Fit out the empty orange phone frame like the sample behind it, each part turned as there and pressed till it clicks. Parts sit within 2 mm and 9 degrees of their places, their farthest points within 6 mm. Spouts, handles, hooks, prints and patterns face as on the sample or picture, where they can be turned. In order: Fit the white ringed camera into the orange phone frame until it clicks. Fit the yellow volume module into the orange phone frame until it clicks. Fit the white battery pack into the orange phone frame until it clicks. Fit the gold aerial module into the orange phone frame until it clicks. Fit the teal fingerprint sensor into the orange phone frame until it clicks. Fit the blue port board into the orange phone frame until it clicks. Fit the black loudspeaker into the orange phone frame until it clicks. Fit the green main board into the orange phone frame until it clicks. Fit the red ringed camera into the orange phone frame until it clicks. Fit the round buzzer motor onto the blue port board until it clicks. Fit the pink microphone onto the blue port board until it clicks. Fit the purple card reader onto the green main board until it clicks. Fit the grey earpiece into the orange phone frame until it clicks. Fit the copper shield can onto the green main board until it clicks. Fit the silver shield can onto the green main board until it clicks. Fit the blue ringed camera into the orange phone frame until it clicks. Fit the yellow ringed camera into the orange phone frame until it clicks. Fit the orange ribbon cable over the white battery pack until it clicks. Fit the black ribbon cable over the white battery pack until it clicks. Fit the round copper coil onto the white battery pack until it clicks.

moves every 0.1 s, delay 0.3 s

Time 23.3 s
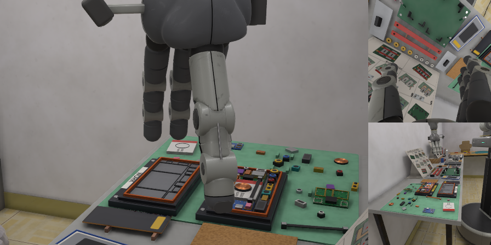C518 R503543371500600500479500598152t500408676i530590678m500590678r470590678e436405396

hold
B500500502
B500500509
B500500518
B500500527
R500500501 B500500535
R500500501 B500500542
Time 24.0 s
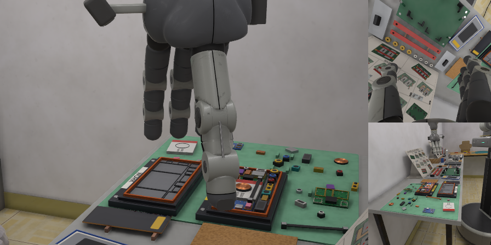C518 R503543375500600500477500597152t500408676i530590678m500590678r470590678e436405397

B500500549
B500500556
R500500501 B500500562
B500500567
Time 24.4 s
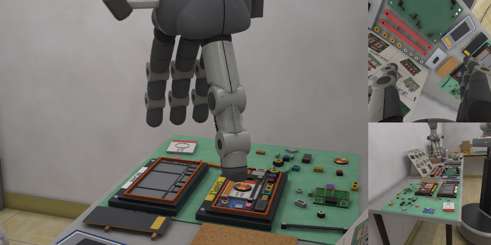C518 R505543392500600500465500594152t500408676i530590678m500590678r470590678e435405405

B500500571
B500500575
B500500578
B500500580
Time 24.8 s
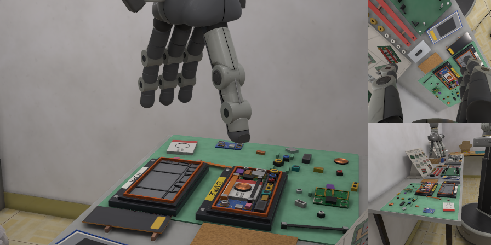C518 R503543415500600500449500586152t500408676i530590678m500590678r470590678e433405414

B500500581
B500500580
B500500579
B500500577
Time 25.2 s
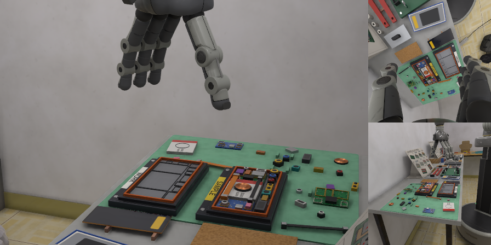C518 R493543450500600500427500569152t500408676i530590678m500590678r470590678e424405431

B500500574
B500500570
B500500566
B500500561
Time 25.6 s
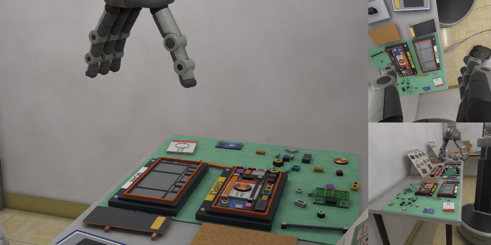C518 R477543477500600500413500549152t500408676i530590678m500590678r470590678e414405442

B500500554
B500500547
B500500540
B500500533
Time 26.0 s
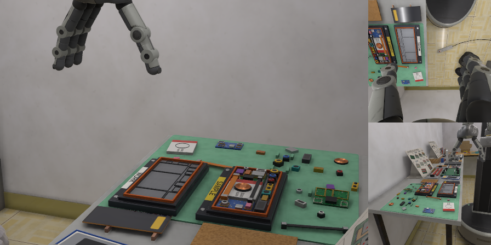C518 R461543493500600500406500534152t500408676i530590678m500590678r470590678e406405448

B500500524
R501500499 B500500515
B500500506
B505500499
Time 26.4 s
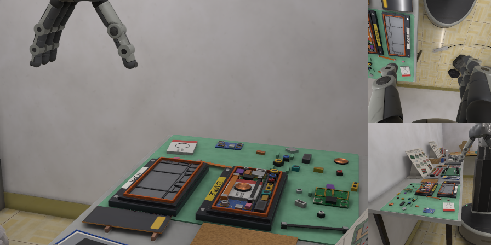C518 R448543503500600500402500522152t500408676i530590678m500590678r470590678e398405452

B516500492
B529500485
B541499479
R501501501 B551499474
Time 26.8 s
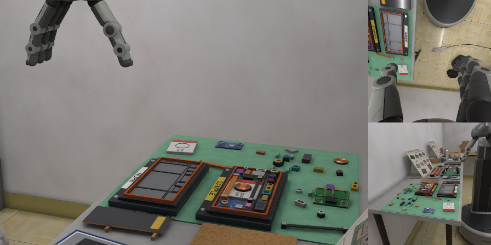C518 R449543505500600500402500522152t500408676i530590678m500590678r470590678e399405455

R502500500 B557499472
B560498470
B561498469
B559498472
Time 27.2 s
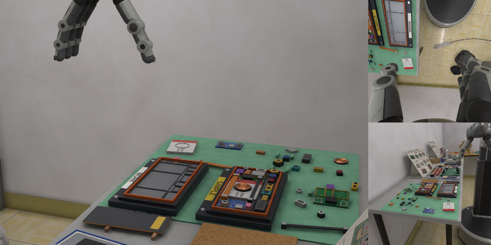C518 R462543521500600500404500529152t500408676i530590678m500590678r470590678e409405474

B554499475
B545499478
B534499482
R499499498 B522499488
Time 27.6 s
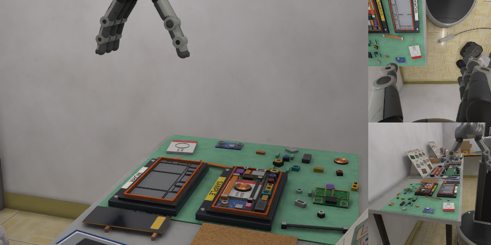C518 R480543537500600500407500537152t500408676i530590678m500590678r470590678e422405495

B510500497
hold
hold
hold
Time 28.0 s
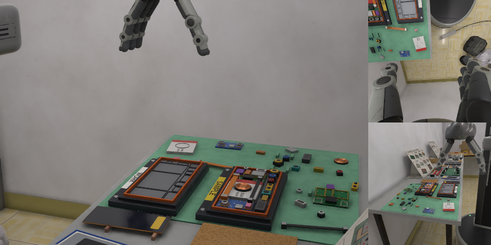C518 R488543544500600500409500541152t500408676i530590678m500590678r470590678e428405504

hold
hold
hold
Ri500502499r500502499
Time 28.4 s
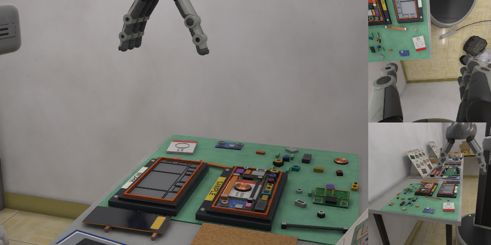C518 R487543544500600500409500541152t500408676i530590678m500590678r470590678e428405504

Ri500510495r500510495
Ri500520490r500520490
Ri500523487r500523487
Ri500525484r500525484
Ri500516489r500516489
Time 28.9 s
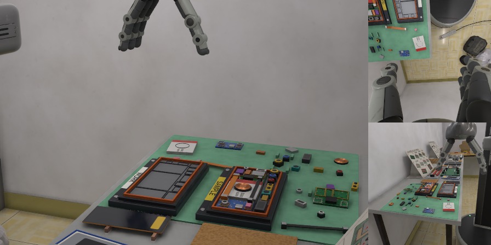C518 R487543544500600500409500541152t500408676i530595676m500590678r470595676e428405504

Ri500511491r500511491
Ri500504496r500504496
hold
R502500498500502500500t500508500m500493500
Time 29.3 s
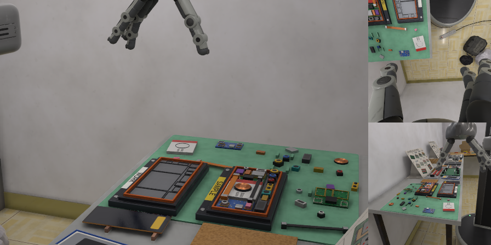C518 R487543544500600500409500541152t500407676i530622660m500590678r470622660e428405504

R505500493500505500500t500512500m500488500
R509500484500511500500t500511500m500489500
R515500474500518500500t500509499m500490499
R521500466500525500500t500508499m500489499
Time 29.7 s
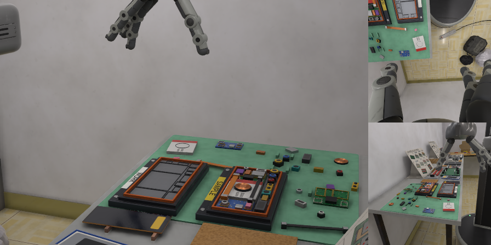C518 R488543543500600500410500543152t500411677i530624657m500586679r470624657e428405504

R526501460500530500500t500507500m500489500
R528501456500532500500t500507500m500488500
R529500455500532500500t500507500m500487500
R528500456500533500500t500507500m500488500
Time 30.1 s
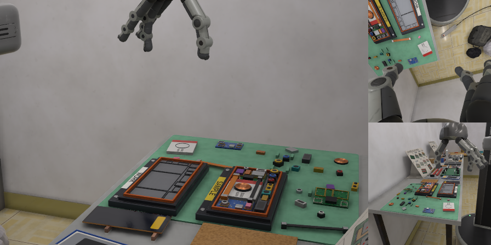C518 R495543531500600500427500569125t500423676i530625657m500571678r470625657e431405501

R528501456500533500500t500508499m500488500
R529501455499533500500t500508499m500488500e516508502
R529500455499533500500t500509500m500488496e517510503
R526500458500531499500t500509500m500488491e518510501
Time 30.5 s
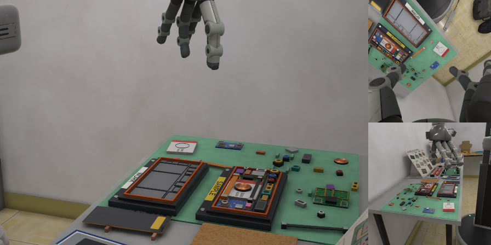C518 R508543511500600500471499596103t500431676i530625657m500557678r470625657e438407499

R523501462500527499500t500510500m500487484e517510499
R519500470499521500500t500510500m500488486
R513500480499515500500t500510500m500490491
R507500490500508499500t500511494m500490497
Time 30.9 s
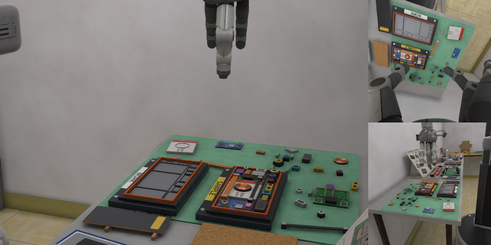C518 R520544492500600501520500598078t500440676i530625657m500542672r470625657e446412499

R502500495500503499500t500512489m500490499
Rt500512485m500487499
Rt500513486m500489499
Rt500510491m500495500
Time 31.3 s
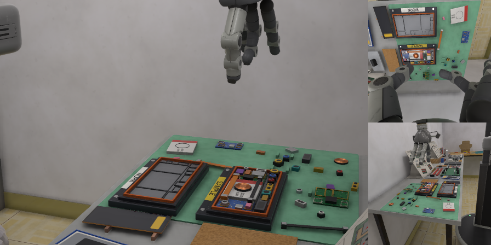C518 R526544484500600500539500592053t500452674i530625657m500528661r470625657e449414499

Rt500508496m500496500
Rt500505499
Rt500505501
Rt500507501
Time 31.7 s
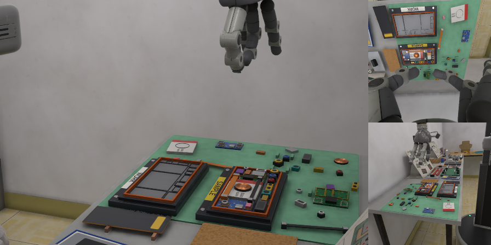C518 R525544484500600500539500592027t500467658i530625657m500518660r470625657e449414499

Rt500509500
Rt500505498i500498502m500493497r500498502
Rt500503500i500501500m500499500r500501500
Rt500504500m500501500
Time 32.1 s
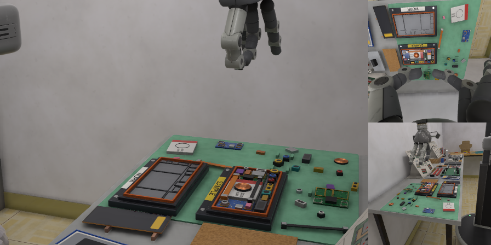C518 R525544484500600500539500592019t500473658i530625657m500516660r470625657e449414499

Rt500504501
R500503500t500501500m500501500e501504501
R500510500t500505497i500498502m500490496r500498502e501511501
R500518500t500503500i500501499m500500501r500501499e501518500
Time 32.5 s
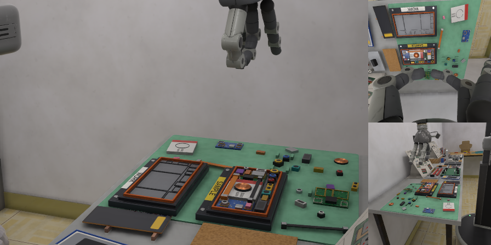C518 R525544484500600500539500592012t500478658i530625657m500514659r470625657e449414499

R500523500t500504498i500500499m500496498r500500499e502522500
R500524500t500501501i500502498m500505502r500502498e502522500
R500523501i500503497r500503497e502521500
R500520500m500504502e501520500
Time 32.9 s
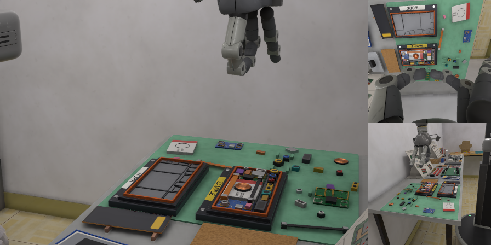C518 R525550484500600500539500592005t500482657i530623659m500511658r470623659e450421499

R500518500e500519500
R500519500i500505496r500505496e500519500
R500518500e500519500
R499518500i500503497r500503497e499519499
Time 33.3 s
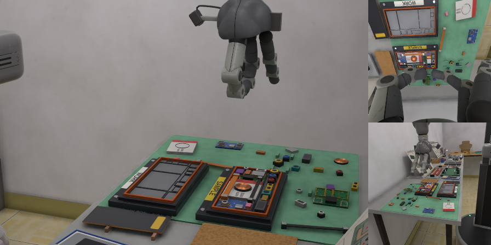C518 R526560484500600500539500592008t500483658i530622660m500515660r470622660e450430500

R499516500e498519499
R500512500e497516499
hold
hold
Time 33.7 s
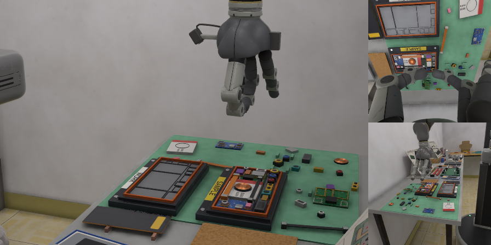C518 R525568484500600500539500592009t500483658i530625656m500515660r470625656e450438499

hold
hold
hold
R504502495500504500500
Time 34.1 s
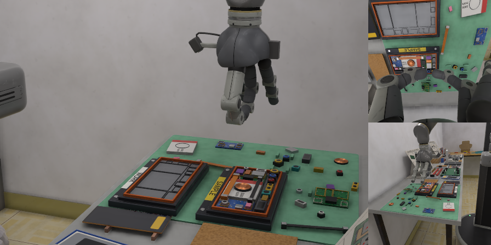C518 R526570484500600500539500592009t500483658i530625656m500515660r470625656e449440499

R509503489500509501500
R517507481500516501500
R524512474500522500500
R530519467500527500500
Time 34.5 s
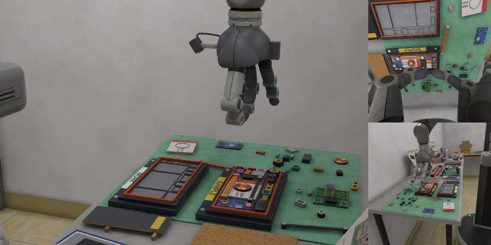C518 R527570482500600500542500591009t500483658i530625656m500515660r470625656e451442499

R534524462500532499500
R536528461500533499500
R535529461500532499500e538544492
R531528465500529499500
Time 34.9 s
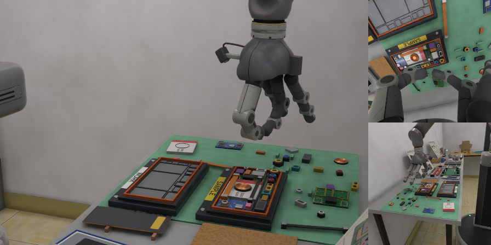C518 R538577470499600500572501569009t500483658i530625656m500515660r470625656e465454499

R526525471500525499500
R519518479500518499500
R512512487500511499500
R506506494500505499500
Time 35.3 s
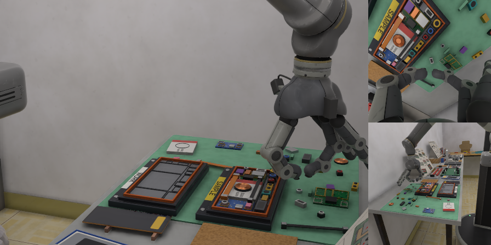C518 R553589454499600500596501529009t500483658i530625656m500515660r470625656e480472494

hold
hold
hold
hold
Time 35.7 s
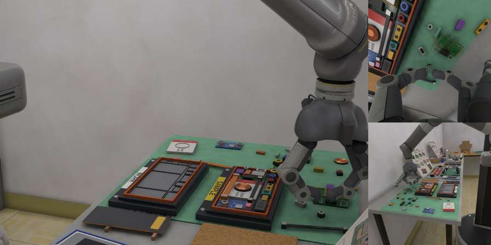C518 R558594449499600501599501514009t500483658i530625656m500515660r470625656e483477492

R500500500499497499500
R500501500499493499500
R499502501499487500500
R499502501500483500500
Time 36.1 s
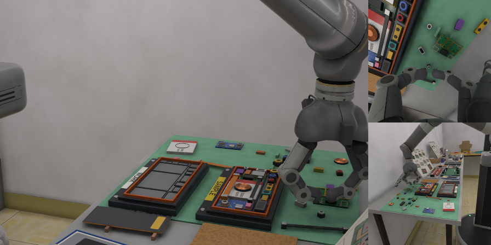C518 R558594449499600500599501515009t500483658i530625656m500515660r470625656e483477492

R500502500500486499500
R500501500500491499500
R500502500500495500500
R500504500
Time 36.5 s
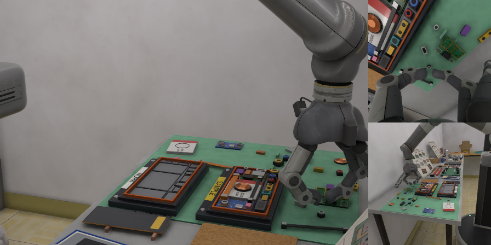C518 R558595449500600500594500535009t500483658i530625656m500515660r470625656e483475490

R500508500
R500510500
R499510500
R500510500
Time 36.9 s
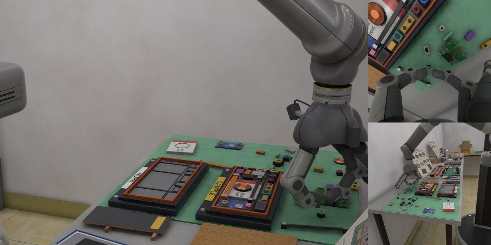C518 R558596449501600500591500541009t500483658i530625656m500515660r470625656e483476489

R500508500
R500505500
hold
Rm500499500
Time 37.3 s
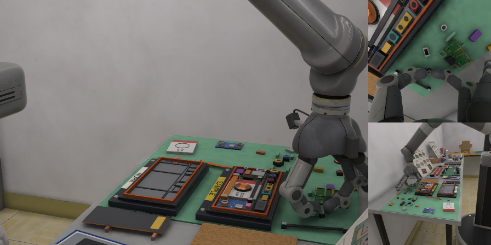C518 R558601449500600500592500540009t500483658i530625656m500515660r470625656e485478489

hold
hold
R500498500
R500495500t500504500m500496500e499499503
R499495500t500505500m500495500
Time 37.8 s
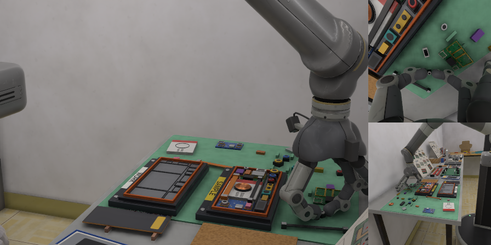C518 R558601449501600500591500540008t500483658i530625656m500515660r470625656e485478489

R499498500
Rt500504500m500495500
Rt500500499i500498502m500498498r500498502
Ri500494505m500497498r500494505
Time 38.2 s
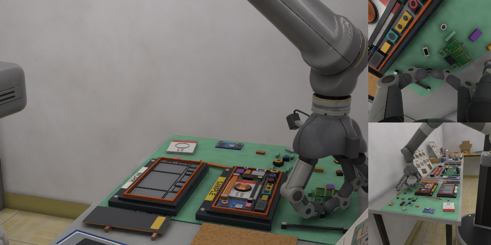C518 R557600449501600500592500540002t500486658i530625656m500512660r470625656e484477490

Ri500493506r500493506
R500499500t500501499i500493506m500498499r500493506
R500498500i500493505r500494505
R500495500
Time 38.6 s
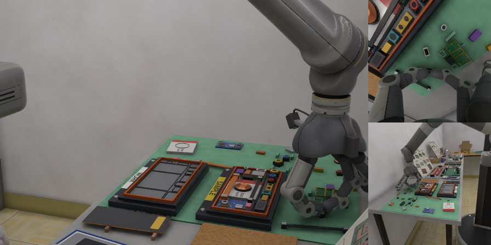C518 R557600449501600500592500540002t500485658i530622659m500511660r470622659e484478490

R499491501
R494488504500498500500
R487486510500495500500
R477486518500491500500
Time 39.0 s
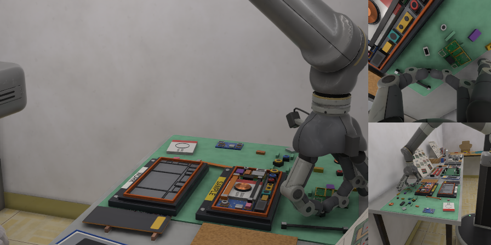C518 R557598449501600500592500540002t500485658i530614665m500511660r470616665e483476490

R467486526500488500500
R458489532500485501500
R453493535500483501500e468468518
R451497537500482501500t500502499i500499501
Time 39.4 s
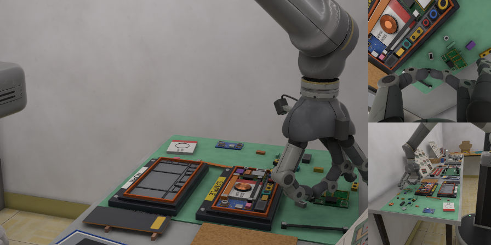C518 R550592455501600500587499549002t500485658i530614665m500511660r470615665e476465494

R450499538500481501500
R450500538500481501500
R451500538500482501500
R451501539500482501500e469481510
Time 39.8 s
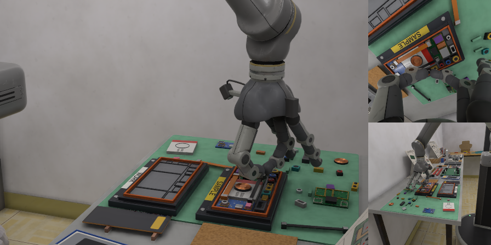C518 R529590471501600500571499571002t500485658i530613666m500511660r470615665e461451500

R451502537500482501500
R456503533500484500500
R464503528500487500500
R475503520500491501500
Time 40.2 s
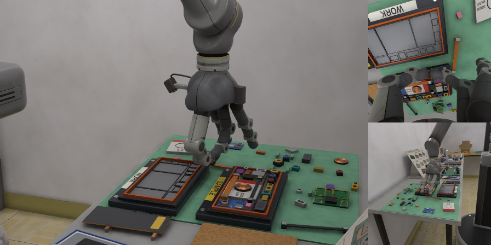C518 R507590488501600500548499588002t500485658i530613666m500511660r470615665e447441503

R484503513500494501500
R492502506500497501500
R498500501
hold
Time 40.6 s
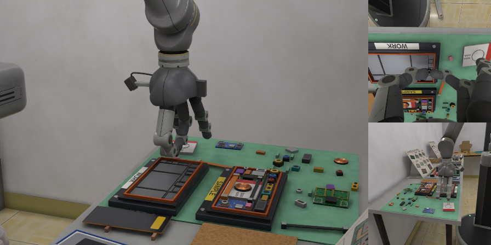C518 R492591499501600500531499595002t500485658i530613666m500511660r470615665e440438505

hold
R499504500
R499508500
R499508500
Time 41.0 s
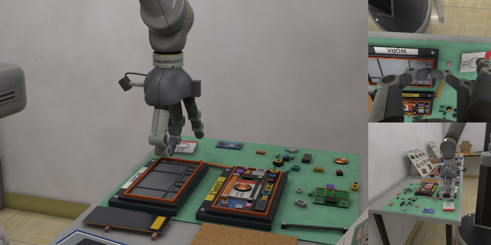C518 R491592499501600500530500595002t500485658i530613666m500511660r470615665e440438505

R500505500
R500503500
R500502500t500501499
Rt500501500m500499500
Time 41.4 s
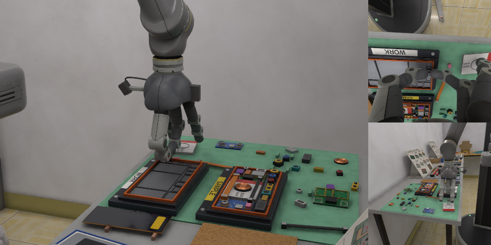C518 R491595499500600500530500595002t500485658i530613666m500511660r470615665e443439505

R500499500t500499500m500501500
R500496500t500498500m500502500
R500494500t500501499i500512491m500499499r500509492
R500495500t500502499i500508494m500497498r500505495
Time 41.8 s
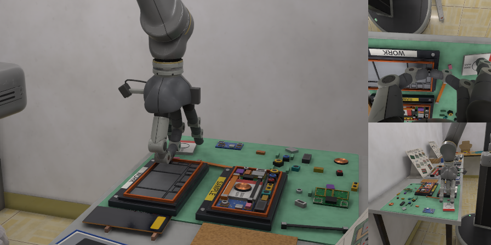C518 R491595499500600500530500595002t500485658i530613666m500511660r470615665e443439505

R501498499t500503500i500510492m500497500r500509493
Rt500505501m500496501
R501501500t500504501m500497501
R500503500t500504500
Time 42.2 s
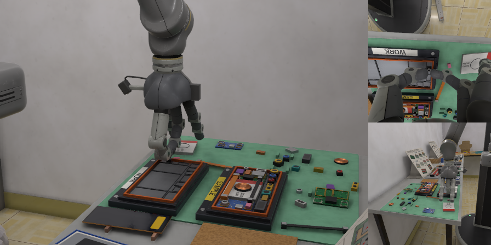C518 R491593499501600500530499595001t500485657i530621660m500510659r470620660e442438505

R500506500t500501499i500499501m500497498r500498502
R500509500t500501499i500497503m500496498r500495504
R500510500t500501499i500495504r500495505
R500513500
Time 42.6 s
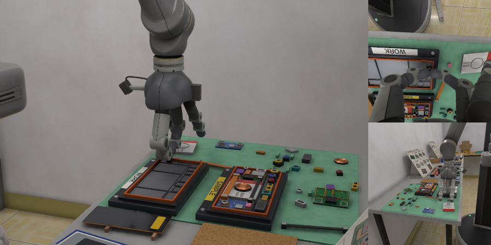C518 R491594499501600500530500595000t500489658i530624657m500509661r470625657e443439505

R500516501i500497503r500495504
R500516500i500495504r500496503
Ri500494504
Ri500497502r500497502
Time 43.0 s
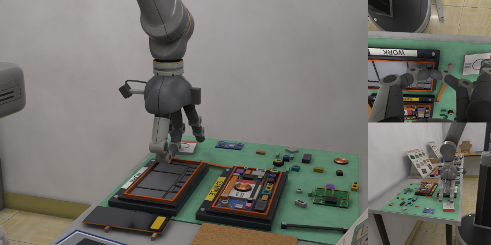C518 R491596499501600501530499595000t500489654i530619661m500508657r470620661e444440505

Ri500497502r500497502
R499512501t500501503
R499501501t500499504i500501499m500500504r500501499
R500490500500499501500t500496504i500507494m500504504r500507495
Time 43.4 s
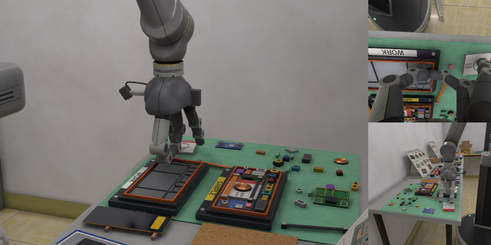C518 R491596499501600501530499595000t500489653i530615665m500508655r470615665e445440505

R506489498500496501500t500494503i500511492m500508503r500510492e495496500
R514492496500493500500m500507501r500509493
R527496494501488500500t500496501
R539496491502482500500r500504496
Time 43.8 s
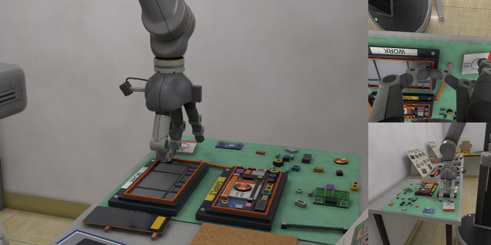C518 R492593499500600501527499596001t500486657i530619661m500511660r470621661e442439504

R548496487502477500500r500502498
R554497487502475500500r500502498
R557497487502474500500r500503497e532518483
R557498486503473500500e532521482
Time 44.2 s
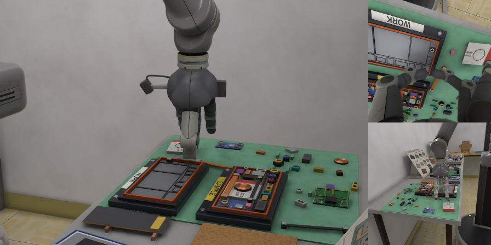C518 R508591495500600502501498600010t500483658i530624657m500516660r470623659e451442499

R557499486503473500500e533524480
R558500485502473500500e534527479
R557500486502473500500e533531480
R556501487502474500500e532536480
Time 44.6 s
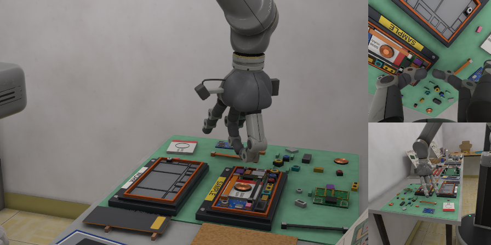C518 R534590489497600505461494592010t500482658i530624657m500516660r470622659e466452491

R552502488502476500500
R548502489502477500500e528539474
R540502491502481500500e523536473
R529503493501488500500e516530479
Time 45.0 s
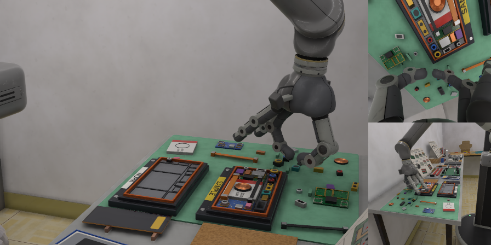C518 R558591483492600506428490569010t500482658i530624657m500516660r470622659e481468482

R520503497500491499500e511523485
R518503498500492499500e509523483
R517503497501492500500e510527476
R515503496501493500500e508526475
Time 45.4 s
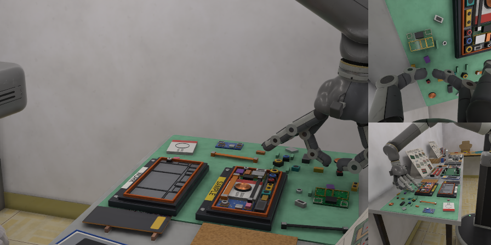C518 R572592480489599506414488550010t500482658i530624657m500516660r470622659e489482473

R511502497500495500500e505523479
R508502500500496500500e504524481
R508501498e504523484
R506500497500499499500e502513489
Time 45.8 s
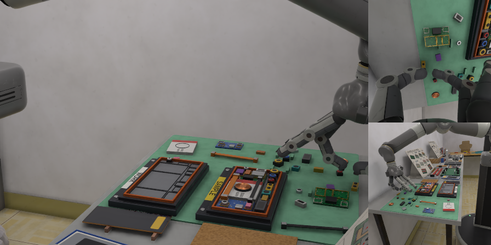C518 R578593479488599505410487541010t500482658i530624657m500516660r470622659e493494463

hold
hold
hold
hold
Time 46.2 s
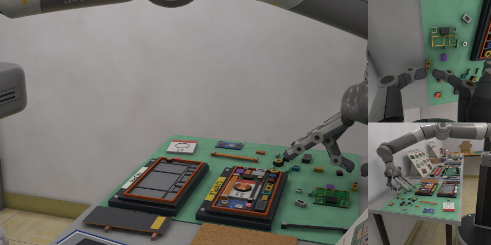C518 R580593478489599505409488538010t500482658i530624657m500516660r470622659e494500458

hold
R499500501
hold
hold
R500501500
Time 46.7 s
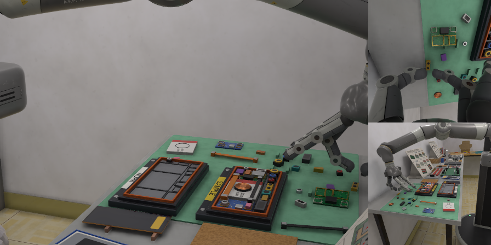C518 R580593478489599505408488538010t500482658i530624657m500516660r470622659e494500458

R500507500500501500500
R500514500
R500514500500501500500
R500511500
R500507500
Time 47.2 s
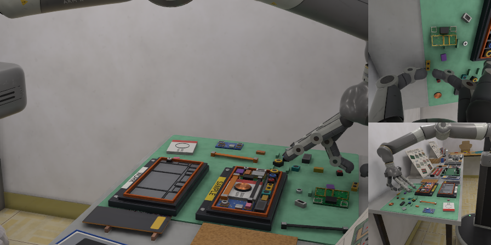C518 R580595479489599505409488539010t500482658i530624657m500516660r470622659e494502458

R500505500t500504500m500496500r500502498
Rt500505500m500495500
Rt500505500m500495500
Rt500504500m500495500
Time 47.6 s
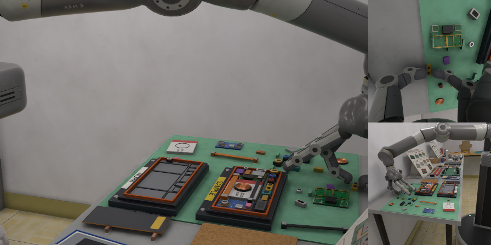C518 R580600479489599505409488540010t500482658i530624657m500516660r470622659e494504459

Rt500500499m500498498
Ri500496504m500497497r500500499
Rt500500498i500494505r500499501
R500499500i500494505m500498499r500499501
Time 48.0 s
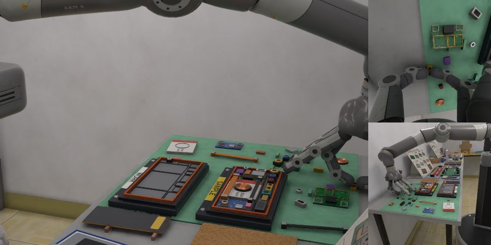C518 R580600479489599505409488540003t500486659i530624657m500512661r470621660e494504459

R500498500r500500499
R500494500i500496503r500499500
R499491500i500495503
R496487500500504500500r500495503
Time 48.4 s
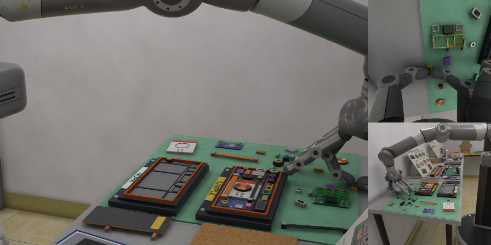C518 R580600479489599505409488540004t500485658i530619662m500512660r470619662e494504459

R492486500500509500500
R486485500500515500500
R479486499500521501500
R474489499500527501500
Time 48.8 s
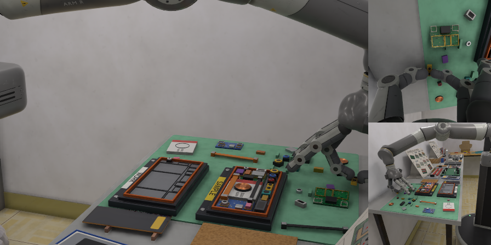C518 R579596479489599506411488544004t500485658i530613665m500512660r470616664e493497456

R471492499500531500500
R469496500500532500500
R468498500501533500500e481467484
R469500500501533501500
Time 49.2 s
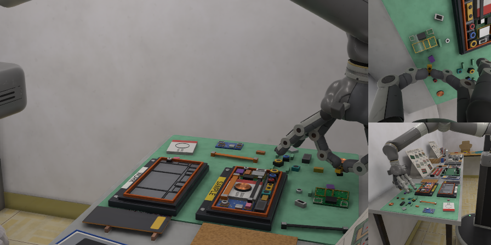C518 R571591478491599508428488568004t500485658i530613665m500512660r470613665e489485450

R469500499501532501500
R469500500500532501500
R469499501500532501500
R470499500500533500500
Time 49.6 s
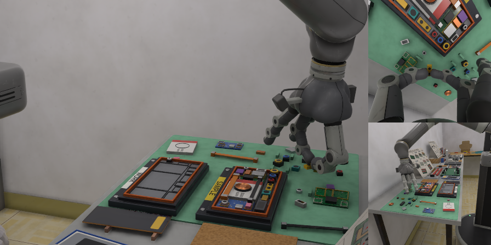C518 R556590478497599512476488596004t500485658i530613665m500512660r470613665e478466444

R470500500500532500500
R469500501500532500500
R469500501500532501500
R469499500501532501500
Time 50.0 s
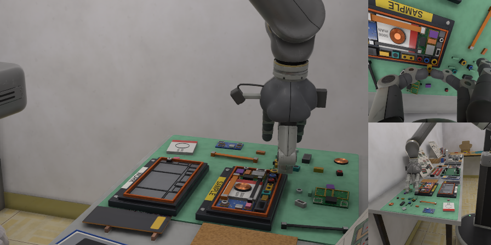C518 R543590478504599512525488596004t500485658i530613665m500512660r470613665e470453447

R470500500500533500500
R470500500500533500500
R470500501500532501500
R469500500500532501500
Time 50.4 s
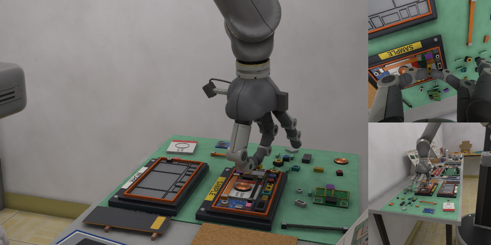C518 R529590478509599509568487572004t500485658i530613665m500512660r470613665e462444456

R470500501500532500500
R470501501499532500500
R470502501499531501500
R474503501500528501500
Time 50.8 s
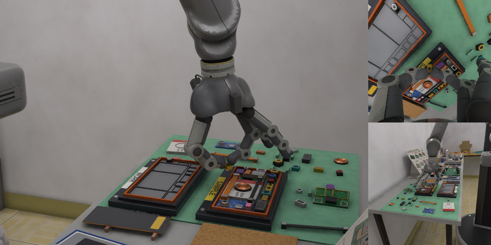C518 R516590478512599504595487530004t500485658i530613665m500512660r470613665e454437467

R478504500500524500500
R484504500500517500500
R490503501500511500500
R495501500499505501500
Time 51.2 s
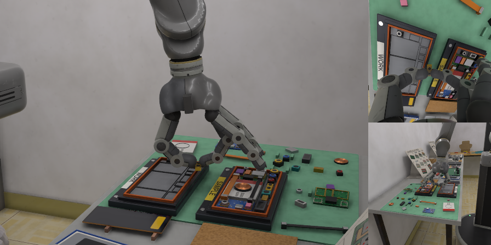C518 R503591478512599498598487485004t500485658i530613665m500512660r470613665e449434477

hold
hold
hold
hold
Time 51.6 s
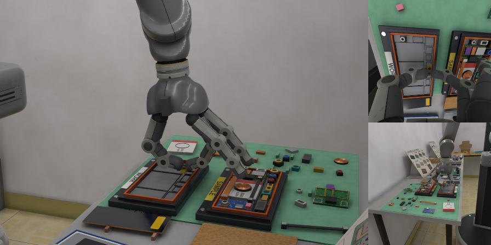C518 R499592478512599496595488471004t500485658i530613665m500512660r470613665e448434480

R500505500
R500509500
R501508500501501500500
R500505500
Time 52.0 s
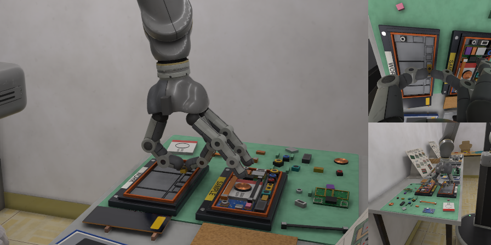C518 R499593478512599496595488471004t500485658i530613665m500512660r470613665e449435480

R499503499
Ri500500501
Ri500500501m500499500
Rt500499500i500499500m500501500
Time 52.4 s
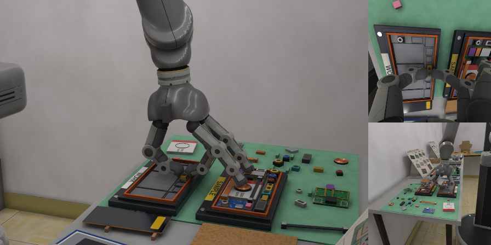C518 R499596478511599497595488470004t500485658i530613665m500512660r470613665e452436480

R500496500t500498500i500499500m500502500
R500493500t500501500i500511491m500499499r500511492
R500495500i500508494m500497499r500507495
Rt500503500i500510492m500497500r500510492
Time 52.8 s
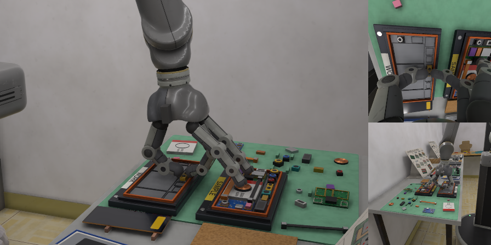C518 R500595478512599497595488470005t500484658i530612666m500512660r470613665e451436479

Rt500505500m500496500r500505496
Rm500496501
R500503500t500504500
R500507500t500500499i500500501m500498499r500499501
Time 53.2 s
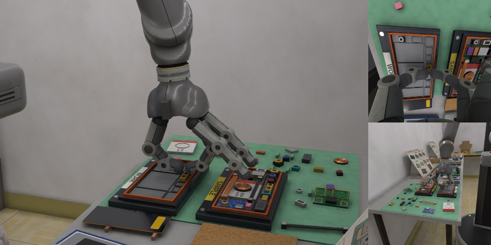C518 R500594478512599497595488470000t500487658i530623658m500510660r470623658e450435479

R500509500t500501499i500496504m500497498r500495504
R499511500i500494505r500494505
R499514500t500501501i500493506r500493506
R499517500i500495504r500493505
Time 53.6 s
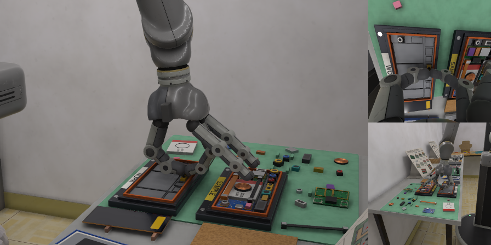C518 R500595478512599497595488470000t500489656i530624657m500509659r470624658e452436480

R499517500i500494504r500494504
hold
hold
R500502499t500500504r500499501
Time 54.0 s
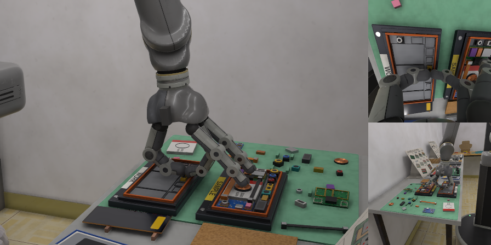C518 R499596478512599497595487470000t500490653i530617663m500511657r470616664e453437480

R500490500500499501500t500493506i500503498m500502503r500502499
R500489502500496500500t500482506i500508495m500515502r500507495
R499490504500491500500t500495502i500509493m500505500r500510492
R500493508500485501500t500490500i500508493m500510500r500509493
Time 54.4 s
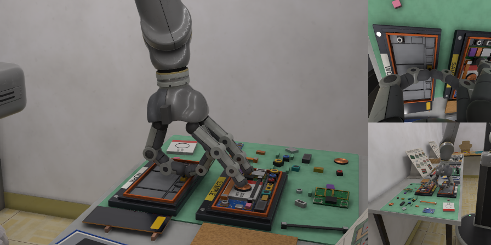C518 R500595478512599497595488470000t500489656i530614665m500510660r470614665e451436480

R501493512500478501500t500487499m500513500
R499493515500473501500t500481503m500520504
R499494517500469501500t500484504m500516504
R500496518500468501500e501499484
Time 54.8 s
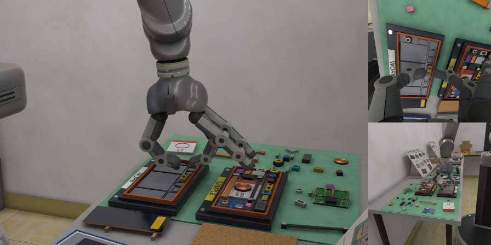C518 R500591482512599499599488493021t500477658i530623658m500522660r470625657e448434477

R500497518500468501500
R500498517500468501500
R499499518500468501500t500499500
R499501518500468501500t500500499
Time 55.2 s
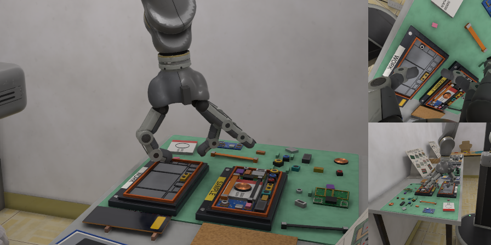C518 R499589490509599504591490541052t500462662i530624657m500537664r470625657e448433471

R499501518500468501500t500499500
R500500518500468501500
R500500518500468500500
R500500518500468500500
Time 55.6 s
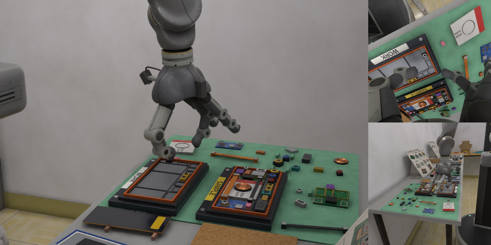C518 R499589498505600507560491580053t500461662i530624657m500537664r470625657e451435468

R500500518499468500500
R499501518499468500500
R499500519499468500500t500501500
R499500518499468501500
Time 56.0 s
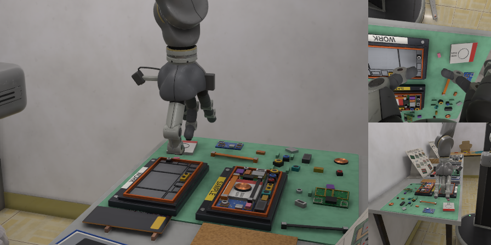C518 R498589506501600507514492599054t500460662i530624657m500537664r470625657e455438466

R500500518499468500500
R500500518500468500500
R499500519500468500500e512509498
R499500518499468499500e512509500
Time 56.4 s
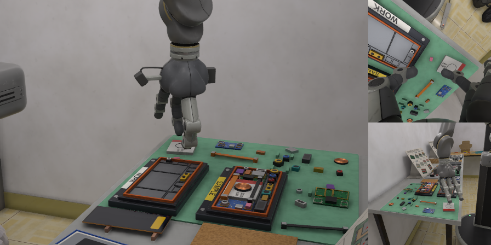C518 R498589514498600505464494593053t500460662i530624657m500537664r470625657e459441466

R500501519499468499500e510509503
R499502519500468500500
R499503518500468499500
R499505516500472499500
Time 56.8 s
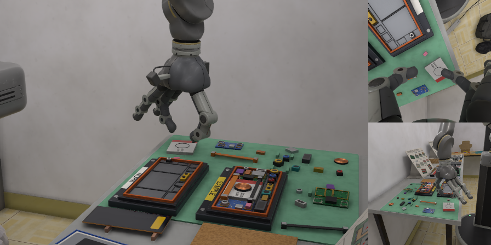C518 R498589522496600503424495564053t500461662i530624657m500537664r470625657e464445466

R499506514500477499500
R499506510500483500500
R500504506500489500500
R500502503
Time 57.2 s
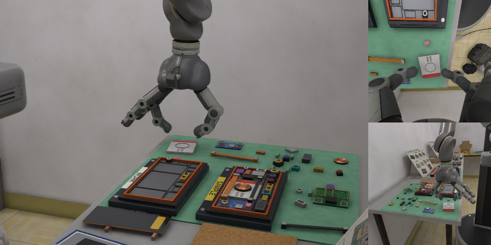C518 R497591529496600501403496526053t500461662i530624657m500537664r470625657e469450469

R500500501500499499500
hold
hold
hold
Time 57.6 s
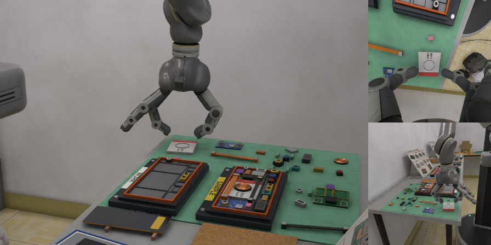C518 R497592531497600500401497515053t500461662i530624657m500537664r470625657e470451470

hold
hold
R500500499
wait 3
R500506501
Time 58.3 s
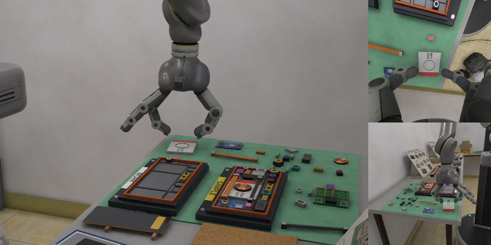C518 R497592531497600500401497516053t500461662i530624657m500537664r470625657e470451470

R499512501
R500514501
R500511499
R500507500
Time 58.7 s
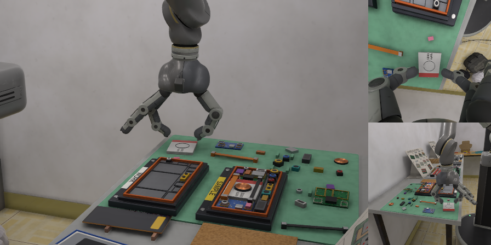C518 R497595531497600500401497515053t500461662i530624657m500537664r470625657e471452471

R499505500t500502497m500498497
R500504500t500502499i500499501m500497499r500499501
R500503499t500501498i500501500m500499498r500500499
R500502500t500501500i500500501m500498500r500499500
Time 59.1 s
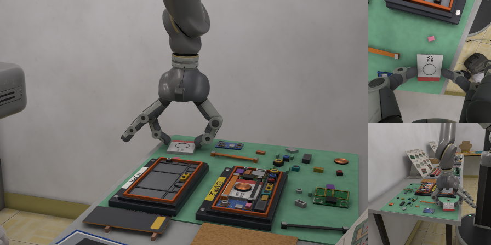C518 R497598531497600500401497515052t500461662i530624657m500537664r470625657e473454472

R499501500t500502500i500495504m500495499r500497503
Ri500493506r500495504
Rt500503499i500493506m500495498r500494504
Ri500492506r500493505
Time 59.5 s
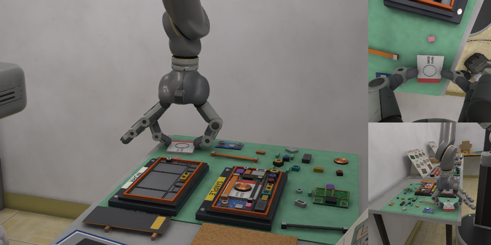C518 R497599531497600500401497516050t500462660i530624658m500535662r470620661e473455472

Ri500492506r500492506
R500499500i500492506r500492505
R500498500i500492505r500492505
R500495500i500493505r500495503
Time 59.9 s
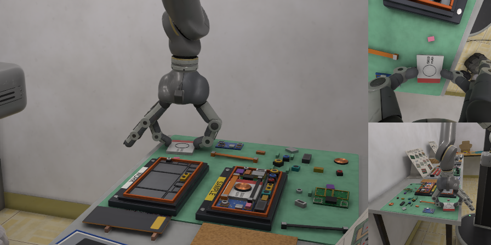C518 R497599531497600500401497516049t500462660i530614665m500535662r470613666e473455472

R500492499t500503499i500495503r500495503
R499489494i500496502r500495502
R498486487500501501500
R496486477500502501500i500498501r500497501
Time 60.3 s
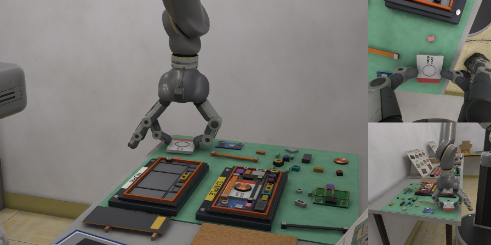C518 R497597531497600500401497516049t500462660i530606671m500535662r470605671e472453472

R494487467500502500500i500497502
R492490459500503500500
R491493453500504500500e482485471
R491497451500504500500
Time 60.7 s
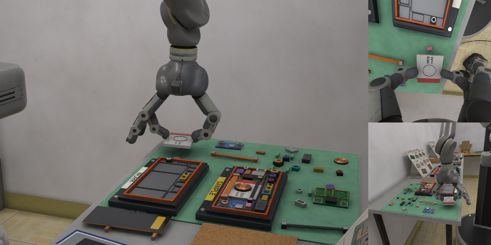C518 R495592521497600500402497518049t500462660i530603673m500535662r470601673e466447464

R491500450500504500500
R490501451500504501500
R490501452499503501500
R492501456499503500500
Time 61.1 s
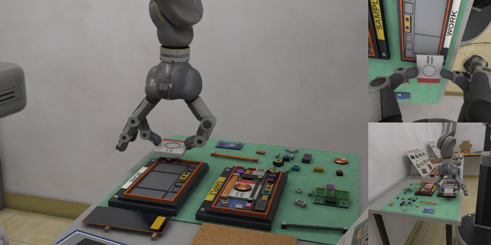C518 R491590499497600501403497524049t500462660i530601674m500535662r470600673e458441452

R493502463500503500500
R495502474500502500500
R497502484499502500500
R499501493
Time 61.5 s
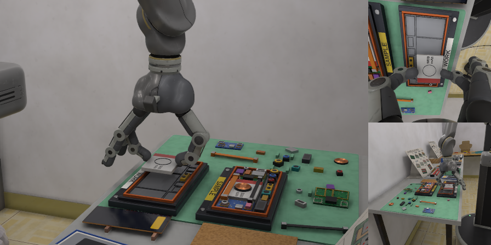C518 R488591480497600502404497528049t500462660i530601674m500535662r470600673e451438443

hold
hold
hold
R500504500
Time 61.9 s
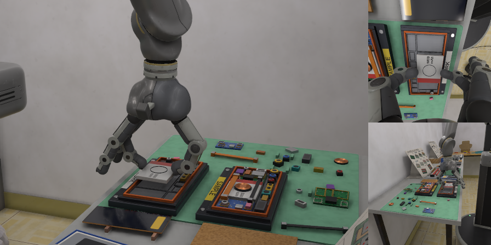C518 R487591476497600501405497530049t500462660i530601674m500535662r470600673e450438442

R500507500500499500500
R500507501
R500505500
R500503500
Ri500501499m500497499
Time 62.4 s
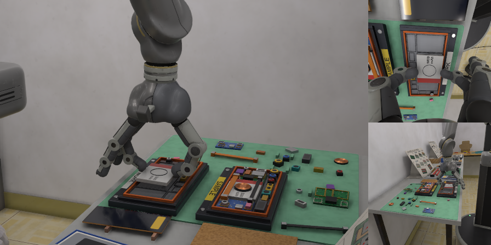C518 R487593476497600501404497529049t500462660i530601674m500535662r470600673e452439442

Rt500501500i500500499m500499500
R499498500t500499501i500500501m500501501
R499495500i500500501m500501502
R500495500t500501499i500523484m500500499r500524484
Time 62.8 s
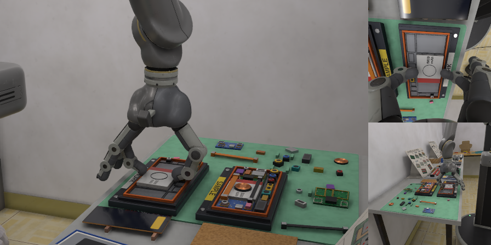C518 R487595476497600501404497529049t500462660i530601674m500535662r470600673e453440443

R500499500500500498500t500503498i500519486m500496498r500521487
R500503500499500497500t500504498i500514490m500494498r500509495
Rt500507498i500509492m500494498r500508493
Rt500505499m500498499
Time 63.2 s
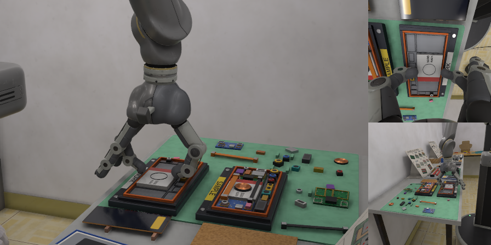C518 R487593476497600501404497529049t500462660i530610669m500535663r470611667e451438443

R499503500t500502498i500503497m500498498r500505496
R499506500t500506500i500504496m500496500r500503497
R500509501m500495500r500501499
R500511500t500504501
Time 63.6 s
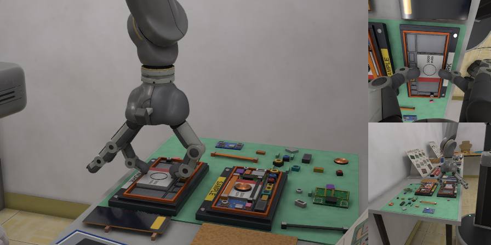C518 R487594476500600500404500529038t500468658i530621661m500530660r470623659e452438445

R499514500t500503501m500496501
R499517500
R498517500
R498517500t500497502m500498503
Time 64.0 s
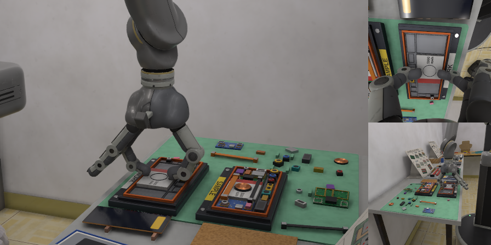C518 R487596476500600500404500529033t500471656i530620661m500527658r470621660e453439446

Rt500497503
hold
R499513500t500495504m500506505r500505496
R500502500t500494505m500508506
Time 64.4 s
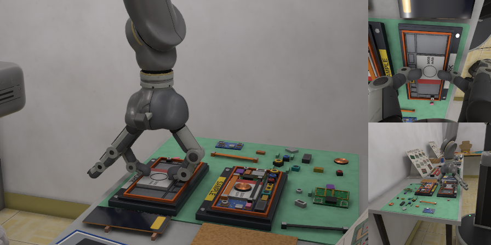C518 R487596476501600500404501529033t500470654i530620661m500527656r470621660e454439446

R501491500500501501500t500494506m500510507
R506489502500503501500t500493506m500510506r500501499e494498493
R512492504500507500500t500506502m500498502
R525496506501513500500t500510499m500490499
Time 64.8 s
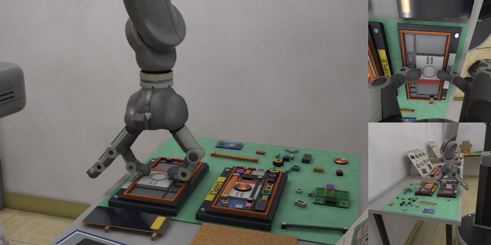C518 R487595476500600500405500530039t500467656i530620661m500529658r470624657e452438446

R535496509500519500500m500489498
R544495512500524500500t500511498
R549496514500527500500t500511499m500488499
R552497514500529500500m500494499
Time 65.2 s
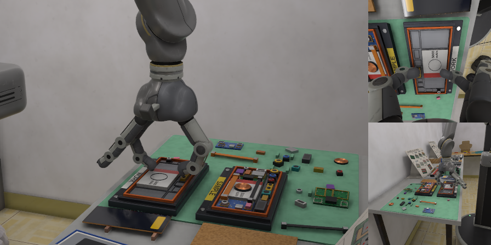C518 R495592478500600500410500544036t500470659i530620661m500529662r470625657e454440445

R552498514500529500500m500494500
R552499514500528499500t500500499m500496500
R552500514500528499500t500501500m500496500
R552500514500528499500t500498499i500504496m500498499r500499501
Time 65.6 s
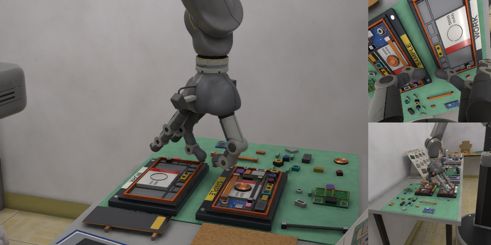C518 R517590484499600500436499577015t500480658i530620661m500519660r470625657e465448450

R552500514500528499500t500502499i500501499m500495498r500496504e523525516
R551501514500528499500t500500499i500504496m500498499r500499500e523528517
R551503514500528499500t500502499i500503497m500496498r500498501e523531520
R545506513499525499500t500501501i500505496m500502501r500503497e521531520
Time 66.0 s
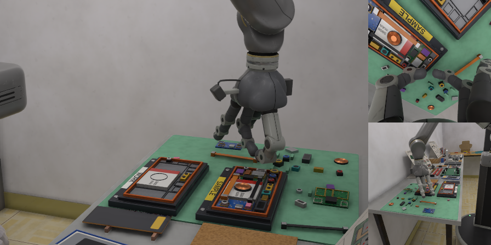C518 R540590491499600500476499597011t500481658i530620661m500516660r470625657e475458457

R538507510499521499500t500501501m500502501r500503497e517529518
R528506507500515499500r500503497
R518504504500509499500i500505496r500503497
R508502502r500503497
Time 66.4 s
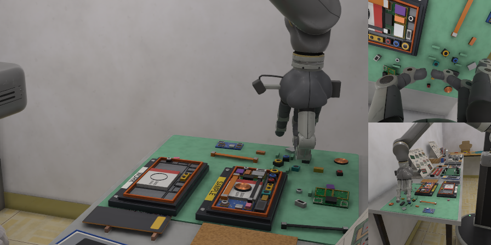C518 R561592497499600500516500599008t500482657i530619662m500514659r470619662e485472466

R502500500500501499500i500502498r500507494
hold
hold
R500507500
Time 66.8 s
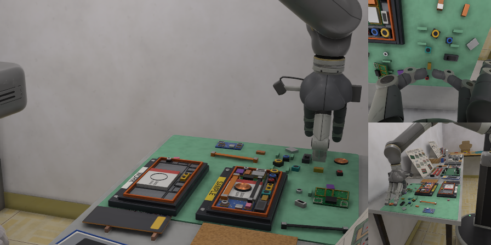C518 R568594499499600500528500596009t500482658i530624657m500515660r470618663e487477468

R501512500500500499500
R501514500
R500510500
R499507500
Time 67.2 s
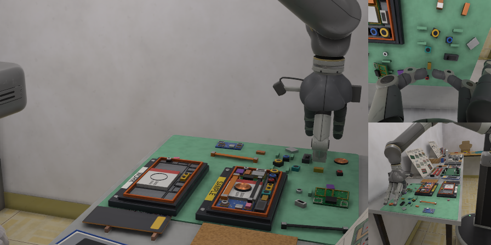C518 R568595498500600500529500596009t500482658i530625657m500515660r470624657e488478468

R500505500t500504500m500496500
Rt500505500m500495500
Rt500505500
Rt500505500m500495500
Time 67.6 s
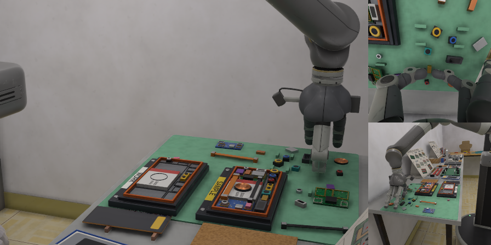C518 R568600498500600500529500596009t500483658i530625657m500515660r470625657e488480469

R499500500t500500499m500499499
R499500500t500500498i500496504m500497498r500497502
R500499500i500494505r500496504
R500495500t500502499i500494505m500497499r500496504
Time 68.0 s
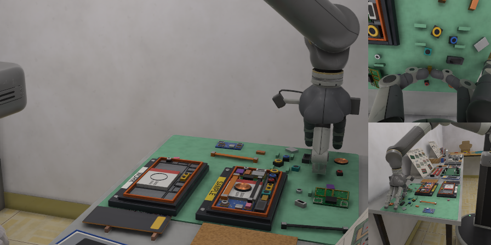C518 R568600498500600500529500596002t500486659i530625657m500512661r470625657e488480469

R499491500r500498501
R493488497500497500500i500495503
R486486494500492500500
R475485488500484500500i500496503r500502498
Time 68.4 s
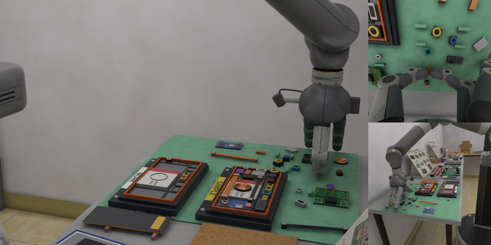C518 R568598498500600500529500596002t500485658i530619662m500511660r470620661e488479468

R464487483500477501500
R454490480500472501500
R448493477500468501500
R445496476500467501500
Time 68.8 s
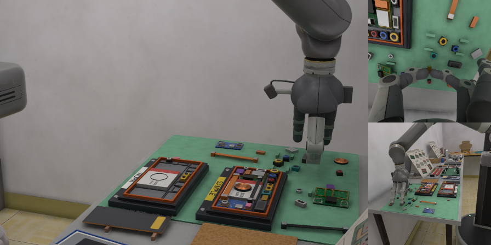C518 R560592494501600500511500599002t500486658i530614665m500511660r470613667e482467462

R444499476500466501500e473474472
R445500476500466501500e473477473
R446500476500467501500e473479476
R446501476500466501500
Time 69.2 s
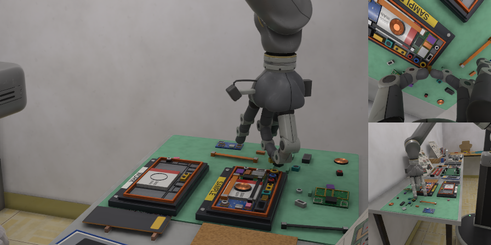C518 R537590484500600500463500593002t500486658i530614666m500511660r470612667e470452450

R446502477500467501500
R452503479500471501500
R459504482500475501500
R471503488500482501500e486491500
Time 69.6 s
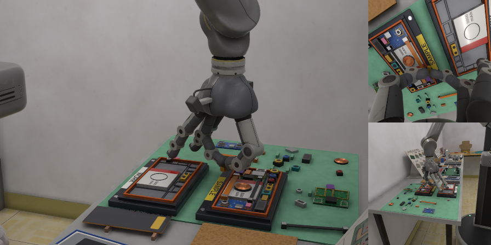C518 R512590473500600500421500561002t500486658i530614666m500511660r470612667e457443441

R482502492500490501500
R492501497500495501500
hold
hold
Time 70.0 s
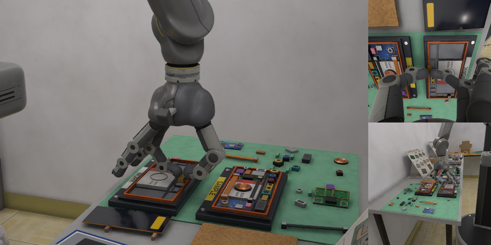C518 R496591466500600500405500531002t500486658i530614666m500511660r470612667e450439439

hold
R500504500500501500500
R500508500
R501508501
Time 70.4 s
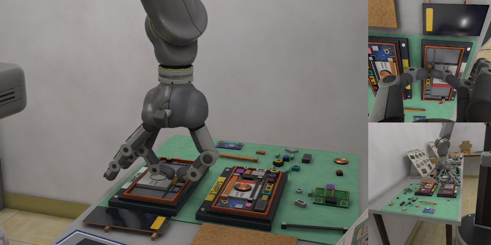C518 R495592466499600500404499529002t500486658i530614666m500511660r470612667e450439439

R500505500
R500503500
R500502500i500499500r500505496
Rt500501500i500499500m500499500r500502499
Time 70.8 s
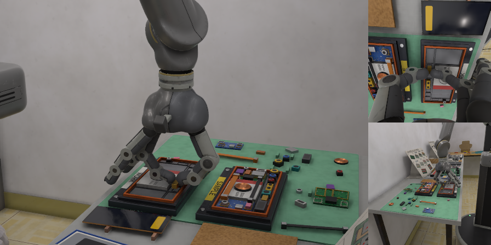C518 R495595466499600500404499529002t500486658i530614666m500511660r470612667e453441439

Rt500499500i500501500m500501500r500501500
Rt500498500i500501500m500503500
hold
hold
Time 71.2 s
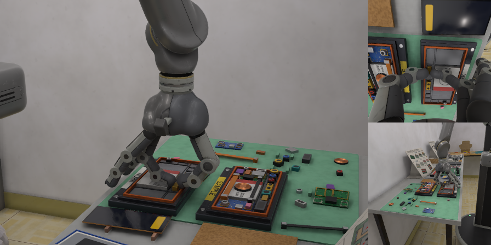C518 R495595466499600500404499529002t500486659i530612666m500511660r470613667e453441439

hold
R500497500
R500495500t500505499i500511491m500497500r500513489
R500496500t500506499m500495500
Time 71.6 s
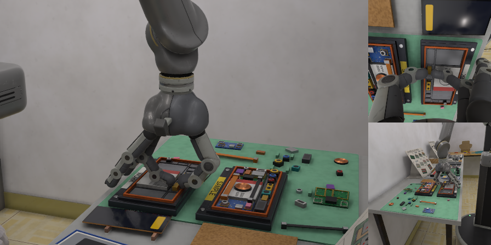C518 R495595466499600500404499530006t500484659i530613666m500513660r470612668e453441439

Ri500510492
Rt500504500m500495500
Rt500501500i500499500m500498499r500503497
R499503500t500501499i500497503m500497498r500500499
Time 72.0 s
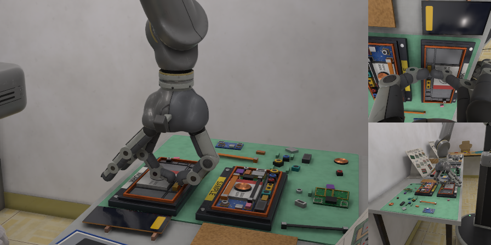C518 R495594466500600500404499530000t500488658i530623658m500510660r470620661e452440439

R499506500i500495504m500497498r500499501
R500509500i500493506r500499500
R500511500t500501500i500496503r500501499
R500514500
R499517500i500503497r500496503
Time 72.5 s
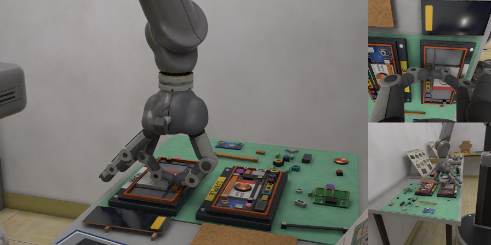C518 R495595466500600500404500529000t500489657i530621661m500509659r470618663e453441439

R499516501
hold
hold
R499502501t500500504i500506495m500498504
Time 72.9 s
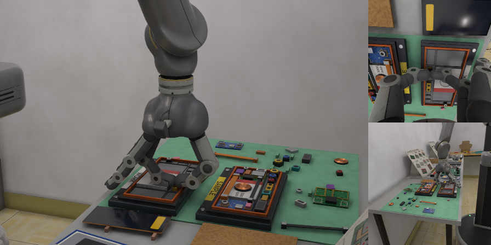C518 R496596466500600500404500529000t500490653i530613666m500510656r470617663e454442440

R500491501t500496504i500508494m500501504r500504497
R506489504t500493503i500507494m500506503r500509493
R514492508500501500500t500493501m500507501r500510492
R526495514500502501500i500506495
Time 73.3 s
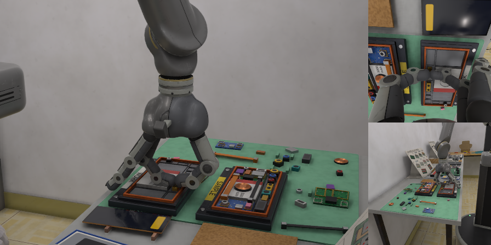C518 R496595466500600500404500530000t500489656i530613667m500509658r470614665e452441439

R537496521500503501500i500507494
R547496526500504501500t500498500
R553496529500504501500
R555497530501503501500i500503497
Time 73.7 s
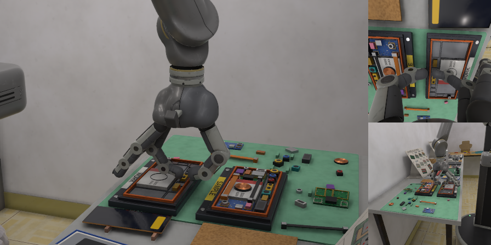C518 R504592471499600500405499532010t500482658i530621660m500516660r470624658e457444441

R555498531501504501500
R554501531501504501500
R554503530500504500500
R549505526500503500500
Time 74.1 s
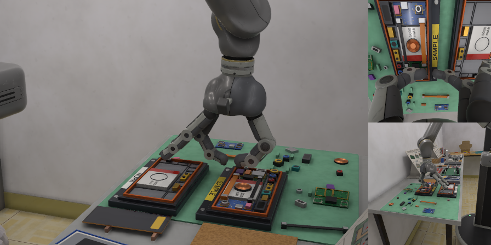C518 R527590484496600501407496537012t500481658i530622659m500516660r470624657e471455446

R541506522501503500500
R529506515
R519504510500501499500
R509501505
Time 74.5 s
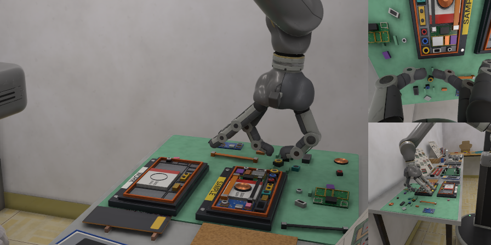C518 R549592497493600502409493542012t500481658i530622659m500516660r470624657e483470456

hold
R500500499
hold
R500501500
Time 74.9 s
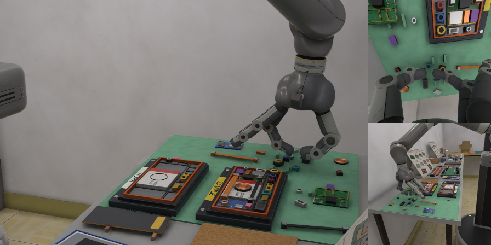C518 R556594500493600502410493544012t500481658i530622659m500516660r470624657e485474459

R500505500500503499500e501503496
R499510499500505499500
R499512499
R500511500
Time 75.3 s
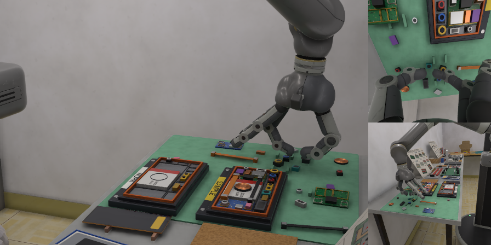C518 R557594500494600502410494544012t500481658i530623659m500516660r470624657e486475458

R500508500
R500505500t500504500i500502498m500495500
Rt500505500
Rm500495500
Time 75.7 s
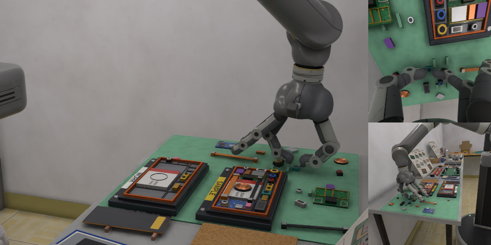C518 R556599500495600503412494547012t500481658i530623659m500516660r470624657e487477458

Rt500499500m500499499
Rt500500499i500501499m500496498r500498501
Ri500499500m500496497r500497503
Rt500502499i500498501m500496498r500496503
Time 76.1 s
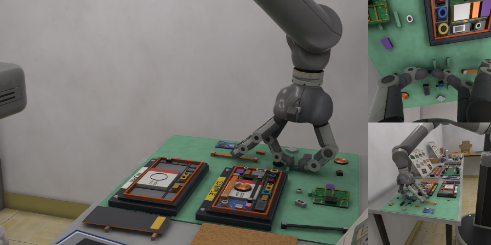C518 R556600500495600503412494547007t500484658i530622660m500514661r470624657e487477458

Ri500499501r500493506
R500498500r500494505
R500495500i500503498r500494504
R499491499m500497499r500498501
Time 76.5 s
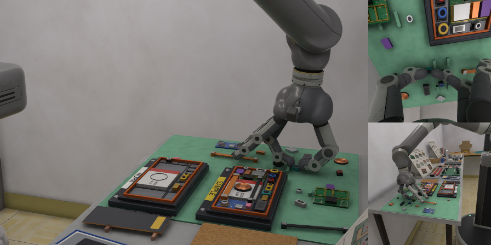C518 R556600500495600503412494547007t500483658i530616664m500513660r470621660e487477458

R493488497r500498501
R486487494500499501500
R475486488500497501500
R464487483500496500500
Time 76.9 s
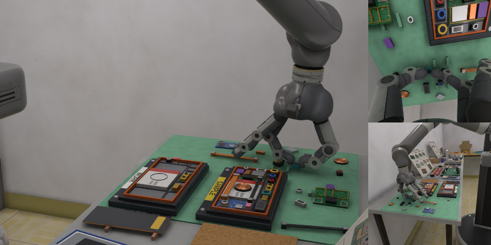C518 R556597500495600503412495547007t500483658i530618663m500513660r470614665e485474457

R455490478500496500500
R449493476500496501500
R447497476500495501500
R446499475500495501500
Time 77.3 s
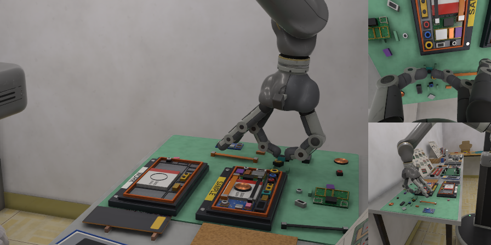C518 R543591494495600502410495543007t500483658i530618663m500514661r470614665e477461450

R446500475500495501500
R448502475500495501500e474480484
R453503478500496501500
R460503481500496501500
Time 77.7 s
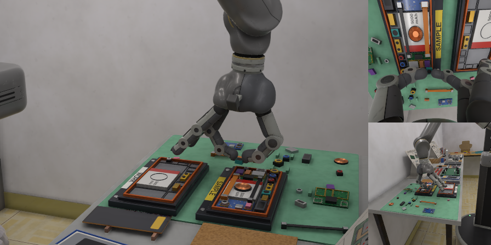C518 R520590483495600502407495537007t500483658i530618663m500514661r470614665e464448443

R472502487
R483502492500499501500
R492501496
hold
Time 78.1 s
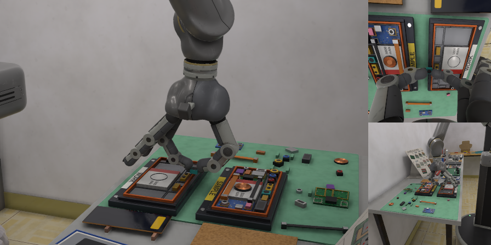C518 R500591473495600502405495530007t500483658i530618663m500514661r470614665e455442439

hold
hold
R499505500
R499508499
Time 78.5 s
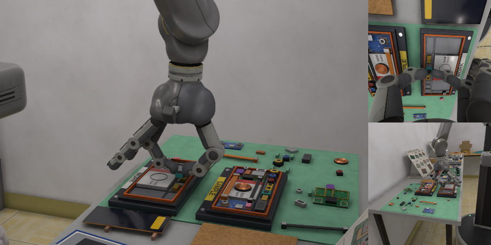C518 R497591472494600502405494530007t500483658i530618663m500514661r470614665e454441439

R499508499
R500505500500499500500
R500503500
R500502500t500502499m500498499r500499501
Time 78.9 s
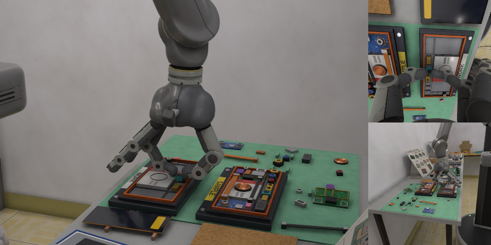C518 R497594472494600502405494530007t500483658i530618663m500514661r470614665e456443439

R500501500t500501500m500499500
Rt500499500m500501500r500501500
Rt500497500m500502500r500500499
Rm500503500
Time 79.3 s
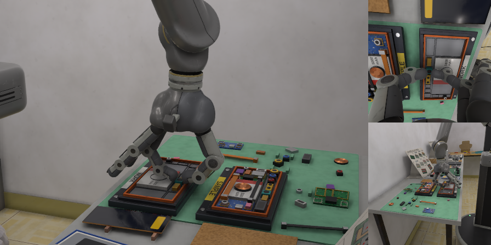C518 R497595471494600502405494529007t500483658i530618663m500514661r470614665e456444439

hold
hold
R500497500r500501500
R500495500t500505500i500506494m500495500r500511492
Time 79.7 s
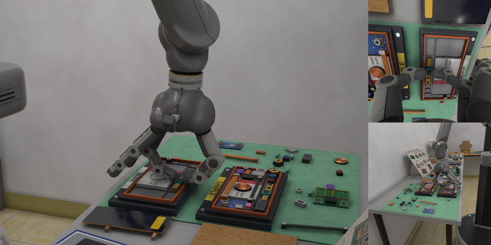C518 R497595471494600502405494529011t500481658i530618663m500515661r470613665e456444439

R500496500499500497500t500506500
R499499501498500494500i500506495m500494499
Rt500505500m500494499
Rt500504500
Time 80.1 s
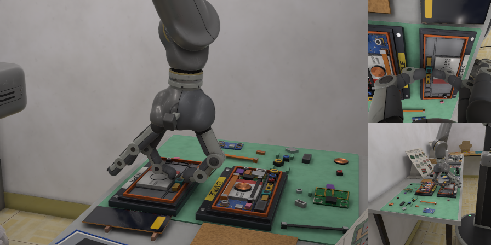C518 R497594471495600502405494529009t500482658i530620661m500514661r470619662e455442440

R501503499500500499500t500504500m500496500
R501506500t500504500
R500508501t500501499i500498501m500497499r500499501
R499511501i500496503r500495505
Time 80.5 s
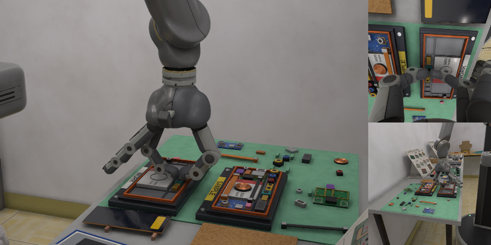C518 R497594472500600500404500529000t500487658i530625657m500508660r470624657e454441442

R499515501i500496504r500493505
R500517500i500498501r500493506
R500517500i500501499
Rr500496503
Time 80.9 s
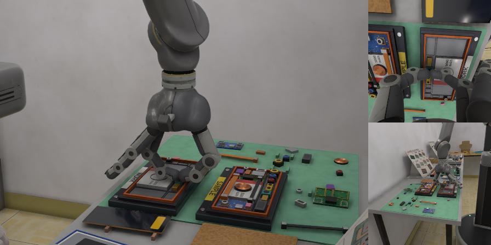C518 R497596472501600500404501529000t500488656i530619662m500508658r470622659e456441443

Ri500495503
hold
R499513500t500501503i500496503
R499502500t500499504i500502499m500499504r500502498
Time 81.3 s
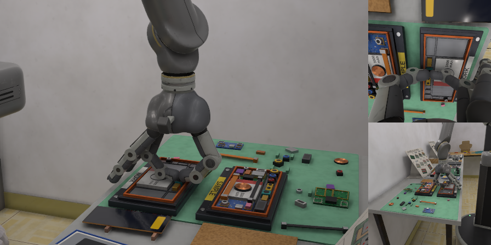C518 R497596472501600500404501529000t500488654i530619662m500509656r470615665e456442443

R500491501t500496504i500507495m500504504r500507494
R503490507500500501500t500494503i500510492m500508503r500511492
R507492514m500508501r500508494
R513496526500500501500t500496500r500505496
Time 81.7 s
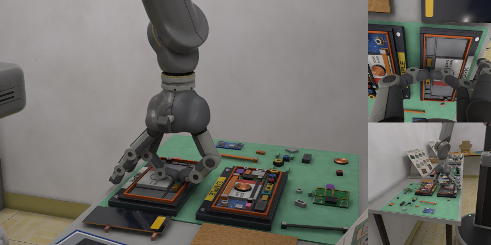C518 R497595472500600500404500529000t500488656i530615664m500508659r470614665e454441443

R518496536m500502500
R522495545500500501500r500501499
R525496552501500502500t500499500
R527497554e525519519
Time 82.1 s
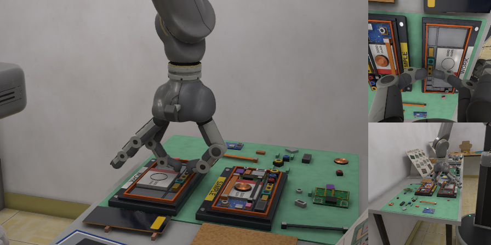C518 R501592480499600500404499529010t500483658i530624657m500516660r470624658e458442447

R526499554501500501500
R526501554501500501500
R526503553
R523505547501500501500
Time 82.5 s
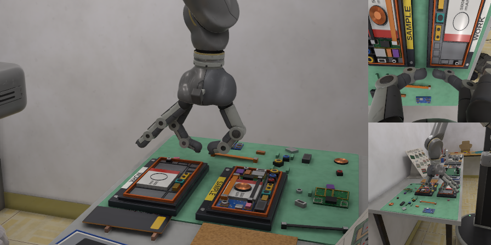C518 R512590503497600501404497529011t500482657i530624657m500516660r470624657e468450456

R519506540
R514506528
R509505517
R504502507
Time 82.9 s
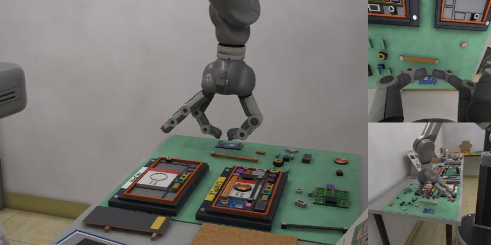C518 R522592525494600501405494529011t500482658i530624657m500516660r470624657e478460469

R501500502500499500500
hold
hold
R500506500
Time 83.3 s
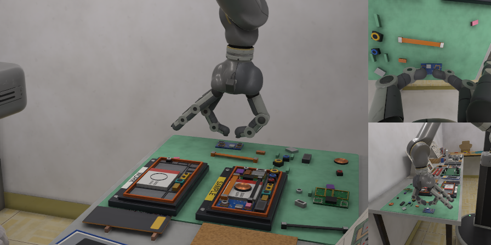C518 R526594532494600502405494529011t500482658i530624657m500516660r470624657e479463472

R500512500
R500513500501499500500
R500511500
R499508500
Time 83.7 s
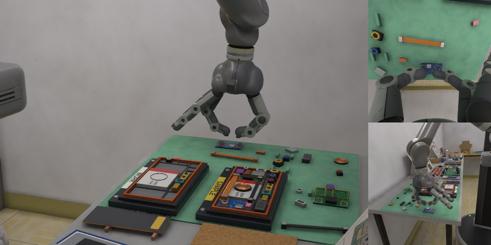C518 R526595532494600501404494529011t500482658i530624657m500516660r470624657e480465473

R500505500
hold
hold
Rt500504501m500496500
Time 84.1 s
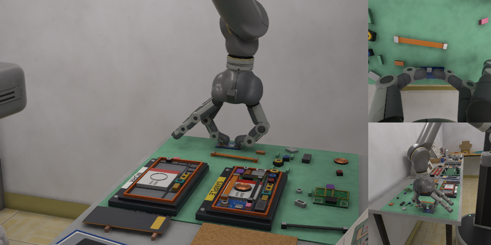C518 R526600532494600502404493528011t500482658i530624657m500516660r470624657e482467473

Rm500495500
Rt500505501m500495500
Rt500504500m500495500
Rt500500499m500497498
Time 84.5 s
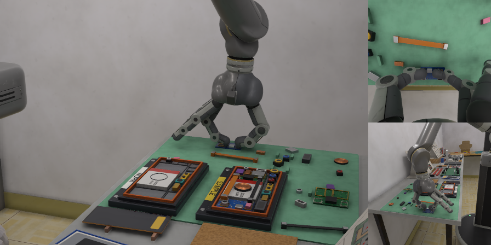C518 R526600532494600502404494528006t500484658i530624657m500514660r470624657e482467473

Rt500502498i500495504m500494497r500495504
Ri500493506m500495496r500493506
Rt500503498i500493506m500494497r500492506
R500499500i500492506r500492506
R500495500i500492506r500492506
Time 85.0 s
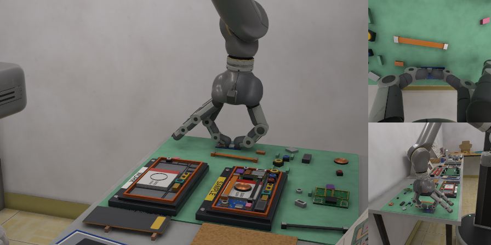C518 R526600532494600502404494528005t500484658i530622659m500513661r470622659e482467473

R499491499i500492506r500492505
R497488495i500492505r500492505
R493486488r500492505
R487486478
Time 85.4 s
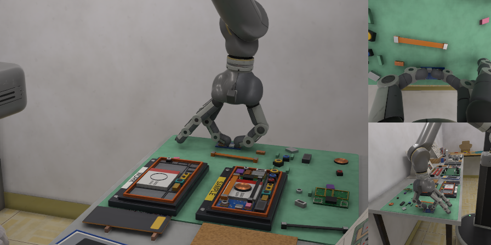C518 R526598532494600502404494528005t500484658i530613666m500513661r470613666e481466472

R482487469i500496502r500496503e485479477
R477490460500501500500e482477472
R474493454e479477471
R472496453e478479473
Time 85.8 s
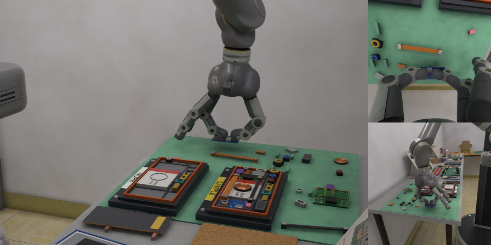C518 R523593527494600502404494528005t500484658i530606670m500513661r470605671e477460468

R472499453e479482475
R473500452e479484476
R473500452e478485477
R473500453e477486478
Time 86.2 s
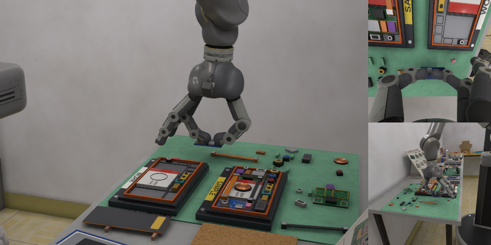C518 R510590505495600503404494529005t500484658i530603672m500513661r470603673e466448453

R473500453e476487479
R472501452499501501500e476489480
R473502453e477489487
R476503459e480489496
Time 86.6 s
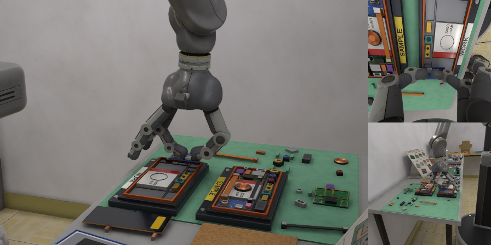C518 R498590484495600503404494529005t500484658i530603672m500513661r470603673e455441443

R480503466e485490501
R485502475e491494500
R491502484e495497498
R496501492
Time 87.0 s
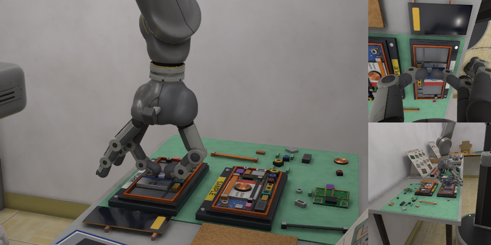C518 R487591464494600502405494529005t500484658i530603672m500513661r470603673e446436439

hold
hold
hold
R501504500
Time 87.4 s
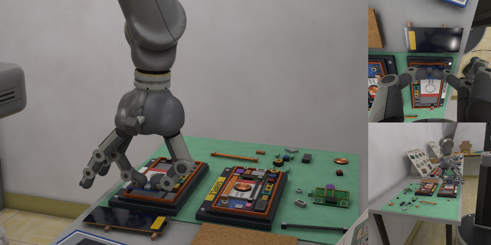C518 R483592458494600502405494530005t500484658i530603672m500513661r470603673e444435438

R500508499
R500508499
R500506500
hold
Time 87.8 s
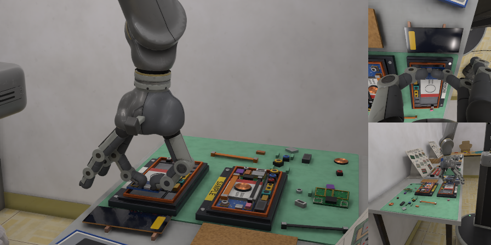C518 R483593458494600502405494529005t500484658i530603672m500513661r470603673e446437438

R500501500t500502499m500496498
R500501500t500501499m500499499
Rt500499500m500501500
Rt500498500m500502500
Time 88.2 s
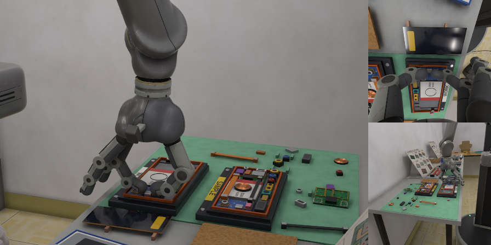C518 R484595458494600502405494529005t500484658i530603672m500513661r470603673e448438438

hold
R500497500
R500495500500500499500t500505500i500521485m500495499r500522484
R501496504499500496500
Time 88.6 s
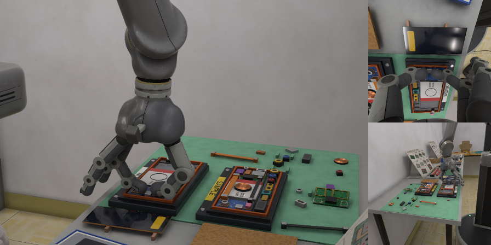C518 R484595458494600502405494530007t500483658i530603672m500514661r470603673e448438438

R501498508498500494500m500494500
Rt500505500m500495500
R500500502t500504500m500497500
R500504500t500501499m500498498r500500501
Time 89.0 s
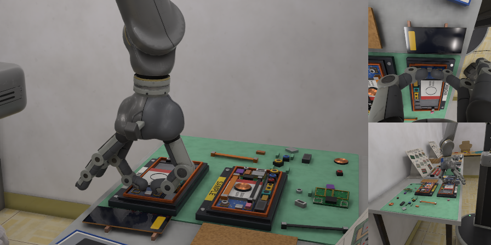C518 R484594459498600501405498530001t500486658i530621660m500510660r470621660e446435442

R500507500t500502499i500495504m500496498r500495505
R500508500i500494505r500493506
R500511500t500502499i500493506m500494498r500493506
R500513500i500492506m500495499r500494505
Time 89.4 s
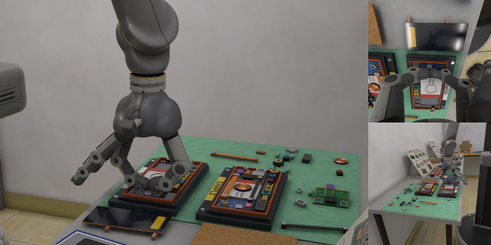C518 R484595460500600500405500530000t500489658i530624657m500509660r470625657e447436443

R499516500i500492506r500493505
R499517500i500492505r500495504
R499517500i500492505
R499517500i500492505r500497502
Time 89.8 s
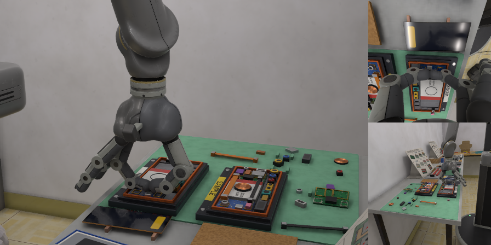C518 R484596460500600500404500530000t500489654i530616664m500508656r470617664e449436444

Rr500499501
Ri500495503
Rr500499500
R499514500t500502503i500499501r500499500
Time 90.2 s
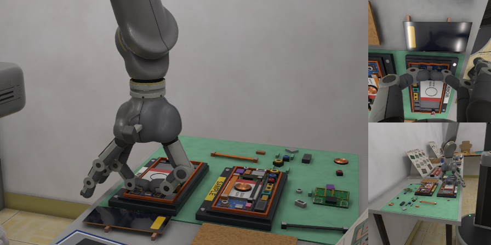C518 R484596460501600499404501530000t500489653i530606670m500509655r470611668e449436445

R499503500t500497504i500505497m500500504r500503498
R500491501t500488505i500514491m500511505r500510492
R506489504501503500500t500482504i500516489m500520504r500513490
R513492509500508500500t500483502i500515489m500518502r500506495
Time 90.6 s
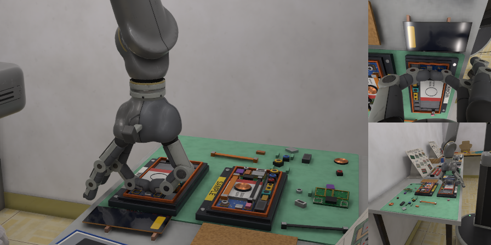C518 R484596460501600499404501530000t500489653i530603672m500509655r470610668e449436445

R525495516500514500500t500489501i500511492r500505496
R536496523500520500500m500505500r500504496
R544496528500525500500
R550496533500528500500t500499500
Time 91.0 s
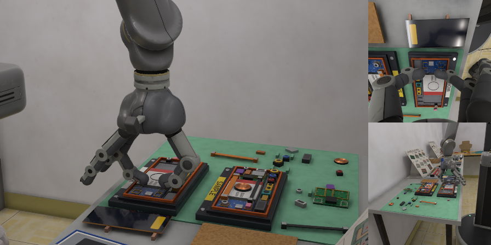C518 R488593463500600500407500538029t500473658i530620661m500525660r470621660e448436446

R552497534500530500500r500505496
R552498535500530499500r500503497
R551499534500529499500r500504496
R552500534500529499500
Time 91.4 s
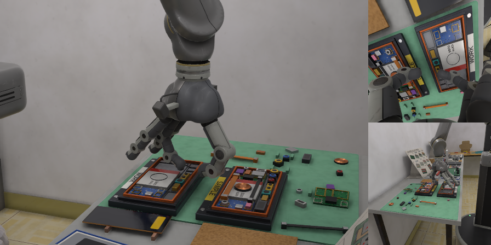C518 R508591476499600500430500571035t500470658i530624657m500528660r470620661e459442454

R552500534500529499500
R552500534500530499500
R552502534500530499500
R551504533500528499500
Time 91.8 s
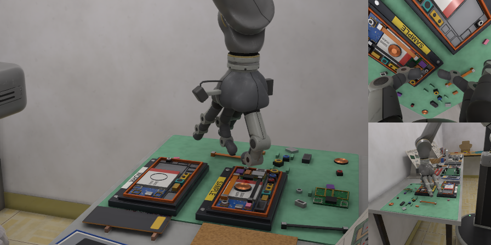C518 R532590491499600500469500595035t500470658i530624657m500528660r470624657e470451466

R546505530500525499500
R539506525500522499500
R528506518500516498500
R518505511500510498500
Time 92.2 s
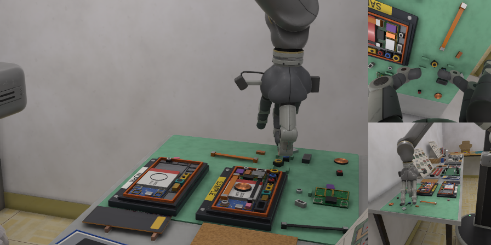C518 R554591507499600500514501599035t500470658i530624657m500528660r470625656e481467479

R509502504
hold
hold
hold
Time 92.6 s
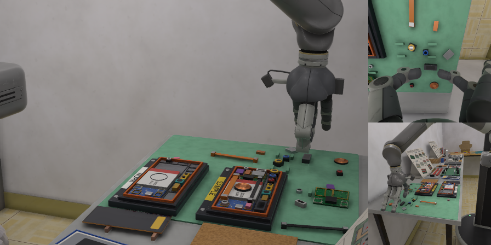C518 R565594514499600499535501594035t500470658i530624657m500528660r470625656e485476485

R500505499
R500511499
R500513500
R500511500
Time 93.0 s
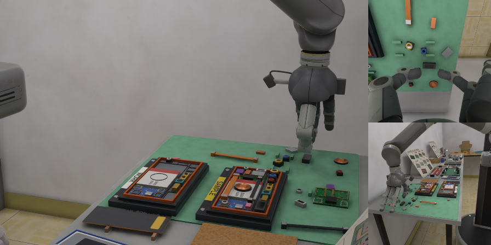C518 R565594514500600500535500594035t500470658i530624657m500528660r470625656e485476485

R500507500
R500504500501500500500t500504500m500495500
R500502500t500505500
Rm500495500
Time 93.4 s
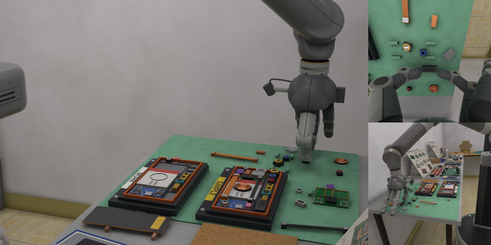C518 R565599514500600499535500594035t500470658i530624657m500528660r470625656e486479485

Rt500504500m500495500
Rt500499500i500499501m500498499r500499501
Rt500499499i500495504m500497498r500495505
Ri500493505r500494505
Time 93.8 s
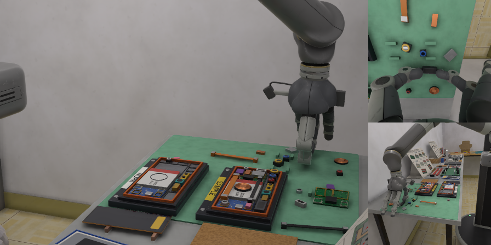C518 R565600514500600500535500594028t500473658i530624657m500524661r470625656e486479484

Rt500502499i500493505m500497499r500493506
R500498500i500494505m500498500
R500494500i500497503r500495504
R499491499i500497503
R494488496i500497502e496488493
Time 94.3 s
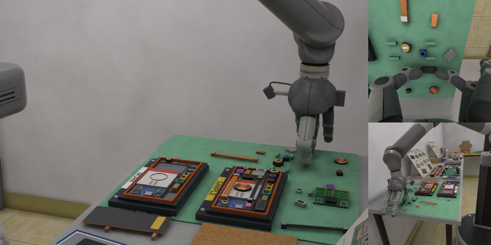C518 R565600514500600500535500594027t500472658i530617662m500523660r470619662e486479484

R487487491m500497499
R478486483
R469487476500499500500
R461490470
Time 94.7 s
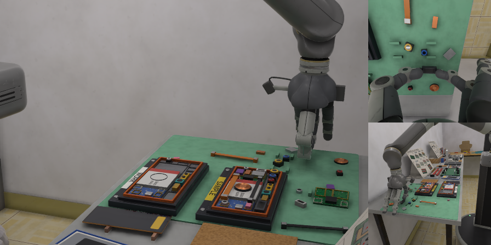C518 R564595513500600500535500594027t500473658i530613666m500523660r470615665e484473482

R455493467500499501500
R453497466
R453499465499499501500
R454500464499499501500
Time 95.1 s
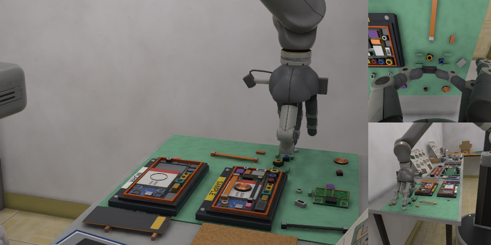C518 R549591501501600501534499594027t500473658i530613666m500523660r470615665e475457474

R454500465500499501500
R453500465500499501500
R453500465
R454501465
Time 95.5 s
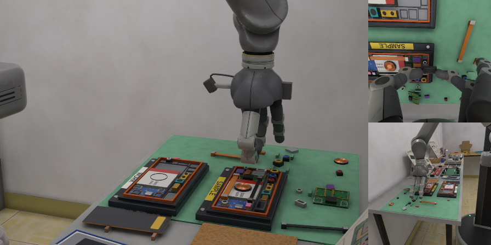C518 R528590485501600500532500595027t500473658i530613666m500523660r470614665e464445466

R455501465500499501500
R459502469
R465503474
R476503482
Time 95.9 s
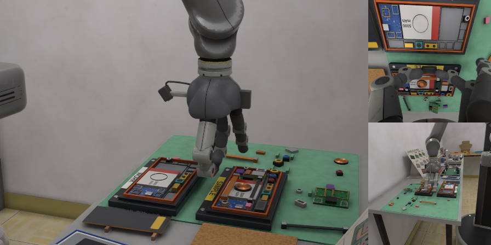C518 R507590470501600500531499595027t500473658i530613666m500523660r470614665e454437458

R485502488499499501500
R493501494
hold
hold
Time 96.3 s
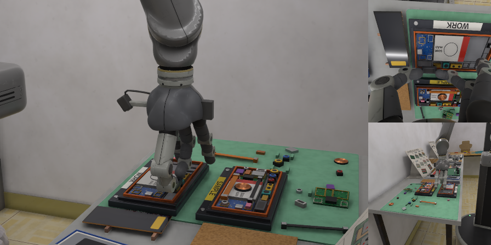C518 R494591459500600501530499595027t500473658i530613666m500523660r470614665e449434455

hold
R500504500
R500508500
R501507500
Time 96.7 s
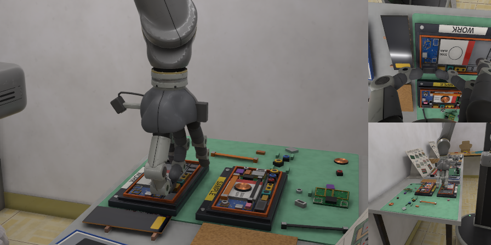C518 R493592458500600500529500596027t500473658i530613666m500523660r470614665e449434455

R501504500
R500503499
R500502499t500501499m500498499
R500501500t500501500m500499500
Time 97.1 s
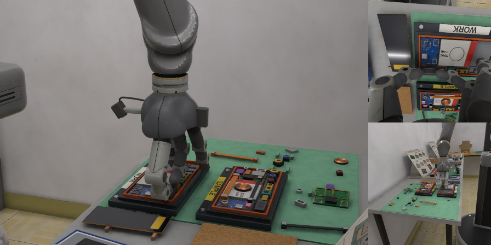C518 R493594458500600500529500596027t500473658i530613666m500523660r470614665e451436455

Rt500499500m500501500
Rt500498500m500503500
Rt500497500
Rt500499500
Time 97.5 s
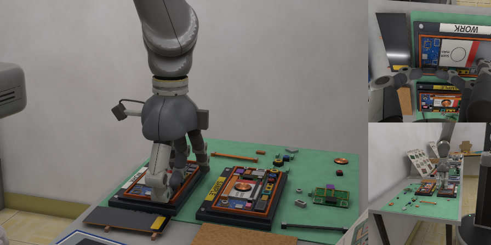C518 R493595458500600500529500596027t500472658i530613666m500523660r470614665e452436455

Rm500502501
R500497500m500502501
R500494500t500506500i500512491m500497501r500510491
Rm500495500
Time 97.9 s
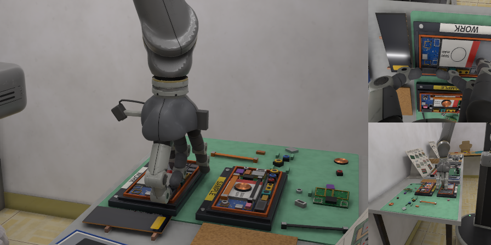C518 R493595458500600500529500596031t500471658i530613666m500525659r470614665e452436455

hold
Rt500504500m500495500
Rm500495500
Rt500503500m500495500r500501500
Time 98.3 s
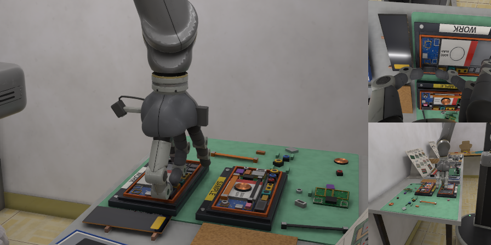C518 R493593458500600500529500596023t500476658i530624658m500522660r470623658e450435455

Rt500503500m500495500
Rt500504500m500495500
Rt500504500m500495500
Rt500504500m500495500
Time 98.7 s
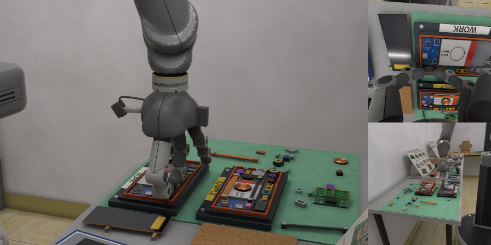C518 R493593458500600500529500596014t500478658i530624657m500516660r470626656e450435455

Rt500505499m500495500
Rt500505499m500495500
Rt500505499m500496500
Rt500505500
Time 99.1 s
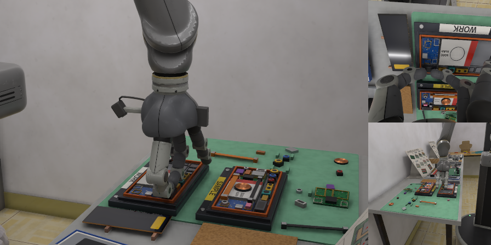C518 R493593458500600500529500596005t500482659i530624657m500511660r470625657e450435455

Rt500504500
R500503500t500505500
R499506500t500501499m500497498r500499501
R499508500i500497502m500496498r500497503
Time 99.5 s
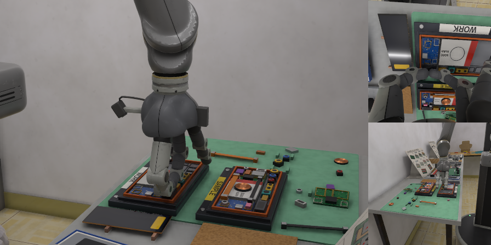C518 R493593458500600500529500596000t500487658i530624657m500508661r470625657e450435455

R499511500t500500499i500496503r500495504
R499514500i500496504r500495504
R499517500i500493506
R499517500i500493505r500495504
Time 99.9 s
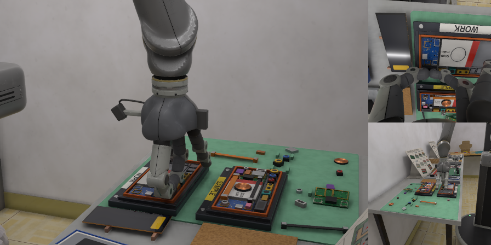C518 R493595458500600500529500596000t500488656i530621660m500507658r470622659e452436455

Ri500496503r500494504
hold
Ri500498501r500497502
R499514500t500501503m500497503
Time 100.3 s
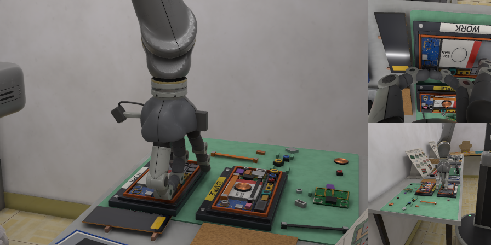C518 R493596458501600499529500596000t500488654i530615665m500507656r470616664e453437455

R499503500t500499504i500501499m500500504r500503498
R500492500t500496504i500507495m500506504r500507495
R506490501t500493503i500510492m500510503r500510492
R513492501i500509493r500509493
R525496501
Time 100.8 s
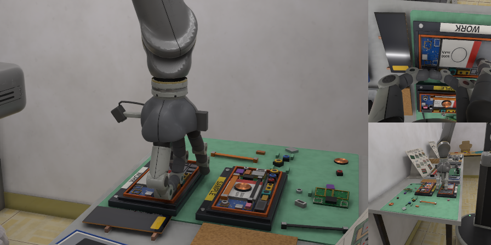C518 R493595458500600500530500596000t500487656i530614665m500507659r470615665e451436455

R536497501500501500500t500498500
R545496501
R551496502
R554497502e523519494
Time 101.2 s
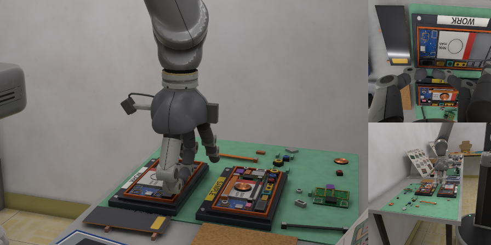C518 R501592459500600500530500596011t500482658i530625657m500516660r470625657e454438454

R554498502e524521495
R553499501
R553500502
R553502502
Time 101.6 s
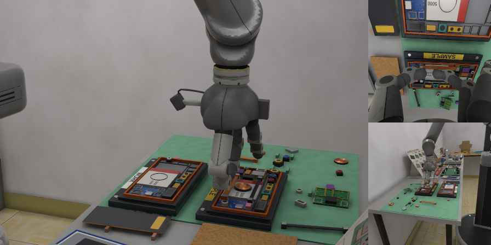C518 R524590459499600500530500595012t500481658i530625657m500516660r470625657e464446453

R552502501500501499500
R547503501
R540503501
R528503501
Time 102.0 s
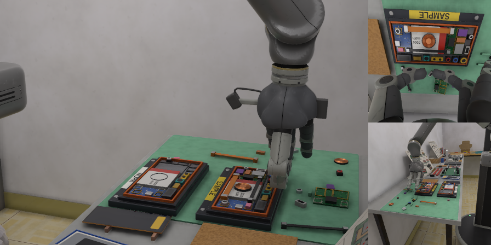C518 R548591460499600500530500595012t500481658i530625657m500516660r470625657e475458454

R517502501
R508501500
hold
R500500500
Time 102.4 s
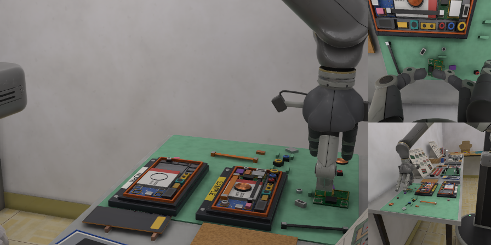C518 R563592461499600500531500595012t500481658i530625657m500516660r470625657e482468455

hold
R500500500501500499500
R499501499507500498500
R499503498512500496500
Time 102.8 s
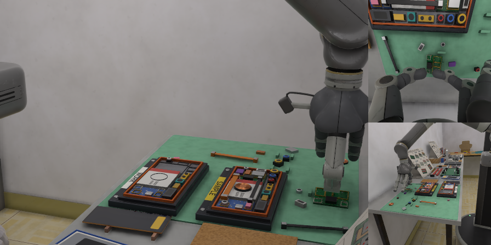C518 R564592461500600500531500595012t500481658i530625657m500516660r470625657e482469455

R499508497515500495500
R499512498515500495500
R499513499512500496500
R500511499509500496500
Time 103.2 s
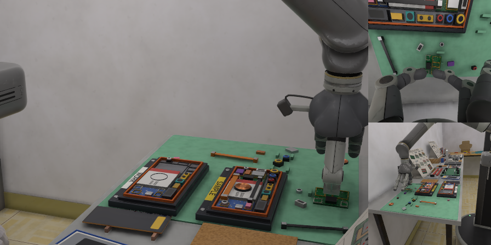C518 R565593461504599512531488594012t500481658i530625657m500517660r470625657e480469445

R499508500505500498500
R499505500t500505500m500495499
Rt500506500
Rm500495500
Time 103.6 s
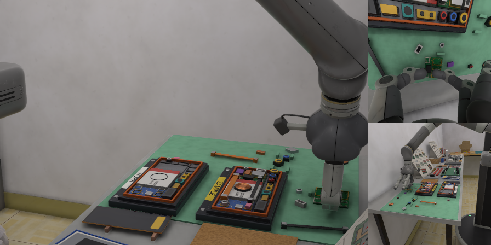C518 R564598461509596528529471591012t500481658i530625657m500517660r470625657e479473435

Rt500504500m500495500
Rt500500499i500499501m500497499r500499501
Rt500501498i500495504m500495497r500495504
Ri500492507r500492507
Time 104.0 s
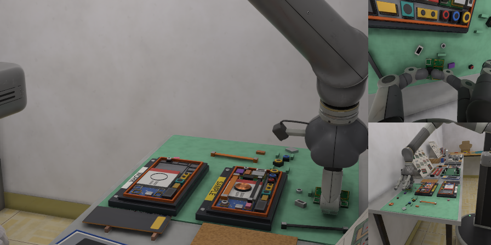C518 R564599461509596528529470591005t500485658i530625657m500514660r470625657e479473435

R500500500t500504498i500492507m500494497r500492507
R500498500i500492506r500492506
R500495500
R499492500
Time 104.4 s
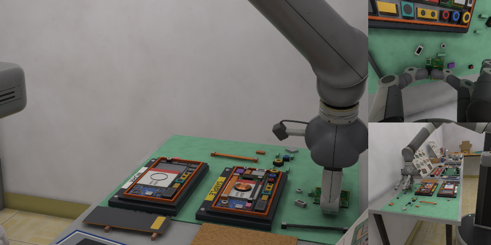C518 R564599461509596528529470591005t500484658i530620661m500513660r470620661e479473435

R494489503495500502500i500495503r500495503
R486487507490500503500i500494504r500494504
R475487513487500504500i500493504r500493504
R464488516487500505500
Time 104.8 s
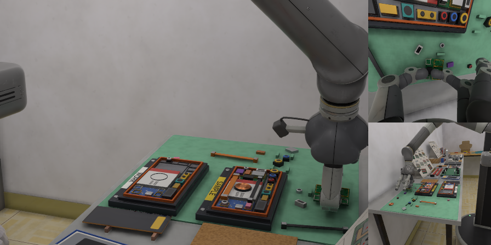C518 R564597460509596527530471591005t500484658i530613667m500513661r470613667e478470437

R454490519487499505500i500496502r500496502
R448493521488499504500
R445496522492500503500i500498501r500498501
R444499522
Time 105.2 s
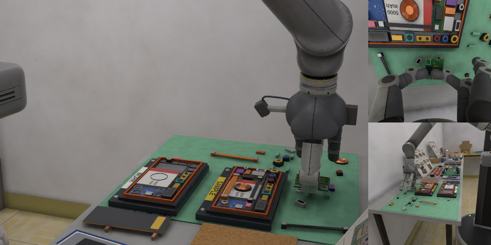C518 R551591466503600509531490595005t500484658i530605671m500513661r470605671e473456453

R444500521
R445500521500499501500
R445500521
R446501521
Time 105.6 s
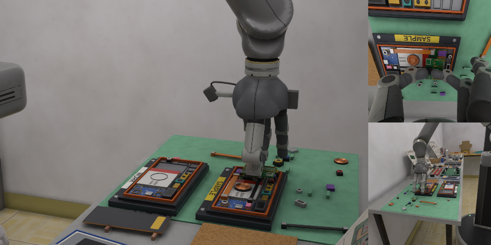C518 R530590474501600500531500595005t500484658i530604672m500513661r470603672e465446461

R452502519
R460503516
R471503511
R481502506
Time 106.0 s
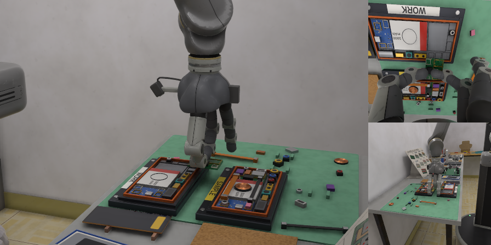C518 R503590484501600500530500595005t500484658i530603672m500513661r470603672e453436469

R491501503
hold
hold
hold
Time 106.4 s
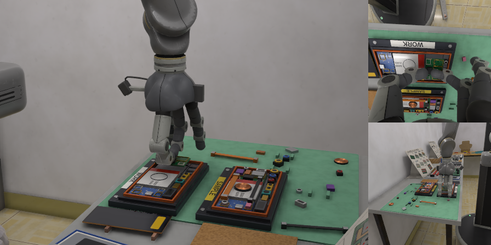C518 R491591488500600500530500595005t500484658i530603672m500513661r470603672e450434472

R500504500
R500508500500499500500
R500508500
R500505500
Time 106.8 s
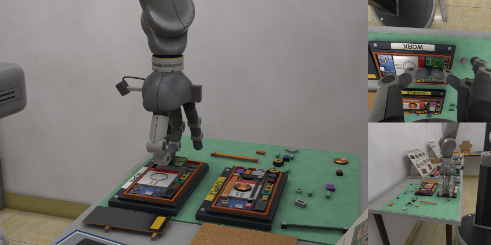C518 R491592488500600500530500595005t500484658i530603672m500513661r470603672e450435472

R500503500
Rt500503499m500496498
Rt500501499m500498499
R500501500t500499500m500501500
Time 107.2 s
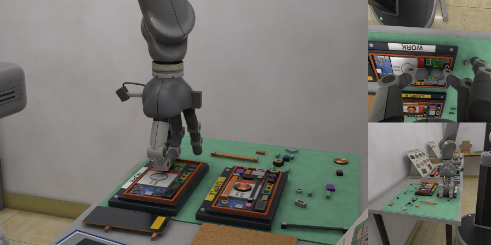C518 R491595488500600500529500596005t500484658i530603672m500513661r470603672e453436472

Rt500497500m500502500
Rm500503500
hold
R500499500
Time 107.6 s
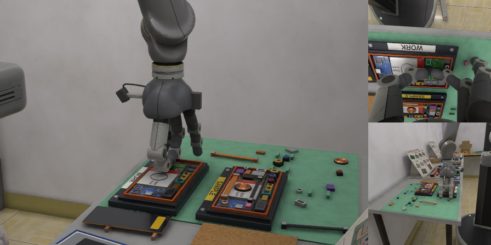C518 R491595488500600500529500596006t500484658i530603672m500513660r470603672e453436472

R500497500
R500495501t500505500i500521485m500495500r500521485
R501496504t500506500
R502498506m500494500
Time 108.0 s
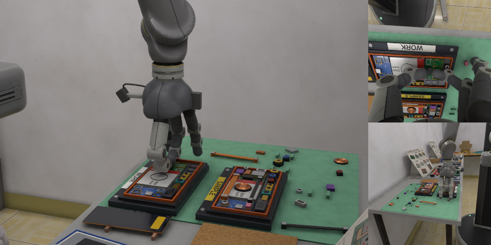C518 R491594488500600500529500596010t500482658i530603672m500516661r470603672e452436472

R502500505t500505499m500494499
Rt500504500r500503498
R500503500t500501500m500499500
R500506500t500501499i500498502m500496498r500498502
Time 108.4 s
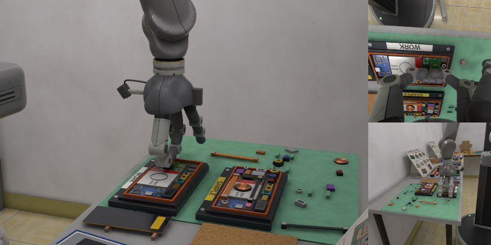C518 R492593490500600500529500596000t500487658i530623658m500510660r470623658e452435473

R500509500t500501498i500495504r500495504
R500511500t500502499i500494505m500495497r500494505
R500513501i500492506m500495498r500492506
R500515501i500492506r500492506
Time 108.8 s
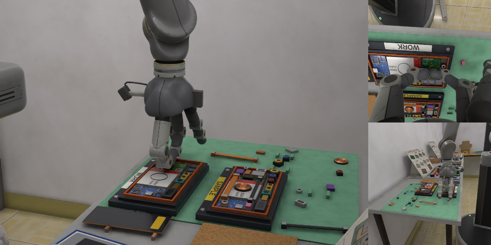C518 R492595490500600500529500596000t500489656i530622659m500508660r470623659e453436473

R500516502i500492506r500492506
R500517502i500493505r500492505
Ri500493505r500492505
Ri500492505r500492505
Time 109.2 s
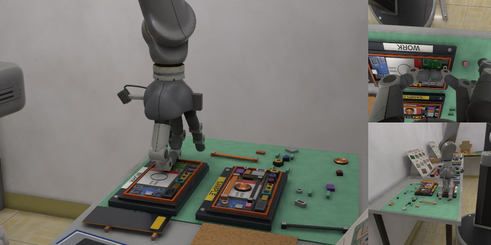C518 R492596490500600499529501596000t500490652i530613666m500508658r470614665e454437474

Rr500494504
hold
R500514502t500501504
R500502502t500499505i500504497m500499501r500505497
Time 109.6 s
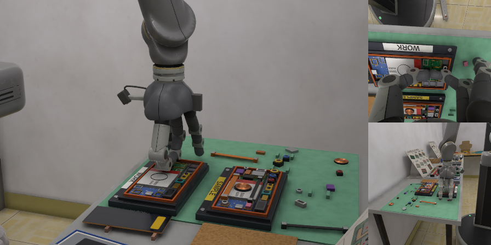C518 R492596490500600499529501596000t500489652i530605671m500508658r470605671e454437475

R501490502t500495506i500514491m500504502r500514490
R506489501t500493504i500516489m500508501r500516489
R514492500501499500500i500514490r500515489
R526496501i500510492r500510493e510505491
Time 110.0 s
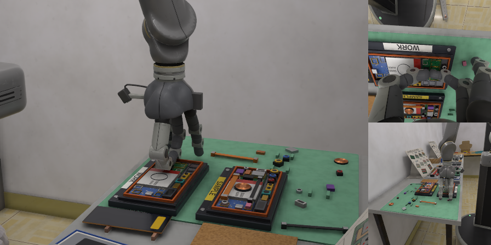C518 R492594490500600499529501596000t500488656i530608669m500509660r470608669e452436474

R538496501500498500500r500506495
R546496501500497500500m500501500
R552496502500497500500r500501499
R556497502500497499500r500503497
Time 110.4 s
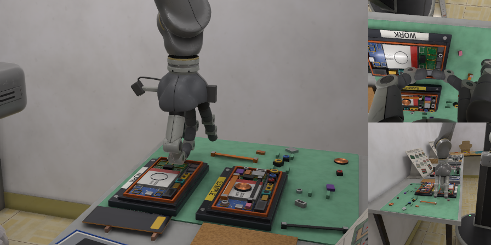C518 R503592491500600500527500596010t500482658i530623658m500516660r470624658e455438471

R555499503500497499500
R555500503500497499500
R555500502500497499500
R555500502500497499500
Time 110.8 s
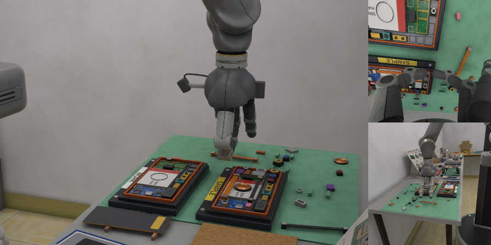C518 R527590492500600500523500597011t500482658i530624657m500516660r470622659e466447469

R555500502500497499500
R555502502500497499500
R554504502500497499500
R549505502501498499500
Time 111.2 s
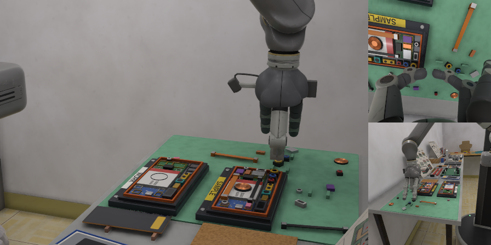C518 R551590493499600500518500598011t500482658i530624657m500516660r470622659e477460470

R541506502500498499500
R530505501
R519504501
R509502500
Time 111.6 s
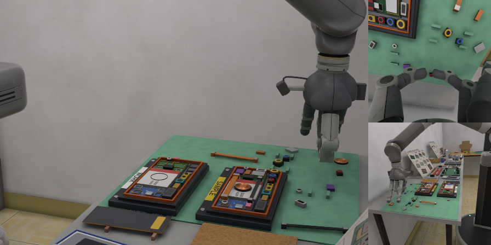C518 R573592494499600500514500599011t500482658i530624657m500516660r470622659e488479472

hold
hold
R500499500
R500500500501499500500
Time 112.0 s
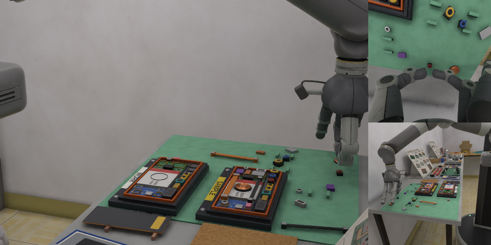C518 R578594494500600500514500599011t500482658i530624657m500516660r470622659e490485474

R500506501501496500500
R499511501500494500500
R499513501
R500511501
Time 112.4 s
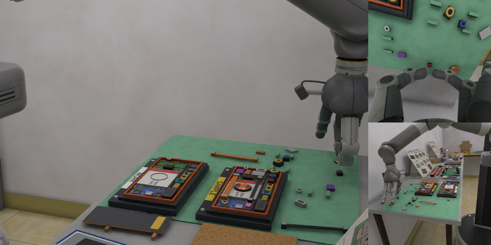C518 R578594494500600501511499599011t500482658i530624657m500516660r470622659e490485473

R500507500
R500504500t500504500m500496500r500503498
R499503500t500505500m500495500
hold
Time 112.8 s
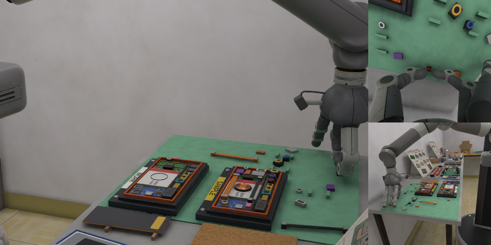C518 R578599494500600500508500600011t500482658i530624657m500516660r470622659e491488473

Rt500504500m500495500
Rt500500499i500499501m500498499r500500501
Ri500496504r500495504
R500500500i500494505m500498498r500493506
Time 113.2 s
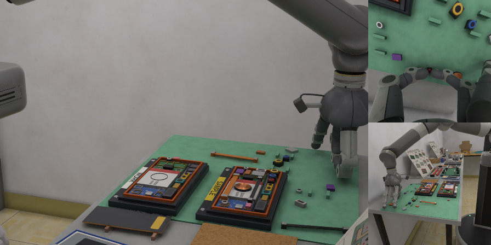C518 R577600494500600500508500600004t500485658i530624657m500513661r470624657e491488473

R500499500t500502499i500496504m500497499r500495504
R500498500i500497502
R500494500r500503497
R499491500
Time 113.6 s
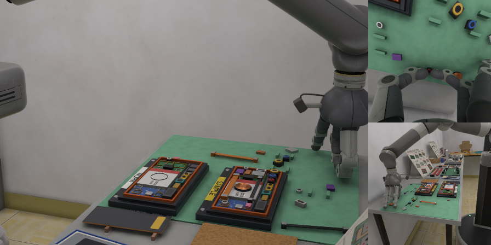C518 R577600494500600500508500600004t500484658i530618663m500512660r470615665e491488473

R493488499i500496503m500497498r500504497
R485486498500501500500
R473486497500502500500
R462487496500503500500
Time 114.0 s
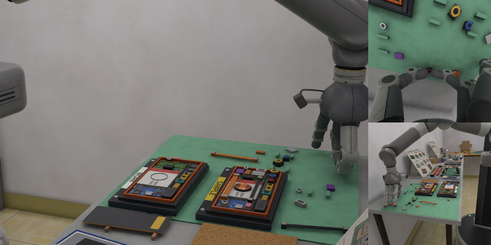C518 R576596494500600500508500600004t500485658i530618663m500512661r470613666e490484473

R452489494500504500500e476455488
R445492493500504500500
R443497494500504501500
R442499494500505501500
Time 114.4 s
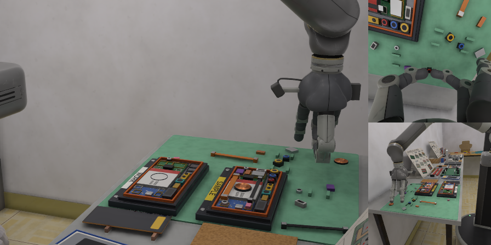C518 R561591492501600500513500599004t500485658i530614666m500512660r470618663e481466469

R443501493500505501500
R442500493500505501500
R442501493500505502500
R444502494500505502500
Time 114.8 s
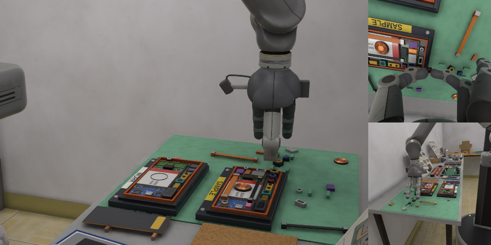C518 R535590489502600501520499598004t500485658i530614666m500512660r470618663e469450467

R450503494500504501500
R457503495500503501500
R469503497499502501500
R481503498
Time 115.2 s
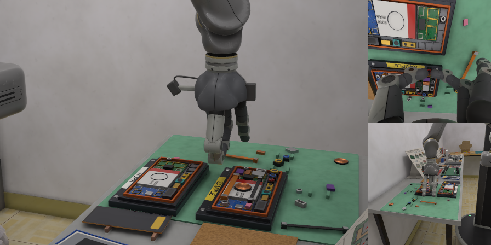C518 R511591486501600501527499596004t500485658i530614666m500512660r470618663e458440467

R492501500500501501500
R497500500
hold
hold
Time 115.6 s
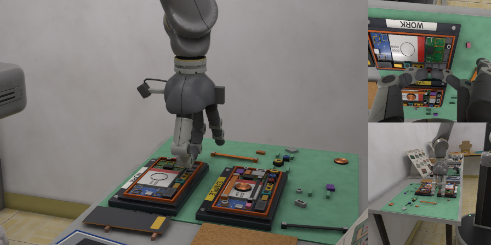C518 R501592485501600500529500596004t500485658i530614666m500512660r470618663e454437468

R501504500
R501508499
R500508499
R500505500
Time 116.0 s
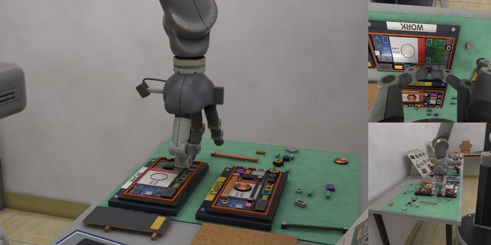C518 R501592485500600500529500596004t500485658i530614666m500512660r470618663e455438468

R500503500
R500502500i500499500m500498499
Rt500501500i500499500m500499500
Rt500499500i500501500m500501500
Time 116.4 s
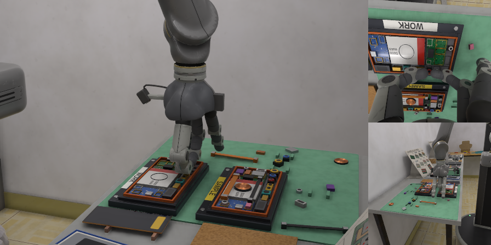C518 R501595485500600500529500596004t500485658i530614666m500512660r470618663e457439468

Rt500497500m500502500
hold
hold
R500500500
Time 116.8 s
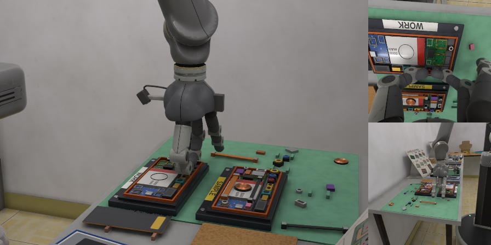C518 R501595485500600500529500596005t500484658i530615665m500513660r470618663e457439468

R500497500t500498501i500499500
R500495500t500504501i500510491m500495500r500506494
R500496500t500505500
R500498500t500506500m500494500
Rt500505499m500495499
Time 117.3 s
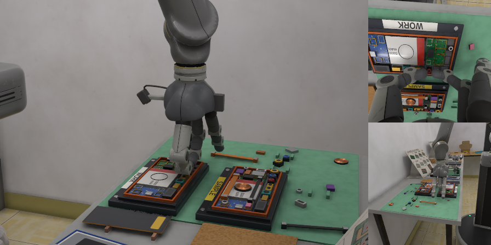C518 R501594485500600500529500596009t500482658i530613667m500514661r470618663e456438468

R500500500t500504500
R500503500t500500499m500498499
R500506500t500501499i500503497m500496498r500503497
R500508500i500502499r500502499
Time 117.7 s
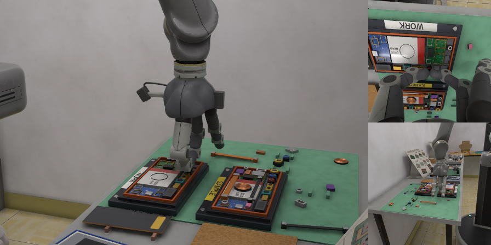C518 R501593485500600500529500596000t500488658i530619662m500508661r470619662e456438468

R500510500i500501499r500501499
R500514500i500501499r500501499
R499516500i500499501r500499501
R499516499i500496503r500496503
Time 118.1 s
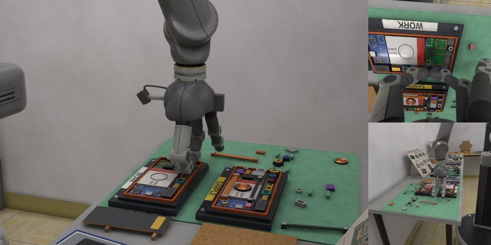C518 R502595485500600500529500596000t500488656i530619662m500508659r470619662e457439469

Ri500497502r500497502
Ri500499501r500499501
Ri500498501r500498501
R499513500t500501503i500497502m500497503r500497502
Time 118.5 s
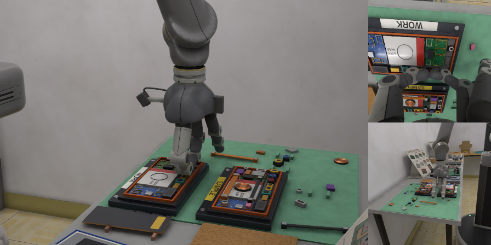C518 R502596485501600500529499596000t500488654i530617663m500508656r470617664e458440469

R499502500t500499503i500499500m500499503r500499500
R501491499t500496504i500507495m500504504r500507495
R506489498500501500500t500494503i500510492m500508503r500510492
R514492496500502500500i500509493r500509493
R527496494500504500500
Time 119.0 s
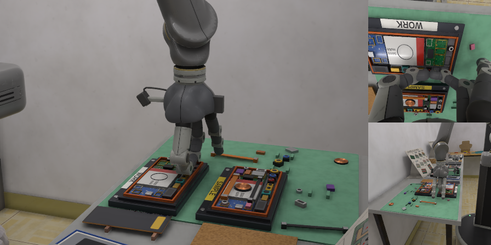C518 R502595485500600500529500596000t500488656i530614665m500508659r470614665e456439468

R539496491500506500500i500504496m500502500r500504496
R548496488500507500500t500499500i500502498r500502498
R555497486500508500500i500502498r500502498
R558499486500509500500i500503497r500503497
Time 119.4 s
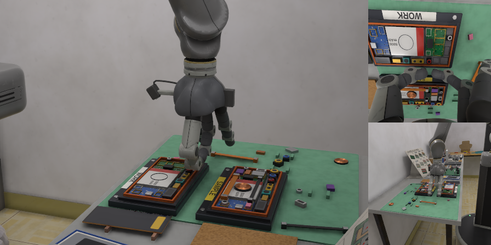C518 R511592483500600500534500594009t500483658i530623659m500515660r470623659e459441466

R557502486500509499500
R551504488500507499500
R543506490500506499500
R531506493500505499500
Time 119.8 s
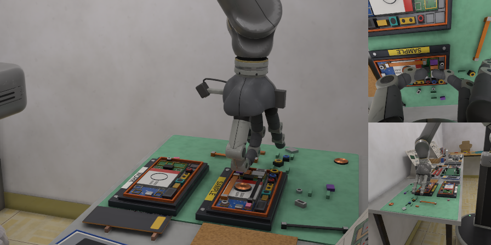C518 R535591477499600500545500589009t500482658i530622659m500515660r470622659e470451464

R519504496e510513496
R508502498500501499500
hold
hold
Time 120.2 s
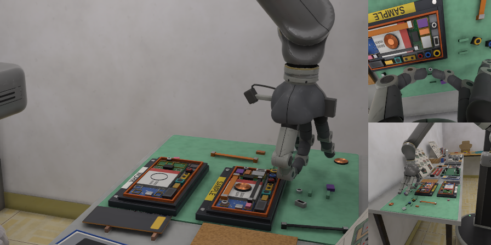C518 R552593473499600500553500585010t500482658i530622659m500515660r470622659e478461463

R500500500
R500501500
R500507500
R499513500
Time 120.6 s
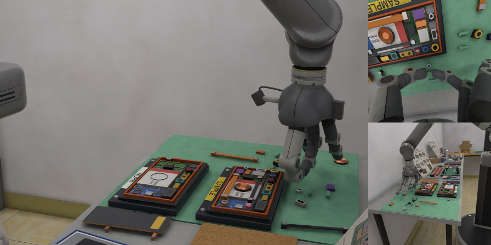C518 R553593473500600500553500585010t500482658i530622659m500515660r470622659e478461463

R500513500
R500510500
R500507500
R500505500t500504500i500502498m500496500r500503498
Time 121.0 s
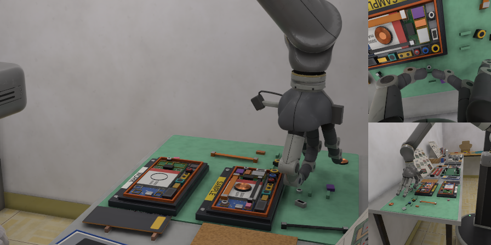C518 R553596473500600500553500585010t500482658i530622659m500515660r470622659e479463463

R500502500t500505500m500495500
Rm500495500
R500500500t500504500i500503497m500495500
Rt500500499i500503497m500497498r500500501
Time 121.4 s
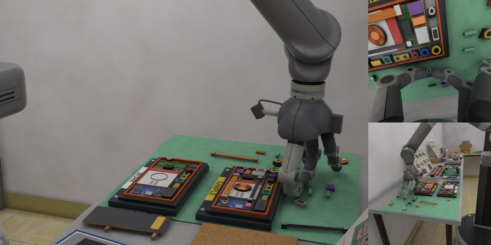C518 R553600473500600500553500585009t500483658i530622659m500515660r470623659e480465463

R500500500i500501499r500495504
R500498500i500499500r500493506
R500494500t500501499i500499501r500495504
R498491500
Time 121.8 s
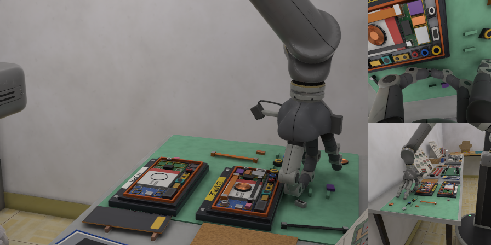C518 R553600473500600500553500585003t500485659i530621661m500512661r470625657e480465463

R493488499500502500500
R485486498500504500500i500501499r500503497
R474485496500508500500
R463487494500511500500
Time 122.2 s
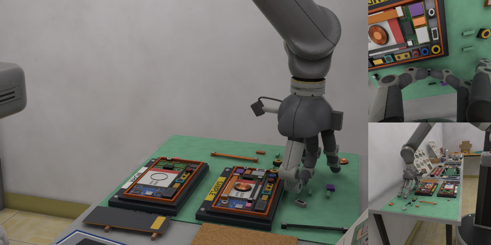C518 R552597473500600500554500584004t500484658i530618663m500512660r470615665e478462463

R453489493500514501500t500502499i500499501
R447493492500516501500i500498502
R445497491500517501500
R443499491500517501500i500500499
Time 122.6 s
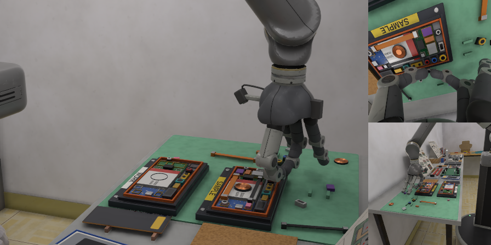C518 R539591471501600500565499576004t500484658i530618663m500512660r470612667e469449463

R444500491499517501500
R444500492500516501500i500501499
R444500492500516501500i500497502
R445501491500516501500
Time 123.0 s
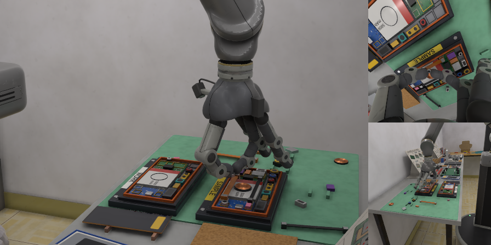C518 R514590467501600500582499557004t500485658i530616664m500512660r470612667e456438464

R451502493500515501500
R459503494500513501500
R471503495500509501500
R482502497500505501500
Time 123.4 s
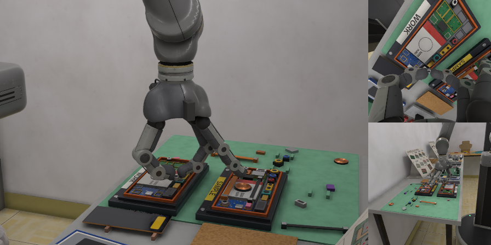C518 R490590463501600500594499534004t500485658i530614665m500512660r470612667e446432464

R491501499
R497500500
hold
hold
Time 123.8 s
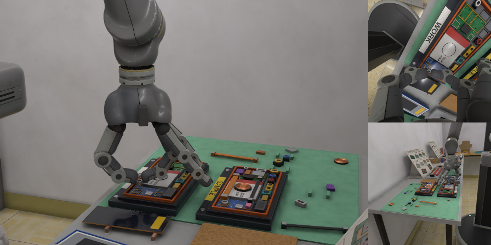C518 R479591461500600500597500523004t500485658i530614665m500512660r470612667e443430464

hold
hold
R500504501499501500500
R500508501
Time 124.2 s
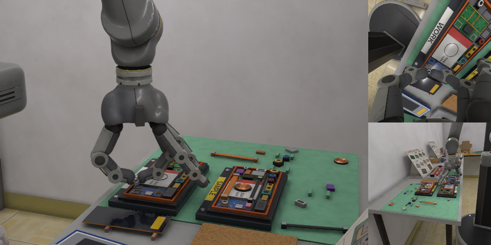C518 R478591461500600500597500523004t500485658i530614665m500512660r470612667e443430464

R501508501
R500505500
R500503500
Rm500499500r500505496
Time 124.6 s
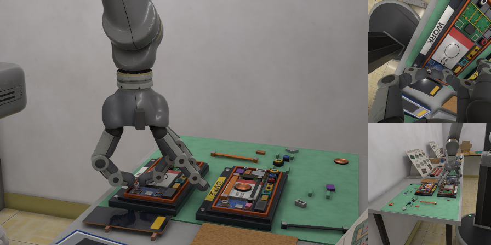C518 R478593461500600499598501522004t500485658i530614665m500512660r470612667e445431465

R500501500t500501500r500502499
Rt500499500m500501500r500501500
Rt500498500m500502500
hold
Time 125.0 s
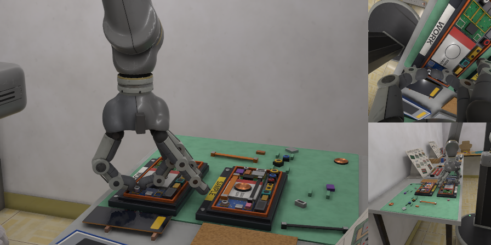C518 R479595461500600499598500522004t500485658i530614665m500512660r470612667e447432465

Rt500499500i500504497m500502500r500505496
Ri500508494r500507494
R500497500i500509493r500510492
R500495500t500505500i500508494m500495500r500511491
R500496500
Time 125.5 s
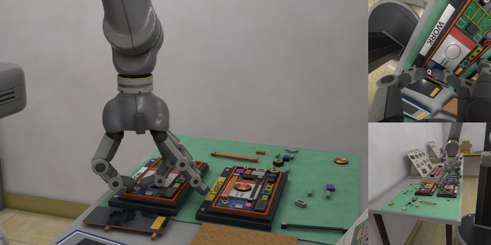C518 R478595461500600499598500522007t500483658i530615664m500514660r470613667e447432465

Rt500505500m500495500
R500500500t500505500m500496500
Rt500500499m500499499
R500503500t500501499i500498502m500497498r500499501
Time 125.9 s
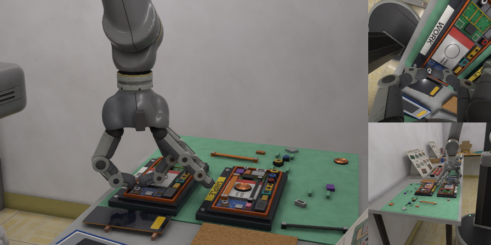C518 R478593461500600499598500522000t500487658i530625657m500510661r470623659e445431465

R500506499i500496503m500496498r500497503
R500508499i500495504r500496504
R500510500t500501500i500496503r500496503
R499514500i500494505r500497503
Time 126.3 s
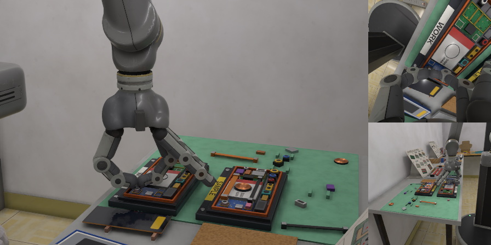C518 R478594461500600499598500522000t500488658i530624658m500509660r470624658e446432465

R500516500i500494505
R500516500500500500500
Ri500498501
hold
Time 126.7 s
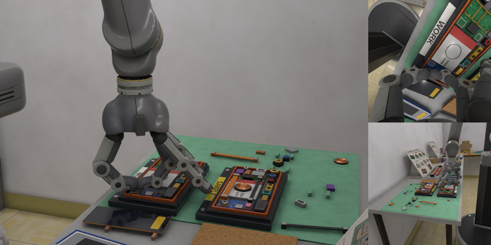C518 R479596461500600499598500522000t500488654i530618663m500508657r470617664e448433465

Rr500499501
R499512500t500502503i500498502
R499501500t500500504i500501500m500500504r500501499
R500491501t500496504i500505496m500505504r500504496
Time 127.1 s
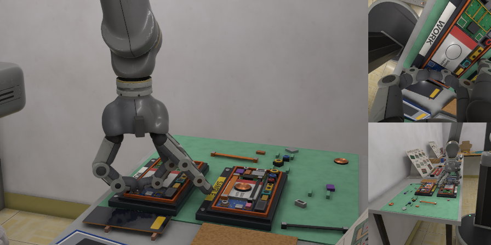C518 R479596461501600500598499522000t500488653i530615664m500508656r470618663e448433465

R501490507t500493503i500509492m500509503r500505496
R504492515500501499500t500494501i500505496m500508501r500505496
R509495527501502499500
R513496538501503499500i500505496r500505496
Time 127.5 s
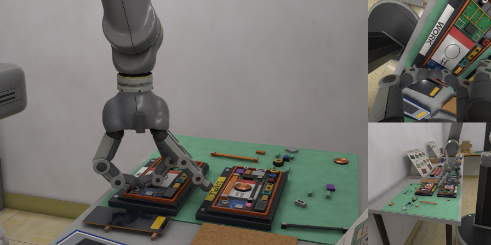C518 R479593462500600500598500522003t500485657i530617663m500512660r470617663e445431466

R516496549500504499500i500504496r500504496
R518497556500504498500r500503497
R518499558500504498500i500503497r500503497
R517501557501504498500i500505496r500504496
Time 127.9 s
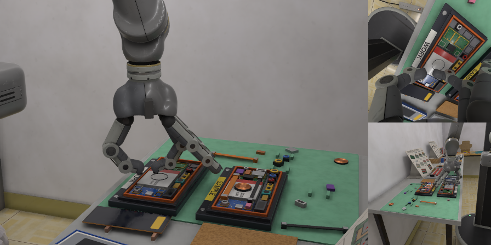C518 R484591478502600500598498517012t500482658i530622659m500517660r470622659e444431475

R516504551501504498500i500503497
R514506543501503498500i500503497
R510506530501502498500i500501499
R506504518r500505496
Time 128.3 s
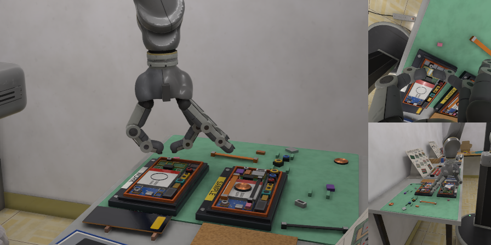C518 R492591503504600500599496511012t500481658i530624658m500517660r470622660e445435491

R503502508
Rr500503497
R500500500
hold
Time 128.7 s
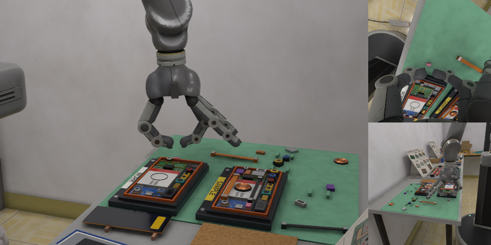C518 R495593513506600500599494509012t500481658i530625657m500517660r470624657e446438497

R500501500
R500507500500501500500
R500513500500502500500
R500514500
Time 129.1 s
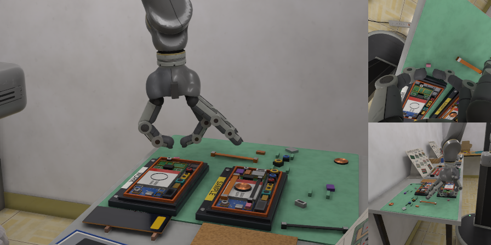C518 R495594513506600500599494509012t500481658i530625657m500517660r470625656e446438497

R500512500
R500507500
R499504500t500504500m500495500
R500502500t500505500
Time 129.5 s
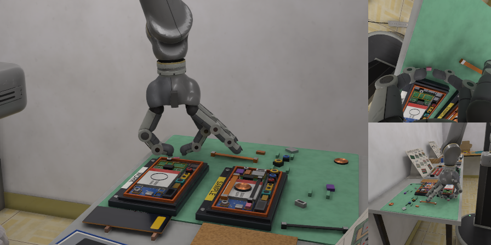C518 R495599513506600500600494507012t500481658i530625657m500517660r470625656e450441499

Rm500495500
R500500500t500504500m500494500
Rt500500499i500499501m500497498r500499501
Ri500495504r500495505
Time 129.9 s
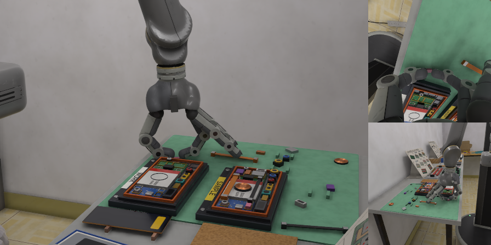C518 R495600513506600500600494507005t500484658i530625657m500513661r470625656e451442499

Ri500494505m500497497r500493506
R500500500i500493506r500493506
R500498500i500493505m500498499
R500494500t500502499i500494504r500496503
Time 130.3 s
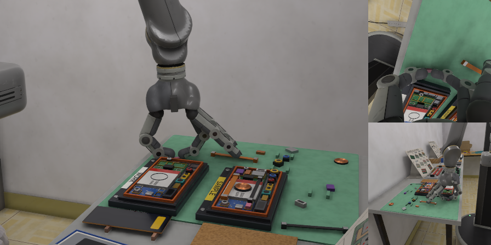C518 R495600513506600500600494507005t500483658i530621660m500512660r470622660e451442499

R500491499500501500500
R499488496500504500500
R499486492500508500500i500499501r500497502
R498485486500515500500e489490492
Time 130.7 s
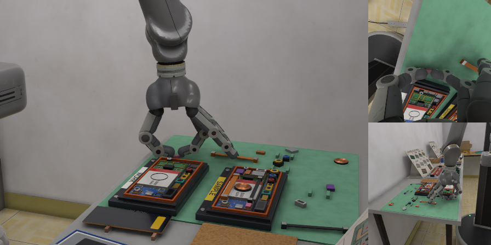C518 R495598513506600500600494507005t500483658i530614665m500512660r470616664e449440498

R497487480500521500500
R497490474500526500500
R496493471500529500500
R496496470500531500500
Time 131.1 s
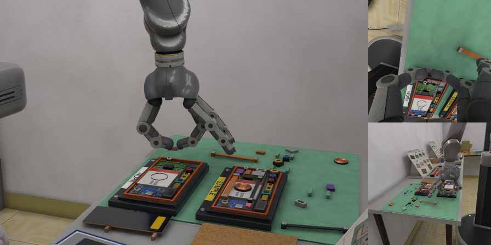C518 R494592507506600499599493485005t500483658i530613666m500512660r470614666e444436495

R496499470499531501500
R496500470499531501500
R496501470500531500500
R496500470500531500500
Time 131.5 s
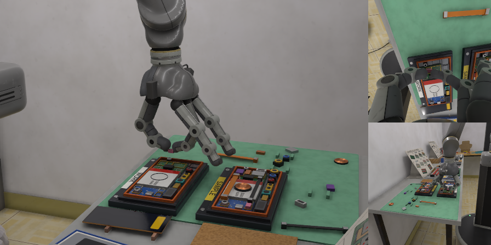C518 R492590493505600497581494442005t500483658i530613666m500512660r470613666e442434494

R496500469499531500500
R496500470499530500500
R496500470499530500500
R496501469500531500500
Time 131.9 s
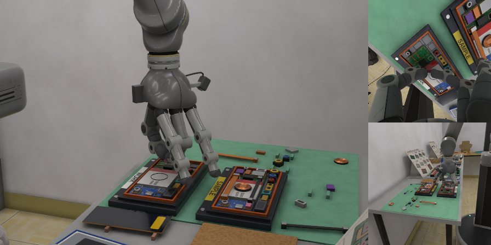C518 R490590480503600495544494410005t500483658i530613666m500512660r470613666e442434493

R497502470500531500500
R497503473499527500500
R497503478499522500500
R498502485500516500500
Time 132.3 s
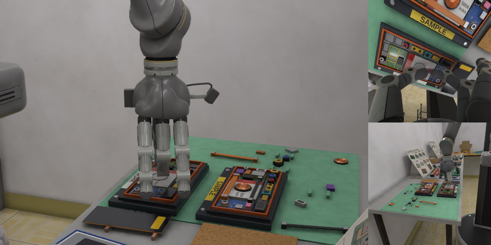C518 R489590466500600494497494400005t500483658i530613666m500512660r470613666e445435491

R499502490500510500500
R499501495499505500500
hold
hold
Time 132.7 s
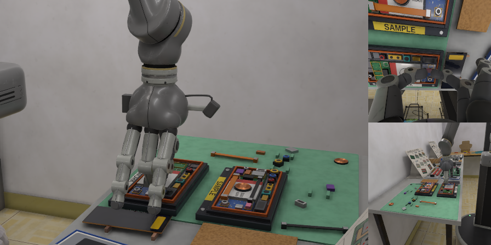C518 R488591459498600495471494404005t500483658i530613666m500512660r470613666e448437491

hold
R500504500
R500508500
R501508500
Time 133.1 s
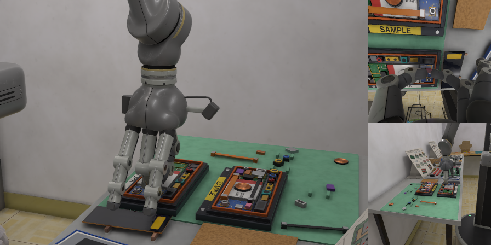C518 R488591458498600494470493405005t500483658i530613666m500512660r470613666e448437491

R500505500501499500500
R500503500
R500502500m500499500
R500501500t500501500
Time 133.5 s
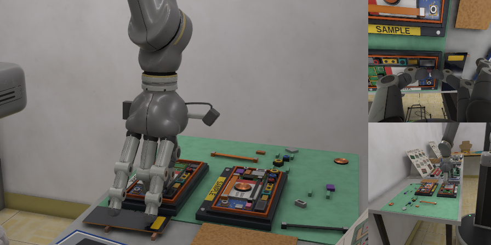C518 R488594458498600494471494405005t500483658i530613666m500512660r470613666e451439491

Rt500499500m500501500
Rt500498500m500502499
Rm500502500
Rt500499500i500504497m500502500r500504497
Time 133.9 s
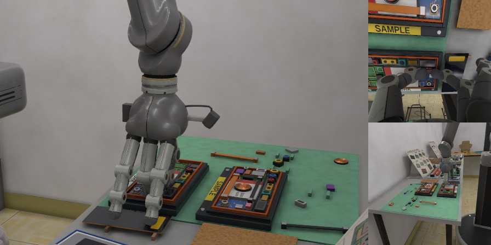C518 R488595458498600495471494405006t500484658i530613666m500513660r470613666e452439490

Ri500508494r500508494
R500497500i500509493r500509493
R500494500t500505500i500509493m500496500r500508493
Rm500495500
Rt500505500m500495500
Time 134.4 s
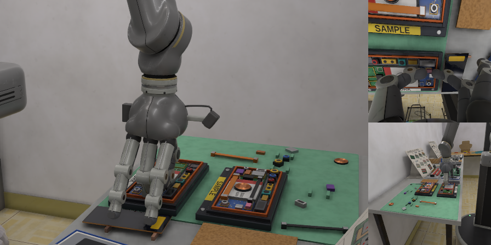C518 R488595458498600494471494405009t500482658i530618663m500515660r470618662e451438490

R500500500t500504500m500495500
R500500500t500504500m500496500
R500503500t500504500
R500506500t500501499i500499501m500497498r500499501
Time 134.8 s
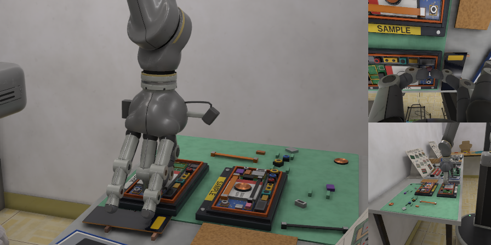C518 R488593458498600495471494405000t500487658i530625657m500510660r470624657e450438490

R500508500t500501499i500497503m500496498r500496503
R500510500i500495504r500495504
R500514500i500495504r500495504
R500517500r500497503
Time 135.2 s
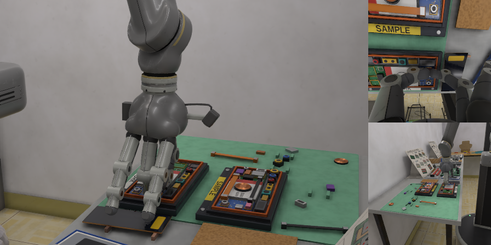C518 R488595458498600495471494405000t500489657i530625657m500509660r470624657e452439490

Ri500495504r500497503
Ri500494504r500496503
R500515500r500494504
hold
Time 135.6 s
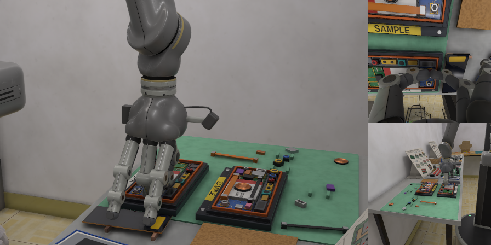C518 R488596458499600495471495405000t500489654i530619662m500510656r470619661e453439489

R500513500t500501503i500499501r500498502
R500502499t500499503i500503498m500498503r500502499
R501491500t500495504i500508494m500503503r500507495
R506490501499497500500t500492503i500510492m500508502r500510492
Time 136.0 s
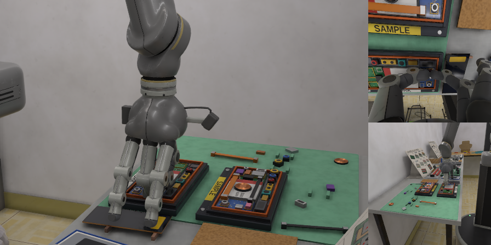C518 R488596458499600495471495405000t500489654i530613666m500510656r470613665e453439490

R513492503500492500500i500509493m500508501r500509493
R524496505500485500500e505502498
R534496507500479500500r500502498e509505498
R543496510500474500500e512508499
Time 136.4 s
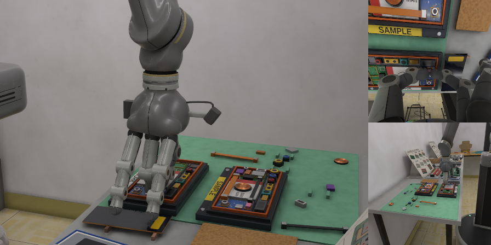C518 R490593459499600494474494404006t500484657i530621660m500513659r470621660e450438491

R549496512500470500500e515510497
R551497511500469500500r500504497
R552498511500469500500r500503497
R551499512500468499500r500504496
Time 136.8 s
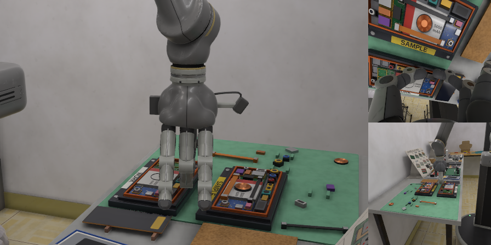C518 R506591463500600494509494401013t500481658i530625657m500517660r470622660e455442490

R552500512501468499500r500501499
R552500511501469499500
R552500511500469499500
R551502511500469499500
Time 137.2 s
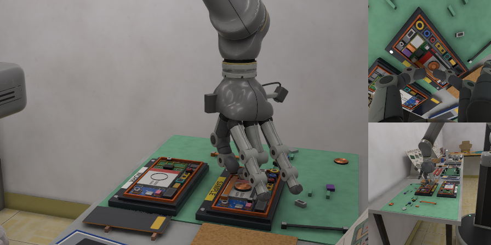C518 R529590468503600494556494417013t500481658i530625657m500517660r470624657e465449487

R550504511500470499500
R545505510501473499500
R538506509501477499500
R527506506500483499500
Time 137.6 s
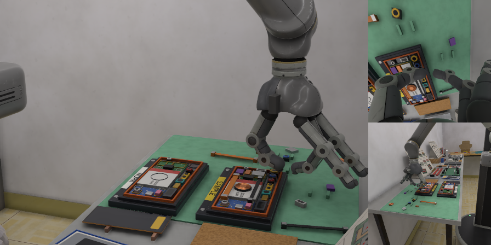C518 R552591473505600496588494453013t500481658i530625657m500517660r470625657e475459483

R517504504500489499500
R508502502
hold
R500500500
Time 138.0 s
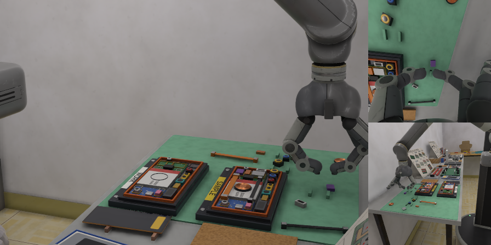C518 R567593477505600498598495483013t500481658i530625657m500517660r470625657e482469480

hold
R500501500
R500507499
R500513499
R500514500
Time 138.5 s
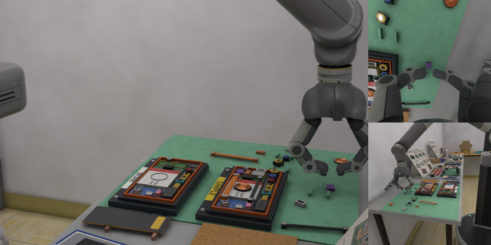C518 R568593477506600499599494485013t500481658i530625657m500517660r470625657e482469480

R500511500
R500508500
R500505500t500504500m500496500
Rt500505500m500495500
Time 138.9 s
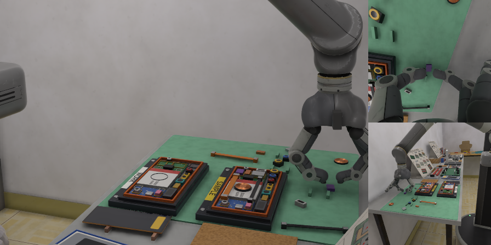C518 R568599476506600499599494485013t500481658i530625657m500517660r470625657e484473480

Rt500505500m500495500
Rt500504500m500495500
Rt500500499m500498499
Ri500497502m500497498r500496504
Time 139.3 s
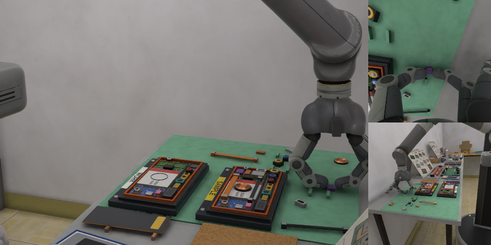C518 R569600476506600499599494485007t500484658i530625657m500514660r470625657e484473480

Ri500496504r500493506
Ri500495504
R500498500t500501499i500493505r500496503
R500494500t500502499i500495504r500497503
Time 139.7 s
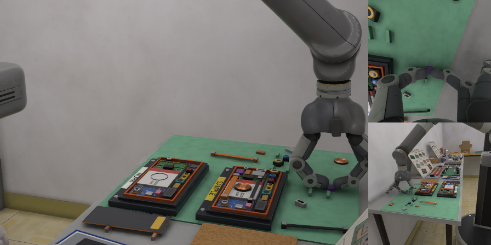C518 R569600476506600499599494485007t500483658i530622659m500513660r470622660e484473480

R499490500i500494504r500496503
R493487502500501500500
R484486504r500499501
R471485507500501500500r500499501
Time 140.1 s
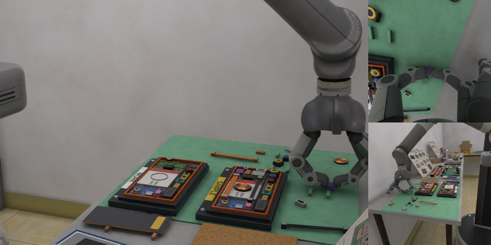C518 R568598476506600499599494485007t500483658i530616664m500513660r470617664e483472480

R460486509500502500500
R450489511500503501500r500502498
R442493513500503501500
R440496514500503501500r500502499
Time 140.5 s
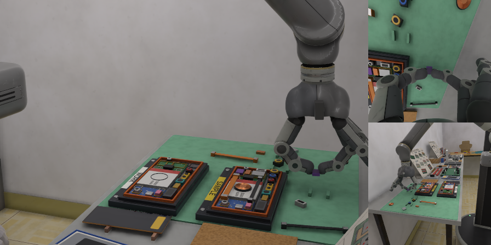C518 R557592479507600499598493482007t500483658i530613666m500513660r470615665e476460482

R439499514500503501500r500498501
R440500514500503501500
R440501514500503501500
R440501514500503501500r500498501
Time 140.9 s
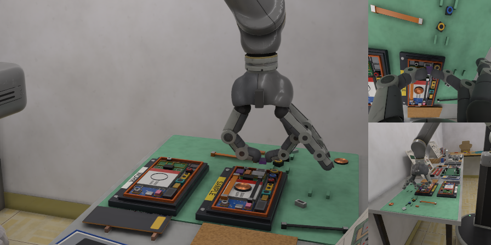C518 R530590485507600499597493478006t500483658i530613666m500513660r470617664e462445486

R441502513500503501500
R447502512
R455503510500502501500
R468503508
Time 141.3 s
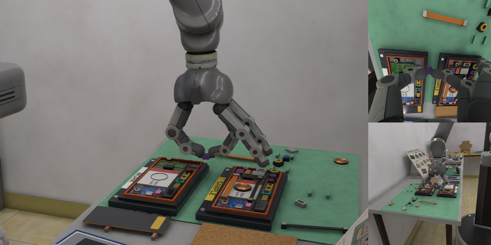C518 R504590491507600499596493473006t500483658i530613666m500513660r470613666e448436489

R480502505500501501500
R491501502
R498500501500500501500
hold
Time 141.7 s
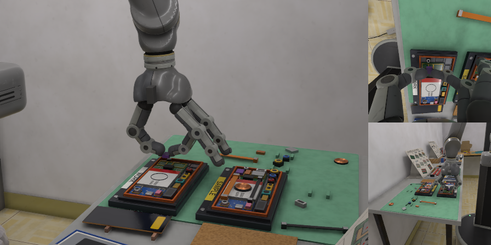C518 R488591494507600498595493471006t500483658i530613666m500513660r470612666e442433491

hold
R501504499
R501508499
R500508500
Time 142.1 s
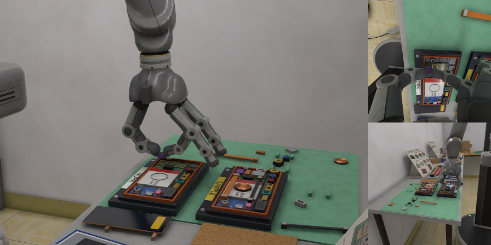C518 R488591495506600498595494471007t500483658i530613666m500513660r470612666e442433491

R500506500
R500503500
Rm500498499
R500501500t500501500m500499500
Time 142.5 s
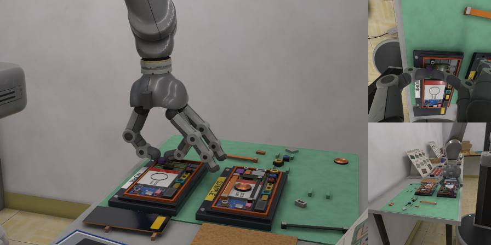C518 R488595494506600498595494471006t500483658i530613666m500513660r470612666e445435491

Rt500499500m500501500
Rt500498500m500502500
hold
hold
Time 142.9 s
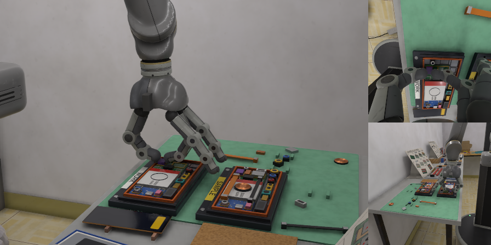C518 R488595494506600498595494471008t500483658i530613666m500514660r470612666e445435491

R500499500i500505497m500501500r500505497
R500497500i500508494m500501500r500509494
R500495500t500505500i500511492m500496500r500511491
R500496500501500503500m500495500
R501498500501500506500t500505500m500495500
R501500499501500505500t500504500m500495500
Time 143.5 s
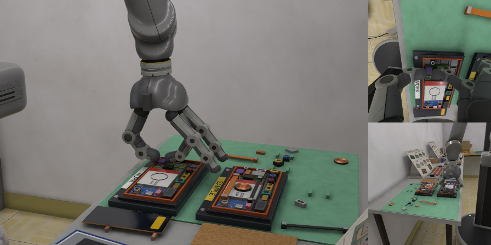C518 R488594494506600498595494471010t500482658i530618662m500515660r470619662e444434491

Rt500504500m500495500
R499503500t500504500
R500506501t500500499m500499499
R501508500t500501499i500498502m500496498r500504497
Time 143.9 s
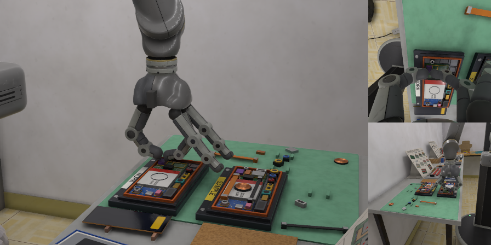C518 R488594494500600500596500471000t500487658i530625657m500510660r470619662e446435490

R500512500i500496504m500497499r500502498
R500514500i500495504r500500499
R500517500i500496504r500498501
R500517501i500497503r500494504
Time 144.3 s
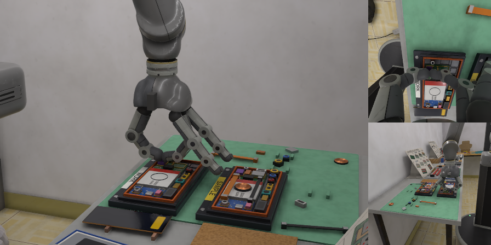C518 R488595494500600500596500471000t500488656i530624658m500508659r470620661e448436490

Ri500495504
Ri500497502
Ri500499500r500497502
R500513500t500502503i500505496
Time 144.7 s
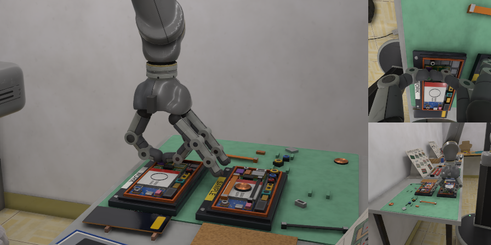C518 R488596494500600500596500471000t500487654i530620662m500508656r470617663e449436490

R500503500t500500503i500507494m500499503r500502499
R500492500t500497504i500508494m500504504r500506496
R505490497500498500500t500495502m500508502r500508494e495495493
R511492493500494500500t500496501i500504497m500507501r500508493e502498490
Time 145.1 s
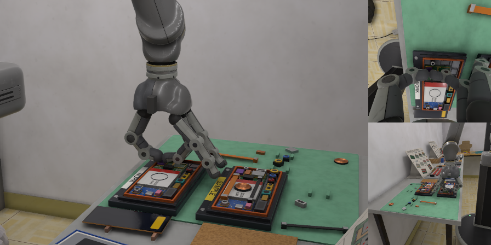C518 R488596494500600500596500471000t500487655i530613666m500508657r470614665e448436490

R522495487500490500500i500505496r500506495
R532496483500486500500i500505496
R540496478500482500500i500505495
R545497474500479500500i500504496
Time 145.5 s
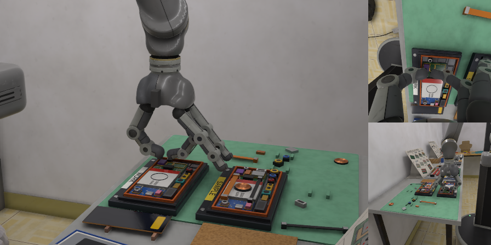C518 R492592492500600500597500477008t500483658i530619662m500514660r470622659e448435486

R547498473500478500500
R547498473500478500500
R546499473500479499500
R546500473500479499500
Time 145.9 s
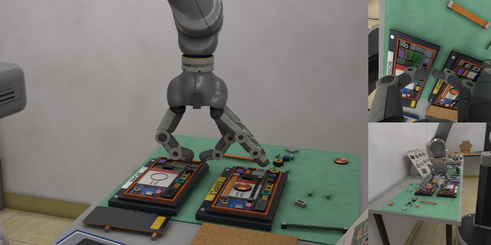C518 R510591482499600500600501506009t500483658i530623658m500515660r470625657e457440478

R546502473500478499500
R546504474500479499500
R541505477500481499500
R535506480500484499500
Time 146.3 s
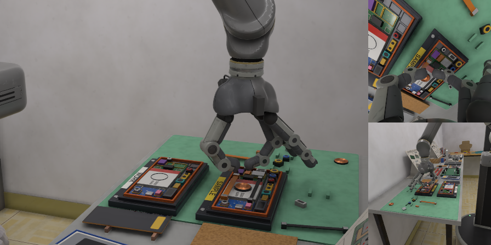C518 R531590470499600500592501539009t500483658i530624657m500515660r470625657e467448468

R525505486500488499500
R515504491500493499500
R507502496500497499500
hold
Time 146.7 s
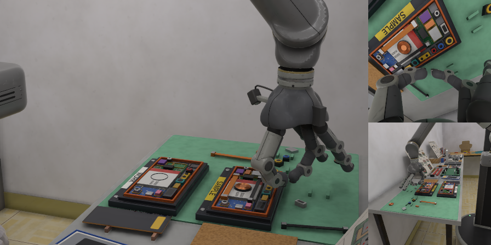C518 R548593460499600500578500562009t500483658i530625657m500515660r470625657e476458461

hold
hold
R500506501
R500512501
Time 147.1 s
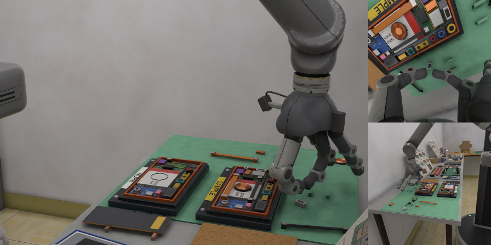C518 R551593459500600500575500566009t500483658i530625657m500515660r470625657e476459460

R500513501
R500511500
R499508500
R500505500t500504500m500496500
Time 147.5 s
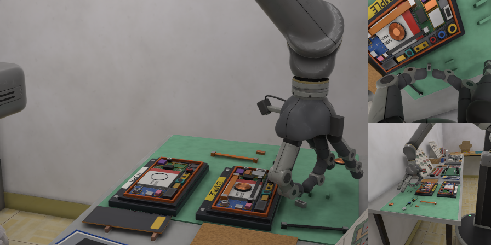C518 R551597459500600500575500566009t500483658i530625657m500515660r470625657e478461460

Rt500505500m500495500
Rm500495500
Rt500504500m500495500
Rt500500499m500498499
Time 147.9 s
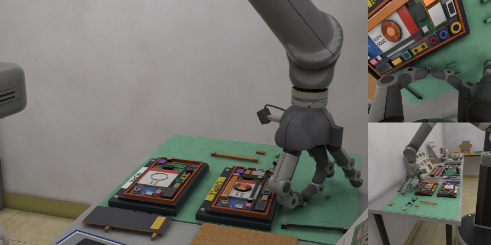C518 R551600459500600500575500566006t500484658i530625657m500514660r470625657e479463460

Ri500496504m500497498r500495504
R500499500i500494505r500493506
R500495500t500501499i500493506r500493506
R499490501t500502499r500494505
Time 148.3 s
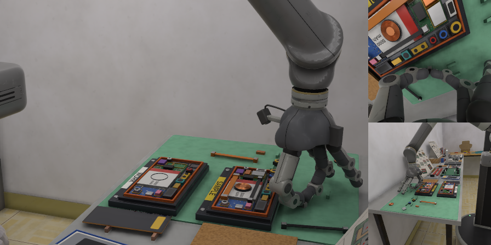C518 R551600459500600500575500566002t500486658i530625657m500512661r470625657e479463460

R494488504500498500500i500495504r500495504
R487487509500496500500
R478486516500494500500
R469486523500491500500
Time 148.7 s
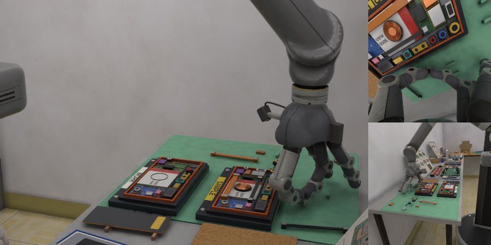C518 R551597459500600500575500566002t500485658i530618663m500511660r470617663e477460461

R461490529499488501500
R455494532499486501500
R453497534500486501500i500499501r500498501
R453499534500486500500
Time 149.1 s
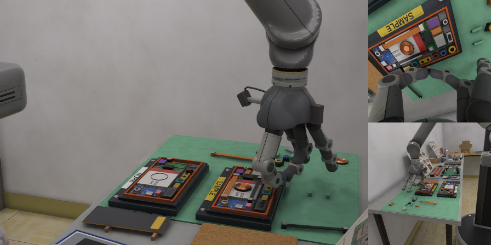C518 R539591468501600500567499575002t500485658i530614665m500511660r470614665e469450465

R454501534500486500500
R455502534500486501500i500501499
R459502530500488501500
R465503525500490501500
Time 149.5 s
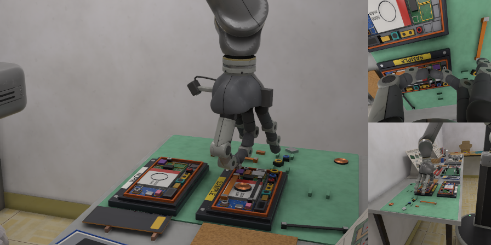C518 R518590483501600500549500587002t500485658i530614666m500511660r470612666e459441471

R474503519501492501500i500499500
R484502512501495501500
R493501505
hold
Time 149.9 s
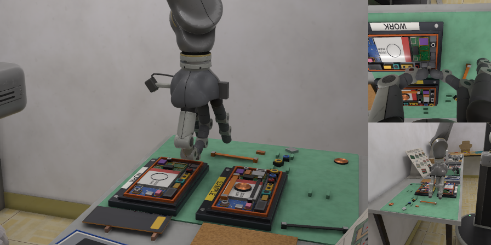C518 R501591495501600499532500595002t500485658i530615665m500511660r470612666e454437476

R501500500500500500500
hold
R500501500
R500504500
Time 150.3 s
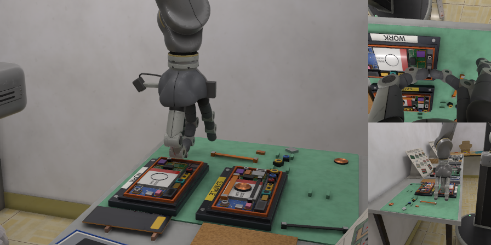C518 R498592497500600500529500596002t500485658i530613666m500511660r470612666e453437477

R500508499
R500508499
R500505500
R500502500
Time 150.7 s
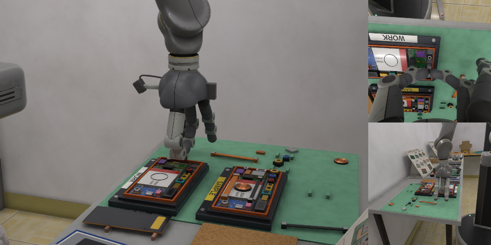C518 R498594497500600500529500596002t500485658i530613666m500511660r470612666e455438477

R500502500m500499500
Rt500501500
R500500500t500499500m500501500
R500497500t500498500m500502500
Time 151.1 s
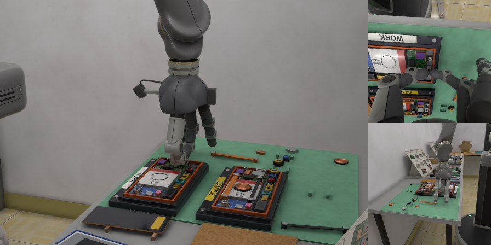C518 R499595497500600500529500596002t500485658i530613666m500511660r470612666e456439477

R500495500t500501499i500511491m500499499r500512491
R500496500t500502499i500507495m500497499r500508494
R500498500t500504500i500510492m500497500r500510492
Rt500505500m500496500
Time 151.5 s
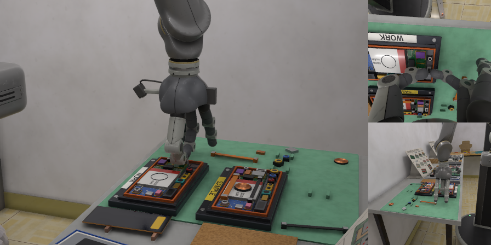C518 R499594497500600500529500596004t500484658i530615665m500512660r470614665e455438477

R500500500
R500503500t500499500m500499500
R500506500t500501499i500497503m500497498r500497502
R500508500i500496504r500494505
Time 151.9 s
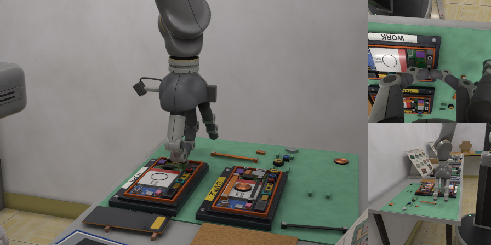C518 R499594497500600500529500596000t500488658i530624657m500509660r470624658e455438477

R500511500i500494505m500497499r500492506
R500514500i500493506
R500516500r500495504
R500516500i500495504r500497503
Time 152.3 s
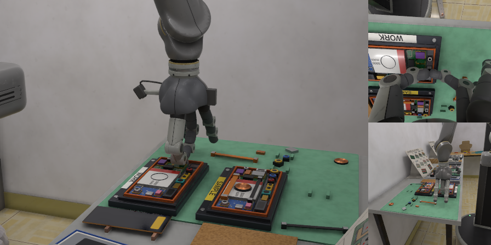C518 R499596497500600500529500596000t500489656i530621660m500508658r470619661e456439478

Ri500498501
Rr500498501
Ri500499500r500499500
R500512500t500501503i500499501m500498503r500501499
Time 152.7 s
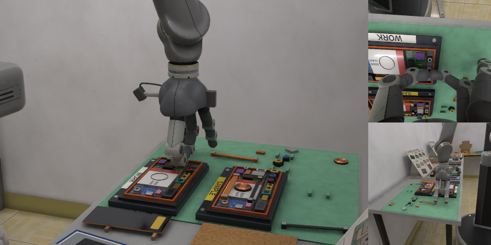C518 R499596497501600500529500596000t500489653i530615665m500508656r470615665e457440478

R500502500t500499504i500502499m500500504r500504497e501501496
R501491501t500496504i500507495m500504504r500508494
R505489503500501500500t500494503i500510492m500508503r500510492
R511492508m500506501
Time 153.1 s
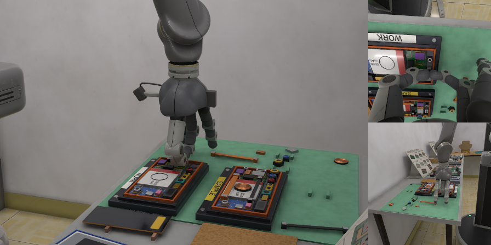C518 R499596497500600500529500596000t500489655i530614665m500508657r470615665e456440477

R523495514500502500500
R533496520500503500500i500502498
R540496525500503500500
R546496528500503500500
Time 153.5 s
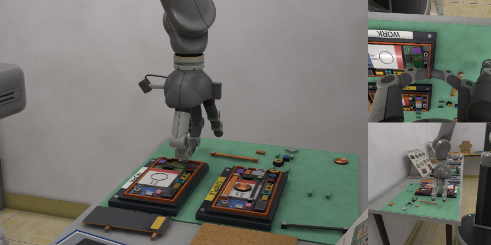C518 R504592501500600500531500595008t500483658i530624658m500515660r470624657e456440477

R548499529500504500500
R548502529500504500500
R543504527500503499500
R536506522501503499500
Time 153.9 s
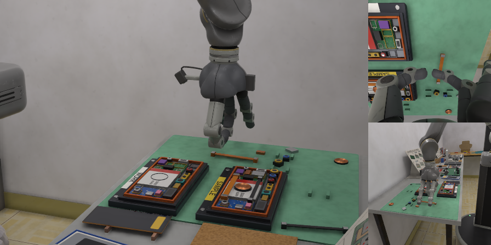C518 R521591511500600500536500593009t500483658i530624657m500515660r470624657e462445481

R525505515
R516504509500501499500
R507502505
hold
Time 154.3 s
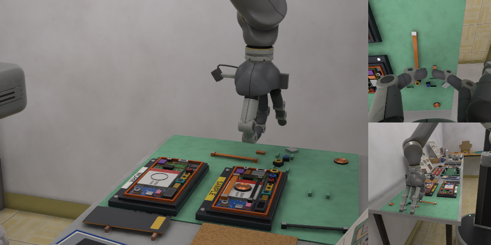C518 R540593522499600500541500591009t500483658i530625657m500515660r470624657e473459489

R500500499
hold
R500501500
R500507500
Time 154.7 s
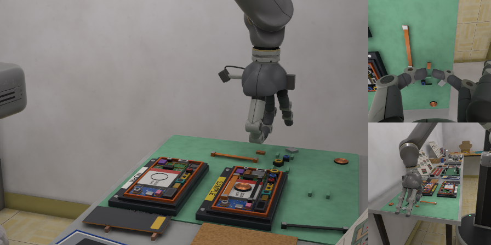C518 R541593524500600500541500591009t500483658i530625657m500515660r470624657e474461490

R500513500
R500514500
R500511500
R500507499
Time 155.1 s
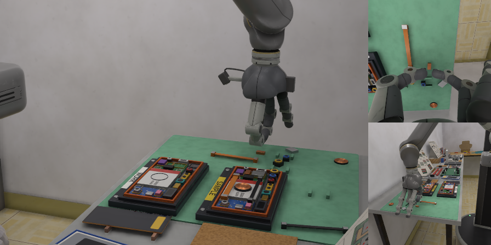C518 R542596524500600500541500591009t500483658i530625657m500515660r470624657e475462490

R500505500t500505500m500496500
Rm500495500
Rt500505500m500495500
Rt500504500m500495500
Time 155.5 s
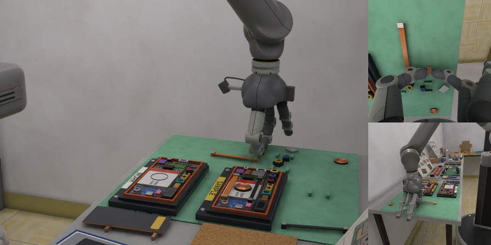C518 R542600523500600500541500591008t500483658i530625657m500515660r470624657e476464491

Rt500500499i500499501m500498498r500499501
Ri500495504m500497498r500495504
Rt500500498i500493506r500493506
Ri500493506r500493506
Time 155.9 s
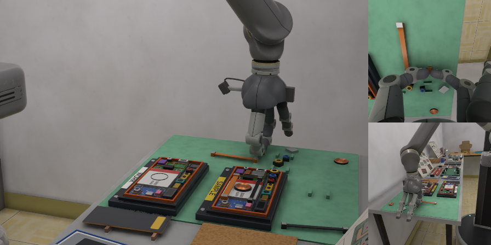C518 R542600524500600500541500591002t500486659i530625657m500512661r470624657e476464491

R500498500t500502499i500493505r500494505
R500494500
R499490499
R496488497500496500500
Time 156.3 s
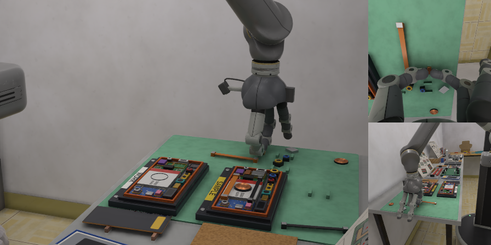C518 R542600524500600500541500591002t500485658i530617663m500511660r470617663e476464491

R492486495500492500500i500499501r500499501
R485485491500486500500
R478487487500479500500
R473490484500474500500r500501499
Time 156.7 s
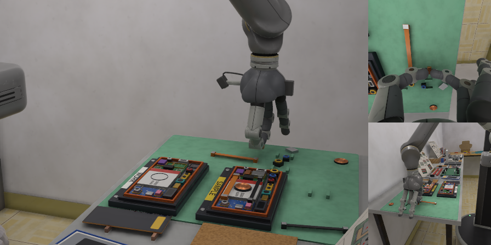C518 R540595522500600500535500594002t500485658i530614665m500511660r470615665e474460489

R469493482500471501500
R467497482500470501500
R468499481500469501500r500499500
R468500481500469501500
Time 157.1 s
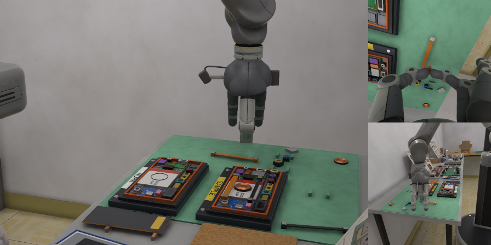C518 R528590516501600500497500600002t500485658i530613666m500511660r470615665e468450481

R468500481500469500500r500498502
R468500481500469500500
R468500481500470501500
R468501481499470501500r500502498
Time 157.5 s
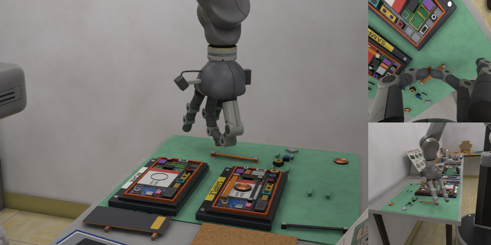C518 R514590507501600501451500587002t500485658i530613666m500511660r470614665e462444472

R468501482499470500500
R471502484500473500500
R476502486500477501500
R484502490500484501500
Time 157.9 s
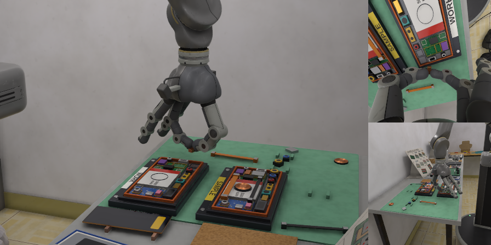C518 R500590499500600500416500555002t500485658i530613666m500511660r470613667e456439465

R489502494500490500500
R495501497500495500500
hold
R500500500
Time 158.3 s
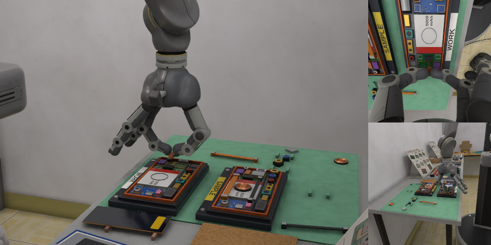C518 R492591494500600500405500530002t500485658i530613666m500511660r470612668e453437462

hold
R500501500
R500504500
R500508500
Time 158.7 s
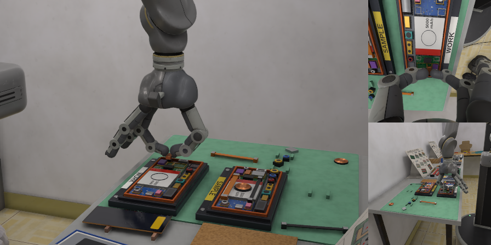C518 R491591494500600500404500529002t500485658i530613666m500511660r470612668e453437461

R500507500
R500505500
R500503500
Rm500498499r500505496
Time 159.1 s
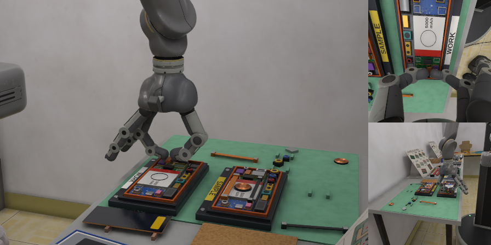C518 R491594494500600500404500530002t500485658i530613666m500511660r470612668e455438462

R500501500t500501500m500499500r500502499
Rt500499500m500501500r500501500
Rt500498500m500502500
hold
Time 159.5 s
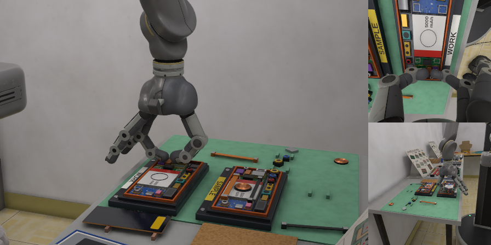C518 R491595494500600500404500530002t500485658i530613666m500511660r470612668e456438463

Rt500499500
R500500500m500502501
R500498500
R500496500t500505500i500512491m500497501r500513489
R500496500m500495500
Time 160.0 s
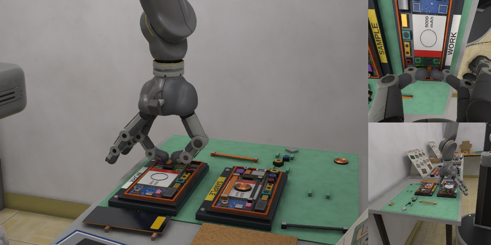C518 R491595494500600500404500530004t500484658i530613666m500512659r470611668e456438463

Rt500505500
Rt500505500m500496500r500508493
R500501500t500501499i500499500m500498499r500504496
R500503500t500501499i500497503m500497499r500501499
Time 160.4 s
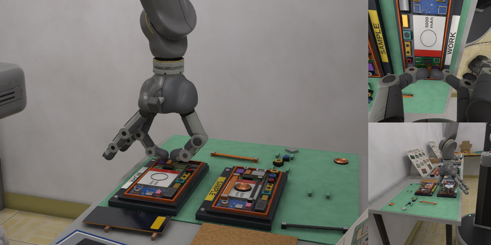C518 R491593494500600500404500529000t500487658i530623659m500510660r470618663e455438462

R500506500t500501499i500495504m500496498r500499501
R500508500t500502499i500493506
R499511500r500501499
R499514500i500495504
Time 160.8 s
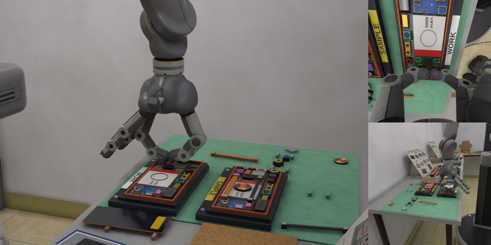C518 R491594494500600500404500530000t500489658i530622659m500509660r470619662e456438463

R499517500r500499500
R499517500m500497502r500498501
Rr500496503
Rt500501503i500499501r500495503
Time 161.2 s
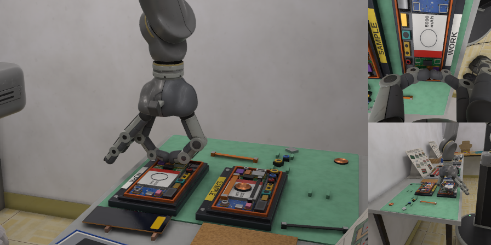C518 R491595494501600500404500529000t500489655i530616664m500509657r470619662e457439463

Rr500496503
Ri500499500
Ri500502499
Ri500501499
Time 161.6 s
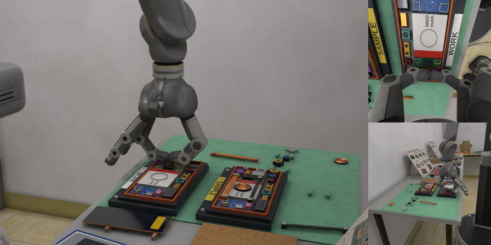C518 R491596494501600500404500529000t500489654i530615665m500509656r470614665e457439463

R499513500t500500502i500499500m500497503
R499503500t500497503i500500499m500501504r500503498
R500492500500501501500t500490504i500506495m500509505r500508494
R506490503500502501500t500486504i500510492m500514504r500511491
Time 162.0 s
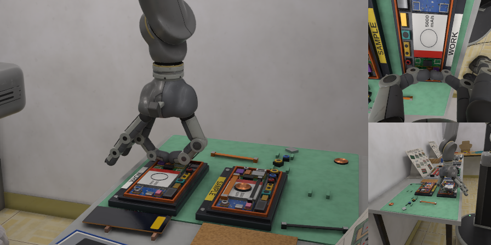C518 R491596494501600500404500529000t500489654i530615665m500509656r470613666e457439463

R513492507500504500500t500488501i500508494m500513501e503501497
R524496512500508500500t500493500i500506496
R534497516500511501500m500503500
R543496521500513501500r500501499
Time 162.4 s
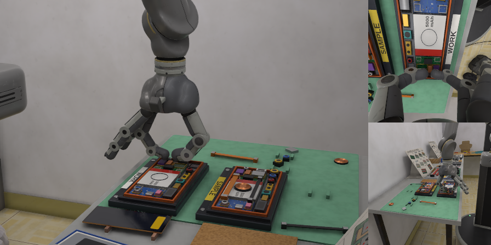C518 R493593495499600500405499532014t500480658i530621660m500518660r470621660e456439461

R549496524501515501500
R551497525501515501500
R551499525501515501500
R551500525501516500500
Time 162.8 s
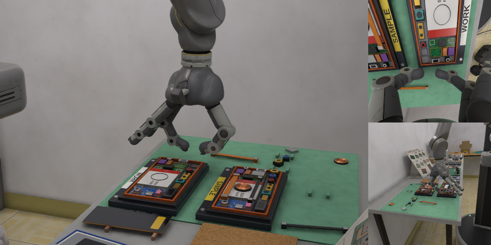C518 R509591503498600501412498548024t500475657i530624658m500523660r470624657e464445464

R551500524501516500500
R551502524501516500500
R550504525501515500500
R545505522501513499500
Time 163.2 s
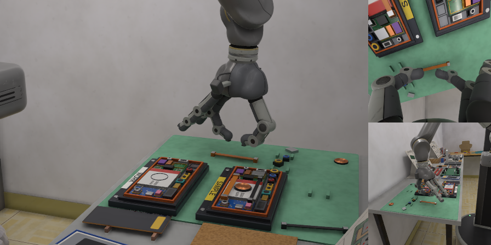C518 R532590514496600503427495568024t500475658i530624658m500523660r470624657e475457471

R538506519501512499500
R528506513501509499500
R518504508500505499500
R508502503500502499500
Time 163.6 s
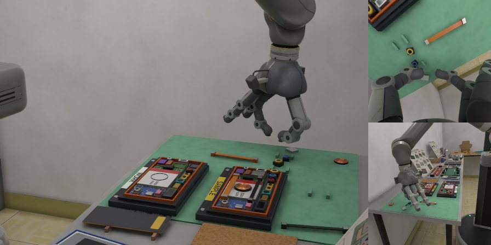C518 R553592524496600505444494582024t500475658i530624658m500523660r470625657e484473479

hold
R500500500
hold
R500501500
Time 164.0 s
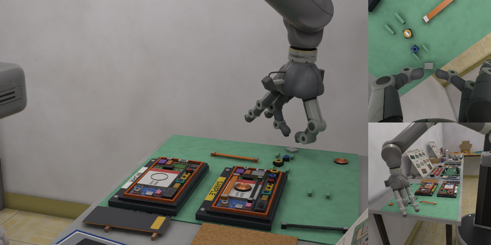C518 R559594527496600505450494586024t500475658i530624658m500523660r470624657e486477482

R500507500
R500513500500499500500
R500514501
R500511500
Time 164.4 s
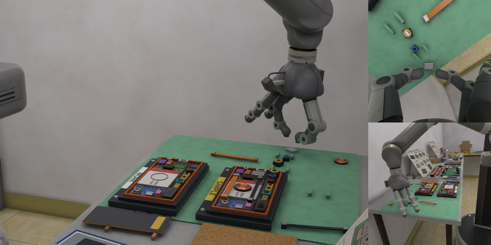C518 R559595527497600505450494586024t500475658i530624658m500523660r470625657e486478482

R500508500
R500505500
hold
R500500500
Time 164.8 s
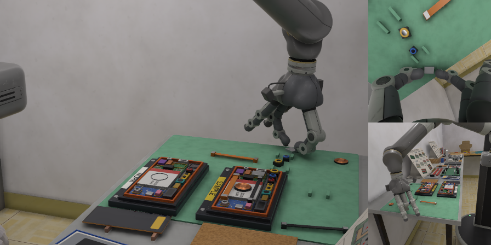C518 R559600528496600505449494586024t500475658i530624658m500523660r470625657e487481482

Rt500505501m500495500
hold
Rt500505500m500495500
Rt500504500m500495500
Rt500499499m500498499r500500501
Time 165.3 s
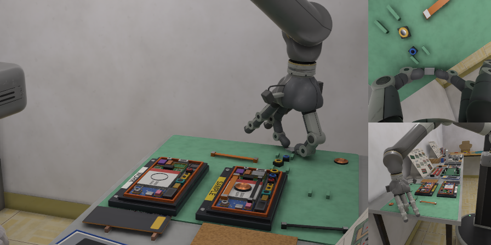C518 R560600528497600505449494586021t500477658i530624658m500521660r470625657e487481482

Rt500500499i500499501m500497498r500496503
Ri500497503r500494505
R500500500t500502499i500496503m500497499r500493506
R500498500i500496503r500495504
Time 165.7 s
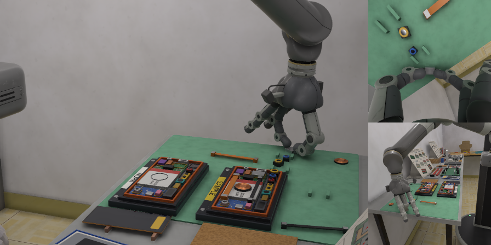C518 R560600528497600505449494586016t500479658i530624658m500518661r470625657e487481482

R500494500i500497502r500495504
R499490500i500495504r500495504
R494487497500498500500
R487486493500496500500
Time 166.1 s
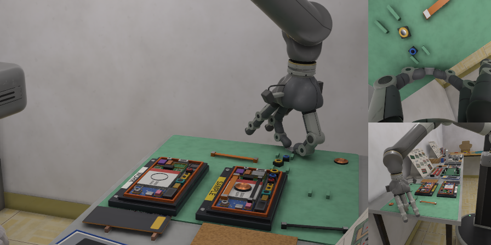C518 R560600528497600505449494586016t500479658i530619662m500518660r470617663e487481482

R478486487500493500500
R469486482500490500500
R460489478500487500500
R455492475500485500500e481467474
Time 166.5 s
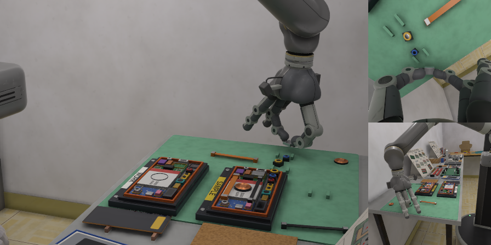C518 R556594525497600505445494583016t500479658i530615665m500518661r470614666e484472479

R452496474500484501500
R452499474500484501500
R452500474500484501500
R452500474500485501500
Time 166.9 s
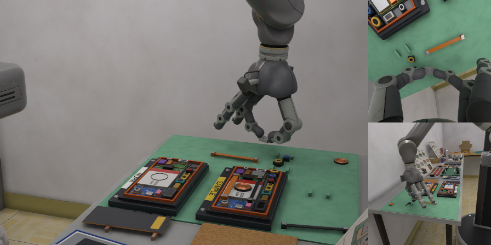C518 R538590515497600505429494570016t500479658i530614666m500518661r470613666e475457468

R453501473500485501500
R454502475500485501500
R458502477499486501500
R465503481499488501500
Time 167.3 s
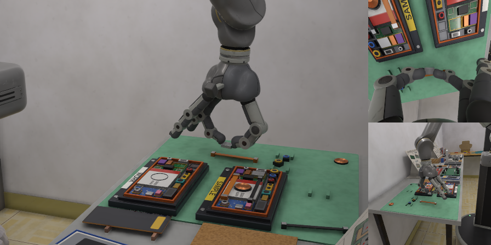C518 R516590503496600504414494551016t500479658i530614666m500518661r470613666e465446460

R475503487500492501500
R485502491500495501500
R493501495
hold
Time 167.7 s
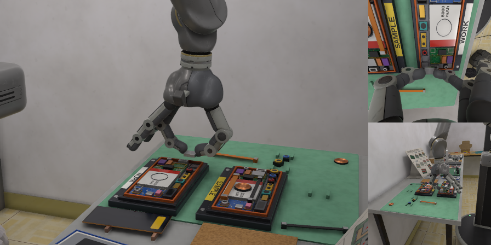C518 R499591494495600502406494532016t500479658i530614666m500518661r470613666e458441456

hold
hold
R500504500
R500507500
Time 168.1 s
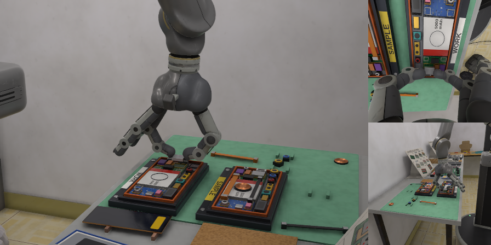C518 R496592492494600502405494530016t500479658i530614666m500518661r470613666e458440456

R500507500
R500505500
R500503500
R500502500t500501500
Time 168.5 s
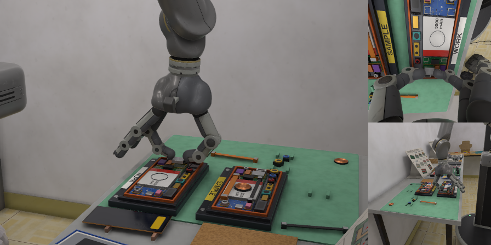C518 R496594492494600502405494530016t500479658i530614666m500518661r470613666e460442456

Rm500499500
Rt500499500m500501500
Rt500498500m500503500
hold
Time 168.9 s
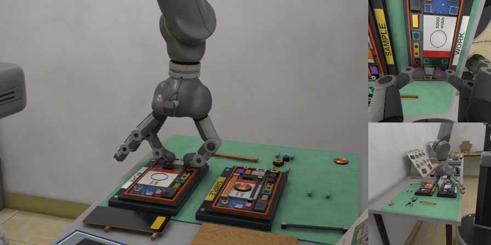C518 R496595492494600502405494530016t500479658i530614666m500518660r470613666e460442456

hold
Rm500502501
R500497500
R500495500t500506500i500510491m500497501r500511491
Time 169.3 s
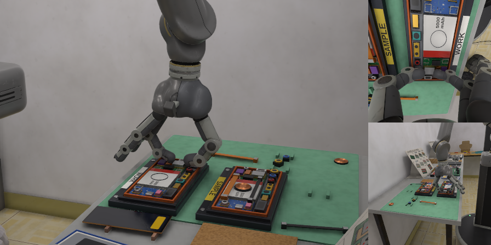C518 R496595492494600502405494530019t500477658i530614666m500519660r470613666e460442456

R499496500499500497500m500495500
R499498501498500494500m500494500r500510492
R499499501t500504499m500494499
Rt500504500i500502499m500495500
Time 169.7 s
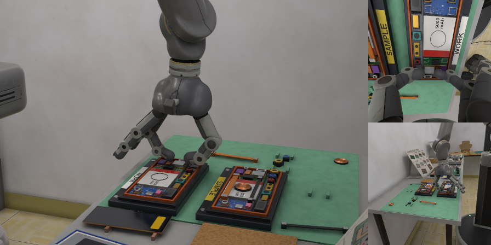C518 R496594492496600502405495530014t500480658i530620660m500518661r470620661e459441457

R501503499500500499500m500495500
R501506500t500504500m500495500
R500508501t500504500m500495500
R500511500t500504500
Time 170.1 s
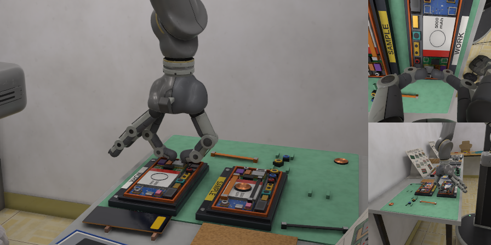C518 R496594492500600500405500530004t500484658i530626656m500512660r470625657e457440460

R499515500t500504500
R498518501
R498518501
Rt500502502
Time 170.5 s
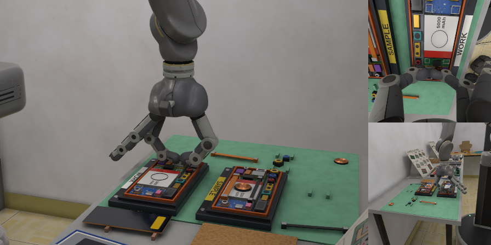C518 R497595492501600500405501530000t500487656i530625657m500509658r470625657e459440461

hold
Rt500496503m500504504
R497514500t500497503i500499501m500503503r500499501
R497503500t500496504m500504504
R498491501t500495505m500507505r500499500
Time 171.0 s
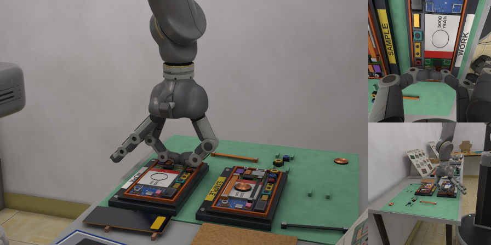C518 R497596492501600500405501530000t500488654i530625657m500507656r470625657e459441461

R504489502500503501500t500494504i500500499m500509504r500500499
R511492504500508501500r500501499
R521496508500515500500i500501499r500505496
R529496511500521500500i500505496r500505496
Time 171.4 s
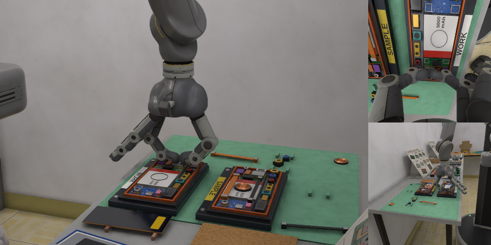C518 R496594492500600500405500530001t500485656i530624658m500510658r470624658e457440460

R536496514500526500500i500505496
R541497515500530500500i500503497
R543498516500531500500
R544498516500531500500
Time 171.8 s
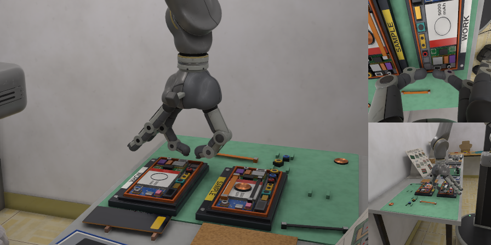C518 R507591496500600500416500554011t500482658i530624658m500516660r470625657e461442463

R543499516500531499500i500503497
R543500515500531499500
R543502516500531499500
R542503516500531499500
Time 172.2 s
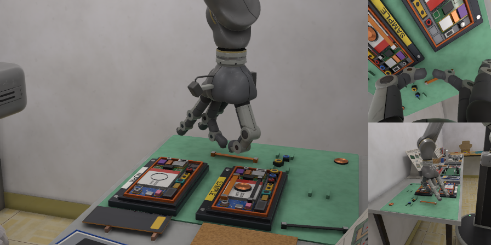C518 R524590503499600500446499584012t500481658i530622659m500517660r470623658e467448469

R538505514500527499500
R532506512500523499500
R523506508500516499500
R515504505500510499500
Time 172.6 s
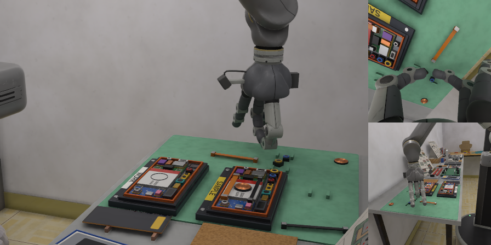C518 R545591511500600500497500600012t500481658i530622659m500517660r470623658e477461479

R506502502
R501501500500501500500
hold
hold
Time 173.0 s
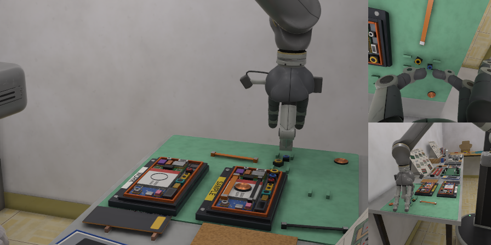C518 R554593514500600500520500598012t500481658i530623659m500517660r470623658e480467483

R500505500500501499500
R500510500500503499500
R500512500
R500510500
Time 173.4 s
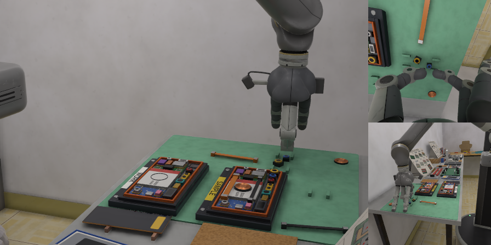C518 R554594514500600500520500598012t500481658i530623659m500517660r470623658e480467483

R500507500
R500505500t500504500i500502498m500496500
Rt500505500m500495500
Rt500505500m500495500
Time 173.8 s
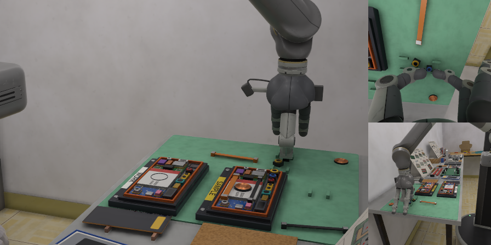C518 R554598514500600500523500597012t500481658i530623659m500517660r470623658e481469484

Rt500504500m500495500
Rt500501498i500502498m500497498r500500499
Ri500500499r500498502
Ri500499501r500497502
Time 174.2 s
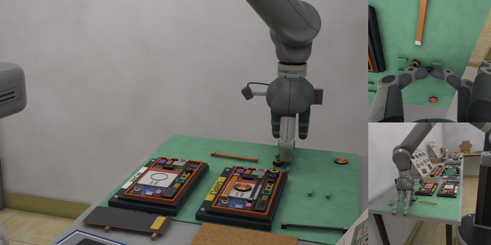C518 R554599514501600500523500597006t500484659i530622660m500514661r470623658e482470484

Ri500499501r500498501
R500498500t500501499r500499501
R500495500
R499491500
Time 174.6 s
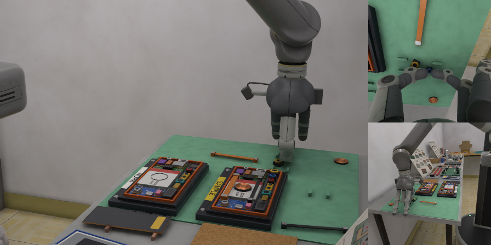C518 R554599514500600500523500597006t500484658i530618663m500513660r470619662e482470484

R495489498500496500500i500499501
R490487495500492500500
R482486491500485500500
R474488488500478501500e488477480
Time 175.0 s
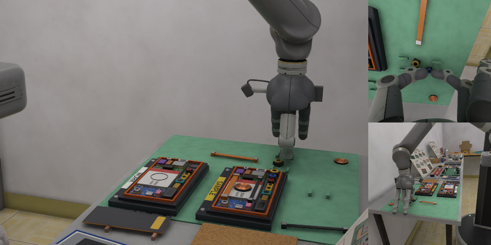C518 R554597514501600500522500598006t500483658i530619662m500513660r470618663e480467483

R467491485500473501500
R463494482500470501500
R461496482500468500500
R461498482500468500500
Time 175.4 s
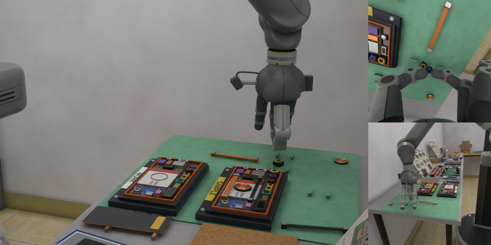C518 R545591509501600500495500600006t500483658i530618663m500513660r470619662e475457476

R461500482500468501500
R461501482500468501500
R461501482500469501500
R462501482499469501500
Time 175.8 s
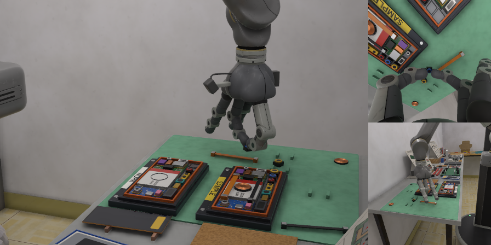C518 R527590501501600500448500585006t500483658i530618663m500513660r470619662e467448467

R466502484499472501500
R472503487500477501500
R480503491500483500500
R487501494500489500500
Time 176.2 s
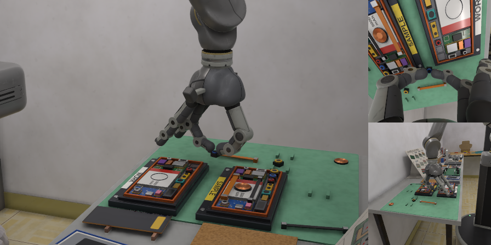C518 R510590493500600500414500551006t500483658i530618663m500513660r470619662e460442460

hold
R499500499
R500501500500500501500
hold
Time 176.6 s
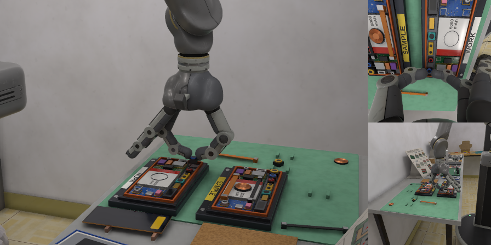C518 R502591489500600500404500530006t500483658i530618663m500513660r470619662e458440457

hold
R500504501
R499507501
R500507500
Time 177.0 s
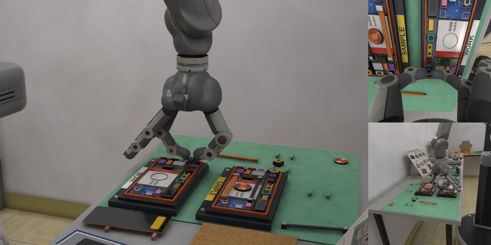C518 R502591489500600500404500529006t500483658i530618663m500513660r470619662e458440457

R500505499
R500503500
R500502500m500498499
Rt500501500m500499500
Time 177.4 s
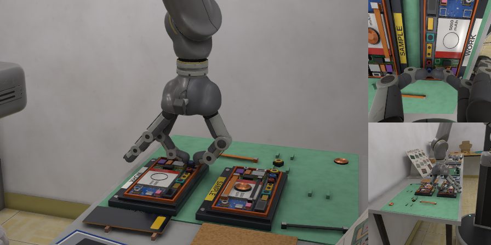C518 R502594490499600500404499529006t500483658i530618663m500513660r470619662e460442458

Rt500499500m500501500
Rt500498500m500502500
hold
Rt500499500
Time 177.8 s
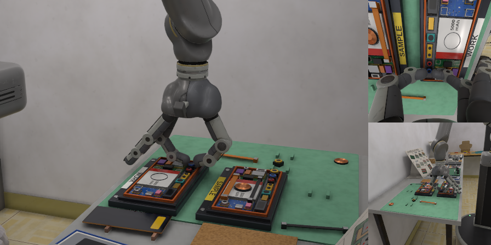C518 R502595490499600500404499529007t500483658i530618663m500513660r470619662e460442458

hold
R500497500m500502501
R500494500t500505500i500507494m500497501r500506494
Rt500506500m500496500
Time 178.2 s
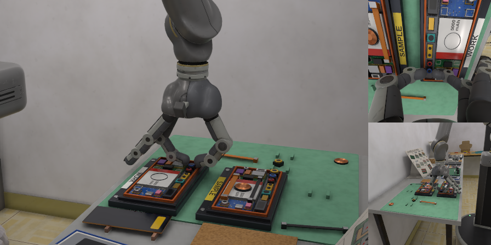C518 R502595489499600500404499529009t500482658i530618663m500514659r470619662e460442458

Rm500495500
R500500500t500505500m500495500
Rt500504500m500495500
R500502500t500504500
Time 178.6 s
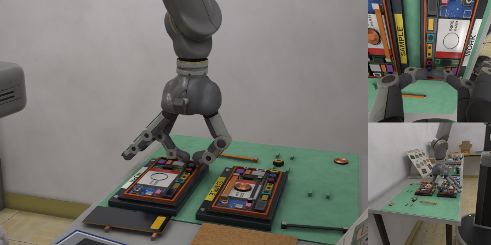C518 R502593490499600500404499530002t500486658i530624658m500511660r470620661e459441457

R500506500t500501499i500499501m500497498r500504496
R500509500t500501499i500497503m500496498r500502498
R500511500t500501499i500495504r500501499
R499514500500500500500i500495504r500501499
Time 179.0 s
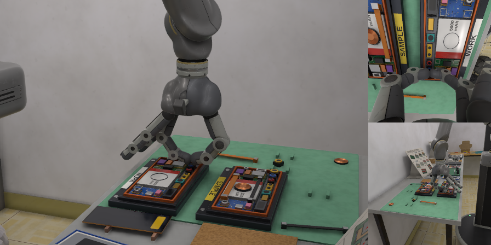C518 R502594489500600500404500529000t500489658i530625657m500509661r470619662e460442458

R499516500r500501499
R499516500i500495504
R499516500i500494504
hold
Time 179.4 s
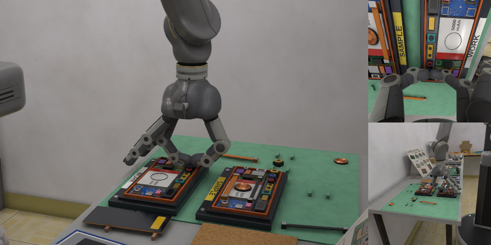C518 R503595489501600500404501529000t500489655i530619662m500509657r470616664e461442458

hold
R499502500t500500503i500501500m500497503
R500491501t500496503i500505496m500502503r500506495
R506490502500501500500t500492502i500509493m500509502r500508493
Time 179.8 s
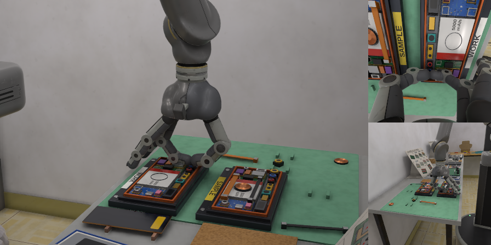C518 R503595489501600500404501529000t500489654i530613666m500509656r470615665e461442458

R512493505500503500500t500491502i500509492m500510501
R524496509500506501500t500493501r500508493
R535497513501509502500i500504497m500504500
R543497516501512502500
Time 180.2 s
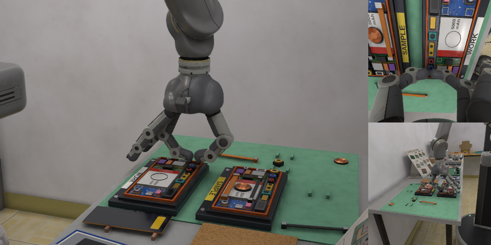C518 R505592491500600500405500531008t500483658i530621660m500515660r470617663e460442458

R550497518501513501500
R552499519501513501500t500499500r500505496
R551502518501513501500
R545504516501512501500
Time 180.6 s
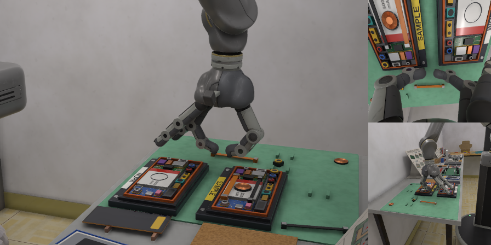C518 R524591497497600502412497547016t500480658i530625656m500519660r470621660e469450460

R538506514501510500500r500501499
R527506510501507500500
R517504507500504500500
R508502503500502499500
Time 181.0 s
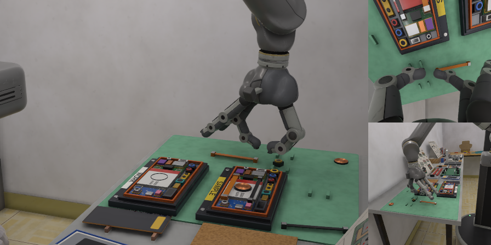C518 R544592505495600504422494562016t500479658i530625657m500519660r470625657e479462465

hold
hold
hold
R500505500
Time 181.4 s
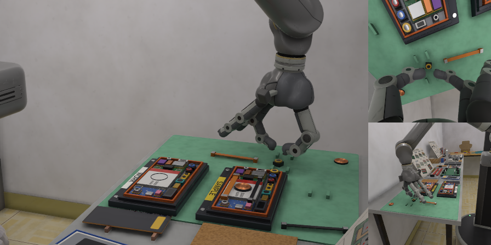C518 R548594507495600504425494565016t500479658i530625657m500519660r470625657e481466467

R500510500
R500512500
R500510500
R500507500
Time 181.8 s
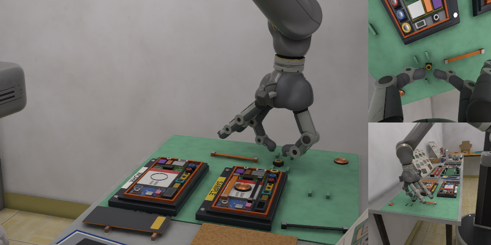C518 R548596507495600504425494565016t500479658i530625657m500519660r470625657e482467467

R500505500
hold
hold
Rt500504500m500496500
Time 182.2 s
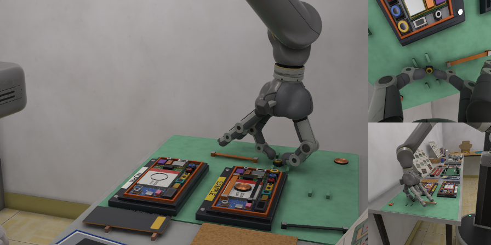C518 R548599507495600504425494565016t500479658i530625657m500519660r470625657e483469467

Rt500505500m500495500
hold
Rt500504500m500495500
Rt500500499m500498499
Ri500497502m500497498r500496503
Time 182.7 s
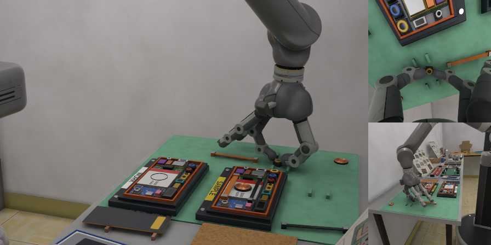C518 R548599507495600504424494565010t500482658i530625657m500516660r470625657e483469467

Ri500496504r500495505
Rt500502499i500495504m500497499r500493506
R500498500i500493505r500493506
R500495500i500495504r500495503
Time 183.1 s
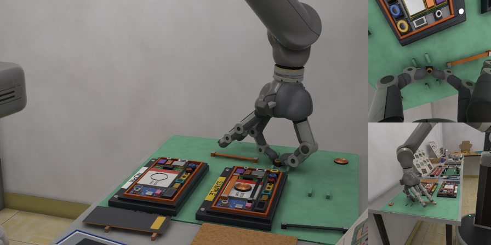C518 R548599507495600504424494565010t500482658i530622659m500515660r470622659e483469467

R499491500i500494504
R494489498500498500500m500497498r500499501
R487487496500496500500r500498501
R477487494500494500500
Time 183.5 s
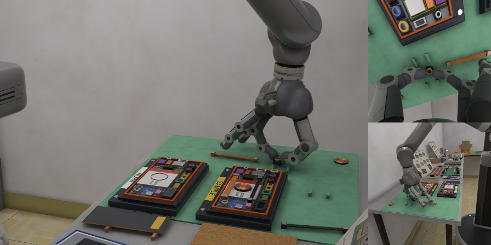C518 R548597507495600504425494565009t500482658i530616664m500515661r470615665e482468467

R467488491500491500500e483476486
R458490488500489500500
R452493487500488501500
R450497487500487501500
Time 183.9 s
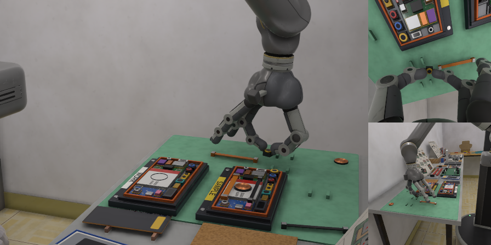C518 R538592504496600504418494558009t500482658i530613666m500515660r470612666e477459463

R451501487500487501500
R456502488500488501500
R463502490500490501500
R474502493500493501500
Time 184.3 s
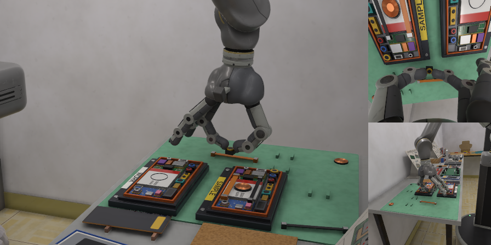C518 R517590498495600503409494541009t500482658i530613666m500515660r470613666e466448458

R484502496500496501500
R492501498500498501500
hold
R500500500
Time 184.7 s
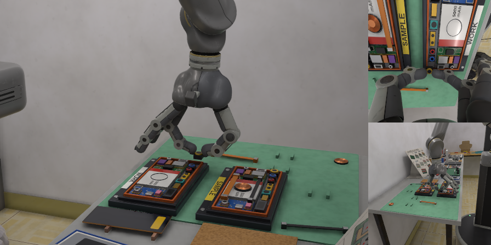C518 R505591495495600502405494530009t500482658i530613666m500515660r470613666e462443456

hold
R500501500
R500504500
R500507500
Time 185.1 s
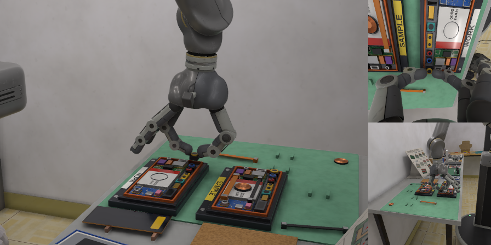C518 R504591494494600502405494529009t500482658i530613666m500515660r470613666e461443456

R500508500
R500506500
R500503500
R500501500m500498499
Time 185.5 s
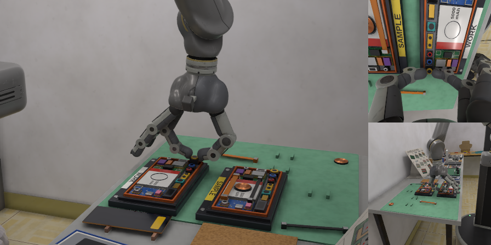C518 R504594494494600502405493529009t500482658i530613666m500515660r470613666e463445456

Rt500501500m500499500
Rt500499500m500501500
Rt500497500m500502500
hold
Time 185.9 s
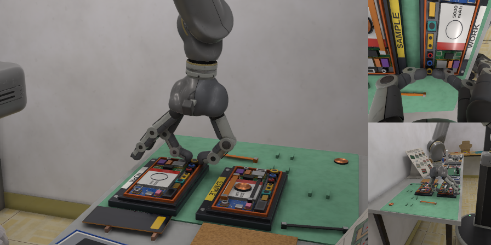C518 R504595494494600502405493529009t500482658i530613666m500515660r470613666e464445456

Rt500499500i500505497m500502500r500505497
Ri500508494r500508494
R500497500i500509493r500508494
R500494500499500499500t500505500i500508494m500495500r500508494
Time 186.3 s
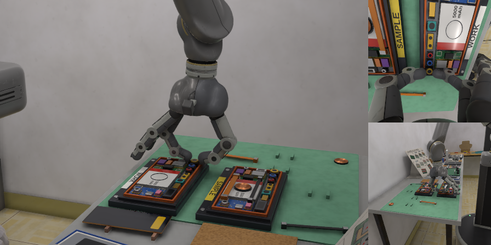C518 R504595494494600502405493529014t500480658i530614665m500517660r470614665e464445456

R499495500498500496500t500506500
R499498501498500494500m500495500
Rt500504500m500494500
R500500500t500504500m500495500
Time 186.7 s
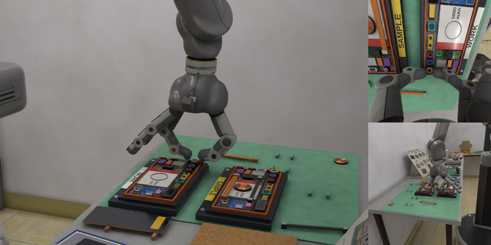C518 R504593494497600501404496529008t500483658i530624657m500514660r470624657e462443458

R500503499t500504500m500495500
R500506500t500504499
R500508500t500501499i500499501m500497499
R500511500t500501499i500495504m500496498r500497502
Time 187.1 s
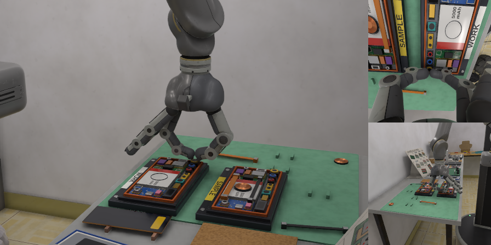C518 R504593494500600500404500529000t500487659i530625657m500509661r470625657e461442460

R500514500i500494505r500496504
R500517500i500494505m500496500r500496504
R500517500i500493505r500493505
Ri500494504r500496503
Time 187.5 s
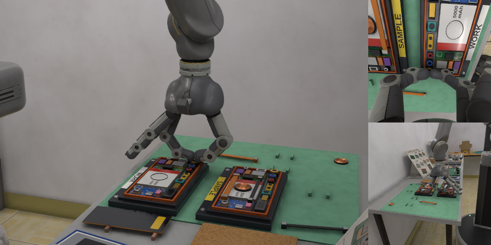C518 R504595494500600500404500529000t500488656i530621660m500509658r470622659e462443460

hold
hold
R499503500t500500503m500497503r500503497
R500492501500501501500t500497503i500505497m500501503
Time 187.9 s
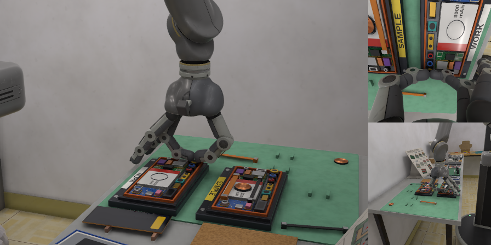C518 R504595494501600500404501529000t500488654i530614665m500510656r470613667e462443461

R503490502500504500500t500494502i500508494m500506502r500513489
R505493503500508500500t500494501i500509493m500508501
R510496505500514500500i500507494
R515497507500520500500r500507494
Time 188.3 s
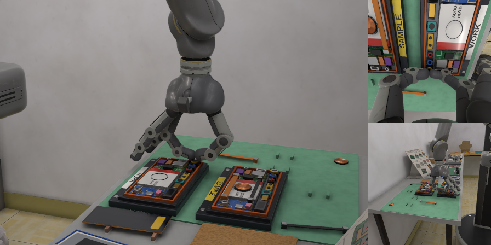C518 R504592495500600500405500532001t500486657i530618663m500510659r470612667e460442460

R518497509500525500500r500505496
R519497510500529500500
R521498511500530500500r500502498
R521498511500530500500
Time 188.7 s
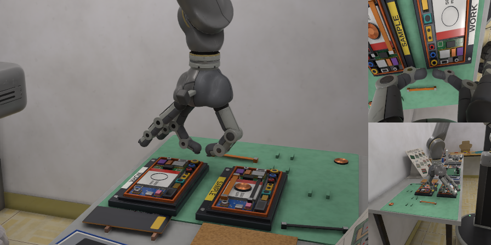C518 R510591498500600500419500558011t500482658i530624657m500516660r470623659e462443464

R521499511500530500500
R521500510500530500500
R522500511500529499500r500503497
R522500511500529499500
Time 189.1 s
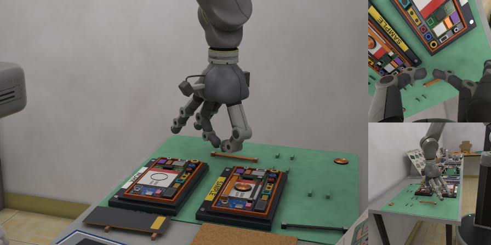C518 R520590503499600500454500589012t500481658i530624657m500517660r470623659e465446470

R521502511500530500500
R520504510500529500500
R519505509500526499500
R516506508500522499500
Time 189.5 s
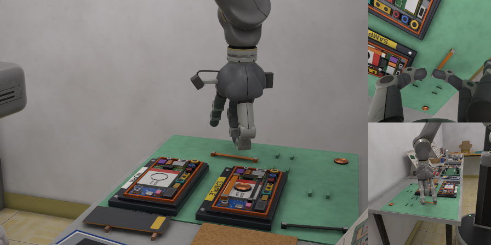C518 R529590507500600500499500600012t500481658i530624657m500517660r470623659e468450477

R511505506500516500500
R507504504500510500500
R503502501
hold
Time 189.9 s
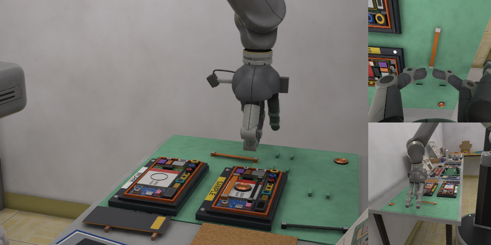C518 R536593511499600500533500594012t500481658i530624657m500517660r470622659e472455483

hold
R500500500500500500500
R500501500
R500506500
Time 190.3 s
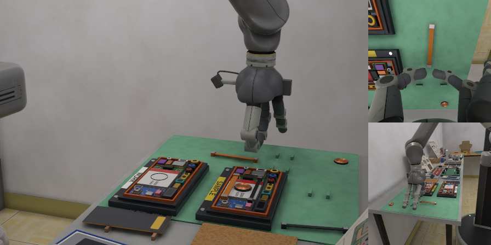C518 R537593511500600500536500593012t500481658i530624657m500517660r470622659e472455483

R500512500
R500513500
R500510500
R500507500500501499500
R500505500t500504500m500496500r500502498
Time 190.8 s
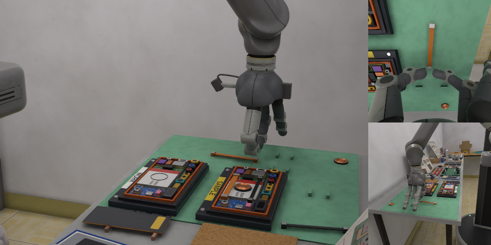C518 R537597511499600500537500593012t500481658i530624657m500517660r470622659e474458484

R500503500500500500500t500505500m500495500
Rt500505500m500495500
Rt500504500m500495500
Rt500500499m500498498
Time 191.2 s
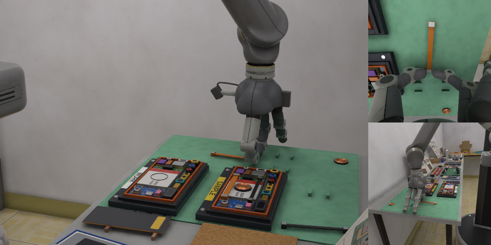C518 R537600511500600500537500593009t500483658i530624657m500515660r470622659e475459485

Rt500501498i500495505m500496497r500500499
R500500500i500493506r500497502
R500499500t500503498i500493506m500496498r500497503
R500498500t500503499i500494505m500496499r500499501
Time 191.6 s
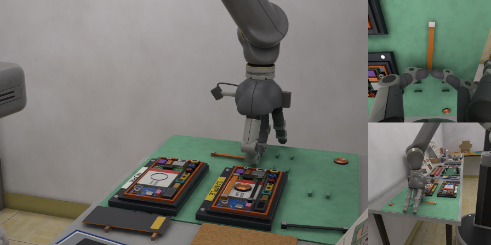C518 R537600511500600500537500593004t500485658i530624657m500513660r470621660e475459485

R500495500
R499491500500499500500i500501499r500499500
R495488498500496500500e495492492
R491486496500492500500
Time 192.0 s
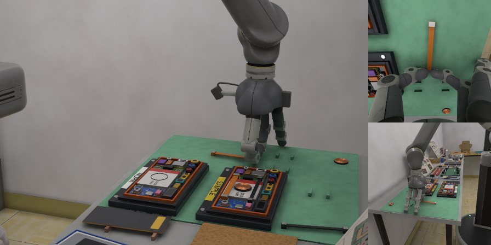C518 R537599511500600500537500593004t500484658i530614666m500512660r470617664e474458484

R485486493500486500500r500495503
R478487491500480500500r500493505
R471490489500475501500
R468493487500472501500
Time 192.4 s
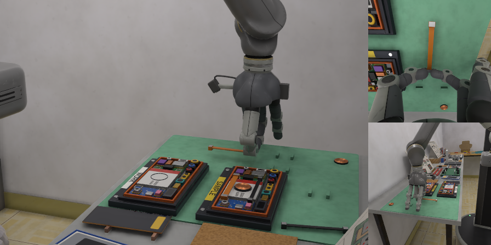C518 R535594510501600500528500596004t500485658i530612668m500512661r470615665e471453480

R467497486500470500500
R466499486500470500500
R466500486500470501500
R467500486500470501500
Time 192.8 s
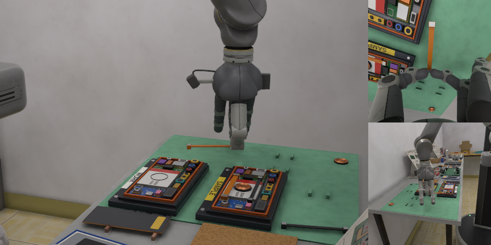C518 R522590505500600500488500599004t500485658i530612668m500512661r470608669e464445473

R467500486500470500500
R466500486500470500500
R466501486499470501500
R468501486499471501500
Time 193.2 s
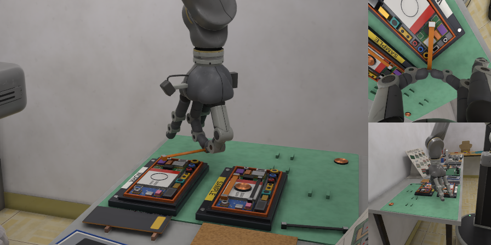C518 R507590498500600500444500583004t500485658i530611668m500512661r470608670e457439466

R471501488500474500500
R475502490500478500500
R482502493500485501500
R489501496500491501500
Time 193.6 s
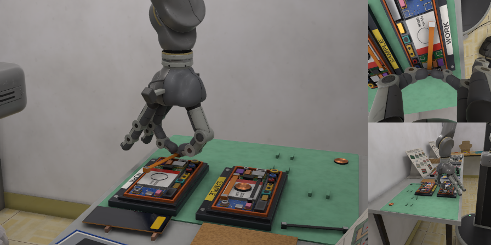C518 R492590492500600500413500550004t500485658i530611668m500512661r470608670e451435462

R495500498500495501500
hold
hold
hold
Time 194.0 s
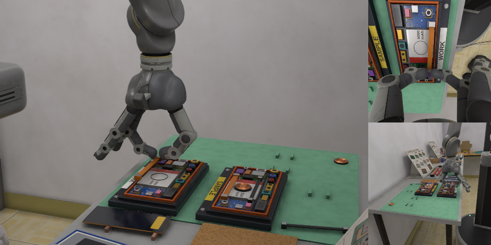C518 R485591489500600500405500530004t500485658i530611668m500512661r470608670e450434460

R500505500
R500508500
R501508500
R501505500500500499500
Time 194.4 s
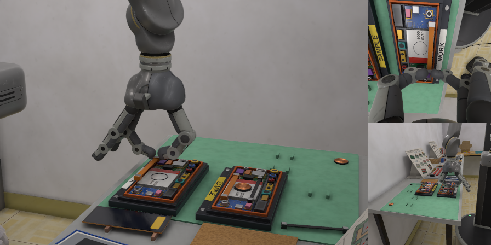C518 R485591489500600500404500529004t500485658i530611668m500512661r470608670e451435460

R500503500
R500502500t500502499i500503498m500497499
Rt500501500i500501499m500499500
Rt500499500i500501500m500501500
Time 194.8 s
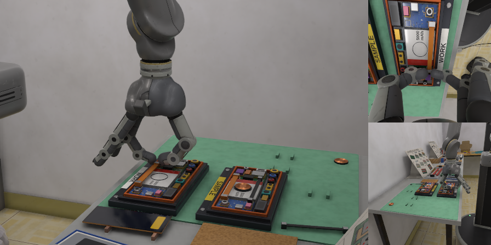C518 R485594489500600500404500530004t500485658i530611668m500512661r470608670e453436461

Rt500497500m500502500
Rm500503500
Ri500499501
hold
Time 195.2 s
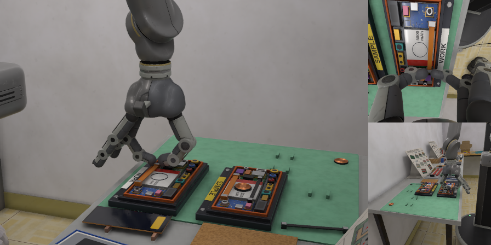C518 R485594489500600500405500530005t500484658i530613667m500512661r470608670e453436461

R500497500
R499494499t500505500i500513489m500495499r500517487
R498494495t500506500m500494499
R496497489
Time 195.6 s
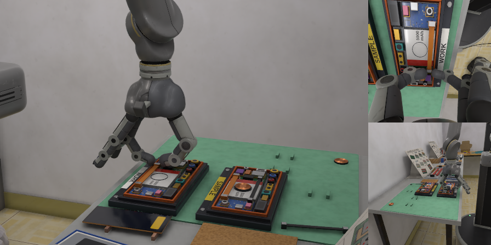C518 R485594489500600500404500530009t500482658i530611668m500515661r470608670e452436461

R494499481t500505500m500495500
R492500475t500504500i500502498
R493501478t500500499m500499500
R495501486t500501498i500497503m500496498r500496503
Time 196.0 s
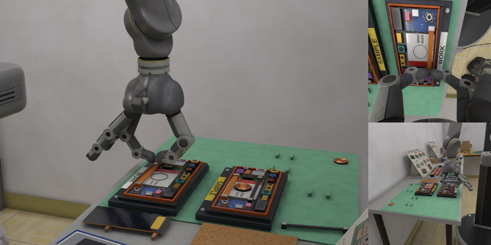C518 R484592487500600500405500530000t500487658i530623659m500510660r470623658e450435459

R498501494t500502499i500494505r500493506
R500501498t500502499i500493506r500493506
R500504500i500492506r500493506
R500508500i500492506r500494505
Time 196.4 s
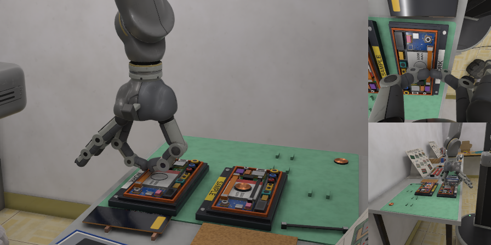C518 R482593478500600500404500530000t500488658i530624658m500508660r470623659e448433455

R500510500r500496503
R500510500i500495503
R500514500t500502500i500496503
R499516500i500497502r500498501
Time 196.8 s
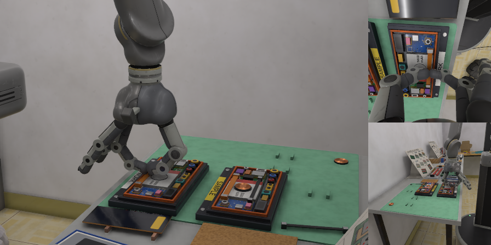C518 R482595478500600500404500530000t500489657i530614665m500508659r470615665e450435456

R499516500r500497502
R499515500500500501500i500498501r500497502
Rr500497502
hold
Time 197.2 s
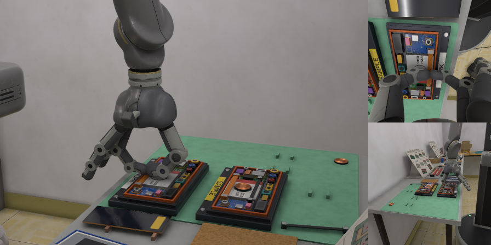C518 R482596478501600500404501530000t500489653i530610668m500509655r470612667e451435457

R499512500t500501503
R499501500t500499504i500504497m500498504r500503498
R500490500t500495505i500512492m500503505r500510492
R506489497500503500500t500493503i500516488m500508503r500514489
R513492493500507500500t500495501i500512491m500506501r500513490
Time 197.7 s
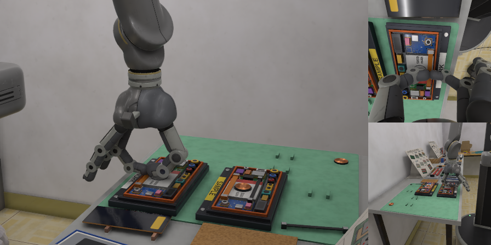C518 R482596478501600500404501529000t500489654i530608669m500508656r470609669e450435456

R525496487500512500500i500507494
R536497482500517500500t500499500
R544496477500522500500
R550496474500525500500
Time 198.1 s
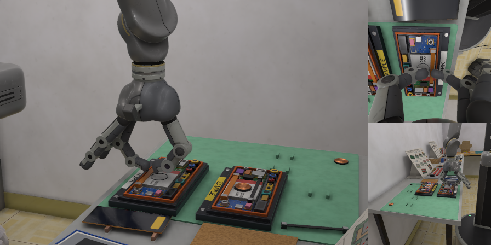C518 R484592476500600500406501534007t500484658i530622659m500514660r470622659e448434454

R553497473500526500500
R553499473500526500500
R552500474500525499500
R552500473500525499500
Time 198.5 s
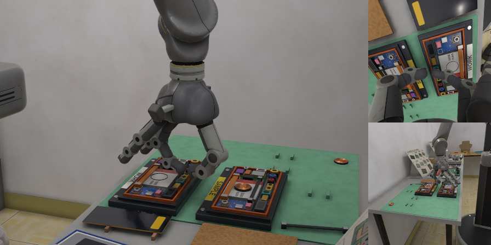C518 R506590465500600500425500566008t500483658i530625657m500515660r470625657e455440447

R552500473499526499500
R553500473499526499500
R552502474500525499500e524528494
R551503474500525499500e524532494
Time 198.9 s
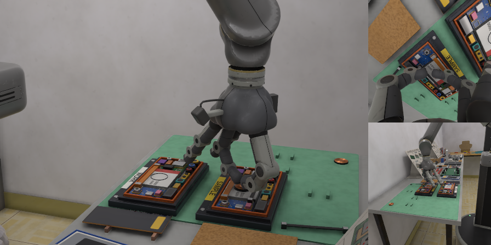C518 R530590453499600500457499590008t500483658i530625657m500515660r470625657e465450444

R546505475499523499500
R539507480499519499500
R528506487499513499500
R518504491500508499500
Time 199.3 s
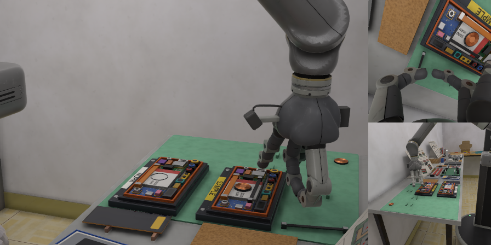C518 R550591443499600501491499600008t500483658i530625657m500515660r470625657e473460442

R508502496500504499500
R502500499
hold
hold
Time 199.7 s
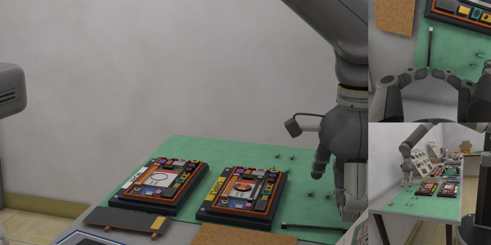C518 R564594436499600500514500599008t500483658i530625657m500515660r470625657e481472442

R499506500
R499511500
R499513500
R500511500
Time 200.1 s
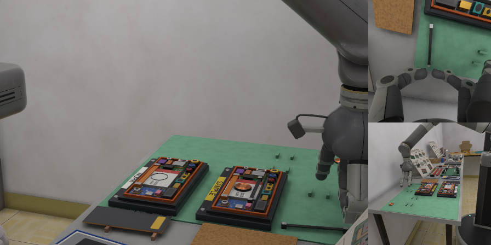C518 R564594436500600500514500599008t500483658i530625657m500515660r470625657e481472442

R500507500
R500504500t500504500m500496500
R500502500t500505500m500495500
Rm500495500
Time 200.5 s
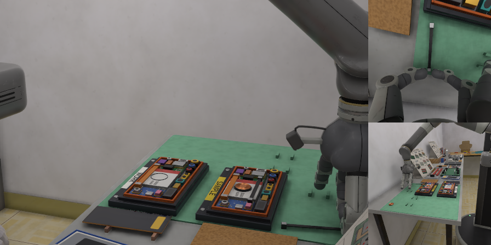C518 R564599436500600500514500599008t500483658i530625657m500515660r470625657e482474442

Rt500504500m500495500
Rt500499500m500499499
Rt500501498i500496503m500496497r500497502
R500499500t500501498i500493506r500494505
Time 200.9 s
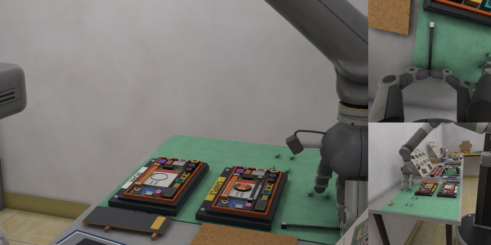C518 R564600436500600500514500599001t500486658i530625657m500511660r470625657e483475442

R500494500t500503499i500493506m500496498r500494505
R499489501t500503499i500492506r500492506
R494485504500497500500i500492506r500492506
R489483508500493500500r500492506
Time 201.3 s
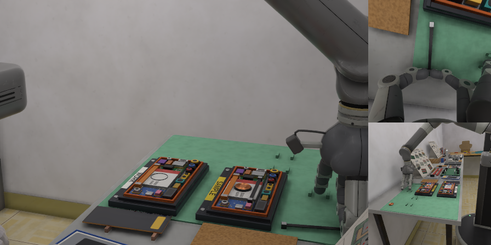C518 R564599436500600500514500599001t500486658i530620661m500510660r470621660e482474442

R480482515500488500500i500494504r500493505
R471483521500483500500
R463487527500479500500
R458491531500475500500
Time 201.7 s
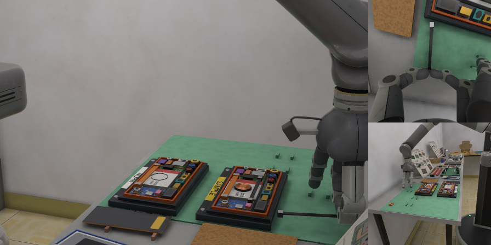C518 R560593439500600500507500600001t500486658i530612667m500511660r470612667e478466443

R457496532500474501500
R457499532500474501500
R457500532500474501500
R457500533500474501500
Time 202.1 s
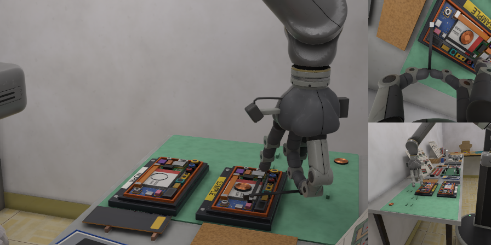C518 R543587451501600500472500596001t500486658i530609669m500511660r470609669e468452446

R457500533500475501500
R457500532500475501500
R457501532500474501500
R457503532501474501500
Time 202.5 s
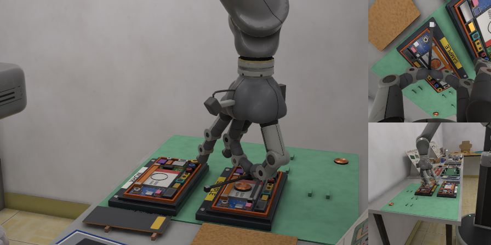C518 R524588465501600500436501577001t500486658i530609669m500511660r470609669e460443449

R462505528501477501500e493493505
R468506523500481500500e496496506
R477506517500487500500e499498506
R485504512500492501500e500500504
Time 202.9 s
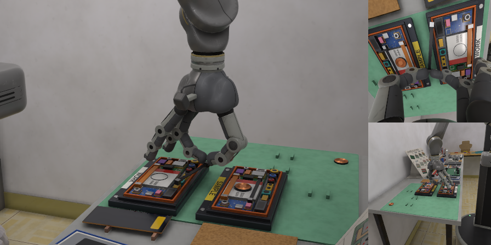C518 R505588479501600500411501547001t500486658i530609669m500511660r470609669e454438454

R494502505501496501500e501500501
R499501501e501500500
Re501501499
hold
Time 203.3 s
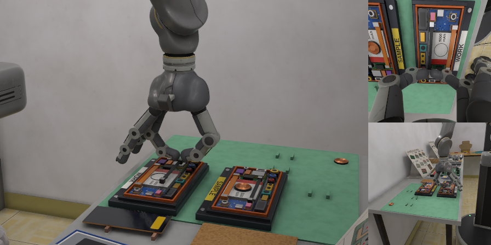C518 R496591486500600500404500529001t500486658i530609669m500511660r470609669e454437456

R500500500
R500504500
R500508500
R500507500499501500500
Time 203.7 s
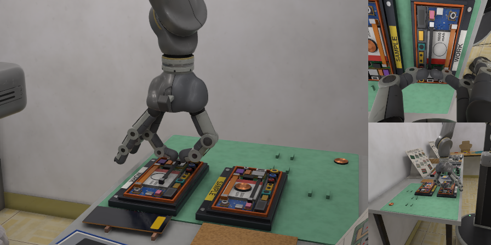C518 R496591486500600500404500529001t500486658i530609669m500511660r470609669e454437456

R500505500
R500503500500500500500
R500502500t500502499m500497499
Rt500501500m500499500
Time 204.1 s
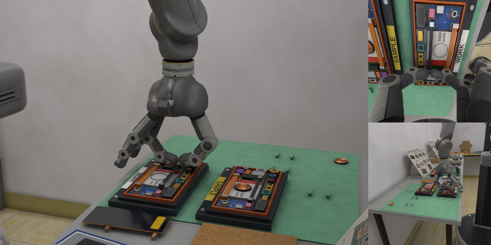C518 R496593486500600500405500530001t500486658i530609669m500511660r470609669e456439457

Rt500499500m500501500
Rt500497500m500502500
hold
Rt500499500i500506496m500502500r500506496
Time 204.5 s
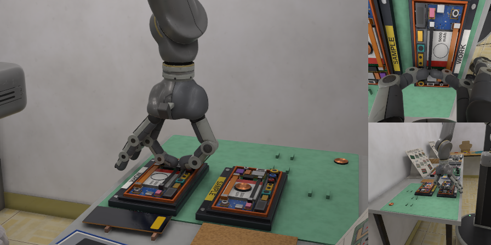C518 R496594486500600500405500530001t500486658i530609669m500511661r470609669e457439457

Ri500510493r500511492
R500497500i500512491r500512491
R500494499t500505500i500511491m500495500r500511491
R498495495t500505500
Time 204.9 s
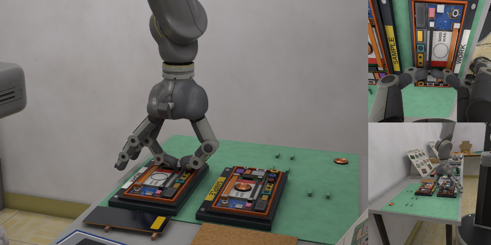C518 R496594486500600500405500530005t500484658i530611667m500513661r470611668e457439457

R496498490t500505500m500494500
R494499481t500500499m500499499r500502498
R493499475t500502498i500498502m500496497r500498502
R493501478i500494505m500496497r500493506
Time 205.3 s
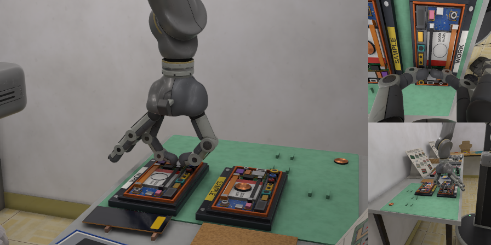C518 R495593484500600500405500530000t500488658i530623658m500509661r470623658e454438455

R495502486i500493506m500495498
R498501494t500502500i500492506m500496499r500493506
R499501499i500493506r500494504
R500504500i500493505r500496503
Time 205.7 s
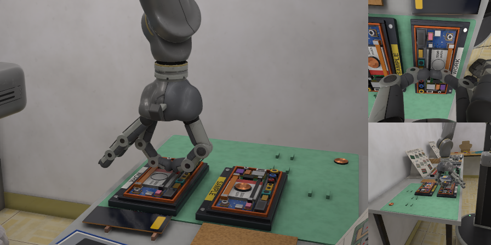C518 R493593475500600500405500530000t500488657i530621660m500508660r470620661e452437451

R500508500t500502499m500497498r500498501
R500510500i500499500r500497502
R500511500i500499500m500496498
R499514500i500498501r500496503
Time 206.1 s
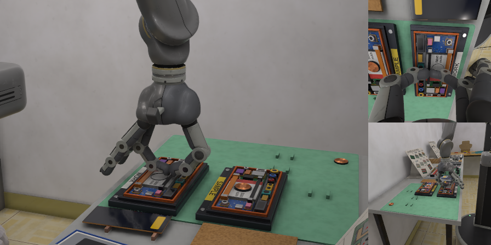C518 R492594474500600500405500530000t500488658i530612667m500508660r470614666e453438451

R499516500r500497502
R499515500i500498502m500496502r500497502
hold
hold
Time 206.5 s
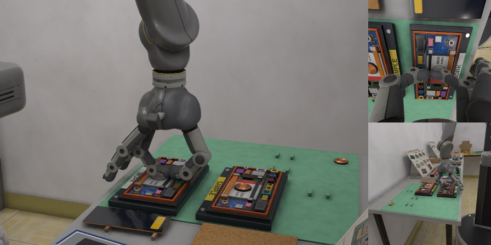C518 R493596474501600500405501530000t500489654i530610668m500508656r470611668e455438452

R499501500t500500503i500500499m500498503r500501499
R500490501t500493504i500507495m500506504r500507495
R505489503500502500500t500486503i500514490m500515503r500514490
R512492505500505500500t500484503i500515489m500517501r500514489
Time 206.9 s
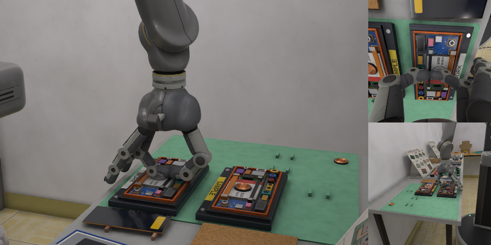C518 R493596474501600500405501530000t500489654i530609669m500508656r470608669e454438452

R524496510501508501500t500488502r500510492
R535497514501511501500t500493500
R543496517500514501500m500502500r500505496
R549496520500516500500t500499499i500501499r500503497
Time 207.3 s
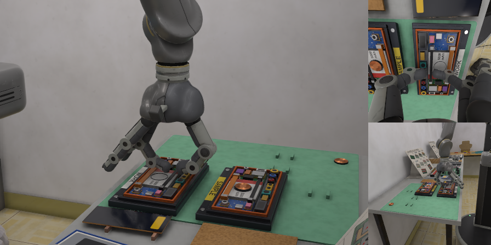C518 R496592476500600500406500535021t500477658i530622659m500521660r470622660e454438451

R551497521500516500500
R551498520501516500500
R551499520501517500500
R551500520501517500500
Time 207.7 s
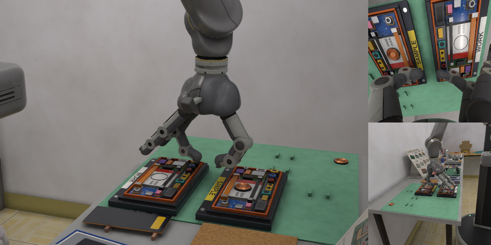C518 R516590484499600501416498555029t500472658i530624657m500525660r470625657e464446455

R551501521501516500500
R551501521500516500500
R551500520500517500500
R551500520501517499500
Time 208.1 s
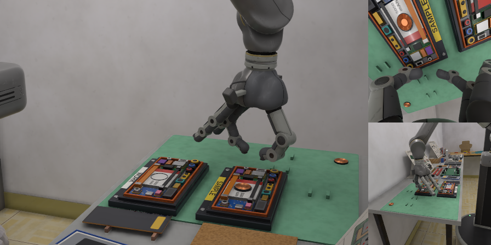C518 R539590494497600503434496575030t500472658i530623658m500525660r470625657e475457461

R548501519501515499500
R545502518501514499500
R542504516501513499500
R538506514501512499500
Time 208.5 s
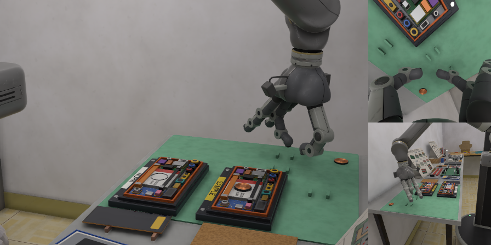C518 R561590503497600504455495589030t500472658i530623658m500525660r470625657e485473471

R530506512500510499500
R521505509500507498500
R512503504500504498500
R505501500
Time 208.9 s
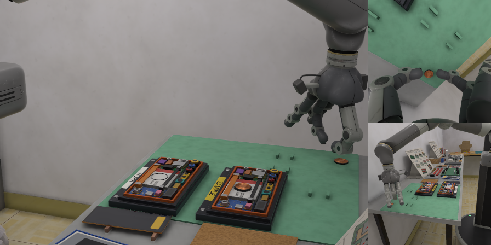C518 R579592510497600506473494596030t500472658i530623658m500525660r470625657e492493480

R502500500
hold
hold
hold
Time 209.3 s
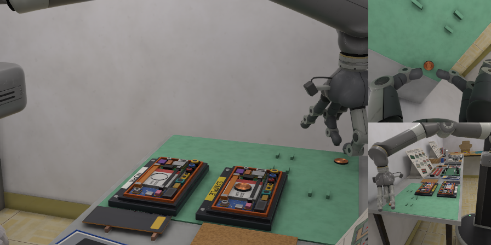C518 R583594512499600506478494597030t500472658i530623658m500525660r470625657e492498481

R500508500
R500516500
R499517500
R499512500
R500507500
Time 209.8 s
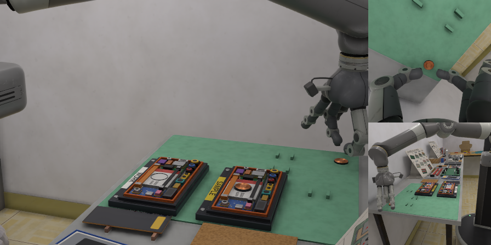C518 R583596512499600506478494597030t500472658i530623658m500525660r470625657e493500482

R500504500t500505500m500496500
R500502500m500495500
Rt500505500m500495500
Rm500495500
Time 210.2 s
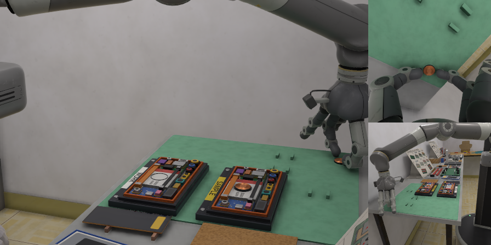C518 R583601512499600506478494597029t500472658i530623658m500525660r470625657e493502482

Rt500499500m500498499
Rt500500499i500499501m500495497r500495504
Ri500496504r500493506
Rt500502499i500494505m500495498r500493506
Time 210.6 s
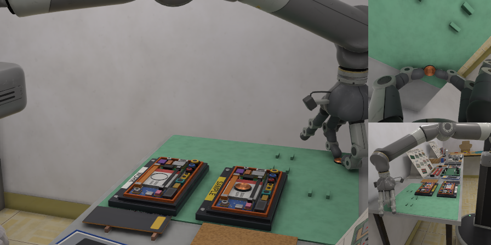C518 R583601512499600506478494597022t500476658i530623658m500522661r470625657e493503482

R500498500t500503499i500493505m500496499r500492506
R500494500i500494504r500492506
R499490500i500494504r500492506
R494486497i500492505r500492505
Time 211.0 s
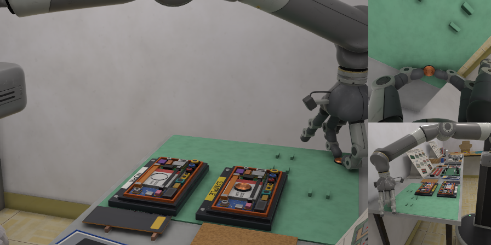C518 R583601512499600506478494597022t500475658i530618663m500520660r470617663e493502482

R487484495i500492505r500494504
R477485492
R470487489e488454480
R464489486i500498501r500498501
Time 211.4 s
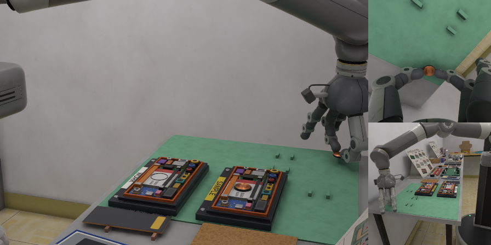C518 R581596511499600506478494597022t500475658i530610668m500521660r470609669e492498481

R458491485
R454494484
R450498482
R447500481
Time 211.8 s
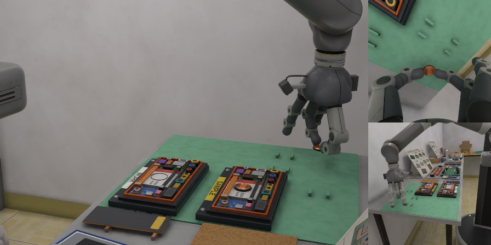C518 R565591505500600506478494597022t500475658i530606670m500521660r470605671e485472471

R445500480
R445500480
R445500480
R446501481
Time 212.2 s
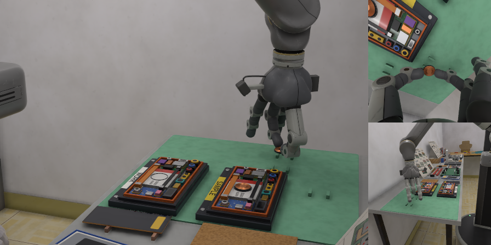C518 R542590497500600506478494597022t500475658i530605671m500521660r470605671e474455464

R446500481
R446500480
R446501480
R448501481
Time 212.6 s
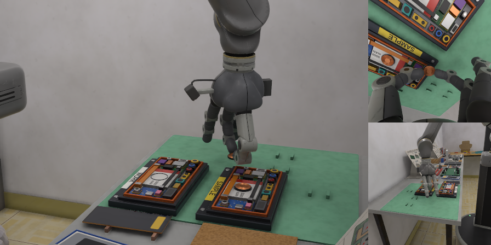C518 R518590488500600506478494597022t500475658i530605671m500521660r470605671e462443460

R454501483
R462502486
R473502490
R484501494
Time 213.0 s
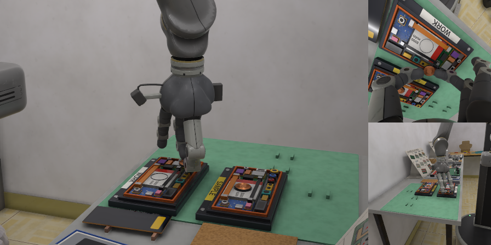C518 R495590479500600506478494597022t500475658i530605671m500521660r470605671e451435457

R493501498
hold
R500500500500499501500
hold
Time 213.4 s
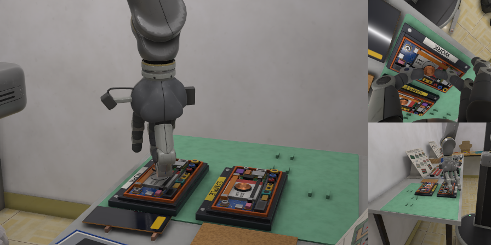C518 R487591476499600506478494597022t500475658i530605671m500521660r470605671e447433456

hold
R501504500
R501508500
R501508500
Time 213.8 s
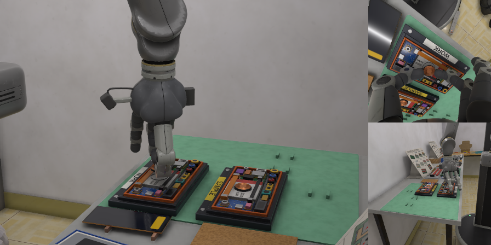C518 R487591476499600506477494597022t500475658i530605671m500521660r470605671e447433456

R500505500
R500503500
R500502500t500502499m500497498
Rt500501500m500499500
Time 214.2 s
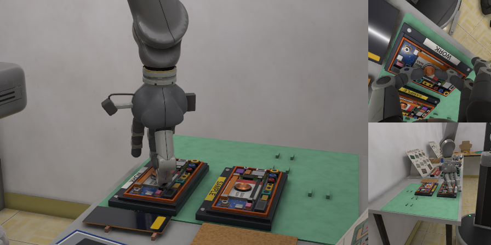C518 R487594476498600506477494597022t500475658i530605671m500521660r470605671e450435456

Rt500499500m500501500
Rt500497500m500502500
hold
Rm500502500
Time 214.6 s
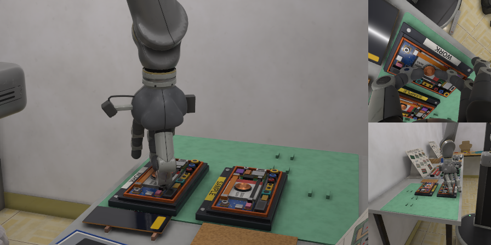C518 R487594476499600506477494597022t500475658i530605671m500521661r470605671e451435456

hold
R500497500
R500495500t500505501i500520486m500495500r500519486
R499496500497500499500t500506501
R499499501494500499500t500506500i500516488m500494499
R500500502495500499500t500504500m500494500
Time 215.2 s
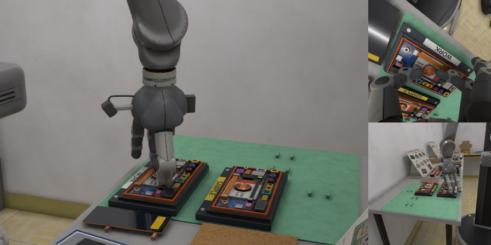C518 R487594476499600506477494597027t500473657i530606670m500523661r470605671e450435456

Rt500503500m500495500
R500503499t500503500m500495500r500501499
R500506500t500504500m500495500
R500508500t500504500m500495500
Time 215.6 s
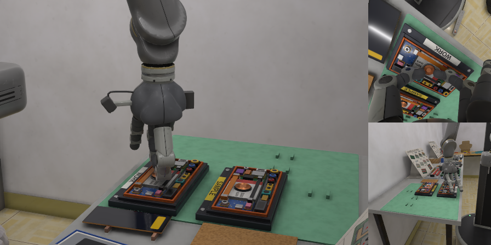C518 R487593476500600500478500597014t500479658i530624657m500516660r470624657e449434462

R500511499t500504500m500495500
R500515499
R500518500
R500518501m500497502
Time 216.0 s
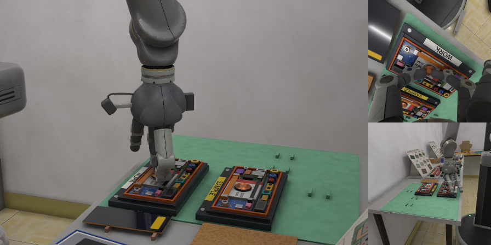C518 R487594476500600500477500597008t500482657i530625657m500513659r470624657e451435462

Rm500498503
Rt500502503m500499504
Rt500497503m500503504
R499514502t500498503i500499501m500502503r500500501
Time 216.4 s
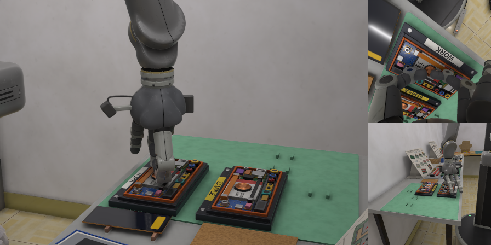C518 R487595476501600500478501597006t500483655i530625657m500512656r470624657e452435463

R499502502t500497503m500504504
R500490501t500495504i500500501m500508505
R499486500t500494503i500501499m500510504
R498487500m500508501
R498488500
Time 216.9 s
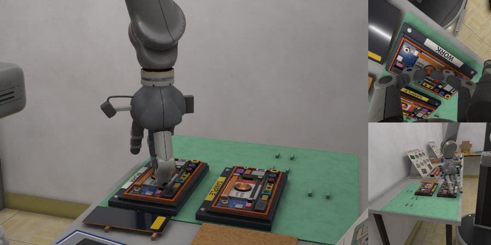C518 R487594476500600500478500597008t500481656i530624658m500513658r470625657e449434462

R496486499i500503498m500502500r500500499
R492483498
R490482498t500497500i500502498m500503500r500501499
R489483498t500488502m500511500
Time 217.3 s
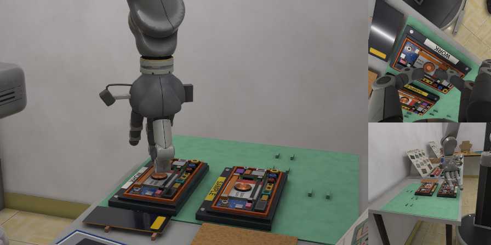C518 R487588476500600500477500597022t500476658i530622659m500522660r470624657e443430461

R487485498t500484506m500519511
R488487498t500478516m500524518
R489489498t500471516m500522514
R492492498t500469512m500523507
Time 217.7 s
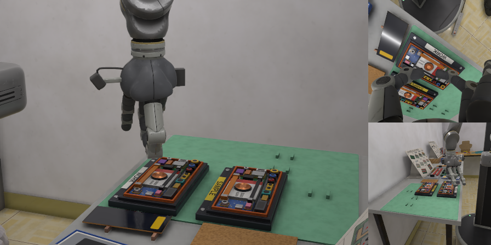C518 R482581475500600500477500597033t500471659i530625657m500528660r470625656e432426461

R494496499t500469505m500528502
R497498500t500475502m500527502
Rt500473500m500528501
Rt500481499m500519500
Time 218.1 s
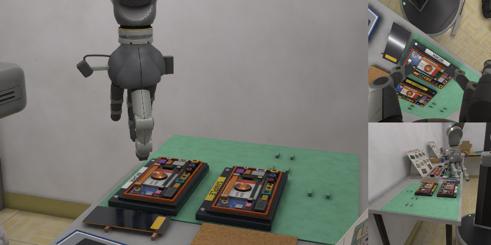C518 R477576474500600500478500597093t500439676i530625657m500556677r470625657e426423462

hold
Rt500495499
hold
hold
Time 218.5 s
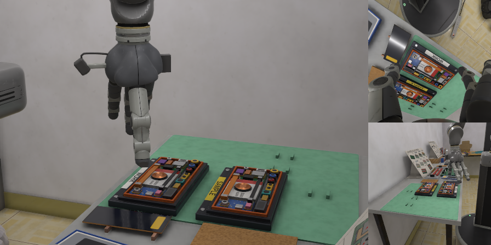C518 R477576474500600500478500597152t500412677i530625657m500587679r470625657e426423462

hold
hold
hold
hold
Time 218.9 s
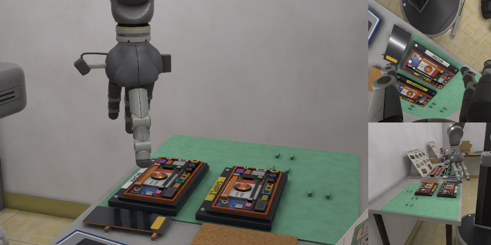C518 R477576474500600500478500597152t500407676i530625657m500591678r470625657e426423462

hold
hold
hold
hold
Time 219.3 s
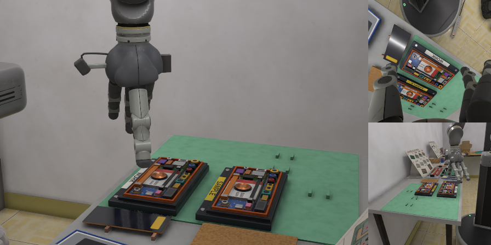C518 R477576474500600500478500597152t500407676i530625657m500591678r470625657e426423462

done
